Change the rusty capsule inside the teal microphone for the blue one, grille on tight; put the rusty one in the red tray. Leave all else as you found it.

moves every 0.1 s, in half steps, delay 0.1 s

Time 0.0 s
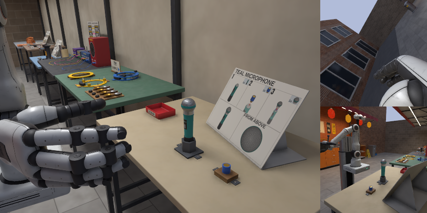C520 R477539348592495539540502408136t521485675i530648677m506649678r482650673l460647646e378488434

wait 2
Ri501500500m501500500r500485502l500497502
Ri503500500m502500500r501441491l502469509
Rm503500500r502417458l509424494
Ri502501500r503433425l510415454
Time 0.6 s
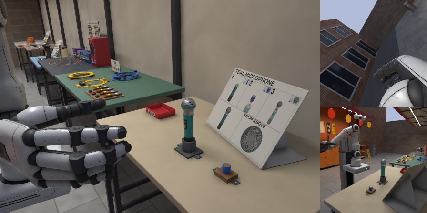C520 R477539348592495539540502408136t521485675i533648677m508649678r483586659l464605654e378488434

Rr502471437l506449436
Rl501488453
Rr501500493l500502483
R502500501i501499500r501500497l501502492
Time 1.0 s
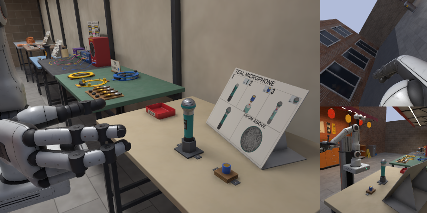C520 R477539348592495539539502408136t521484675i533648677m509649678r486557596l469555590e378488434

R504500511500496503500t500506502i501494501m500494500l501501495
R510502526501488508500t500511501i500489500m500488500
R515502542504480514500t500511501m500488500
R521502554505476519500t500511500i500496498m500488500
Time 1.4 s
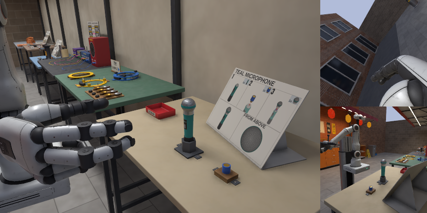C520 R478540352589498545545505411123t522493677i533636680m509640678r486557594l470556585e378488435

R523502559504474524500t500511500i500494499m500488500
R523504559506474525500t500511500i500488500m500488500
R523504559505476527500t500511500i500488500m500488500
R523504559502478530500t500511500i500488500m500488500
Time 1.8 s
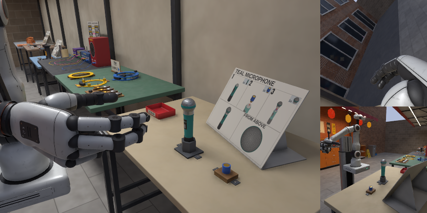C520 R482541366579510561559518421097t522507677i533625678m509625678r486557594l470556585e377488439

R524502557501478531500t500510500i500495500m500495500
R524500557499480530500t500502500i500495500m500496500
R524502557498482532500t500503500
R524502557497484533500m500497500r499501499
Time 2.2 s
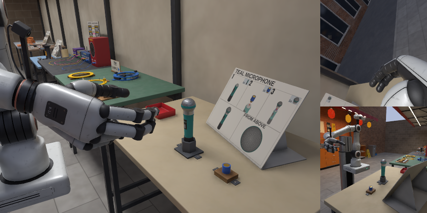C520 R487543381562528573564535432078t522516677i533616678m509615678r486557594l470556585e374488442

R522502556497486533500t500514499i500493500m500493499r499501497l500500497
R522500556495488532500t500502500i500498500m500499500r499500500l501500500
R522500556492490532500t500497500i500501500m500502500r500500501l500500501
R524502557491490534500
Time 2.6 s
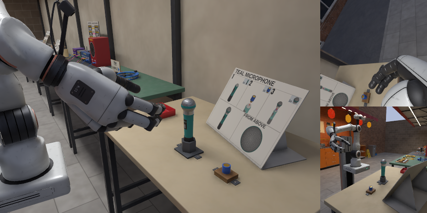C520 R491545393547544577559549436070t522521677i533613678m509613678r485557593l470556584e372488443

R522502556488492534500m500502500
R522502556487494533500
R521500557487496533500
R521502560485496532500
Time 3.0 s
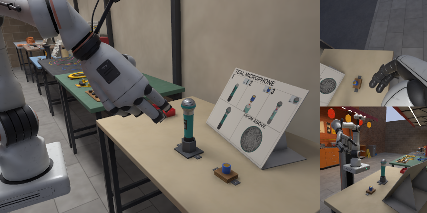C520 R495546406530561574548557433075t522518677i533614678m509615678r486557594l469556585e372488440

R524502560484498530500
R523502561481500531500
R523504561479500530500
R523504564479500527500
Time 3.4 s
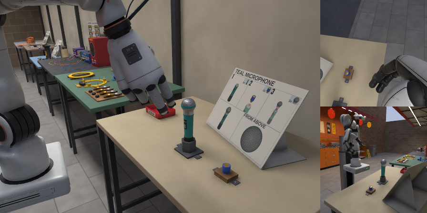C520 R499548418515576563534556425075t522518677i533614678m509615678r486557594l469556585e376488436

R524504567477502525500
R522506569476504524500
R523506571474504520500
R523508574472506519500
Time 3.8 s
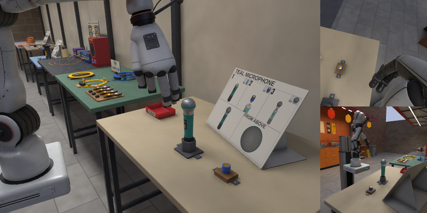C520 R503549430503587549523547415075t522518677i533614678m509615678r486557594l469556585e384488435

R523508577471508518500
R524510580470508515500
R524512585471508511500
R524514590471510505500
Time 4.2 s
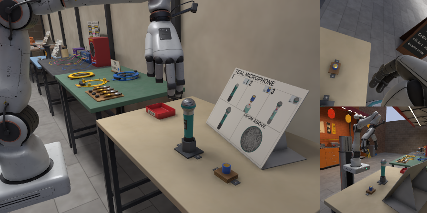C520 R509551448496597524511524404075t522518677i533615678m509615678r486557594l469556585e402491441

R524514590472510501500
R523514587474510497500
R517512572480508497500
R512510550487506497500
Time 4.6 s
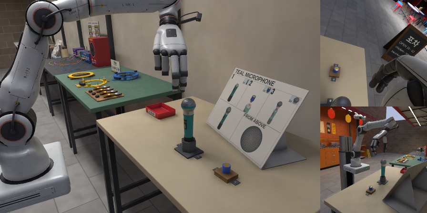C520 R514554466499600503503503400075t522518677i533615678m509615678r486557594l469556585e415498453

R506504525494504498500
R499502507
hold
R498500496
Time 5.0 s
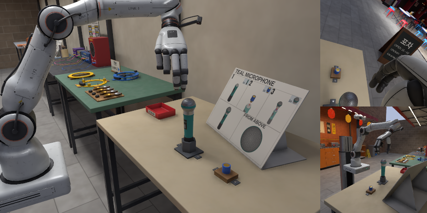C520 R515555469500600500501500400075t522518677i533615678m509615678r486557594l469556585e417499456

hold
hold
hold
R498498496
hold
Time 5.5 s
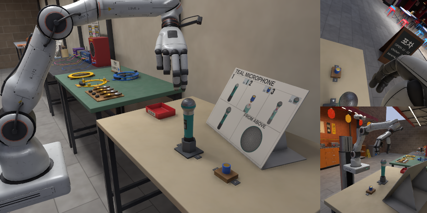C520 R515555469500600500502500400075t522518677i533615678m509615678r486557594l469556585e417499455

hold
Rt500501500
R508510496500506500500
R518522494500514500500t500510499i500495499m500496499r500500499l501500499
R526534493500518500500t500502500i500498500m500498500r500500501l501500500
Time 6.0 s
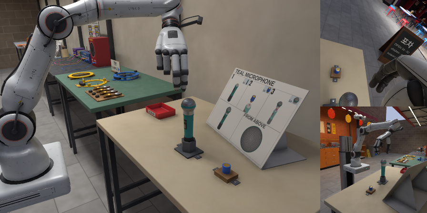C520 R516555469500600500500500400075t522519677i533615678m509615678r486557594l469556585e418500456

R529538492500522500500t500505500i500497500m500497500r501500500
R526542493500524500500t501517498i500491500m500491499r500500497l500500497
R519542495500522500500t500501500i500499500m500499500r499500500l500499500
R510538497500518500500t499495500i500501500m500501500r500500501l500500501
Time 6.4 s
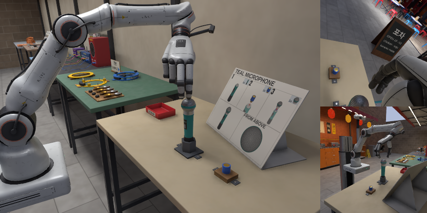C520 R522564467500600500483500401059t522529676i533609678m509609677r486557593l470556584e428507458

R502534497500516500500t499490501m500503501r500500502
R500530497500514500500
R498524499501512498500
R498512499
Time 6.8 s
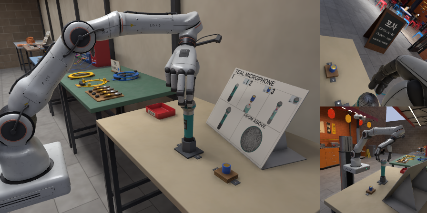C520 R523573467500600500470500405065t521524676i533609678m509610678r486557594l469556585e434512459

hold
hold
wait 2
Rt500506500i500496500m500495500
hold
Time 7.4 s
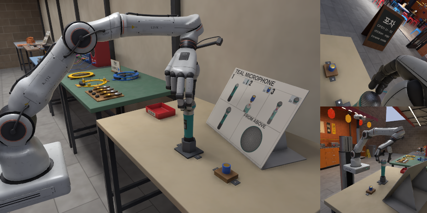C520 R523574467500600500468500405065t521524677i533609678m509610678r486557594l469556585e434512459

Rt500506500i500495500m500495500
Rt500504500i500496500m500495500
Rt500503500i500496500m500495500
Rt500503500i500496500m500495500
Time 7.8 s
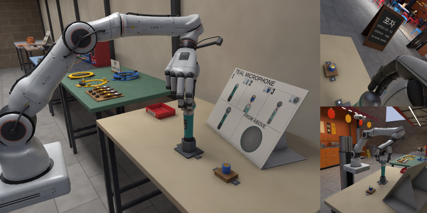C520 R523574467500600500468500405051t521531677i533603678m509602678r486557594l469556585e434512459

Rt500499500i500496500m500501500
Rt500505499i500499500m500498499l501500499
Rt501516497i500495499m500493498r500501496l501500497
Rt502526494i499490498m500488497r500500496l501500496
R498500499500490500500t502527493i499487497m500487496r500500496l501501496
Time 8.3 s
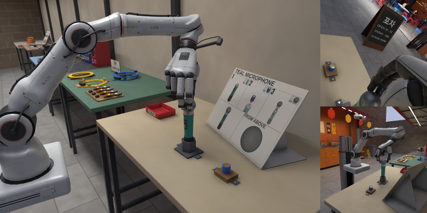C520 R523574467500600500468500405046t521533676i534601678m509601678r486557591l470556582e434512459

R498500499500474500500i498486497m500485496r500500496l501501496
R498500499500454500500r500500496
R498500499500436500500r500501496l500501497
R500500500500424497500t499526493m500487496r500501496l500501497
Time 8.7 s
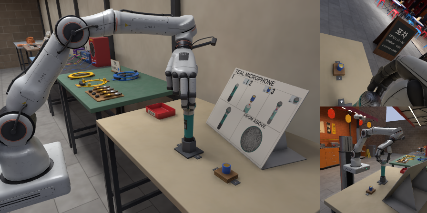C520 R523574467499600500500500400045t524534676i533601678m508599678r486557586l470557578e425504457

R500500500500420497500
R498500499501416498500r499501496l500501497
R498500499501416498500
R497500498502416497500
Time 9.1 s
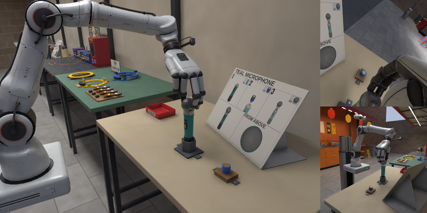C520 R523574467498600499553500415045t522533676i533600678m508599678r486558582l469558574e412496451

R497500498502416497500t500527493r500502498l500501498
R497500498502420497500
R498500499502430497500
R497500498502438497500
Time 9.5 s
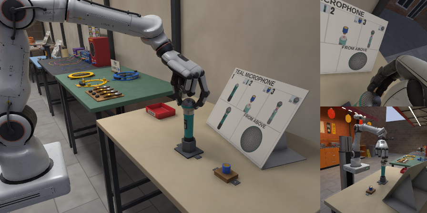C520 R523574467499600499593501462045t522533676i534600678m508600678r486560580l469560572e397490443

R497500498502442497500
R500500497501448498500
R500500497503454500500
R500500497503456500500
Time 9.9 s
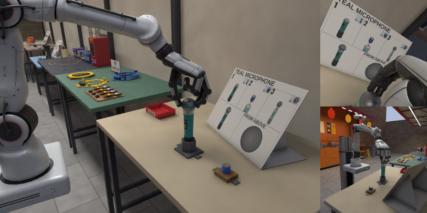C520 R523574467499600499600501508045t521533676i534600678m508600678r486560580l469560572e392489439

R500500497503454500500
R500500497503454500500
R500500497503454500500
R498500499503452500500
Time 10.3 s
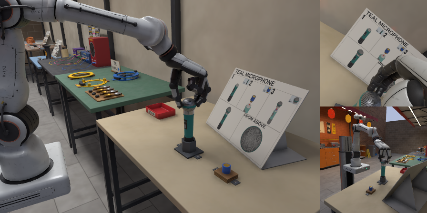C520 R523574467500600499593500538045t521533676i534600678m508600678r486560580l469560572e393489438

R500500500503448500500
R501500498502444501500
R501500498502440501500
R500500500502432501500
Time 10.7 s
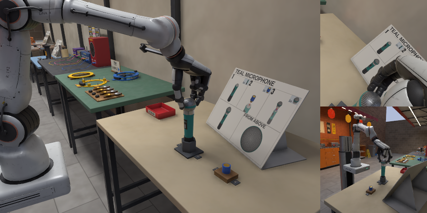C520 R523574467501600499570501571045t521533676i534600678m508600678r486560580l469560572e400491437

R498500499503424502500
R501500498503418502500
R501500498502416504500
R500500500500416503500
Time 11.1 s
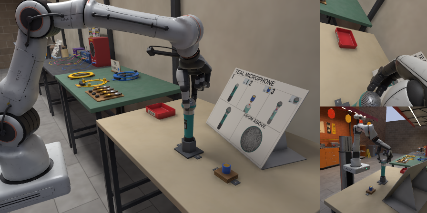C520 R523574467502600499511500599045t521533676i534600678m508600678r486560580l469560572e421499435

R500500500500422503500
R500500500501436506500
R500500500501456506500
R499500502499480504500
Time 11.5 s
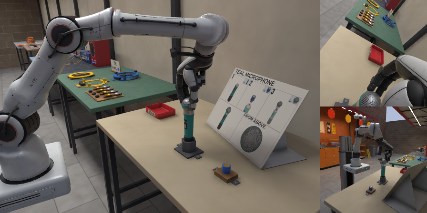C520 R524574467502600501467500594045t522533676i534600678m508600678r486560580l469560572e434508436

R497500500
hold
hold
Rt500517496i499491498m500491497
Rt500504500i500498500m500498500
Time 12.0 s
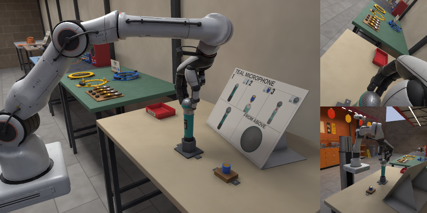C520 R523574467500600500462500593047t521532676i534600678m508600678r486560580l469560572e437511436

Rt500499500i500501500m500501500
Rt500499500i500502500m500502500
Rt500499500i500502500m500502500
Rt500498500i500502500m500502500
Rt500495500i500506500m500506500r500499502l500499502
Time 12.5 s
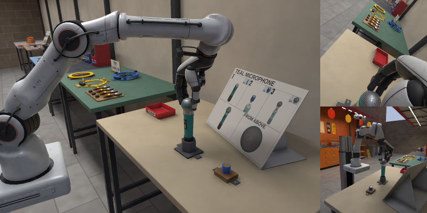C520 R523574467500600500462500593051t521530677i534603678m508602678r486560580l469560572e438511436

Rt500495500r500496505l501496504
R498498499500498500500i500503500r500498508l500498506
Rr500499506l501499504
R497498500500500500500r500500504l501499507
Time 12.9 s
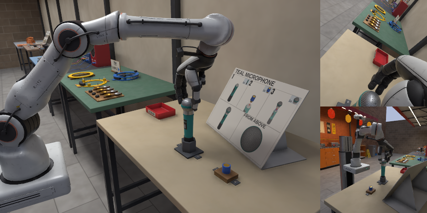C520 R523574467500600500461500592061t521526676i534608678m508608678r486557586l469557577e438511436

R497498500r500500503
Rr500500503l501499505
Rr500500503
Rr500500503
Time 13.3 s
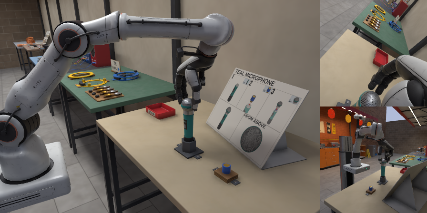C520 R523574467500600500462500592062t521525676i534608678m508608678r486557591l470555584e438511436

hold
Rr500500502
R497498500
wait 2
R497498500500518500500
R497498498500538500500
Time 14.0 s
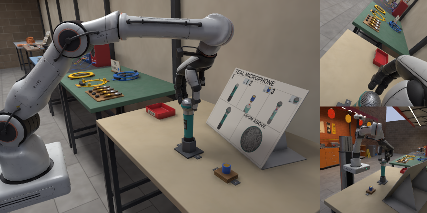C520 R523574467500600500463500593062t521525676i534608678m508608678r486557594l470555585e436510436

R495496496501560498500
R497496498501576498500
R497496500500584497500
R497496500501586496500
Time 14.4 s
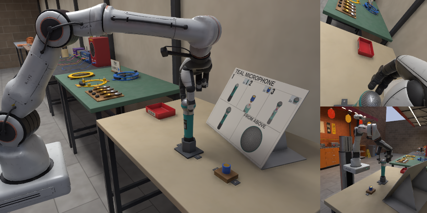C520 R523574466498600500502500600062t521525676i534608678m508608678r486557594l470555585e426502435

R497496500501582496500
R496496499501578496500
R496496502499570494500
R497494500499560494500
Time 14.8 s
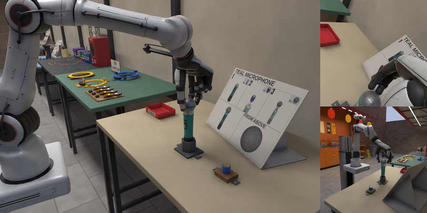C520 R523574467498600500560501580062t521525676i534608678m508608678r486557594l470555585e407493436

R497496500500554497500
R497498500500552497500
R499498502498548496500
R497498500497546498500
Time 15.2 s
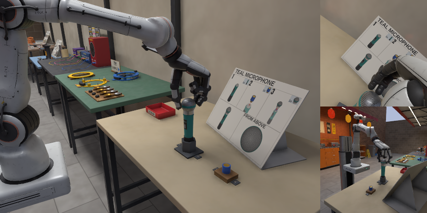C520 R523574467499600501591500543062t521525676i534608678m508608678r486557594l470555585e394489438

R497498500498546499500
R499498502498546499500
R499496502498546499500
R499498502498546499500
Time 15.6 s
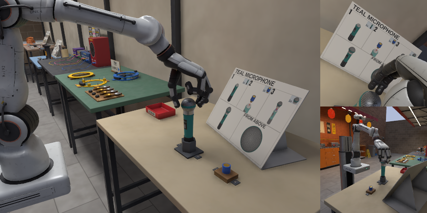C520 R523574467500600501599500513062t521525676i534608678m508608678r486557594l470555585e391489438

R499500502497550500500
R499500502497558500500
R500500500497562500500
R500498500497568500500
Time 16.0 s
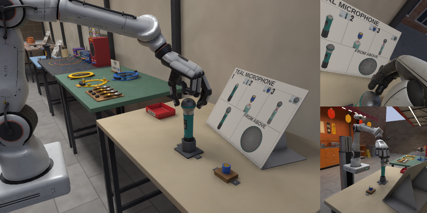C520 R523574467500600501595500468062t521525676i534608678m508608678r486557594l470555585e394489441

R500500500499578502500
R500500500499584502500
R500502500496584502500
R500502500498584503500
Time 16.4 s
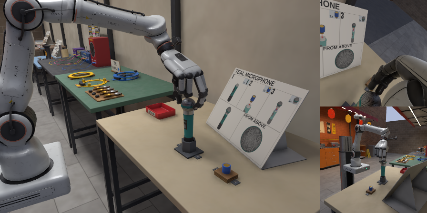C520 R523574467501600502567500426062t521525676i534608678m508608678r486557594l470555585e403492447

R500502500498584503500
R500502500499582504500
R498504499499580504500
R500504497500568503500
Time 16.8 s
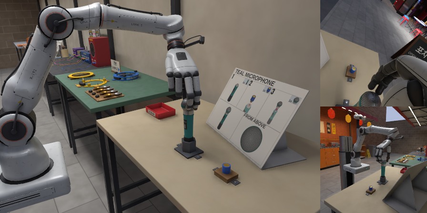C520 R523573467501600500510500400062t521525676i534608678m508608678r486557594l470555585e420501456

R498504499500554503500
R498502499500534503500
R498502499
hold
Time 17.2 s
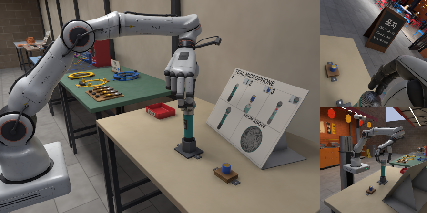C520 R523574467501600500468500405062t521525676i534608678m508608678r486557594l470555585e433511459

hold
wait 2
Rt500503500i500496500m500496500
Rt500505500i500495500m500495500
Ri500495500m500495500
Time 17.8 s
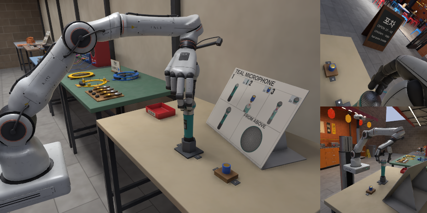C520 R523574467500600500469500405060t521526677i534607678m508607678r486557594l470555585e434511459

Rt500504500i500495500m501495500
Rt500504500i500495500m501495500
Rt500499500i500495500m500499500
Rt500504499i499498499m500498499r500500499
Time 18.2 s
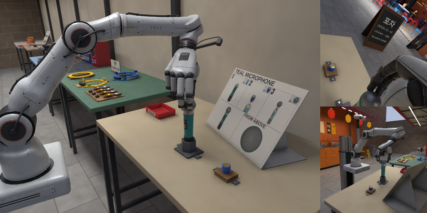C520 R523574467500600500469500405050t522529677i534600678m509601678r486557594l470555585e434511459

Rt501514498i499495499m499494498r500500496l500501497
Rt501523495i499492498m500490497l501500496
Rt502522495i499490498m500489497r500500496l501501496
R498498499500496500500t502522495i498488497m500488496r500500496l501501496
R498498499500482500500m499487496r500500496
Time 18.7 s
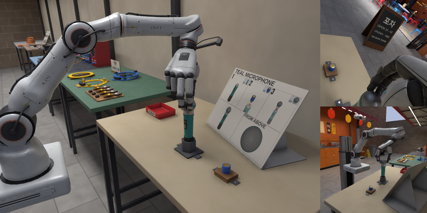C520 R523574467500600500469500405046t522532676i534600678m509600678r486557590l470556581e434511459

R498498499500462500500r500501496l500501497
R498498499500442500500t501522495i499488498r500501496l500501497
R498498499501430498500
R497498500500422497500m500488497r499501496l500501497
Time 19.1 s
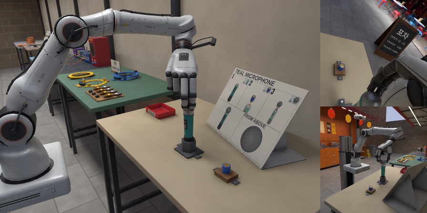C520 R523574467499600500502500400046t522532676i534600678m508600678r486558584l470558576e422502456

R497498500500418497500
R497496500500416497500
R497496498501416498500r500502498l500501498
R497496498502416497500
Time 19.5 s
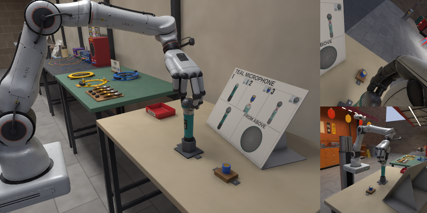C520 R523574467499600499554500416046t522532676i534599678m509600678r486558581l469558573e409495450

R497496498502416497500
R496496499502424497500
R497498498502432497500
R497498498502440497500
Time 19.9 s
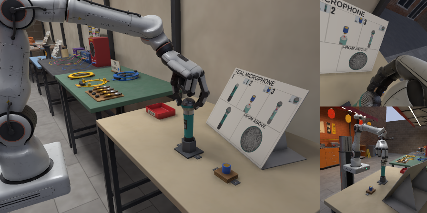C520 R523574467499600499595501468046t522532676i534599678m509600678r486560579l469559572e394489441

R500496497502446497500
R500496497504452498500
R500496497503454500500
R498498496501454498500
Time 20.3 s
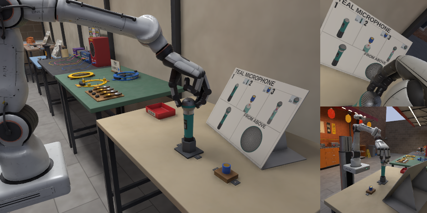C520 R523574467499600499600501504046t522532676i534599678m509600678r486560579l469559572e391489439

R500498497501454498500
R500498497503454500500t501522495r499501500
R500498497503452500500
R500498497503448500500
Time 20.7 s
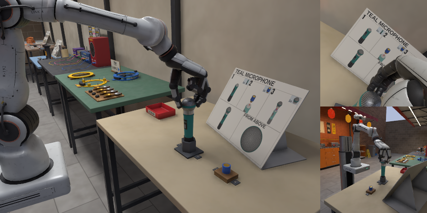C520 R523574467500600499592500539046t522532676i534599678m509600678r486560579l469559572e394489438

R500498497502446501500
R500498497502444501500
R500498497502434501500
R500498497502426501500
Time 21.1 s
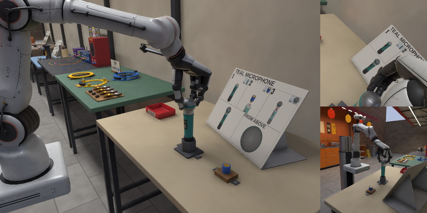C520 R523574467500600499569500572046t522532676i534599678m509600678r485561580l469559572e402491436

R500498497502420501500
R500500497500418503500
R500500497500416503500
R500500497502416504500
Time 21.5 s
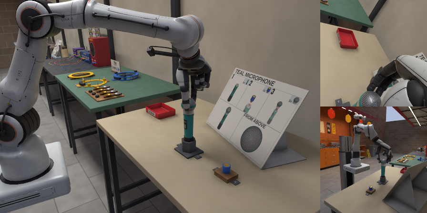C520 R523574466502600499510500600046t522532676i534599678m509600678r485561580l469559572e423500435

R500500500501430506500
R500500500499448504500
R498500499498470503500
R498500499
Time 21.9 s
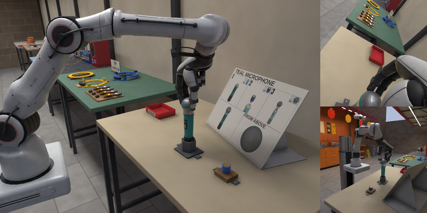C520 R523574466501600501463500593046t522532676i534599678m509600678r485561580l469559572e437510436

hold
hold
Rt500513498i499493499m500493498
Rt500502500i500499500m500499500
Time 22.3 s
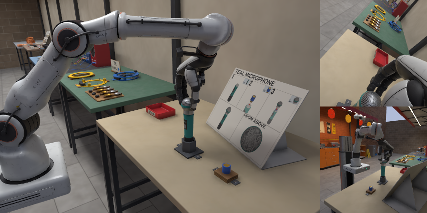C520 R523574466500600500462500592046t522532676i534599678m509600678r485561580l469559572e437511436

R498500499500502500500t500499500i500501500m500501500
R498500499500504500500t500499500i500502500m500502500
R498500499500518500500t500499500i500502500m500502500
R497498500500536500500t500498500i500502500m500502500
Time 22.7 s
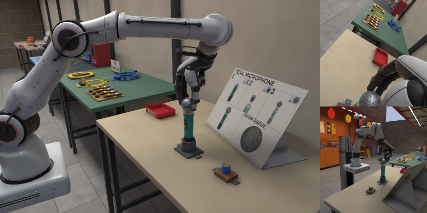C520 R523574466500600500464500593051t521530677i534602678m509602679r485561580l469559572e437511436

R496496499501558498500t500494500i500506500m500507500r500499502l501498503
R496494499500576497500t500496500m500505500r500499505l500498505
R496494499500584497500r501496507l501496506
R497494500501584496500m500500499r500498508l501498507
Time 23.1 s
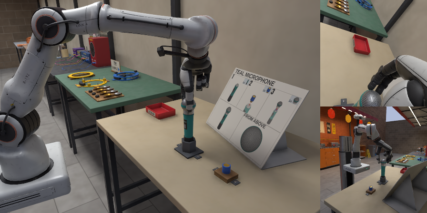C520 R523574466498600499511501599061t521525677i534607678m509608679r486559584l469557576e425502435

R497496500502582494500r500499506l501500505
R497494500501578496500r500501505l500501504
R497494500501570496500r500500503l501500503
R497494500499560494500r500500503
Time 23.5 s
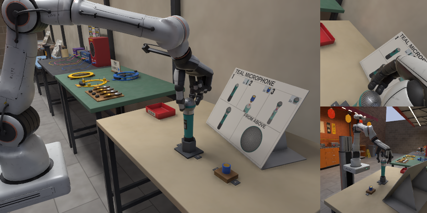C520 R523574466498600500566501575061t521525677i534608678m509608678r486558592l469556583e407493436

R496496502498554496500
R496496502498552496500l500500501
R499496502500548497500
R499496502498546499500
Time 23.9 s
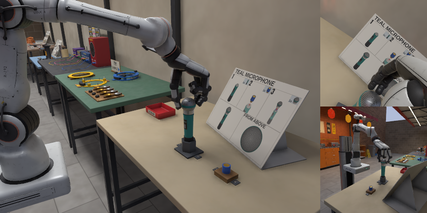C520 R523574466499600501591501542061t521525677i534608678m509608678r486557594l470556584e396490437

R499498502498546499500
R498498503498546499500
R497498500498546499500
R499498502497546498500
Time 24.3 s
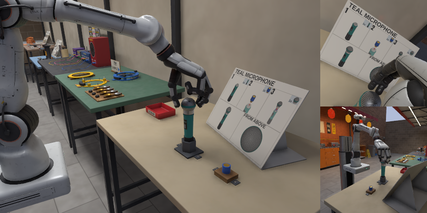C520 R523574467499600501600501509061t521525677i534608678m509608678r486557594l470556585e392489438

R499498502497550500500
R499498502497556500500
R500498500497562500500
R500498500497570500500
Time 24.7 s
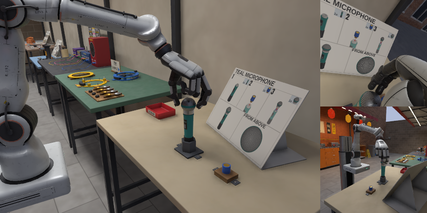C520 R523574467500600501593500463061t521525677i534608678m509608678r486557594l470556585e394489441

R500500500497578500500
R500500500497582500500
R500500500499584502500
R500502500498584503500
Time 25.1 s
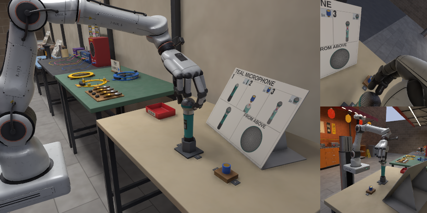C520 R523573467502600501554500416061t521525677i534608678m509608678r486557594l470556585e407494449

R500502500499584504500
R499502502499582504500
R498502499499578504500
R498502499500568503500
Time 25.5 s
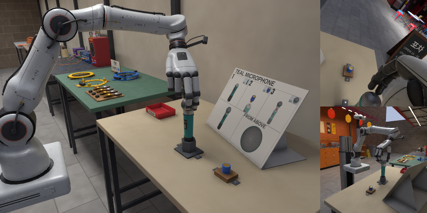C520 R523574467501600500495500400061t521525677i534608678m509608678r486557594l470556585e425504457

R498502499500554503500
R497502500500532503500
R497502500500514503500
hold
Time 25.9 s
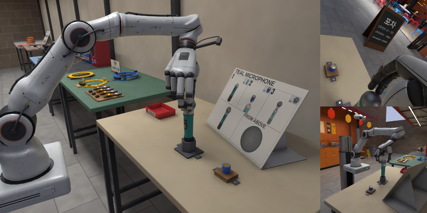C520 R523574467501600500469500405061t521525677i534608678m509608678r486557594l470556585e433511459

hold
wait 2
Rt500504500i499495500m500497500
Rt500505500i500494500m500495500
Rt500505500i500494500
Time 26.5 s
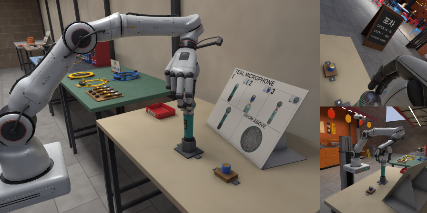C520 R523574467500600500468500405060t521526677i534607678m509607678r486557594l470556585e434512459

Rt500504500i500494500m500495500
Rt500504500i500493500m500495500
Rt500499500i500499499m500495500
Rt500506499i499496499m500499499r500500499l501500499
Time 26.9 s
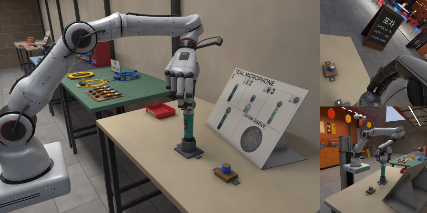C520 R523574467500600500468500405049t521530677i534600678m509600678r486557594l470556585e434512459

Rt501515497i499492498m500496498r500500496l501501497
Rt502523495i499488498m500492497l501500496
Rt502523495m500491497r500500496l501500496
R498498499500496500500i498487497m500489497r500500496l501501496
R500500497500480500500r500500496
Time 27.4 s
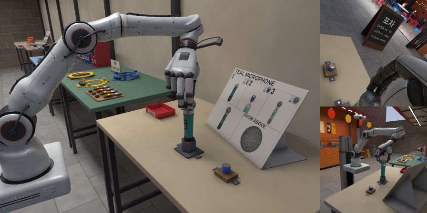C520 R523574467500600500468500405046t522533676i535599678m509601677r486557589l470556580e434512459

R500500497500460500500r500501496l500501497
R498498499501442498500t502522495m500490497r500501496l500500497
R498498499501430498500r500501496l500501497
R497498500500422497500
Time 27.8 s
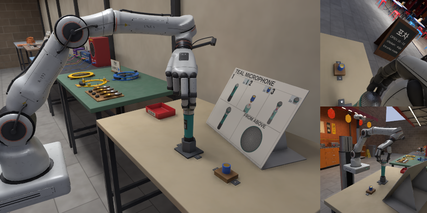C520 R523574467499600500495500400046t521533676i534599678m509600677r486558585l470557576e426505457

R497498500500418497500r499501497l500501498
R497498500500414497500
R497498498501414498500r499502498l500501498
R497498498502416497500
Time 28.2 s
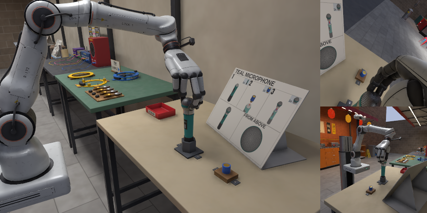C520 R523574467499600499554500416046t521533676i534599678m509600677r486559581l469558573e409495450

R497498498502418497500
R496498499502424497500
R497498498502432497500
R497498498502438497500
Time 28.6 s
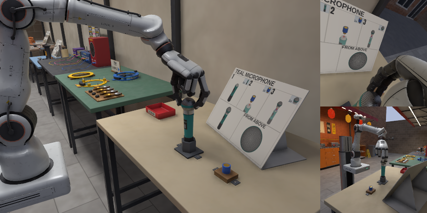C520 R523574467499600499595501469046t521533676i534599678m509600677r486560580l469559572e393489441

R498498496502446497500
R498498496502452497500
R500498497503454500500
R500498497503454500500
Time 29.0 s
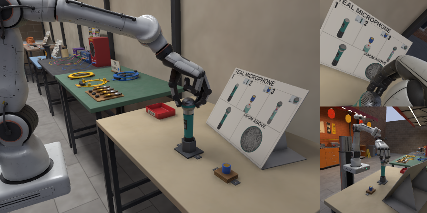C520 R523574467500600499600500509046t521533676i534599678m509600677r486560580l469559572e392489439

R500498497503454500500
R500498497501454498500
R500498497503454500500
R500498497503450500500
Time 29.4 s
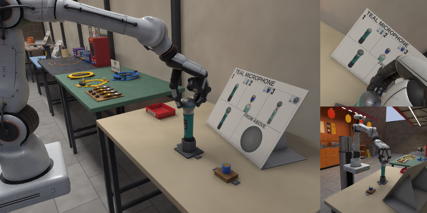C520 R523574467500600499590500543046t522533676i534599678m509600677r485560580l469559572e395489437

R500498497503446500500
R498498499502442501500
R500498497502434501500
R500498497502428501500
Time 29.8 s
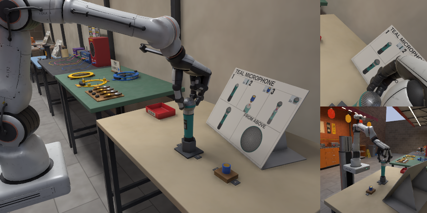C520 R523574467500600499569500573046t522533676i534599678m509600677r485560580l469559572e402491436

R500500497502422501500
R500500497502418501500
R500500497500416503500
R500500497499416504500
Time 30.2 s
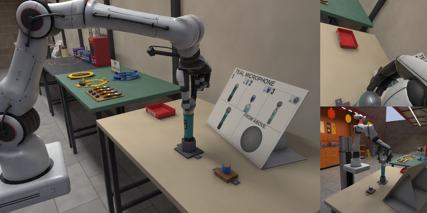C520 R523574466502600500509500600046t522533676i534599678m509600677r485560580l469559572e424501435

R498500499501430506500
R498500499501448506500
R498500499500472503500
R500500500499490502500
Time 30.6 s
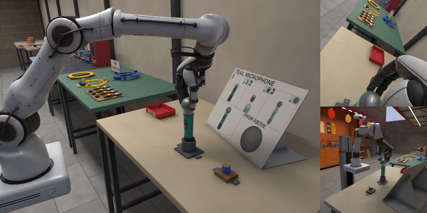C520 R523574466501600501466500594046t522533676i534599678m509600677r485560580l469559572e435509436

R498500499
hold
Rt502519496i498489498m500492498r500501499
Rt501508498i499495499m500496499
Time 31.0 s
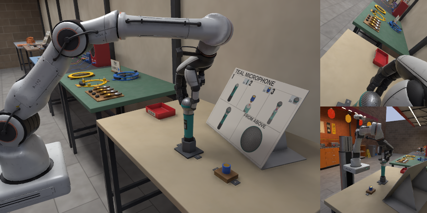C520 R523574466500600500461500592046t522532676i534599678m509600678r486561580l469559572e437511436

Rt500499500i500501500m500501500r500499500
R498500499500502500500t500499500i500501500r500499500
Rt500499500i500502500m500502500
R498498499500514500500t500498500i500502500m500502500
R497498500500532500500t500496500i500505500m500504500r500500501l500500501
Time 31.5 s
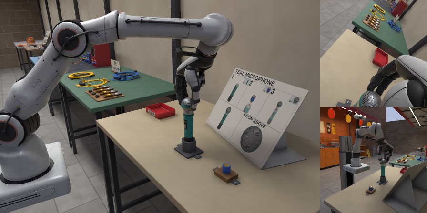C520 R523574466500600500463500593050t521530676i534601678m509603678r486560580l469559572e437511436

R496496499500554500500t500495500i500507500m500506500r500500505l500499502
R497496500501574498500i499505500m500504500r500499505l501497508
R497494500501582496500i499502500r500498509l501498505
R497494500501584496500l502497505
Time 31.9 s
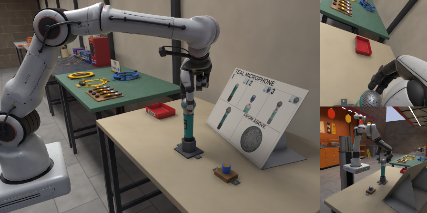C520 R523574466498600500508501600061t521525676i534608678m509608678r486559585l469557578e426502435

R497494500501582496500r500499507l501498504
R497496500501580496500r500500503
R496494502501572496500r500500503l500500502
R496494502499564494500l500501502
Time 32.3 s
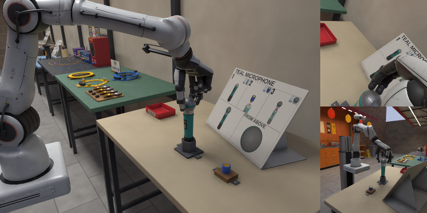C520 R523574466498600501568501573062t521525676i533608678m509608678r486557593l470555583e404492436

R497496500498558496500
R497496500500554497500
R497496500500548497500
R497496500497546498500
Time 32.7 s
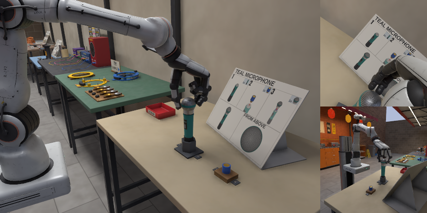C520 R523574466499600501592501539062t521525676i533608678m509608678r486557594l470555584e394489437

R499496502497546498500
R498498503498546499500
R498498503498546499500
R499498502498546499500
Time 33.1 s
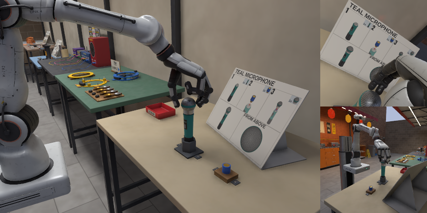C520 R523574467499600501600501505062t521525676i533608678m509608678r486557594l470555584e391489439

R499498502498550499500
R500498500497556500500
R502498501497560500500
R502498501497568500500
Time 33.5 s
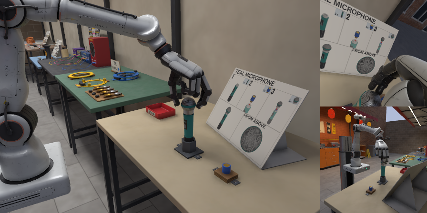C520 R523574467500600501593500464062t521525676i533608678m509608678r486557594l470555584e394489441

R500498500497578500500
R500498500497584500500
R499500502499584502500
R499502502498584503500
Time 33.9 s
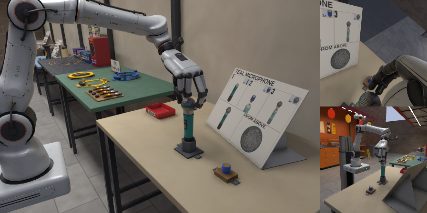C520 R523573467501600501555500416062t521525676i533608678m509608678r486557594l470555584e406493449

R500502500498582503500
R500502500499582504500
R498502499499578504500
R498502499500568503500
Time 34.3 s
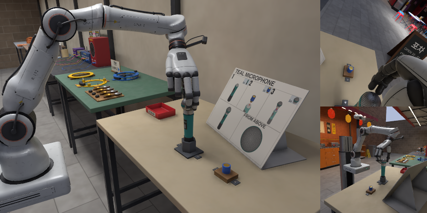C520 R523573467501600500504500400062t521525676i533608678m509608678r486557594l470555584e420501455

R497502500500556503500
R499502502500536503500
R500502500500516503500
hold
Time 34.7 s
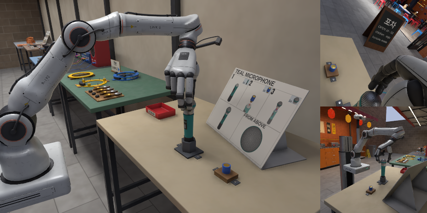C520 R523574467500600500468500405062t521525676i533608678m509608678r486557594l470555584e434512459

hold
hold
Rt500505500i500494500m500495500
hold
Ri500494499m500495500
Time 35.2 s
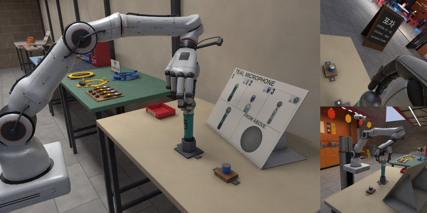C520 R523574467500600500468500405054t521529676i533603678m509604678r486557594l470555584e434512459

Rt500504500i500494500m500496500
Rm500496500
Rt500499500i500501500m500496500
Rt500504499i500497499m500499499
Rt501513498i499493499m500496499r500500497l501500498
Rt501521496i499489498m500492498r500500496l501501496
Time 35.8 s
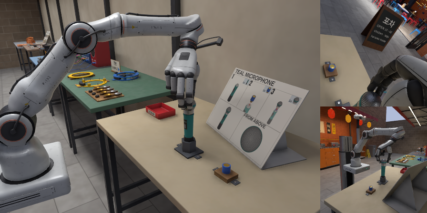C520 R523574467500600500468500405049t521530676i534600678m509600677r486557594l470555584e434512459

Rt502523495i499488497m500490497r500500496
R498498499500490500500t502523495i499486497m500489497r500500496l501501496
R498498499500474500500r500500496l501501497
R497498498501454498500r500500496l500501497
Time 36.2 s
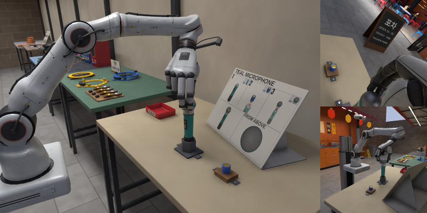C520 R523574467499600500477500403046t521532676i534599678m509599678r486557588l470557578e431510459

R497498498501436498500r500501496l500501497
R497498500500426497500
R497498500500418497500r499501496l500501497
R497498500501416498500
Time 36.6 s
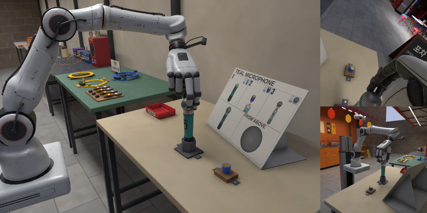C520 R523574467499600500523500403046t521532676i534599678m509599678r486558584l470558575e420501455

R497498500501416498500r499501497l500501498
R497498500501416496500
R496498499501416496500r500502498l500501499
R497498498502418497500
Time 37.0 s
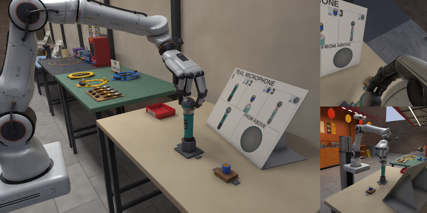C520 R523574467499600499577500436046t521532676i534599678m509599678r486559581l469559573e403492447

R497498498502428497500
R497498498502436497500
R497498498501442498500
R497498498503450500500
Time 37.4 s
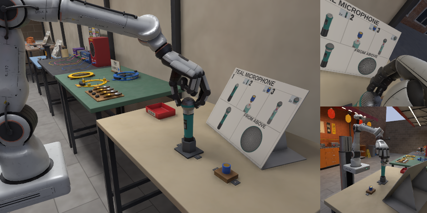C520 R523574467499600499599501490046t522532676i534599678m509599678r486560580l469560572e392489440

R498498496504454498500
R498498496503454500500
R498498496501454498500
R500498497501452498500
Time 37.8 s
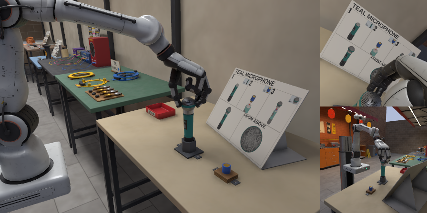C520 R523574467499600499598501521046t522532676i534599678m509599678r486560580l469560572e392489438

R500498497503454500500
R500498497502452501500
R498498499502448501500
R500498497503444500500
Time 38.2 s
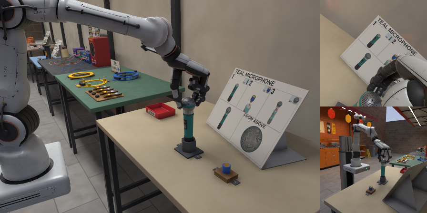C520 R523574467500600499584501555046t522532677i534599678m509599678r486560580l469560572e396490437

R500498497503440500500
R500498497502432501500
R500498497500424503500
R500498497500418503500
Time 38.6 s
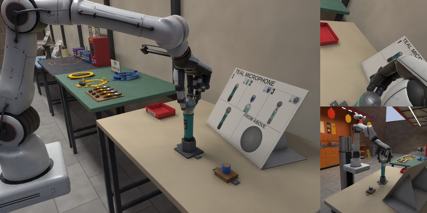C520 R523574467501600499541500591046t522532677i534599678m509599678r486560580l469560572e411494435

R500500497502418504500
R500500497502416504500
R500500497500420503500
R498500499499436504500
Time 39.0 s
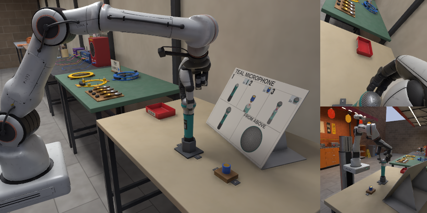C520 R523574466502600500481500598046t522532677i534599678m509599678r486560580l469560572e430505435

R498500499499456504500
R498500499499478504500
hold
hold
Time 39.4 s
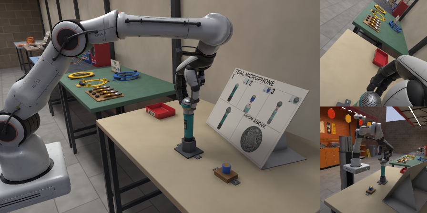C520 R523574466500600501461500592046t522532677i534599678m509599678r486560580l469560572e437511436

hold
Rt502515497i498492498m500493498
Rt500504500i500498500m500498500
Rt500499500i500501500m500501500
R498500499500504500500t500499500i500501500m500501500
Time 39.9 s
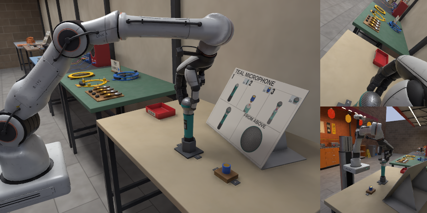C520 R523574466500600500462500592049t522530677i534600678m509600678r486560580l469560572e438511436

R498500499500518500500t500498500i500502500m500502500
R498498499500536500500t500498500i500502500m500502500
R496496499500558497500t500494500i500507500m500507500r500499502l500499502
R496494499500576497500t500496500r500496505l501497507
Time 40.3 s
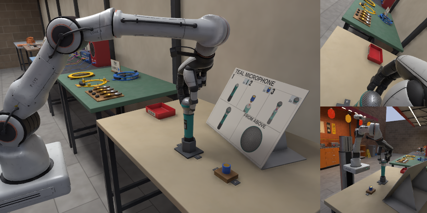C520 R523574466499600499487501599056t521527677i534604678m509604678r486560580l469560573e430505435

R497494500502584497500t500498500i500504500r500498508l500498505
R497496500501584496500l501498507
R497496500501582496500r500500504l501499505
R496494502501578496500r500500503l501498504
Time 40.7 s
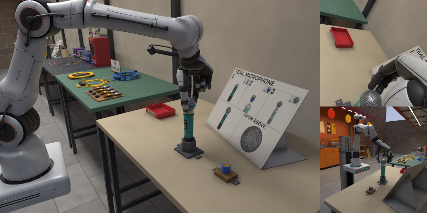C520 R523574466498600499541501591062t521525677i534608678m509608678r486557588l469556580e416496435

R496494502499570494500r500500503l501500502
R496494502499562494500r500500503l501500502
R497496500498558496500r500500503
R497498500498552496500
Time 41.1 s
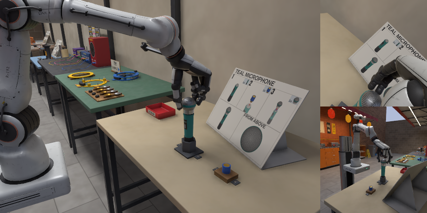C520 R523574466499600500584501554062t521525677i534608678m509608678r486557592l470556584e397490437

R498496503500548497500
R497496500500546497500r500500501
R497496500498546499500
R498498503498546499500
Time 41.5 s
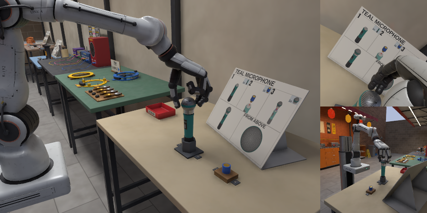C520 R523574466499600501598501521062t521525677i534608678m509608678r486557594l470556584e392489438

R500498503498546499500
R499498502498546499500
R497498500497550500500
R500498500497556500500
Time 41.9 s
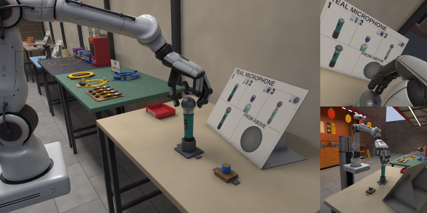C520 R523574467500600501599500484062t521525677i534608678m509608678r486557594l470556584e391489440

R500498500497562500500
R500498500497570500500
R500500500497580500500
R500500500499584502500
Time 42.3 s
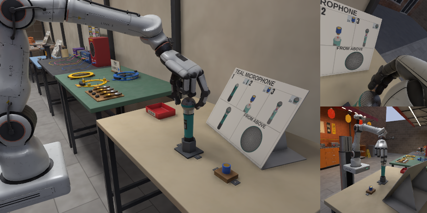C520 R523573467501600501577500436062t521525677i534608678m509608678r486557594l470556584e399491445

R500500500498584503500
R499500502498586503500
R499502502498584503500
R500502500499582504500
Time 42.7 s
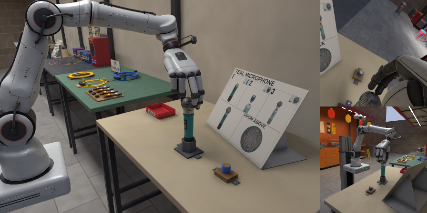C520 R523573467502600501531500405062t521525677i534608678m509608678r486557594l470556584e412496451

R500502500499578504500
R498502499500566503500
R497502500500550503500
R498502499500532503500
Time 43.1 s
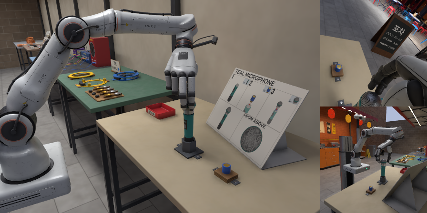C520 R523573467501600500477500403062t521525677i534608678m509608678r486557594l470556584e429507458

hold
hold
hold
Rt500502500i499497500m500499500
Rt500505500i499494500m500495500
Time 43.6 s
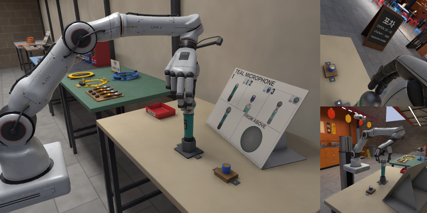C520 R523574467500600500468500405062t521525677i534608678m509608678r486557594l470556584e434512459

Rt500505500i500494500
Rt500505500i500494500m500495500
Rt500504500i500494500m500495500
Rt500499500i500493500m500495500
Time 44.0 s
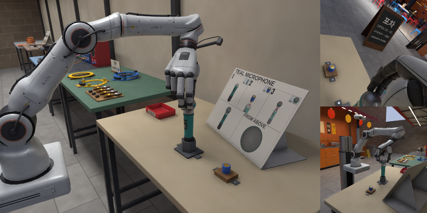C520 R523574467500600500468500405050t522530677i534600679m509601678r486557594l470556584e434512459

Rt500499500i500499500m500499500
Rt500509499i499496499m500498499r500500499l500500499
Rt501519497i499493498m500495498r500500496l500500496
Rt502526494i499488497m499490497l501500496
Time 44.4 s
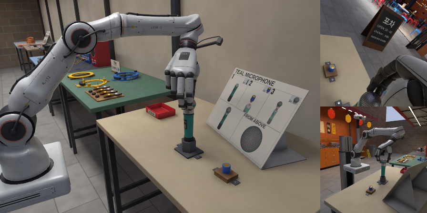C520 R523574467500600500468500405047t521531677i534599679m509600678r486557592l470556583e434512459

Rr500500496l501501496
R497498500500488500500i498486496m499488496r500500496l501501496
R496498499500470500500r500500496
R497498498500450500500i498486497r500501496l500501497
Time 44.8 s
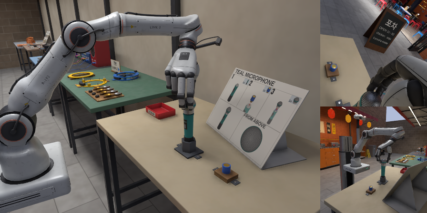C520 R523574467500600500475500403046t522532677i534598678m509600678r486557587l470557578e433511459

R498496499501432498500m500489497r500501496l500501497
R497496500501422498500
R496496499500418497500t501524495r499501497l500501497
R496496499500416497500
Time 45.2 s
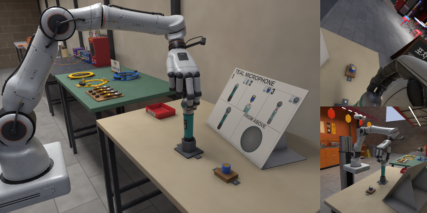C520 R523574467499600499534500406046t522531677i534598678m509599678r486558582l470558574e415498453

R496496499502416497500r499502498l500501498
R496496499502416497500
R496496499502416497500
R496496499502420497500r500502498
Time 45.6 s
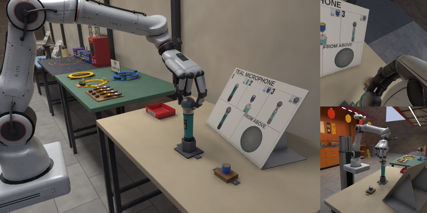C520 R523574467499600499583501445046t521532677i534598678m509599678r486559581l469559573e399491444

R497498498502428497500
R497498498502436497500
R497498498502444497500
R497498498501450498500
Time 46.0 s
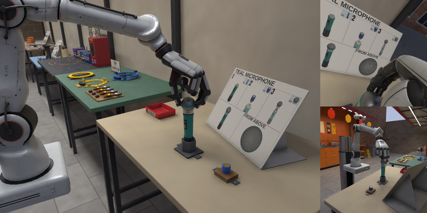C520 R523574467500600499600500491046t521532677i534598678m509599678r486561579l469559572e392489439

R498498496503452500500
R498498496503454500500
R498498496503454500500
R498498496503454500500
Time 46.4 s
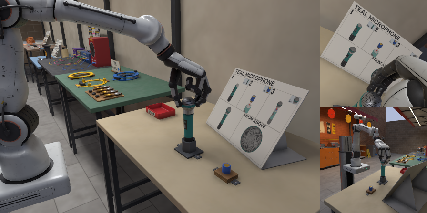C520 R523574467500600499597500523046t521532677i534598678m509599678r486561579l469559572e392489438

R498498496503454500500
R500498497502452501500
R500498497502448501500
R498498499503444500500
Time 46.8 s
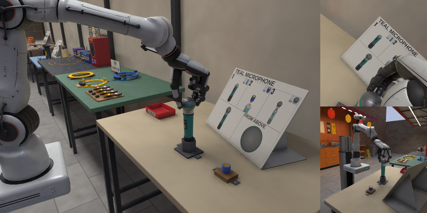C520 R523574467500600499583501556046t521532677i534598678m509599678r486561579l469559572e396490437

R500496497502438501500
R500496497502430501500
R500496497502424501500
R500496497502418501500
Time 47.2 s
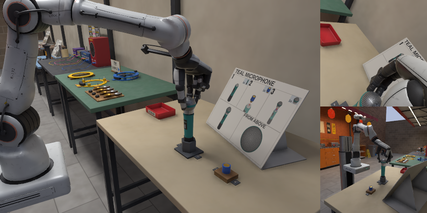C520 R523574467501600500539500592046t521532677i534598678m509599678r486561579l469559572e412494435

R500496497500416503500
R500494497500416503500
R498494499500424503500
R500496500499440504500
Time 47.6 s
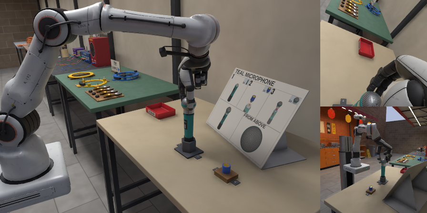C520 R523573466502600501479500598046t521532677i534598678m509599678r486561579l469559572e430505435

R499498502499462504500
R500496500499482504500
R497490498
R497488500
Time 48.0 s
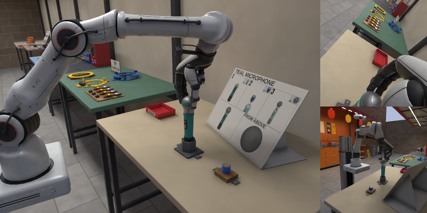C520 R523572466500600500461500592046t521532677i534598678m509599678r486561579l469559572e437511436

R497490500
R497494500
hold
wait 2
R498480499500506500500
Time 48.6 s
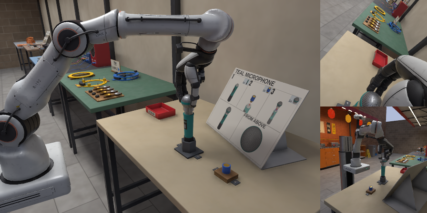C520 R523571466500600500461500592046t521532677i534598678m509599678r486561579l469559572e437511436

R498462499500514500500t503524495
R495454493501520496500
R492460484502522491500
R488476467504522485500
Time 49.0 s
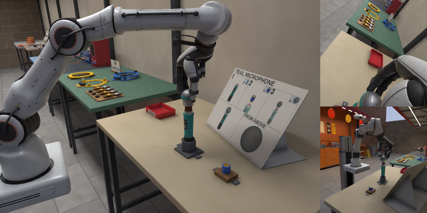C520 R523564466501600500472500596046t521532677i534598678m509599678r486561579l469559572e432506435

R482494455506524479500
R478504444506526477500
R476504443506526477500
R479510443505528478500
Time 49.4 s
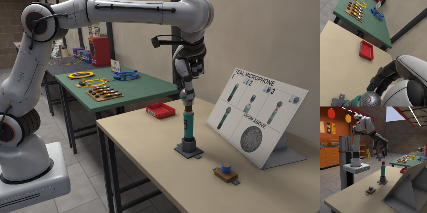C520 R520563456516599502490499600046t521532677i534598678m509599678r486561579l469559572e413495431

R482518448505530484500
R485532458503532492500
R489548466502532501500
R493558474502532507500
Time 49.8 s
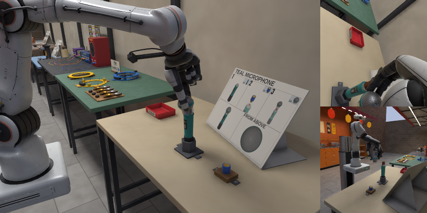C520 R518567446525597502511496599046t521532677i534598678m509599678r486561579l469559572e403491431

R496562479504532508500
R496564482503532510500
R495566483504530511500
R497568485504530511500
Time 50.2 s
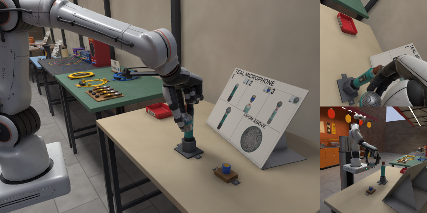C520 R517581441518598499535495593046t521532677i534598678m509599678r486561579l469559572e401491430

R498568486503532512500
R497568488503532512500
R497568488503530512500
R497568488501526511500
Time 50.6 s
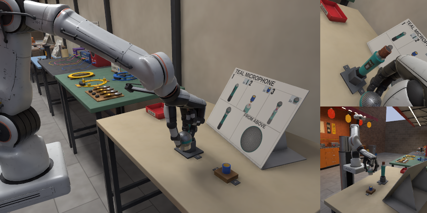C520 R516596437508600499557496582046t521532677i534598678m509599678r486561579l469559572e404492429

R499564489501522508500
R499550494502514504500
R498540499500508500500
R497530500
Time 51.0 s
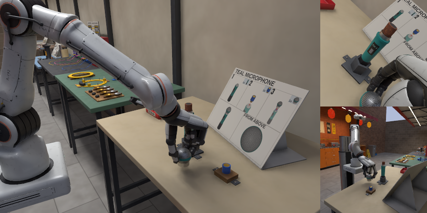C520 R515610435500600501570500571046t521532677i534598678m509599678r486561579l469559572e409494428

R497524500498500499500
R498512499
R499502502
hold
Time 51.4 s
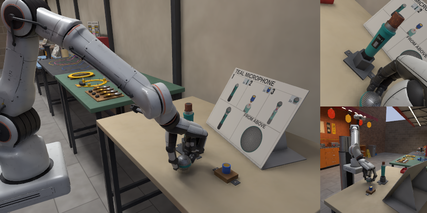C520 R515616435500600500571500570046t521532677i534598678m509599678r486561579l469559572e411495428

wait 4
R499500502
hold
hold
Rt503519496i499490497m500492497
R500500500t501506499i500497499m500497499
Rt500499500i500501500m500501500
Rt500499500i500501500m500501500
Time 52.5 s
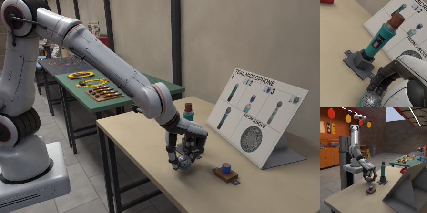C520 R515616435500600500571500570049t521529677i534599678m509600678r486561579l469559572e411495428

Rt500499500i500502500m500502500
Rt500498500i500502500m500502500
Rt500495500i500507500m500506500r500499502l500499502
Rt500493500i500509500m500507500
Rt500496500r500497508l501497507
Rt500499500r500498506l501498505
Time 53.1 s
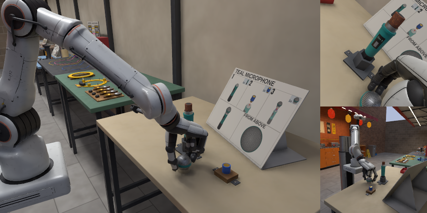C520 R515616435500600500571500570063t521523677i534608678m509608678r486560582l469558574e411495428

R499494502l501497505
R499480502r500500503l501498504
R497462500i500499500
R497450500r500500503l501500502
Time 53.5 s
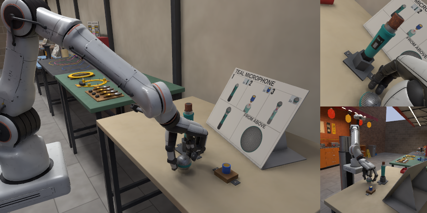C520 R516613435500600500571500570065t521523677i534610678m509609678r486558589l470554581e409494428

R499442502501502498500r500500503l501501502
R500430513502506491500r500500503l500501502
R501418524504510482500r500500503
R500408533505514478500
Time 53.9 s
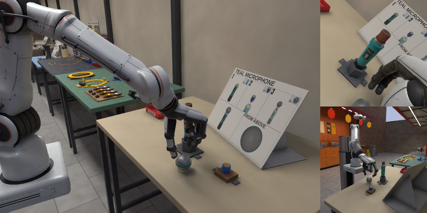C520 R516602436504600501573497569064t521523677i534609678m509609678r486558592l470555584e403492430

R502404537505516478500
R502406542503516480500
R506414548503516487500
R513424558501516498500
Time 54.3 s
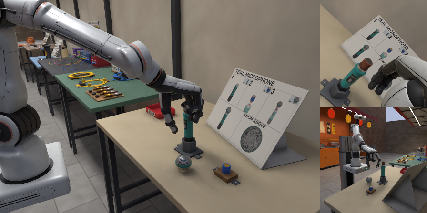C520 R517579446521598502579482558064t521523677i534609678m509609678r486558594l470555584e383488435

R520436569503514510500
R523454571501512521500
R522470566499512527500
R518482552500510523500
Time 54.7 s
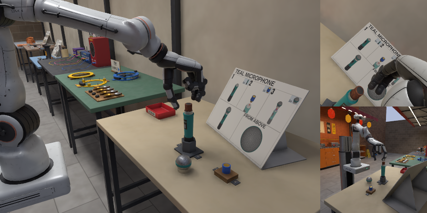C520 R521567460511599500587491549064t521523677i534609678m509609678r486558594l470555584e388488436

R511488534500506516500
R505494517501502508500
hold
hold
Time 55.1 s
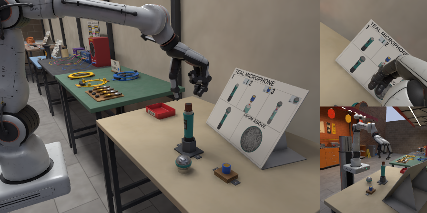C520 R523565467500600499589501545064t521523677i534609678m509609678r486558594l470555584e394489437

hold
R498498499
hold
R498496499
hold
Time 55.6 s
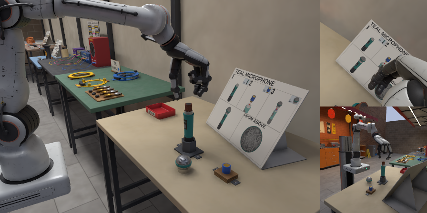C520 R523565467500600500589500546064t521523677i534609678m509609678r486558594l470555584e393489437

hold
hold
R496516499t500506500i500494500m500495500
R494532498t500511500i500489500m500489500
R494536498t500508500i500493500m500493500
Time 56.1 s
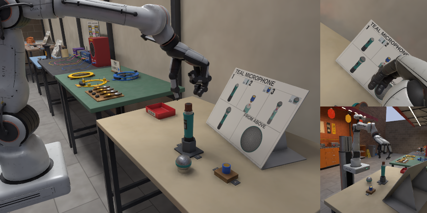C520 R523567467500600500589500546058t521527677i534605678m509606678r486558594l470555584e393489437

R497534498t500506499i499497499m500497499r500500499
R498530499t500501500i500497500m500498500r500499500
R497526500t500503500m500496500
R497514500t500506499i500497500m500497500r500500499
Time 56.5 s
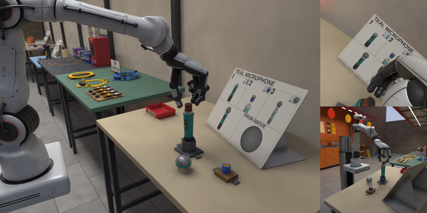C520 R522574467500600500589500546044t521534676i534599678m509600677r486557593l470555584e394489437

Rt500502500r499500500
Rt500504499i499497499m500498499
Rt501510498i499494499m500494499r500501497l501501497
Rt500501500i500500501m500500501r501500500l501500500
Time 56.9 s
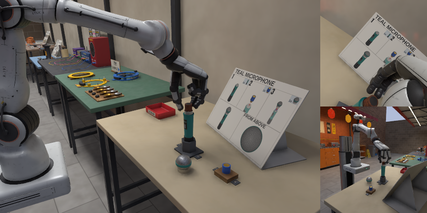C520 R522576467500600500589500546035t521539676i533595677m509596677r485557593l470555584e394489437

Ri501501501m500501501r500500501
Rt499499502i501497501m500497501l500500502
Rt500502501i500494500
Rt500504500i500493500m500495500
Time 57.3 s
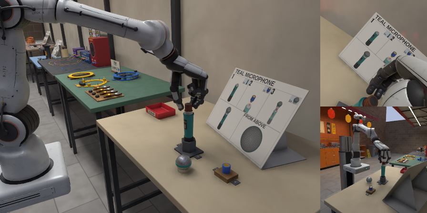C520 R522576467500600500589500546033t521540676i534593678m509594678r486557593l470555584e394489437

Rt500506500i500493500m500494500
Ri500493500
Rt500504500i500493500m500494500
Rt500505498i499496498m500497498
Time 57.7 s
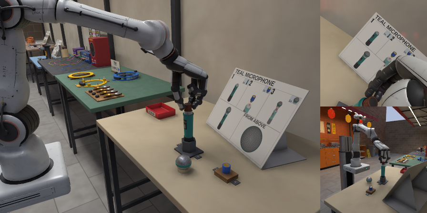C520 R522576467500600500589500546020t521545677i534584679m509587679r486557593l470556584e394489437

Rt501513496i498494497m500495497r500501496l500501497
Rt502520494i498492497m499493496r500500496l501501496
Ri498491497m499492497r500500496
R498494499i498490497m500491497r500500496l501501497
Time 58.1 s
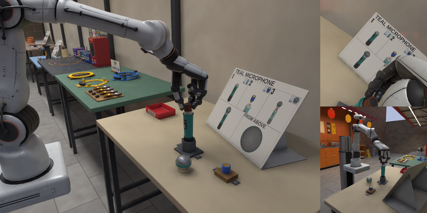C520 R522576467500600500589500546017t521547676i534584678m508586678r486557590l470557581e394489437

R498480499r500501496l501501497
R498462499501500498500m500491496r500501496l500501497
R497446500502496494500r500501496l500501497
R494438508503490490500
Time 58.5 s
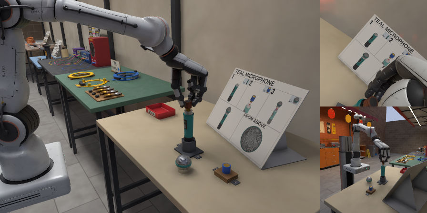C520 R522571467501600500589499546017t522547676i534583678m509586678r486558585l470558577e392489437

R483448540504482485500t501518494r500501496l500501497
R472468575504476485500
R467484596504472485500r500501497l500501497
R466492601506472487500
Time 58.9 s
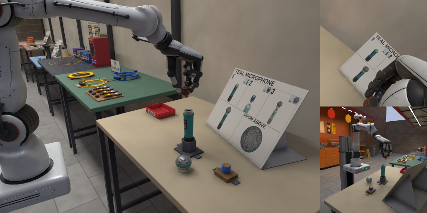C520 R519562475510599503582490556017t521547676i534583678m509586678r486559581l469559574e387488437

R465498602507474488500r499502498
R466500601507474488500
R466504601506474489500
R466510601506474489500
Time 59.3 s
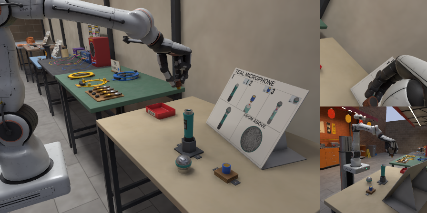C520 R513561498519598509567480571017t521547676i534583678m509586678r486561579l469560572e384488438

R468518599506474489500
R469524601505472491500
R470534596503472492500
R470542593503472492500
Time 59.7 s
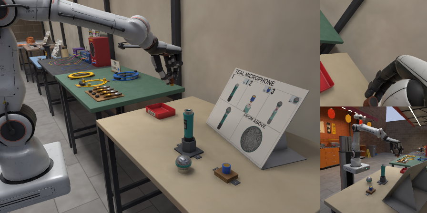C520 R506564520524596515550475583017t521547676i534583678m509586678r485561579l469560572e386488440

R471550592503472492500
R472556587502472494500
R474566581501474496500
R477570578502474497500
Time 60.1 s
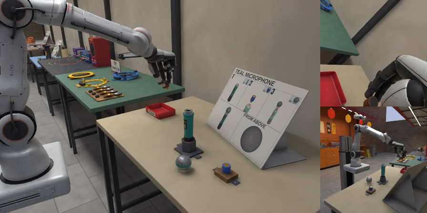C520 R500576543525595520528473592017t521547676i534583678m509586678r485561579l469560572e397491448

R478572574502474497500
R478574574501474496500
R478570570501476496500
R479566562500478497500
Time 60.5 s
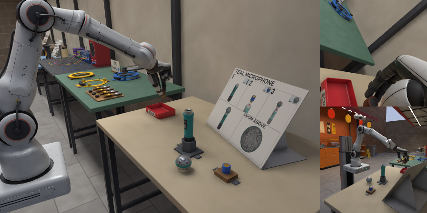C520 R495592560524594524509473596017t521547676i534583678m509586678r485561579l469560572e408496458

R484548546500484497500
R489532530501490498500
R494514513503494500500
hold
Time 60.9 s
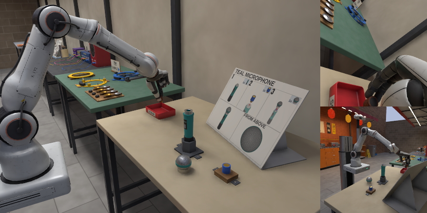C520 R492601569523594525499474597017t521547676i534583678m509586678r485561579l469560572e412499463

hold
hold
hold
hold
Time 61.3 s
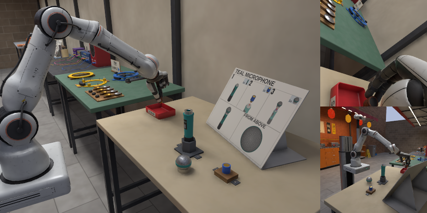C520 R492602569522594526498474596017t521547676i534583678m509586678r485561579l469560572e413500463

R500498497
R501498496
hold
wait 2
R500514497
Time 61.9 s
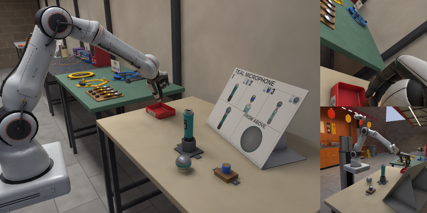C520 R492602569522594526498474596017t521547676i534583678m509586678r485561579l469560572e413500463

R500530497
R500538497
R500534497
R498530496
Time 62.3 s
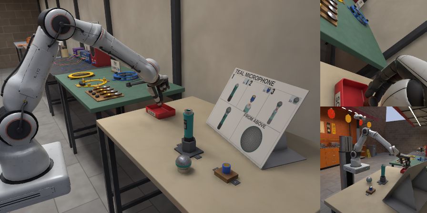C520 R493609569522594526498474596017t521547676i534583678m509586678r485561579l469560572e416502465

R498526496
R500522497
R501518498
R500510497
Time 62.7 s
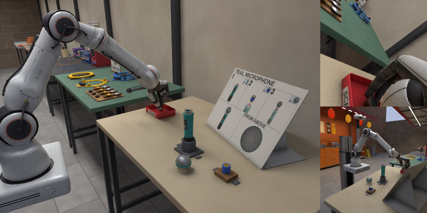C520 R492615569522594526498474596017t521547676i534583678m509586678r485561579l469560572e418503467

hold
hold
hold
Rt501513496i499493497m500493497
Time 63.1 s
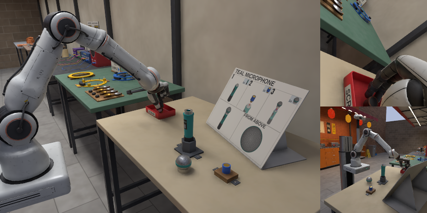C520 R493616569522594526498474596017t521547676i534583678m509586678r485561579l469560572e418503467

Rt500504499i500497499m500498499
Rt500499500i500501500m500501500
Rt500499500i499502500m500501500
Rt500499500i499502500m500502500
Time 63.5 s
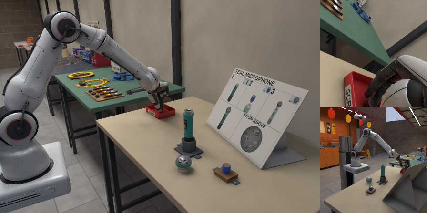C520 R493616569522594526498474596020t521545676i534584678m509588678r485561579l469560572e418503467

Rt500498500i500502500m500502500
Rt500495500i500507500m500506500r500499502l500499502
Rt500492500i500511500m500508500l500500504
Rt500495500i500509500m500505500r500497508l500498505
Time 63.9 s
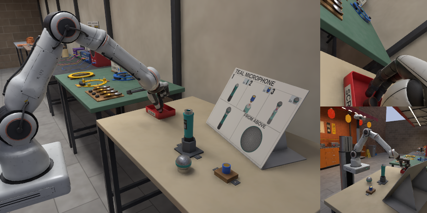C520 R493616569522594526498474596029t521541676i534590678m509592678r486560580l468559573e418503467

Ri500504500m500502500r500498506l502497508
R498494499l501498505
R498476499r500500503
R501452496r500500503l500500502
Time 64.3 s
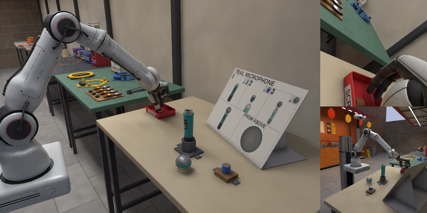C520 R492616569522594526498474596038t521537676i534596678m509596678r486558587l469556581e418503467

R506430479500504500500r500500503l501500502
R514420463500510500500r500500503l501500502
R520420442502514501500r500500503l501499502
R527428427500516503500r500500503
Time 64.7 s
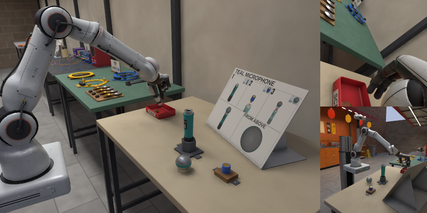C520 R495600563524594526503473596038t521537676i534596678m509596678r486558591l469556583e410497459

R530430419500518503500
R530432419500520503500
R529434418499520502500
R530436417499518502500
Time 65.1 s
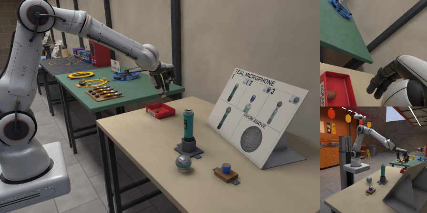C520 R501587548525594524515472595038t521537676i534596678m509596678r486557594l470555584e404493451

R531444412498520503500
R535450408498520503500
R536456406499520502500
R535464403499520502500
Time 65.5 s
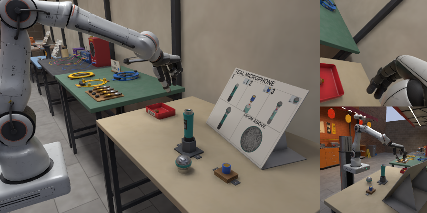C520 R509573527527594520531472591038t521537676i534596678m509596678r486557594l470555584e395490443

R537474402497520500500
R538478400497520500500
R538486397497522500500
R539492398497520500500
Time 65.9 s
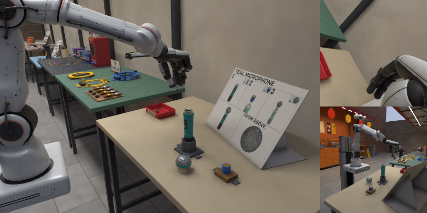C520 R516568508529594516543472586038t521537676i534596678m509596678r486557594l470555584e392489440

R539502398499520502500
R539508398499520502500
R538514400498520503500
R541520400496520505500
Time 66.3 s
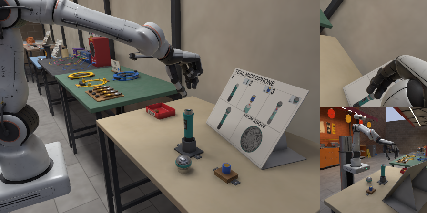C520 R525568486530595512556472578038t521537676i534596678m509596678r486557594l470555584e392489438

R539528401497522508500
R538536403497522510500
R538542410497520510500
R536550412496520512500
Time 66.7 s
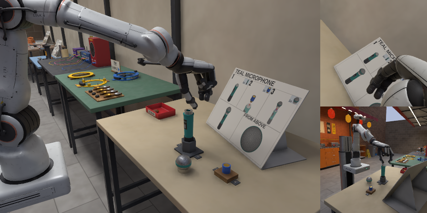C520 R535575462525597506570478568038t521537676i534596678m509596678r486557594l470555584e401491435

R535556413497520513500
R536560416499518514500
R536564419498518516500
R535566420496520518500
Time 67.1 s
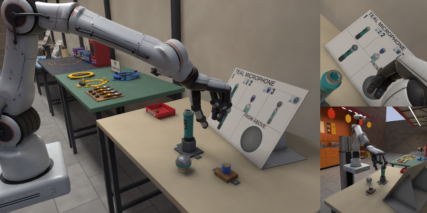C520 R541586445516599503580485559038t521537676i534596678m509596678r486557594l470555584e410494432

R531564425498518516500
R528558433497516513500
R522544449498514509500
R513528467498508506500
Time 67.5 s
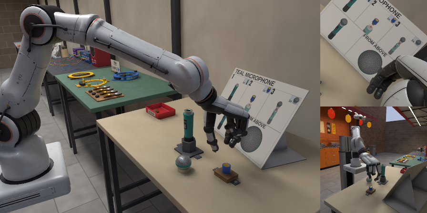C520 R549601427502600501589498546038t521537676i534596678m509596678r486557594l470555584e426503425

R505512484
hold
hold
hold
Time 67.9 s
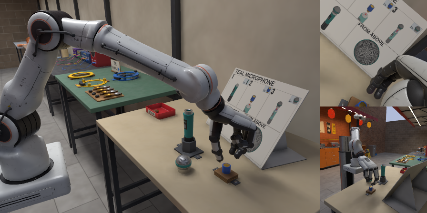C520 R550604424500600500590500544038t521537676i534596678m509596678r486557594l470555584e428504425

hold
hold
R498498503
hold
hold
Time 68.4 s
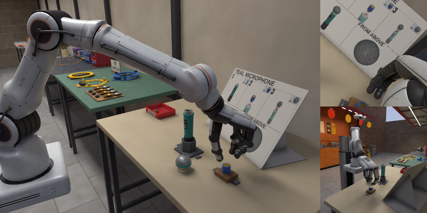C520 R550604424500600500590500544038t521537676i534596678m509596678r486557594l470555584e427504425

R497496500
hold
hold
R494516501
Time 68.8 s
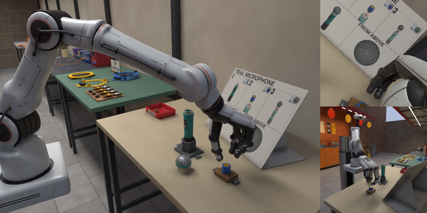C520 R550603424500600500590500544038t521537676i534596678m509596678r486557594l470555584e427504425

R493534502500502500500
R494540501
R497534500
R497532500
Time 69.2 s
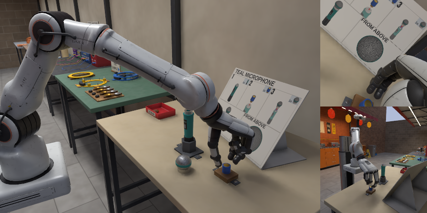C520 R549610425500600500590500544038t521537676i534596678m509596678r486557594l470555584e429505425

R497526500
R497512500
R497502500
hold
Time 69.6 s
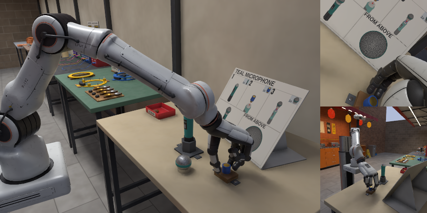C520 R549615425500600500590500544038t521537676i534596678m509596678r486557594l470555584e430506424

hold
Rt500505500i500494500m500495500
hold
Ri500494500m500494500
Rt500504500i500494500m500494500
Ri500494500m500494500
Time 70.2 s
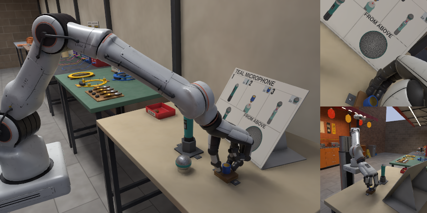C520 R549615425500600500590500544026t521542676i534590678m509590678r486557594l470555584e430506424

Rt500504500i500494499m500494499
Rt500499500i500494499m500499499
Rt500504499i500497499m500498499
Rt501512497i499496499m500495498r500500496l500501497
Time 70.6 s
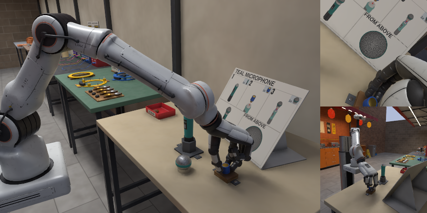C520 R549615425500600500590500544021t521543677i534584678m509586678r486557594l470555584e430506424

Rt502515496i499495498m500494498l501501496
R497488500r500500496
R497472500i498493498m500493498r500500496l501501496
R493454505500500497500t501512497r500500496
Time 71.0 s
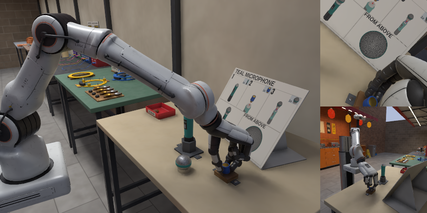C520 R549614425500600500590500544018t521546676i534584678m509585678r486557589l470556581e429505424

R489440514501500493500r500501496l500501497
R479428527501498486500r500501496l500501497
R468416541500498477500
R460412550500500474500t501513497m499493497r500501496l500501497
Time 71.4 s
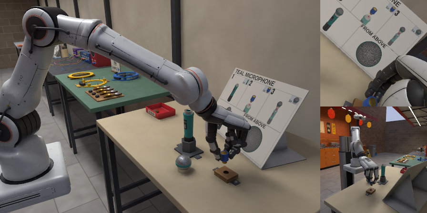C520 R547600429508600500589492544018t521545676i534584678m509585678r486558584l469558576e417497428

R458414553500500477500t501515496i499492497l500501497
R457422558501498486500t502517495i499491497m499492496r500501497
R455428564501498493500t502518495i498490497m500491496r499502498
R455438574502498504500
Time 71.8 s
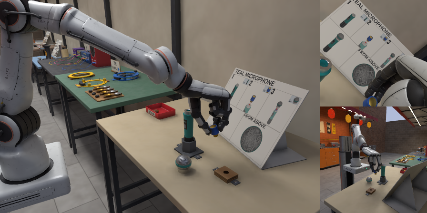C520 R538582441524597500587478544017t521546676i534584678m508584678r486559580l469559573e398490434

R453450580500498516500r499502499
R455462579500498526500
R458468576499498530500
R465476564499500527500
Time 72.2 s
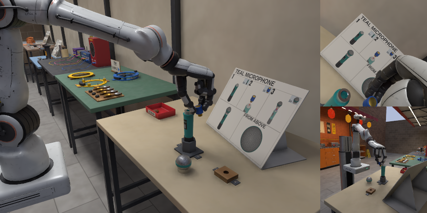C520 R528572458513599501588489545017t521546676i534584678m509584678r485561579l469559573e392489436

R474484546500500520500
R486490524500500513500
R494494508
hold
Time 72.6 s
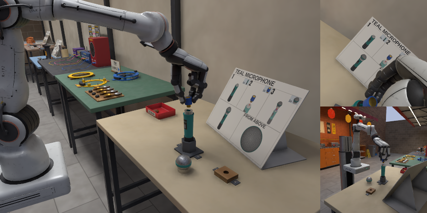C520 R522569467501600499589499545017t521546676i534584678m509584678r485561579l469559573e393489437

hold
hold
hold
hold
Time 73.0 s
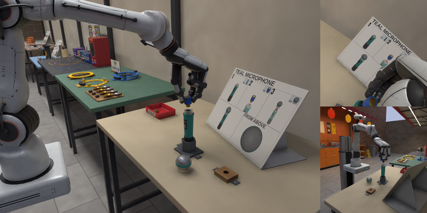C520 R522569467500600500589500545017t521546676i534584678m509584678r485561579l469559573e393489437

R498500499
hold
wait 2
R500508500
R502518501
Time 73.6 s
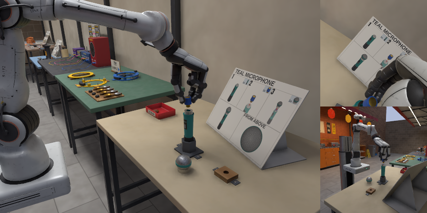C520 R522570467500600500589500545017t521546676i534584678m509584678r485561579l469559573e394489437

R500522500
R498518499
R498516499
R498516499
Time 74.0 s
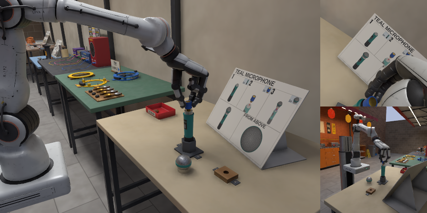C520 R523574467500600500589500545017t521546676i534584678m509584678r485561579l469559573e395489437

hold
hold
hold
Rt501513496i499492497m500494497
Rt500505499i500497499m500498499
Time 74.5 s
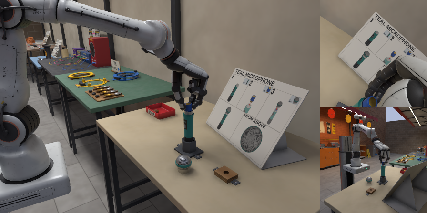C520 R523576467500600500589500545017t521546676i534584678m509584678r485561579l469559573e395489437

R498496499t500499500i500501500m500501500
Rt500499500i499502500m500501500
R500496500t500498500i499502500m500502500
R499492502t500498500i500502500m500502500
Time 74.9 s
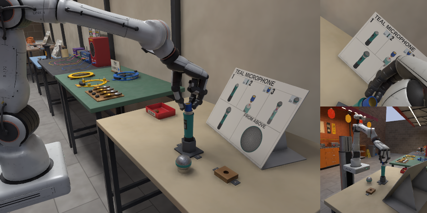C520 R523576467500600500589500545021t521544677i534586678m509586678r485561579l469559573e395489437

R497476500t500495500i500507500m500506500r500499502l500499502
R497464495500498497500t500490500i500512500m500511500l500500504
R491466475501496488500t500486500i500515500m500515500r500497508l501497507
R485478455500492480500t500484500i500516500m500517500r500498505l501499504
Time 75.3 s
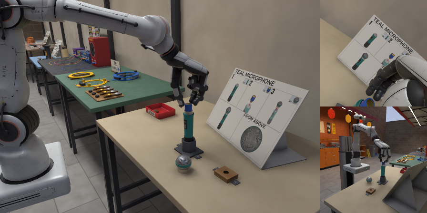C520 R523571466502600500589498546039t521536677i534596678m509596678r486560582l468559575e391489437

R477496439501490473500t500488500i500512500m500513500r501496506l501498506
R476514430501488473500t500494500r501498505l501498504
R477540426499486482500l501498504
R481562427499482494500r500500503l501500502
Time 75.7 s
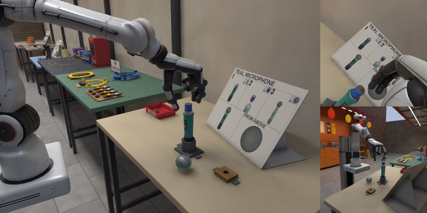C520 R519571453521598502583481553067t521522677i534610678m509611678r487556590l469555583e381488436

R488580437497482510500r499501502
R494586449495482522500r499501502l500500501
R497586459496484525500
R496578466494486523500r500501501
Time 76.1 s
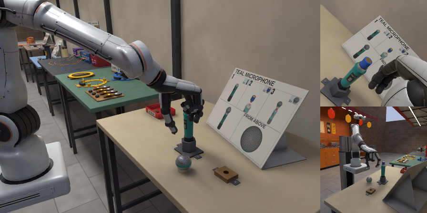C520 R517586441515599502576487563068t521522677i534611678m509611678r486556593l470555584e391489433

R497560475495490519500
R498540483497494513500
R499518492498496506500
hold
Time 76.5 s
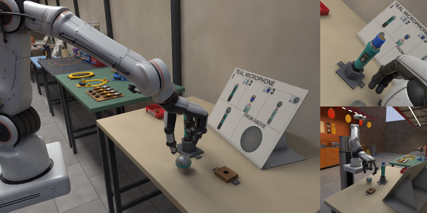C520 R515601435500600501571500570068t521522677i534611678m509611678r486557594l469555585e405492429

hold
hold
R497514500
R496530502
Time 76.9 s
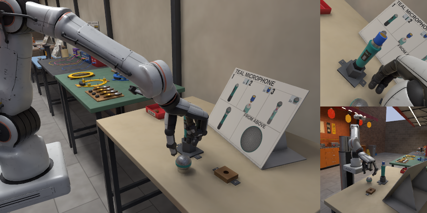C520 R516601435500600500571500570068t521522677i534611678m509611678r486557594l469555585e405492429

R496538502
R499536502
R500536500
R498534499
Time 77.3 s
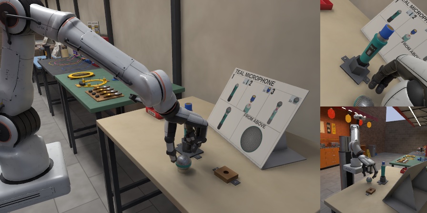C520 R515608435500600500571500570068t521522677i534611678m509611678r486557594l469555585e408493429

R497528500
R497522500
R497512500
hold
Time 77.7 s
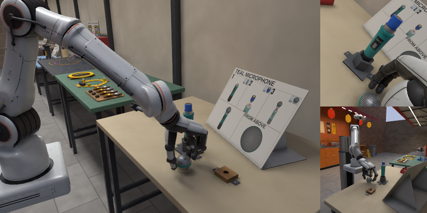C520 R515615435500600500571500570068t521522677i534611678m509611678r486557594l469555585e411495428

hold
R500498500
Rt501503500i500496500m500497500
Rt501505500i500494500m500495500
Rt500505500i500494500m500495500
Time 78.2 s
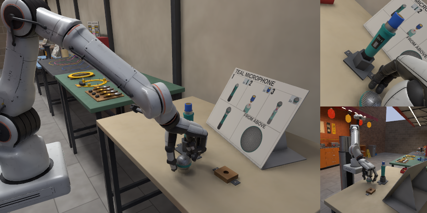C520 R515615435500600500571500570064t521523677i534608678m509610678r486557594l469555585e411495428

Rt500504500i500494500m500495500
Rt500504500i500494500m500495500
Rt500504500i500494500m500495500
Rt500504500i500493500m500495500
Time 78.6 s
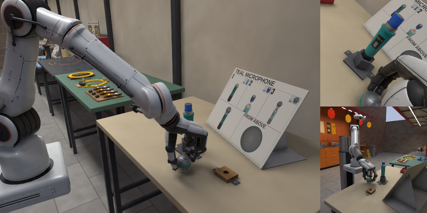C520 R515615435500600500571500570051t522529677i534600679m509603678r486557594l469555585e411495428

Rt500499500i500498500m500495500
Rm500494500
Rt501510499i499494499m500497499r500500499l501501499
Rt501520496i499490497m500495497r500500496l501501496
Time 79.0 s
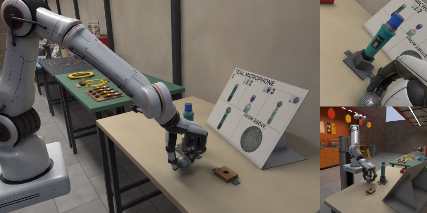C520 R515615435500600500571500570049t521527677i534598679m509598679r486557594l469555585e411495428

Rt502527494i499487496m500492496r500500496
R497494500t502524495r500500496l501501496
R497478500t502524495i498486497m499489497r500500496l501501496
R499458502r500501496
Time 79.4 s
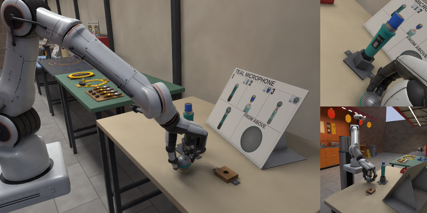C520 R515615435500600500571500570046t521531676i534597678m509599678r486557589l470556580e411495428

R501442506498490496500i498487497r500501496l500501497
R500434513498478493500m500490497r500501496l500501497
R500430516497470490500
R499434517496468489500r499501496l500501497
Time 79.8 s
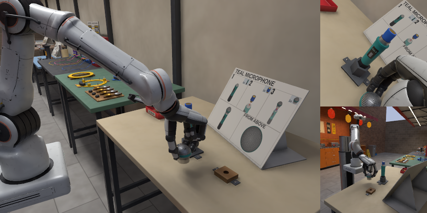C520 R516602437504600499563498577046t521531677i534597678m509598678r486558583l470558575e405492429

R501434518494466488500
R501436518496466489500
R501434518496466489500t503524495r500502499l500501499
R501434518496464489500
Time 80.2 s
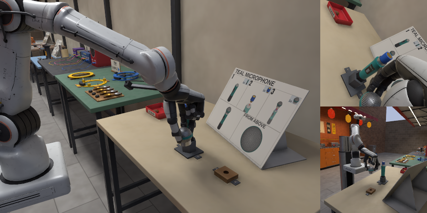C520 R516588441515599497541496591046t521531677i534597678m509598678r486559580l469559573e402491431

R502436520497464490500
R504438521498464493500
R506442525497464495500
R506446528497464498500
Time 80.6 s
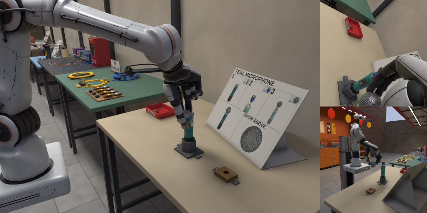C520 R517574445523597500515497599046t521531677i534597678m509598678r486560580l469560572e404492431

R508452532496464502500
R509458537495464506500
R512470543496466512500
R516480548496468518500
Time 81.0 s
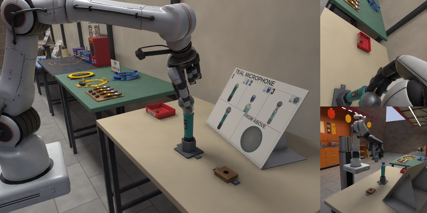C520 R519565452522597502491500600046t521531677i534597678m509598678r486560580l469560572e410494431

R519492550495470522500
R518498552494474523500
R515502545495478522500
R511500534496484518500
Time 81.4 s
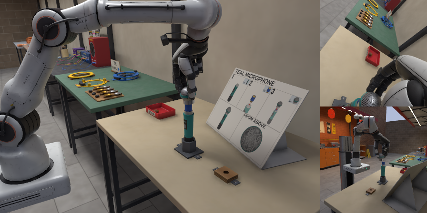C520 R522562464506600501467501594046t521531677i534597678m509598678r486560580l469560572e433507435

R504500518498492509500
hold
R497498500
hold
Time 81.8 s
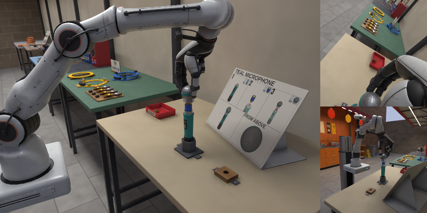C520 R523562467500600500462500592046t521531677i534597678m509598678r486560580l469560572e438511436

R500502500
R497514500
R494526501
R494534501
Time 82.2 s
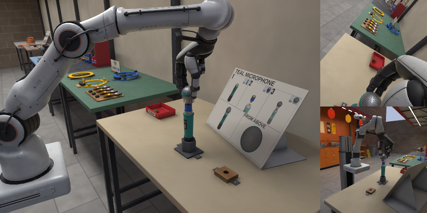C520 R523564467500600500462500592046t521531677i534597678m509598678r486560580l469560572e438511436

R497534500
R498526499
R497518500
R497514500
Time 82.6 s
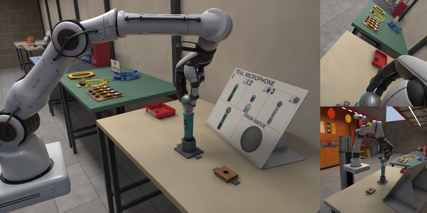C520 R523571467500600500462500592046t521531677i534597678m509598678r486560580l469560572e437510436

R498512499
R498506499
hold
hold
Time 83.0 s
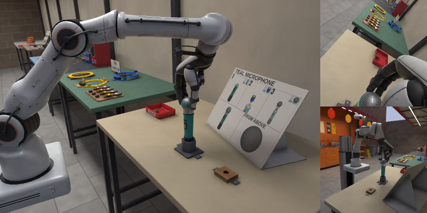C520 R523574467500600500462500592046t521531677i534597678m509598678r486560580l469560572e437510436

R498502499500516500500
R498502499500538500500
R500502497500560500500
R500502497501576498500t504524495i498487497r499501499
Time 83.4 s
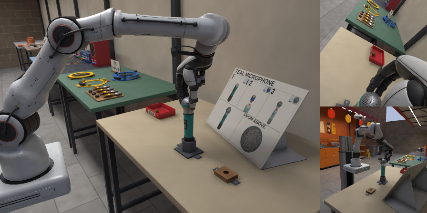C520 R523574467500600500475500597046t521531677i534596678m509598678r486560580l469560572e433507436

R500502497501584498500
R497502498500586497500
R497502498501584496500
R496502499501578496500
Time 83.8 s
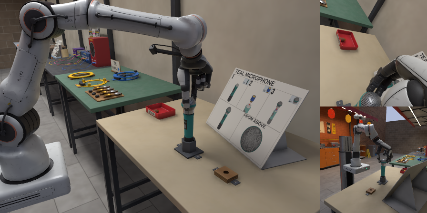C520 R523574467498600500534501594046t522530677i534597678m509598678r485561579l469560572e416496435

R496500499498570496500
R497502500498560496500
R497502500500556497500
R497502498498552499500
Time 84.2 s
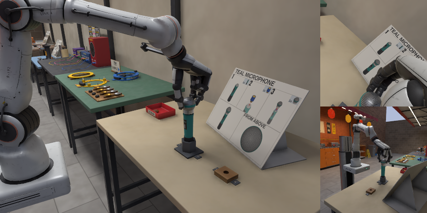C520 R523574467499600501577500564046t522531677i534597678m509598678r485561579l469560572e400491437

R496502499497548498500
R497502500498548499500
R497502500498546499500
R497502500498546499500
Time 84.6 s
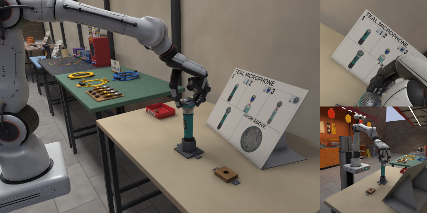C520 R523574467500600501597500526046t522531677i534597678m509598678r485561579l469560572e392489438

R499502502497546500500
R499502502497548500500
R500502500497552500500
R498502499499556502500
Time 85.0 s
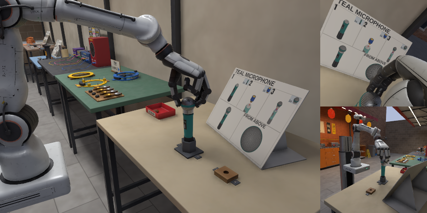C520 R523574467500600501600500490046t522531677i534597678m509598678r485561579l469560572e391489440

R498502499499562502500
R500502500497572500500
R500502500497580500500
R500502500498582503500
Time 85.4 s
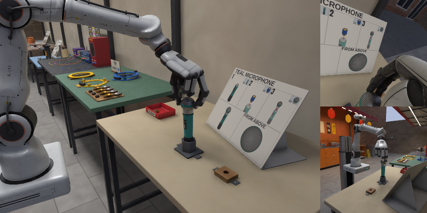C520 R523574467501600501582500443046t522531677i534597678m509598678r485561579l469560572e399491444

R500502500499584504500
R499502502498584503500
R499502502498584503500
R500502500500582503500
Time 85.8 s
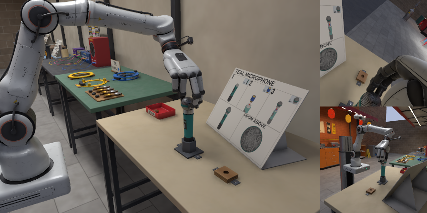C520 R523574467502600500533499406046t522531677i534597678m509598678r485561579l469560572e416498454

R500502500500580503500
R498502499500568503500
R500502500502554504500
R500502500502534504500
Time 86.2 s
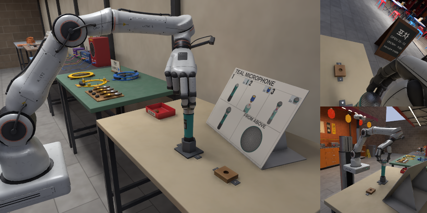C520 R523574467501600499478500402046t522531677i534597678m509598678r485561579l469560572e431510459

hold
R497502500
Rt502524495
hold
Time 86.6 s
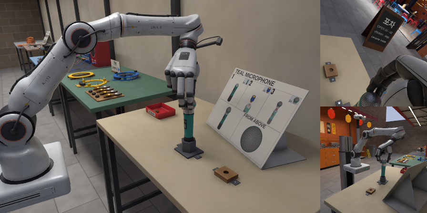C520 R523574467500600499469500405046t522531677i534597678m509598678r485561579l469560572e434512459

Rt501514498i499492499m500495499
Rt500501500i500499500m500499500
Rt500499500i500501500m500501500
Rt500499500i500502500m500502500
R498502499500492500500t500498500i500502500m500502500
R498498499500476500500t500498500i500502500m500502500
R496494499501458498500t500494500i500510500m500507500r500499502l500499502
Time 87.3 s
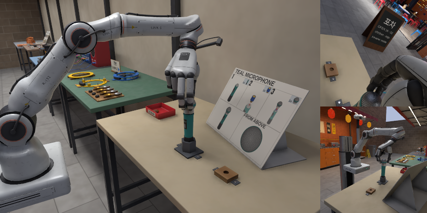C520 R523574467499600499474499404052t522528677i534600679m509601678r485561579l469560572e432510459

R497494498501438498500t500496500i499508500m500506500r500497509l501497506
R498494499501426498500t500499500i499505499r500499507l502495506
R497496500501420498500r500499504l501499505
R497496500500418497500r500500503l500501504
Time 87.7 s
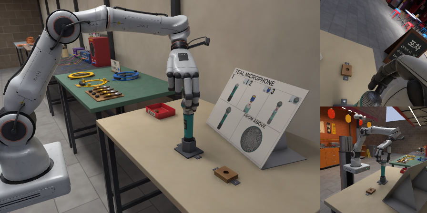C520 R523574467499600500521500402062t522524677i533608678m509607678r485559587l470556578e416499454

R497494500501416496500t499501500l500501504
R496494499502416497500r500500503
R497496498502416497500r500500503
R497496498501418496500r500500503l501499501
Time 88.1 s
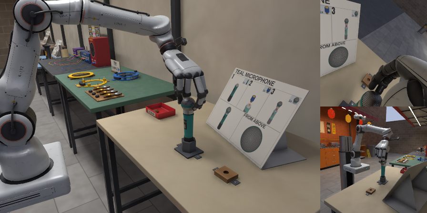C520 R523574467498600500570501429061t521525677i533608678m509607678r486558590l469557582e403492447

R497494498501428496500l501499501
R497494498502436497500r500499502l501499501
R498496496504442498500
R498496496502448497500l500500501
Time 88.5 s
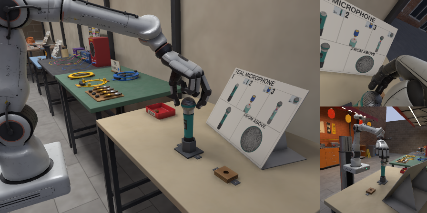C520 R523574467499600499599501483061t521525677i533608678m509607678r486557593l470556584e392489440

R500496497502452497500
R500496497501454498500
R499498494503454500500
R500498497503454500500
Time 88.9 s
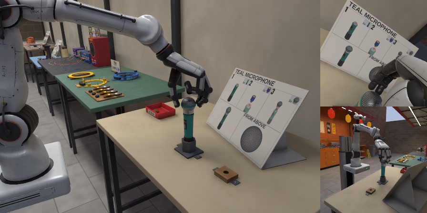C520 R523574467500600499598501520061t521525677i533608678m509607678r486557594l469556585e392489438

R500498497503454500500
R498498499503452500500
R500498497503448500500
R501498498503446500500
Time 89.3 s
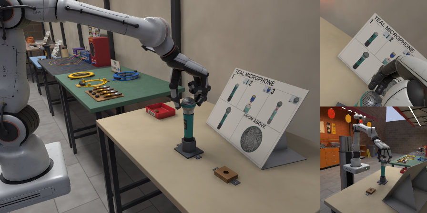C520 R523574467500600499584500554061t521525677i533608678m509607678r486557594l469556585e397490437

R501498498502440501500
R498498499502432501500
R500498497502424501500
R500500497502420501500
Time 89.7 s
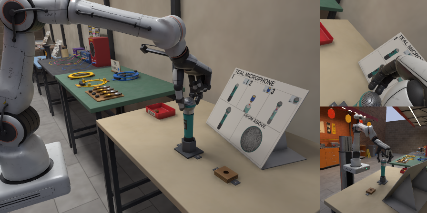C520 R523574467501600499549500587061t521525677i533608678m509607678r486557594l469556585e410494435

R500500497500418503500
R498500499499416504500
R500500500501420506500
R500500500501436506500
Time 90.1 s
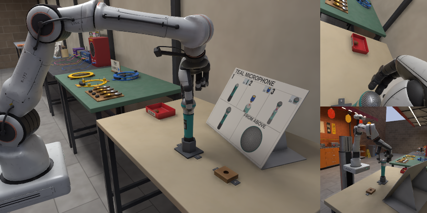C520 R523574467502600500489501599061t521525677i533608678m509607678r486557594l469556585e430505435

R498500499499456504500
R497498500500476503500
hold
hold
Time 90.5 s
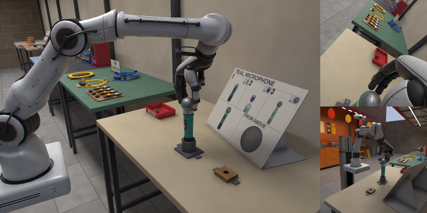C520 R523574467501600501461500592061t521525677i533608678m509607678r486557594l469556585e437510436

hold
hold
hold
R496496499
hold
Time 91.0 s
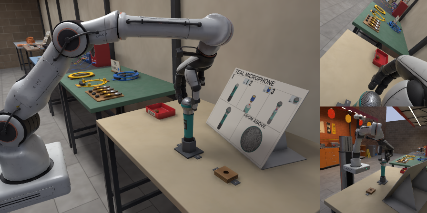C520 R523574467500600501461499592061t521525677i533608678m509607678r486557594l469556585e437511436

hold
hold
Rt500504500i500497500m500496500
Rt500506500i500496500m500495500
Ri500496500m500495500
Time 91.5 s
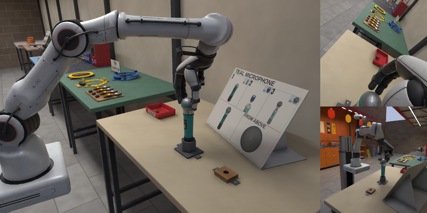C520 R523574467500600501461500592059t521526677i533607678m509606678r486557594l469556585e437510436

Rt500505500i500496500m500495500
Rt500505500i500496500m500495500
Rt500500499i500496501m500499500
Rt500502499i500501500m500499499
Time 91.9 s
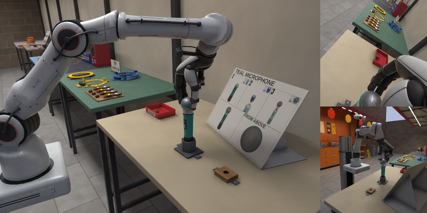C520 R523574467500600501461500592049t521531677i533602678m509601678r486557594l469556585e437510436

Rt501511498i500497499m500495498r500500498l501500498
Rt502520496i499493498m499491497r500500496l501501496
Rt502525495i499490498m499488497r500500496
R498498499500504500500i499490498r500500496l501501496
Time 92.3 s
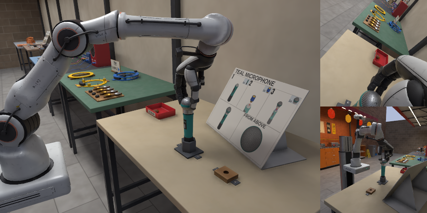C520 R523574467500600501461500592047t521533676i533601678m509600678r486557591l470556582e437510436

R498500499500520500500r500500496l501501497
R497500500500540500500t501522495i499489498r500501496l501501497
R496500499500560500500r500501496l500501497
R496500499500576500500
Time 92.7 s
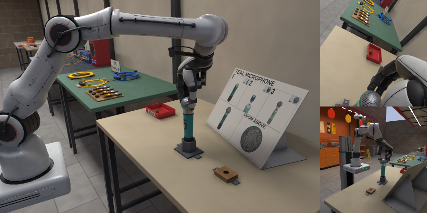C520 R523574467499600500489500599046t521533677i534601678m508600678r486558585l470558577e429504435

R497500500500584497500r500501496l500501497
R497500500501586496500
R496500499501582496500r500501497l500501497
R496500499500578497500r499502498
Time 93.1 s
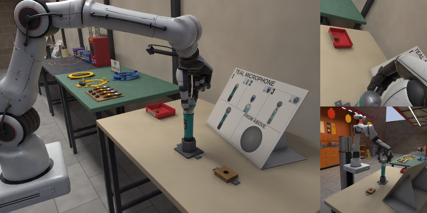C520 R523574467498600500543500590046t521533677i534601678m508600678r486559582l469559574e415496435

R497500500498568496500
R497500500498560496500
R497500500500556497500t502522495r500501499
R497502500498552499500
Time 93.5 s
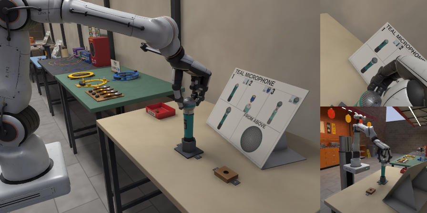C520 R523574467499600501584500554046t521533677i534601678m508600678r485560580l469560573e397490437

R497500500497548498500
R497500500498546499500
R497502500498546499500
R499500502497546500500
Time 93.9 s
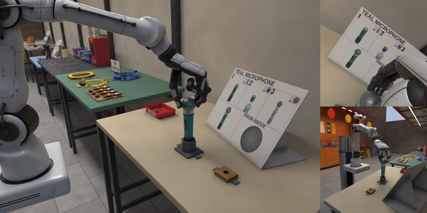C520 R523574467500600501597500525046t521533677i534601678m508600678r486561580l469560572e392489438

R498500503497546500500
R499500502497546500500
R497502500499550502500
R500500500499556502500
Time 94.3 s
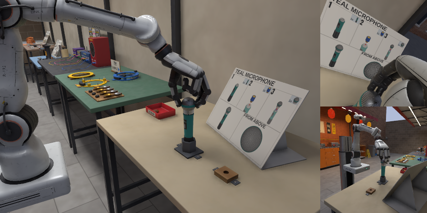C520 R523574467500600501599500484046t521533677i534601678m508600678r486561580l469560572e391489440

R500500500497562500500
R500500500497572500500
R500500500499580502500
R500500500498584503500
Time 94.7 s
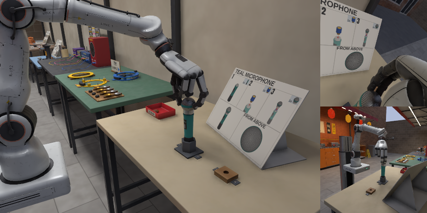C520 R523574467501600501577500436046t521533677i534601678m508600678r486561580l469560572e399491445

R500500500498584503500
R500500500498584503500
R500500500500584503500
R500500500500582503500
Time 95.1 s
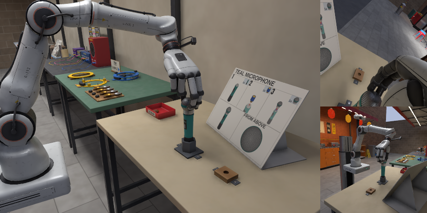C520 R523574467501600500531500405046t521533677i534601678m508600678r486561580l469560572e412496452

R498500499499578504500
R500500500500566503500
R500500500500552503500
R498502499500532503500
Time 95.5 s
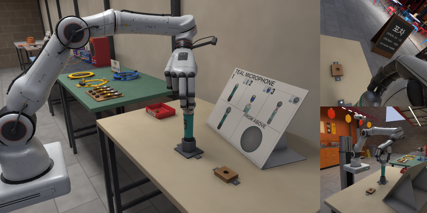C520 R523574467501600499478500403046t521533677i534601678m508600678r486561580l469560572e429507458

R498502499502512501500
R498500499
hold
Rt502520496i499490498m500490497
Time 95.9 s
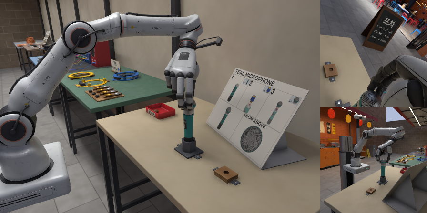C520 R523574467500600500468500405046t521533677i534601678m508600678r486561580l469560572e434512459

Rt501509498i499496499m500495499
Rt500499500i500501500m500501500
hold
R498500499500498500500t500499500i500502500m500502500
R498500499500486500500t500498500i500502500m500502500
R498498499500470500500t500496500i500504500m500504500
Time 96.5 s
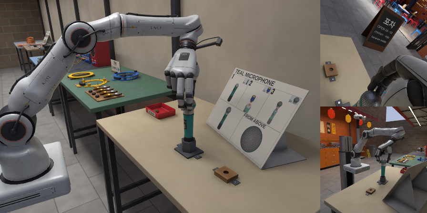C520 R523575467500600499473499404051t521531677i534604678m509603678r486561580l469560572e433511459

R497494498501452498500t500493500i500505500m500505500r500500504l501497504
R497494498501436498500t500495500i500503500r500498506l500498504
R497494500501424498500t500498500r500495507l501498508
R497494500501416498500r500498508l500499505
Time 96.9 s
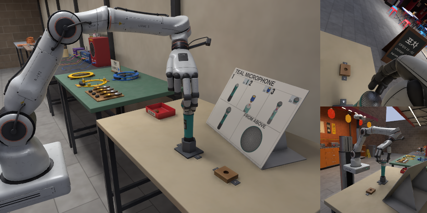C520 R523574467499600500519500402062t521525677i534608678m509608678r486558586l469557578e419500455

R497494500500416497500r500499506l500500504
R497496500501416496500r500501505l501500502
R496496499502416497500r500500503l501500502
R496494499502416497500l501500502
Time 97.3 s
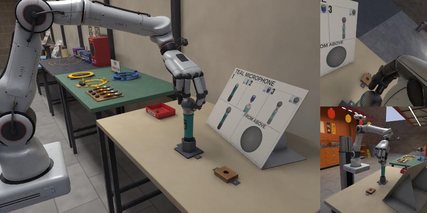C520 R523575467498600499574501433062t521525677i534608678m509608678r486557593l470556582e402492446

R497494498502422497500l500499502
R497496498502430497500
R497496498502436497500
R497494498502444497500
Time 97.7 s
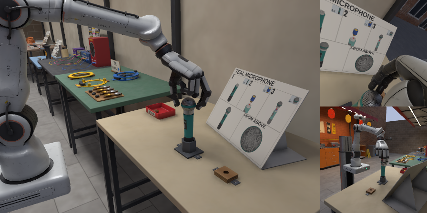C520 R523575467498600499598501481062t521525677i534608678m509608678r486557594l469555584e393489440

R500496497502450497500
R500496497502454497500
R500496497504454498500
R500496497503454500500
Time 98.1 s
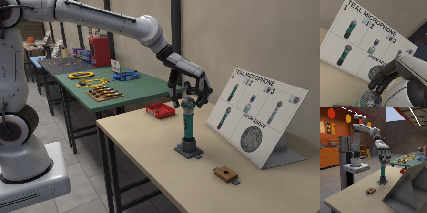C520 R523574467499600499598501519062t521525677i534608678m509608678r486557594l469555584e391489438

R500498497503454500500
R500498497503454500500
R500496497503450500500
R498498499503446500500
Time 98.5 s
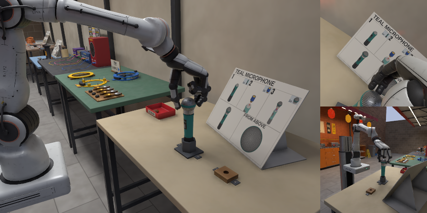C520 R523574467500600499585501552062t521525677i534608678m509608678r486557594l469555584e396490437

R500498500503446500500
R501498498502440501500
R500498497502430501500
R500498497502422501500
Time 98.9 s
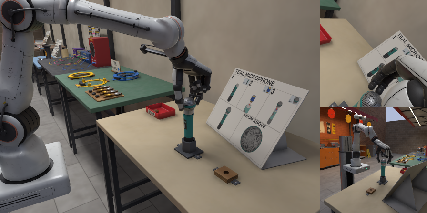C520 R523574467501600499552500585062t521525677i534608678m509608678r486557594l469555584e407493436

R498498499502418501500
R500498500502418504500
R500500500502416504500
R500500500500424503500
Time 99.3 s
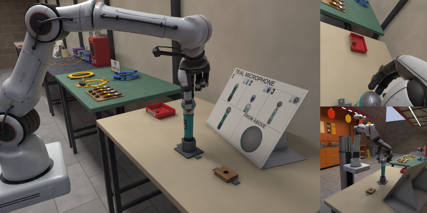C520 R523574467502600500500500600062t521525677i534608678m509608678r486557594l469555584e421499435

R500500500499442504500
R497498500499462504500
R498498499499482504500
hold
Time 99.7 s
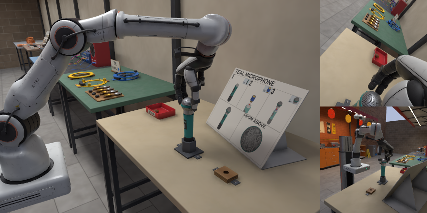C520 R523574467501600500461500592062t521525677i534608678m509608678r486557594l469555584e437510436

hold
R497500500
Rt500505500i500495500m500495500
hold
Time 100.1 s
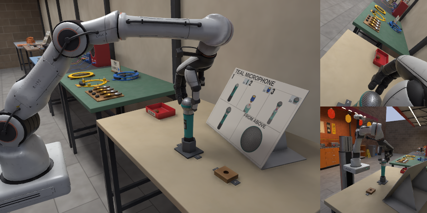C520 R523574467500600500461500592061t521525677i534608678m509608678r486557594l469555584e437511436

Rt500505500i500495500m500495500
Rt500505500i500495500m500495500
Ri500495500m500495500
Rt500499500i500495500m501500500
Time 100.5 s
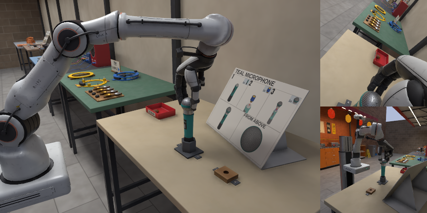C520 R523574467500600500461500592049t521531677i534601678m509601678r486557594l469555584e437511436

Rt501505499i500499500m500498499l501500500
Rt501514497i499496499m500494498r500501497l501501497
Rt502523495i499492498m500490497r500500496l501501496
Rt502523495i499490498m500488497r500500496
R497498500500508500500t502523495i499489497m500487496r500500496l501501497
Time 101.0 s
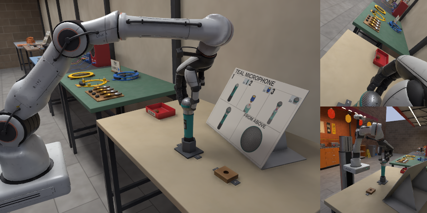C520 R523574467500600500461500592046t521533676i534600678m509601678r486557590l470556581e437511436

R497498500500526500500r500500496l501501497
R497498500500546500500r500501496l501501497
R496498499501566498500i498490498r500501496l500501497
R496498499500580497500
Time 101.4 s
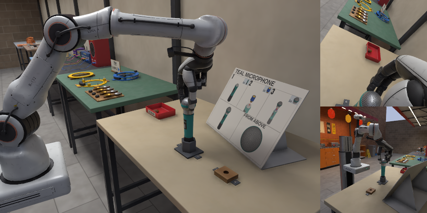C520 R523574467499600500485500599046t521532676i534599678m509600678r486558586l470558577e432506435

R496498499500586497500r499501496l500501497
R496498499501584496500
R496498499501580496500r500501497l500501497
R497498500501574496500
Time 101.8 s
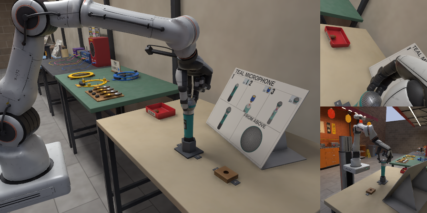C520 R523574467498600500553501585046t521532676i534599678m509600678r486559581l469559573e409493436

R497498500500564497500r500502498
R494498501498558496500
R494500501497554498500
R497500500498550499500
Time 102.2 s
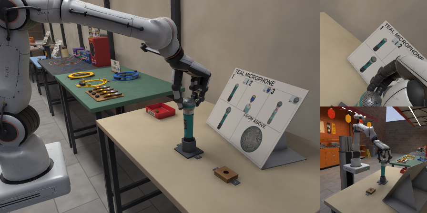C520 R523574467499600501583500556046t521533676i534599678m509600678r486560580l469560572e399490437

R497500500498548499500
R497498500498548499500
R496500502498546499500
R497500500498546499500
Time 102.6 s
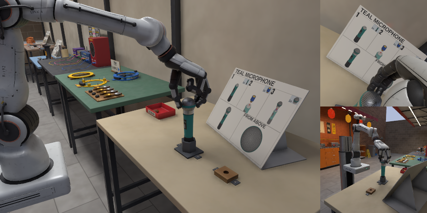C520 R523574467500600501598500518046t521533676i534599678m509600678r486560580l469560572e391489438

R497500500497546500500
R497500500497546500500
R499500502497552500500
R499498502497558500500
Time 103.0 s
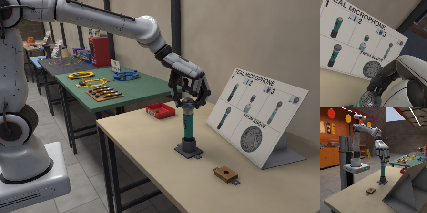C520 R523574467500600501599500487046t521533676i534599678m509600678r486560580l469560572e391489439

R499498502499566502500
R500500500499574502500
R500500500499582502500
R500498500498584503500
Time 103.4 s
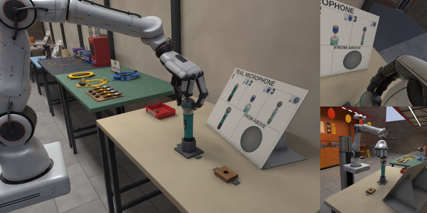C520 R523574467501600501574500432046t521532677i534599678m509600678r486560580l469560572e400491445

R499498502498584503500
R500498500498584503500
R500498500498582503500
R500500500499582504500
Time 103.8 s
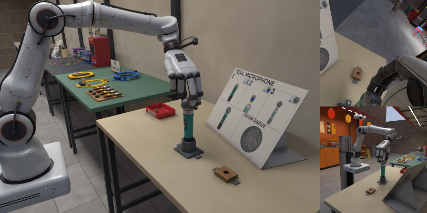C520 R523574467501600500519500402046t521532677i534599678m509600678r486560580l469560572e418499454

R498500499500576503500
R498500499500562503500
R499500502500546503500t504523495r499501500
R499500502500526503500
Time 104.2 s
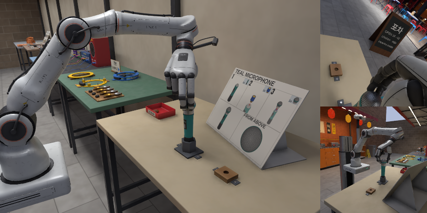C520 R523574467501600500475500403046t521532677i534599678m509600678r486560579l469560572e430508458

hold
hold
hold
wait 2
R500500497t501523495m499489497
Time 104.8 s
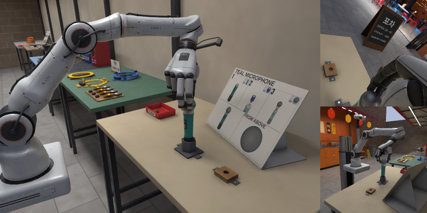C520 R523575467500600500468500405046t523532677i534599678m509600678r485561580l469560572e434512459

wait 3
Rt501512498i500494499m500494498
Rt501500500i500499500m500499500
Rt500499500i500501500m500501500
R498500499500496500500t500499500i500502500m500502500
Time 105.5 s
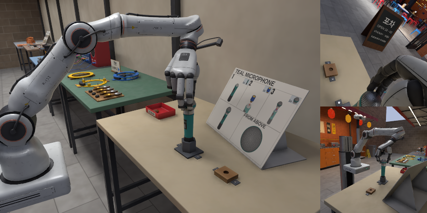C520 R523574467500600500468500405048t522531677i534600678m508600678r485561580l469560572e434512459

R497500500500482500500t500499500i500503500m500502500
R497498500501464498500t500498500i500503500m500503500
R497494498501446498500t499494500i500506500m500506500r500499502l501498504
R497494498501432498500t499495500r500497509l500498504
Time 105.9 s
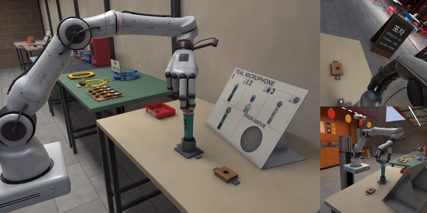C520 R523575467499600500494500400056t522528677i534605678m508605678r485560580l469559573e426505457

R497494500500422497500m501503500r500499507l501497508
R497494500500416497500r500499504l500499505
R497494500501416498500r500500503l500500504
R498496499502416497500r500500503l501500502
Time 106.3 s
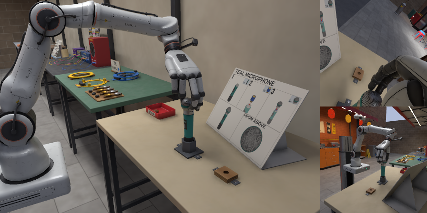C520 R523575467498600499553500415062t521525677i534608678m509608678r486558588l469557580e409495450

R497496498502416497500r500500503l501500502
R496494499501418496500t500501500r500500503l501500502
R496494499502424494500l500500502
R497494498502432497500r500499502
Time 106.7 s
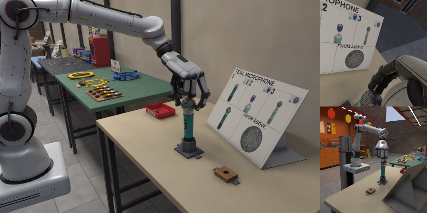C520 R523575467499600499592501462061t521525677i534608678m509608678r486558592l469556583e395490442

R498496496504438498500l501499501
R500496497502446497500r500499501l501499501
R498496496502452497500
R498494496502454497500
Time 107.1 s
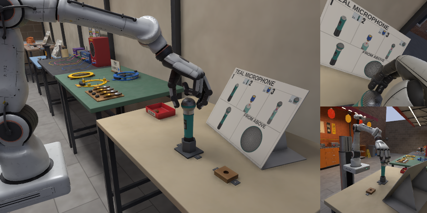C520 R523575467499600499600501504061t521525677i534608678m509608678r486557594l470555585e391489439

R500496497503454500500
R500498497503454500500
R500498497503454500500
R500496497503454500500
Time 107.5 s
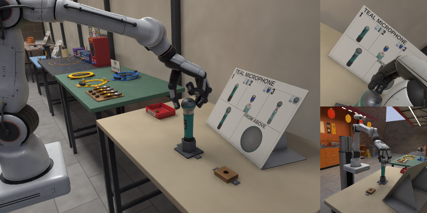C520 R523575467500600499594501534061t521525677i534608678m509608678r486557594l470555585e393489438

R501496498503450500500
R501498498503446500500
R498498499503444500500
R498498499502436501500
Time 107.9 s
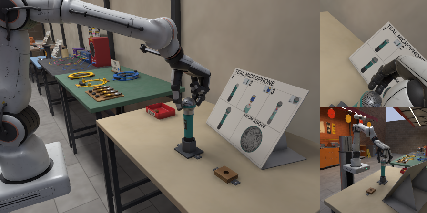C520 R523575467501600499570500571061t521525677i534608678m509608678r486557594l470555585e401491437

R500498497502428501500
R501498498502422501500
R500498497500418503500
R498498499502414504500
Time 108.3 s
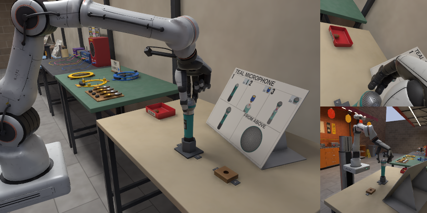C520 R523574467502600499519501598061t521525677i534608678m509608678r486557594l470555585e418497435

R500500500502416504500
R500500500500428503500
R500500500499446504500
R497498500499468504500
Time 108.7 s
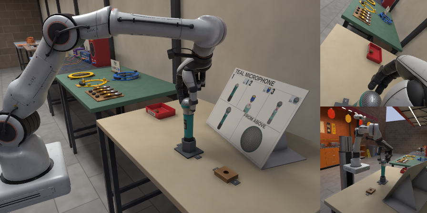C520 R523575467502600500466500594061t521525677i534608678m509608678r486557594l470555585e435508436

hold
hold
hold
Rt500502500i500499500m500498500
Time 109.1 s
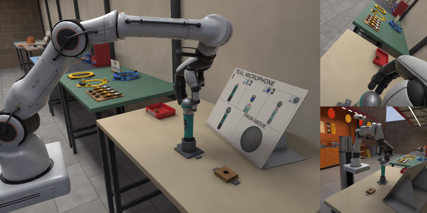C520 R523575467500600500462500592061t521525677i534608678m509608678r486557594l470555585e437510436

Rt500505500i500495500m500494500
R498498499t500505500
Rt500505500i500495500m500494500
Rt500505500i500495500m500494500
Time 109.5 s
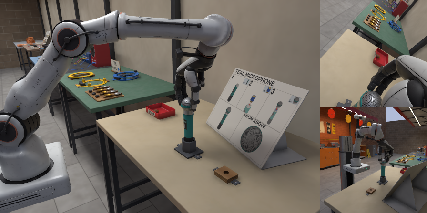C520 R523575467500600500462500592052t522530677i534603678m509602678r486557594l470555585e437510436

Rt500499500i500495500m500499500
Ri500495500
Rt500508498i499498499m500496498r500500499l500500499
Rt501519496i499495498m499491497r500500496l500501497
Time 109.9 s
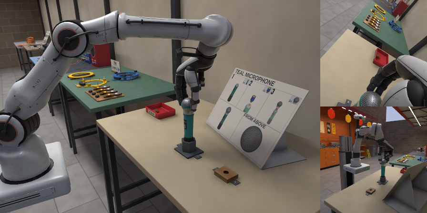C520 R523575467500600500462500592050t521529677i534599678m509601678r486557594l470555585e437511436

Rt502526495i498491498m499488497l501501496
Rt502524495i499490498r500500496l501501496
R497498500500512500500i499489498m500488496r500500496l501501496
R497498500500530500500r500501496
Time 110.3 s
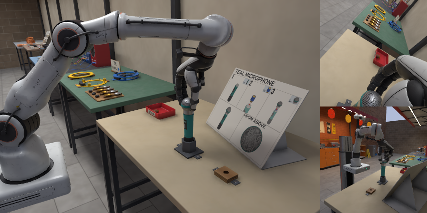C520 R523575467500600500465500594046t522533677i534600678m509600678r486557588l470557579e436510436

R498498499500552500500r500501496l501501497
R498498499501572498500r500501496l500501497
R497498500500584497500
R496498499500586497500r500501496l500501497
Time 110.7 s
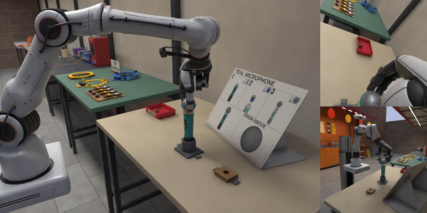C520 R523575467498600500505500600046t522532677i534599678m509600678r486558584l470558576e427503435

R496498499501584496500
R497498500501580496500
R497498500499572494500r499502499l500501499
R497498500498562496500
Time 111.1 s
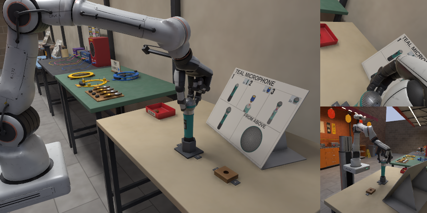C520 R523575467498600501562501578046t521532677i534599678m509600678r486559581l469559573e408493436

R497498500500556497500
R497498500500554497500
R497498500497550498500
R497498500497546498500
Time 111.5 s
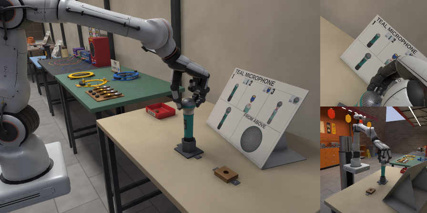C520 R523575467499600501589500545046t521532677i534599678m509600678r486560580l469560573e396490437

R497498500498546499500
R497498500498546499500
R500498500498546499500
R499498502497546500500
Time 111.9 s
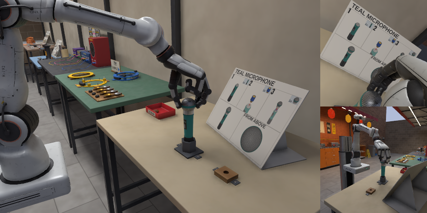C520 R523575467500600501600500507046t521532677i534599678m509600678r486560580l469560573e391489439

R499498502497548500500
R500498500497554500500
R500498500498560499500
R500498500497568500500
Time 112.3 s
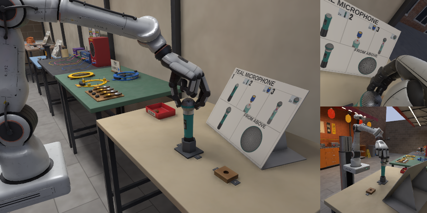C520 R523575467500600501596500472046t521532677i534599678m509600678r486560580l469560573e392489440

R500498500499576502500
R500498500499582502500
R500498500499586502500
R500498500498584503500
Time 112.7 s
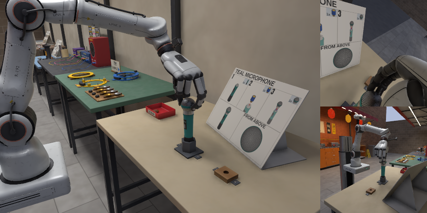C520 R523575467501600501565500424046t521532677i534599678m509600678r486560580l469560573e402492446

R500498500498584503500
R500498500498582503500
R500498500500580503500
R500498500500572503500
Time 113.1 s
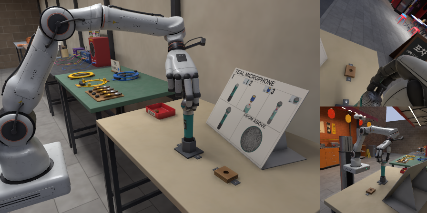C520 R523575467501600500500500400046t521532677i534599678m509600678r486560580l469560573e423503457

R498498499500558503500
R500498500500540503500
R498498499500520503500
hold
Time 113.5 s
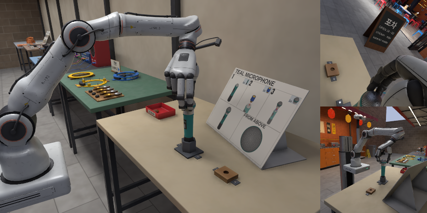C520 R523575467500600500469500405046t521532677i534599678m509600678r486560580l469560573e433511459

R498498499
hold
Rt501514497i499494498m500493498r500501499
Rt500502500i500499500m500499500r500500499
Rt500499500i500501500m500501500r500499500
Rt500499500i500501500m500501500r500500501
R498498499500492500500t500499500i500502500m500502500
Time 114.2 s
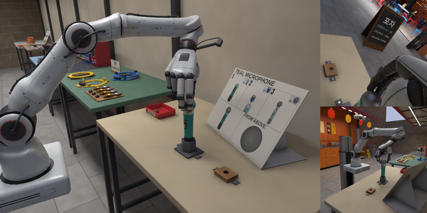C520 R523575467500600500469500405050t521530677i534601678m509602678r486560580l469560572e434512459

R498498499500478500500t500498500i500502500m500502500
R496496499501460498500t500494500i500507500m500506500r500499503l501498503
R497496498501440498500t500495500i500506500m500505500r500498506l500498504
R497496498500426497500t500497500i499503500r500499505l501497508
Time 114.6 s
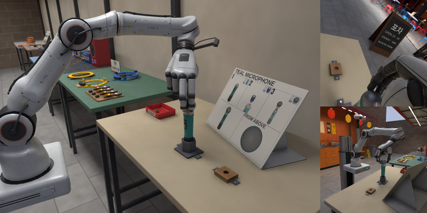C520 R523575467499600500491500400059t521526677i534606678m509606678r486559582l469558574e425504457

R497496500500420497500r500496505l500499505
R496494502501418498500r500497505l500501504
R497494500501418498500r500498504l500500502
R497496498501418496500l501500502
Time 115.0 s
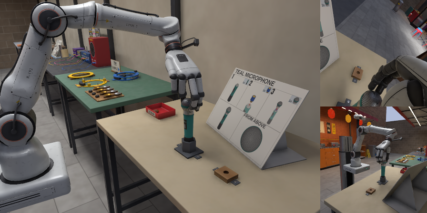C520 R523575467498600500549501413062t521525677i533607678m509608678r486555590l469557581e408494449

R496496499501418496500r500501502
R496496499502420497500r500501502l501499502
R497496498502426497500r500501502
R498496496502430497500t500501500r500501502
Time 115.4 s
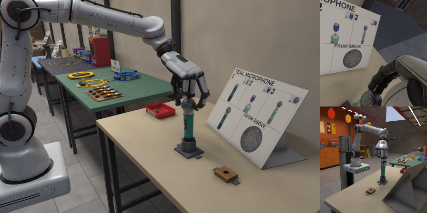C520 R523575467499600499587501451062t521525677i533607678m509608678r486556592l470557583e397490443

R497496498502440497500l500499501
R498496496502448497500
R500496497502452497500
R500498497503454500500
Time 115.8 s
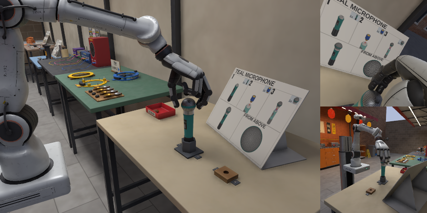C520 R523575467500600499600501501061t521525677i533607678m509608678r486557594l470555585e391489439

R498498496503454500500
R500498497503452500500
R500498497503452500500
R500498497503452500500
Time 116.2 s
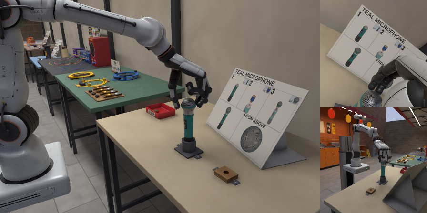C520 R523575467500600499593501536061t521525677i533607678m509608678r486557594l470555585e394489438

R500498497503450500500
R500498500503448500500
R498498499502440501500
R498498499502434501500
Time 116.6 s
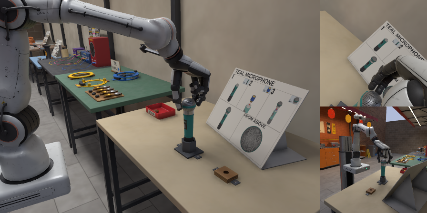C520 R523575467500600499572500569061t521525677i533607678m509608678r486557594l470555585e402491436

R500500497502428501500
R501500498502422501500
R500500497500418503500
R498500499502418504500
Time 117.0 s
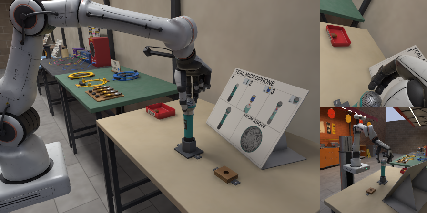C520 R523575467502600499523500597061t521525677i533607678m509608678r486557594l470555585e419498435

R500500500502428504500
R500500500499444504500
R497500500499466504500
R497500500499484504500
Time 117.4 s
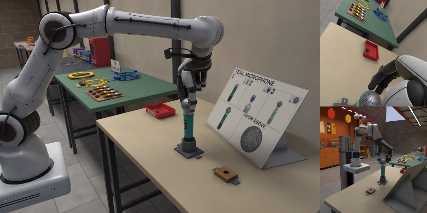C520 R523575467502600500475500597061t521525677i533607678m509608678r486557594l470555585e433507435

hold
hold
Rt500503500i500497500m500497500
Rt500506500i500495500m500494500
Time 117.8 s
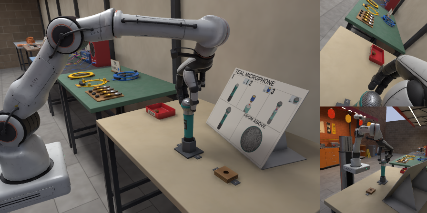C520 R523575467500600500471500596061t521525677i533607678m509608678r486557594l470555585e434508436

hold
Rt500505500i500495500m500494500
Rt500504500i500495500m500494500
Rt500499500i500499500m500499500
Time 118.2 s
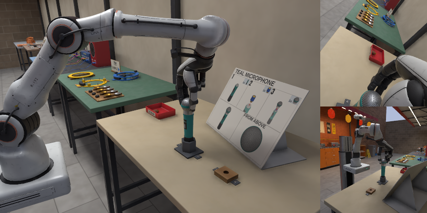C520 R523575467500600500471500596050t522530677i533602678m509602678r486557594l470555585e434508436

Rt501511498i500497499m500496498r500500498l500501498
Rt501522495i499492498m499492497r500500496l501501496
R497498500500504500500t502529492i499488497m499487495r500500496
R497496500500518500500t502527493r500500496l501501496
R497496500501536498500t502528493i499486497m500486496r500500496l501501496
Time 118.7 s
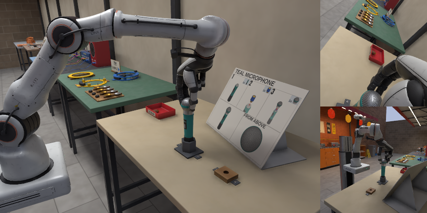C520 R523575467500600500472500596046t521533676i533600678m509600678r486557590l470556581e434508436

R496496499501556498500r500500496
R496496499501574498500r500501496l500501497
R497496500500582497500r499501496l500501497
R497496500500582497500
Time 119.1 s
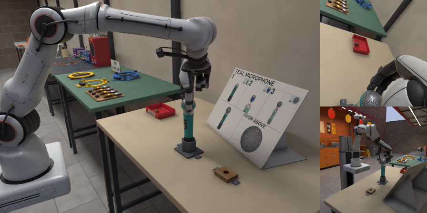C520 R523575467499600500512500599046t521533676i534600678m509600678r487557585l470557577e422500435

R497496500501578496500t503528493i498487497r499501497l500501497
R497496500499574494500
R496496502498564496500r500502498l500501498
R496496502500556497500
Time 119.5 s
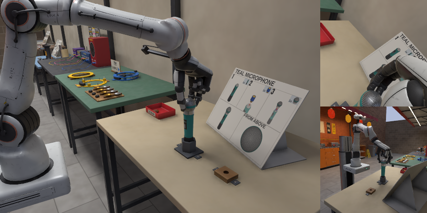C520 R523575467499600500570500571046t521533676i534600678m509600678r486558581l469559573e401491437

R497496500500552497500t504528493r500502498
R497498500497550498500
R497498500498548499500
R497498500498548499500
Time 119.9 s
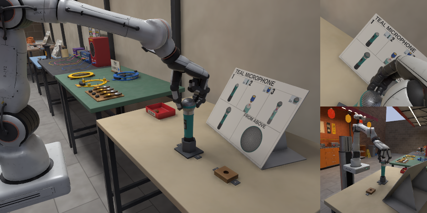C520 R523575467499600501590500543046t522533676i534600678m509600678r486560580l469559572e395489437

R499498502498546499500
R499498502497546500500
R499498502497548500500
R499498502497548500500
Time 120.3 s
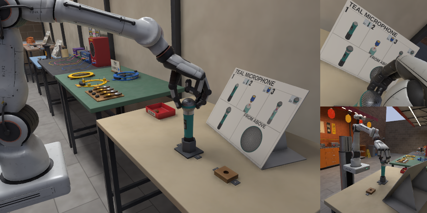C520 R523575467500600501600500508046t522533676i534600678m509600678r486560579l469559572e391489439

R497498500497552500500
R499496502497560500500
R499496502497570500500
R500498500499576502500
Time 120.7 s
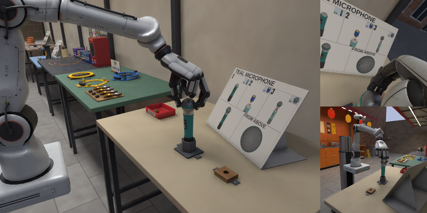C520 R523575467500600501595500467046t522533676i534600678m509600678r486560579l469559572e393489441

R500496500499580502500
R500496500499582502500
R500496500498582503500
R500496500498582503500
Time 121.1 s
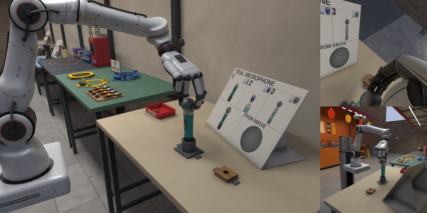C520 R523575467501600501553500415046t522533677i534600678m509600678r486560579l469559572e409495450

R500498500499582502500
R500498500500580503500
R500498500500576503500
R498498499500560503500
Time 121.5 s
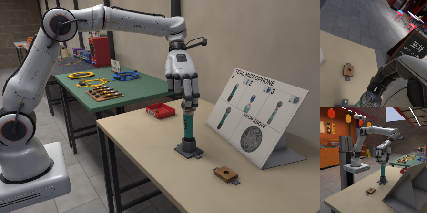C520 R523575467501600500502500400046t521533676i534600678m509600678r486560579l469559572e423503456

R497498500500544503500
R497498500500524503500
R496498499502510501500t510528493m499484495r499501500
hold
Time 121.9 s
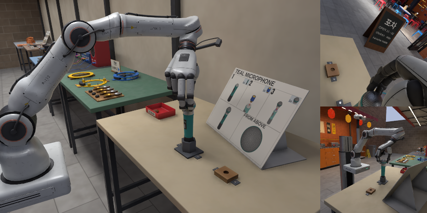C520 R524575467500600499470499405045t516533676i535598677m510601678r486560579l469559572e433511459

hold
Rt508520496i498492498m499489496
Rt502506499i499498499m499497499
Rt500499500i500501500m500501500
Rt500499500i500501500m500501500
Rt499499500i500502500m500502500
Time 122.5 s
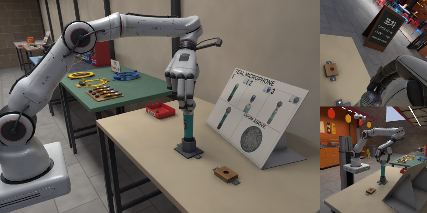C520 R523575467500600500469500405049t517531676i535600677m510603678r485561580l469559572e433511459

Rt500498500i500502500m500502500
Rt501494500i500506500m500505500r500499502l500499502
Rt502489500i499511501m499509500r501496505l501497504
Rt503492500i499509500r501497509l501497508
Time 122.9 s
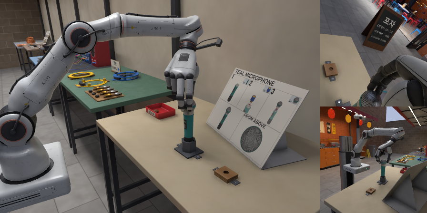C520 R523575467500600500468500405058t518527676i535605678m510607678r485560581l469559574e433511459

Rt503496500m499504499r500500506l501499505
Ri500501500r500500504l500499503
Rr500500503l500500502
R498494499500498500500r500499504l500500502
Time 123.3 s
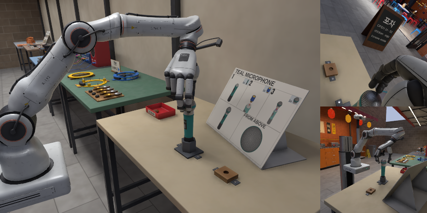C520 R523575467500600500468500405071t521520676i534612678m509613678r486557590l469556580e433511459

R498478499500488500500l501500502
R498462499500478500500m500499500r500500503l501500502
R494452498500470497500l501500502
R490450497498466496500l500500502
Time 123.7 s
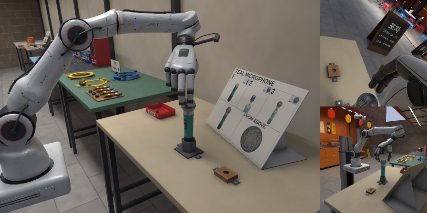C520 R523568467500600500483500401071t521520676i534612678m509612678r486557594l470556583e429507458

R478452495498466493500
R471460495499466489500
R463466492498466486500
R459470491497466485500
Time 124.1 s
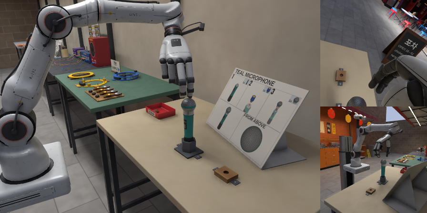C520 R518560466507600499510499400070t521520676i534612678m509612678r486557594l469556584e412496453

R458470492497468485500
R458472492498468486500
R459472491498468486500
R457472489498468483500
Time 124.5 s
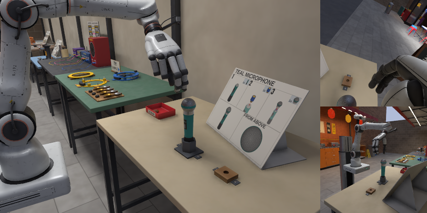C520 R510554464518598501534495406070t521520676i534612678m509612678r486557594l469556584e391489443

R457472489498468483500
R460472489498470486500
R468476492499474489500
R477484494499480492500
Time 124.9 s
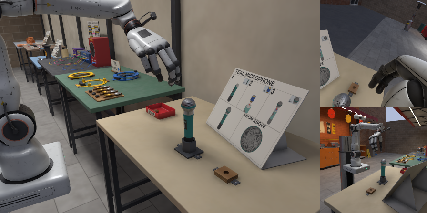C520 R503549463528596505552489415070t521520676i534612678m509612678r486557594l469556584e376488435

R488492496
R497496498500498500500
R500500500
hold
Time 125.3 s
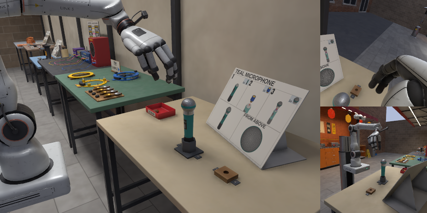C520 R501547462530595506558487419070t521520676i534612678m509612678r486557594l469556584e369488431

hold
hold
hold
hold
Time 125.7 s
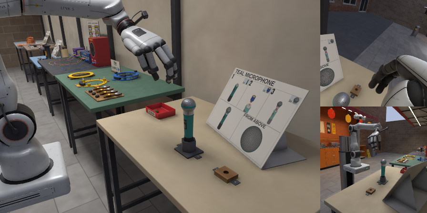C520 R501547462530595506558487419070t521520676i534612678m509612678r486557594l469556584e369488431

hold
hold
hold
hold
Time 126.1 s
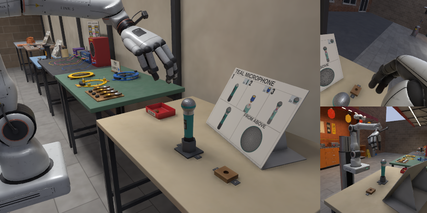C520 R501547462530595506558487419070t521520676i534612678m509612678r486557594l469556584e369488431

done
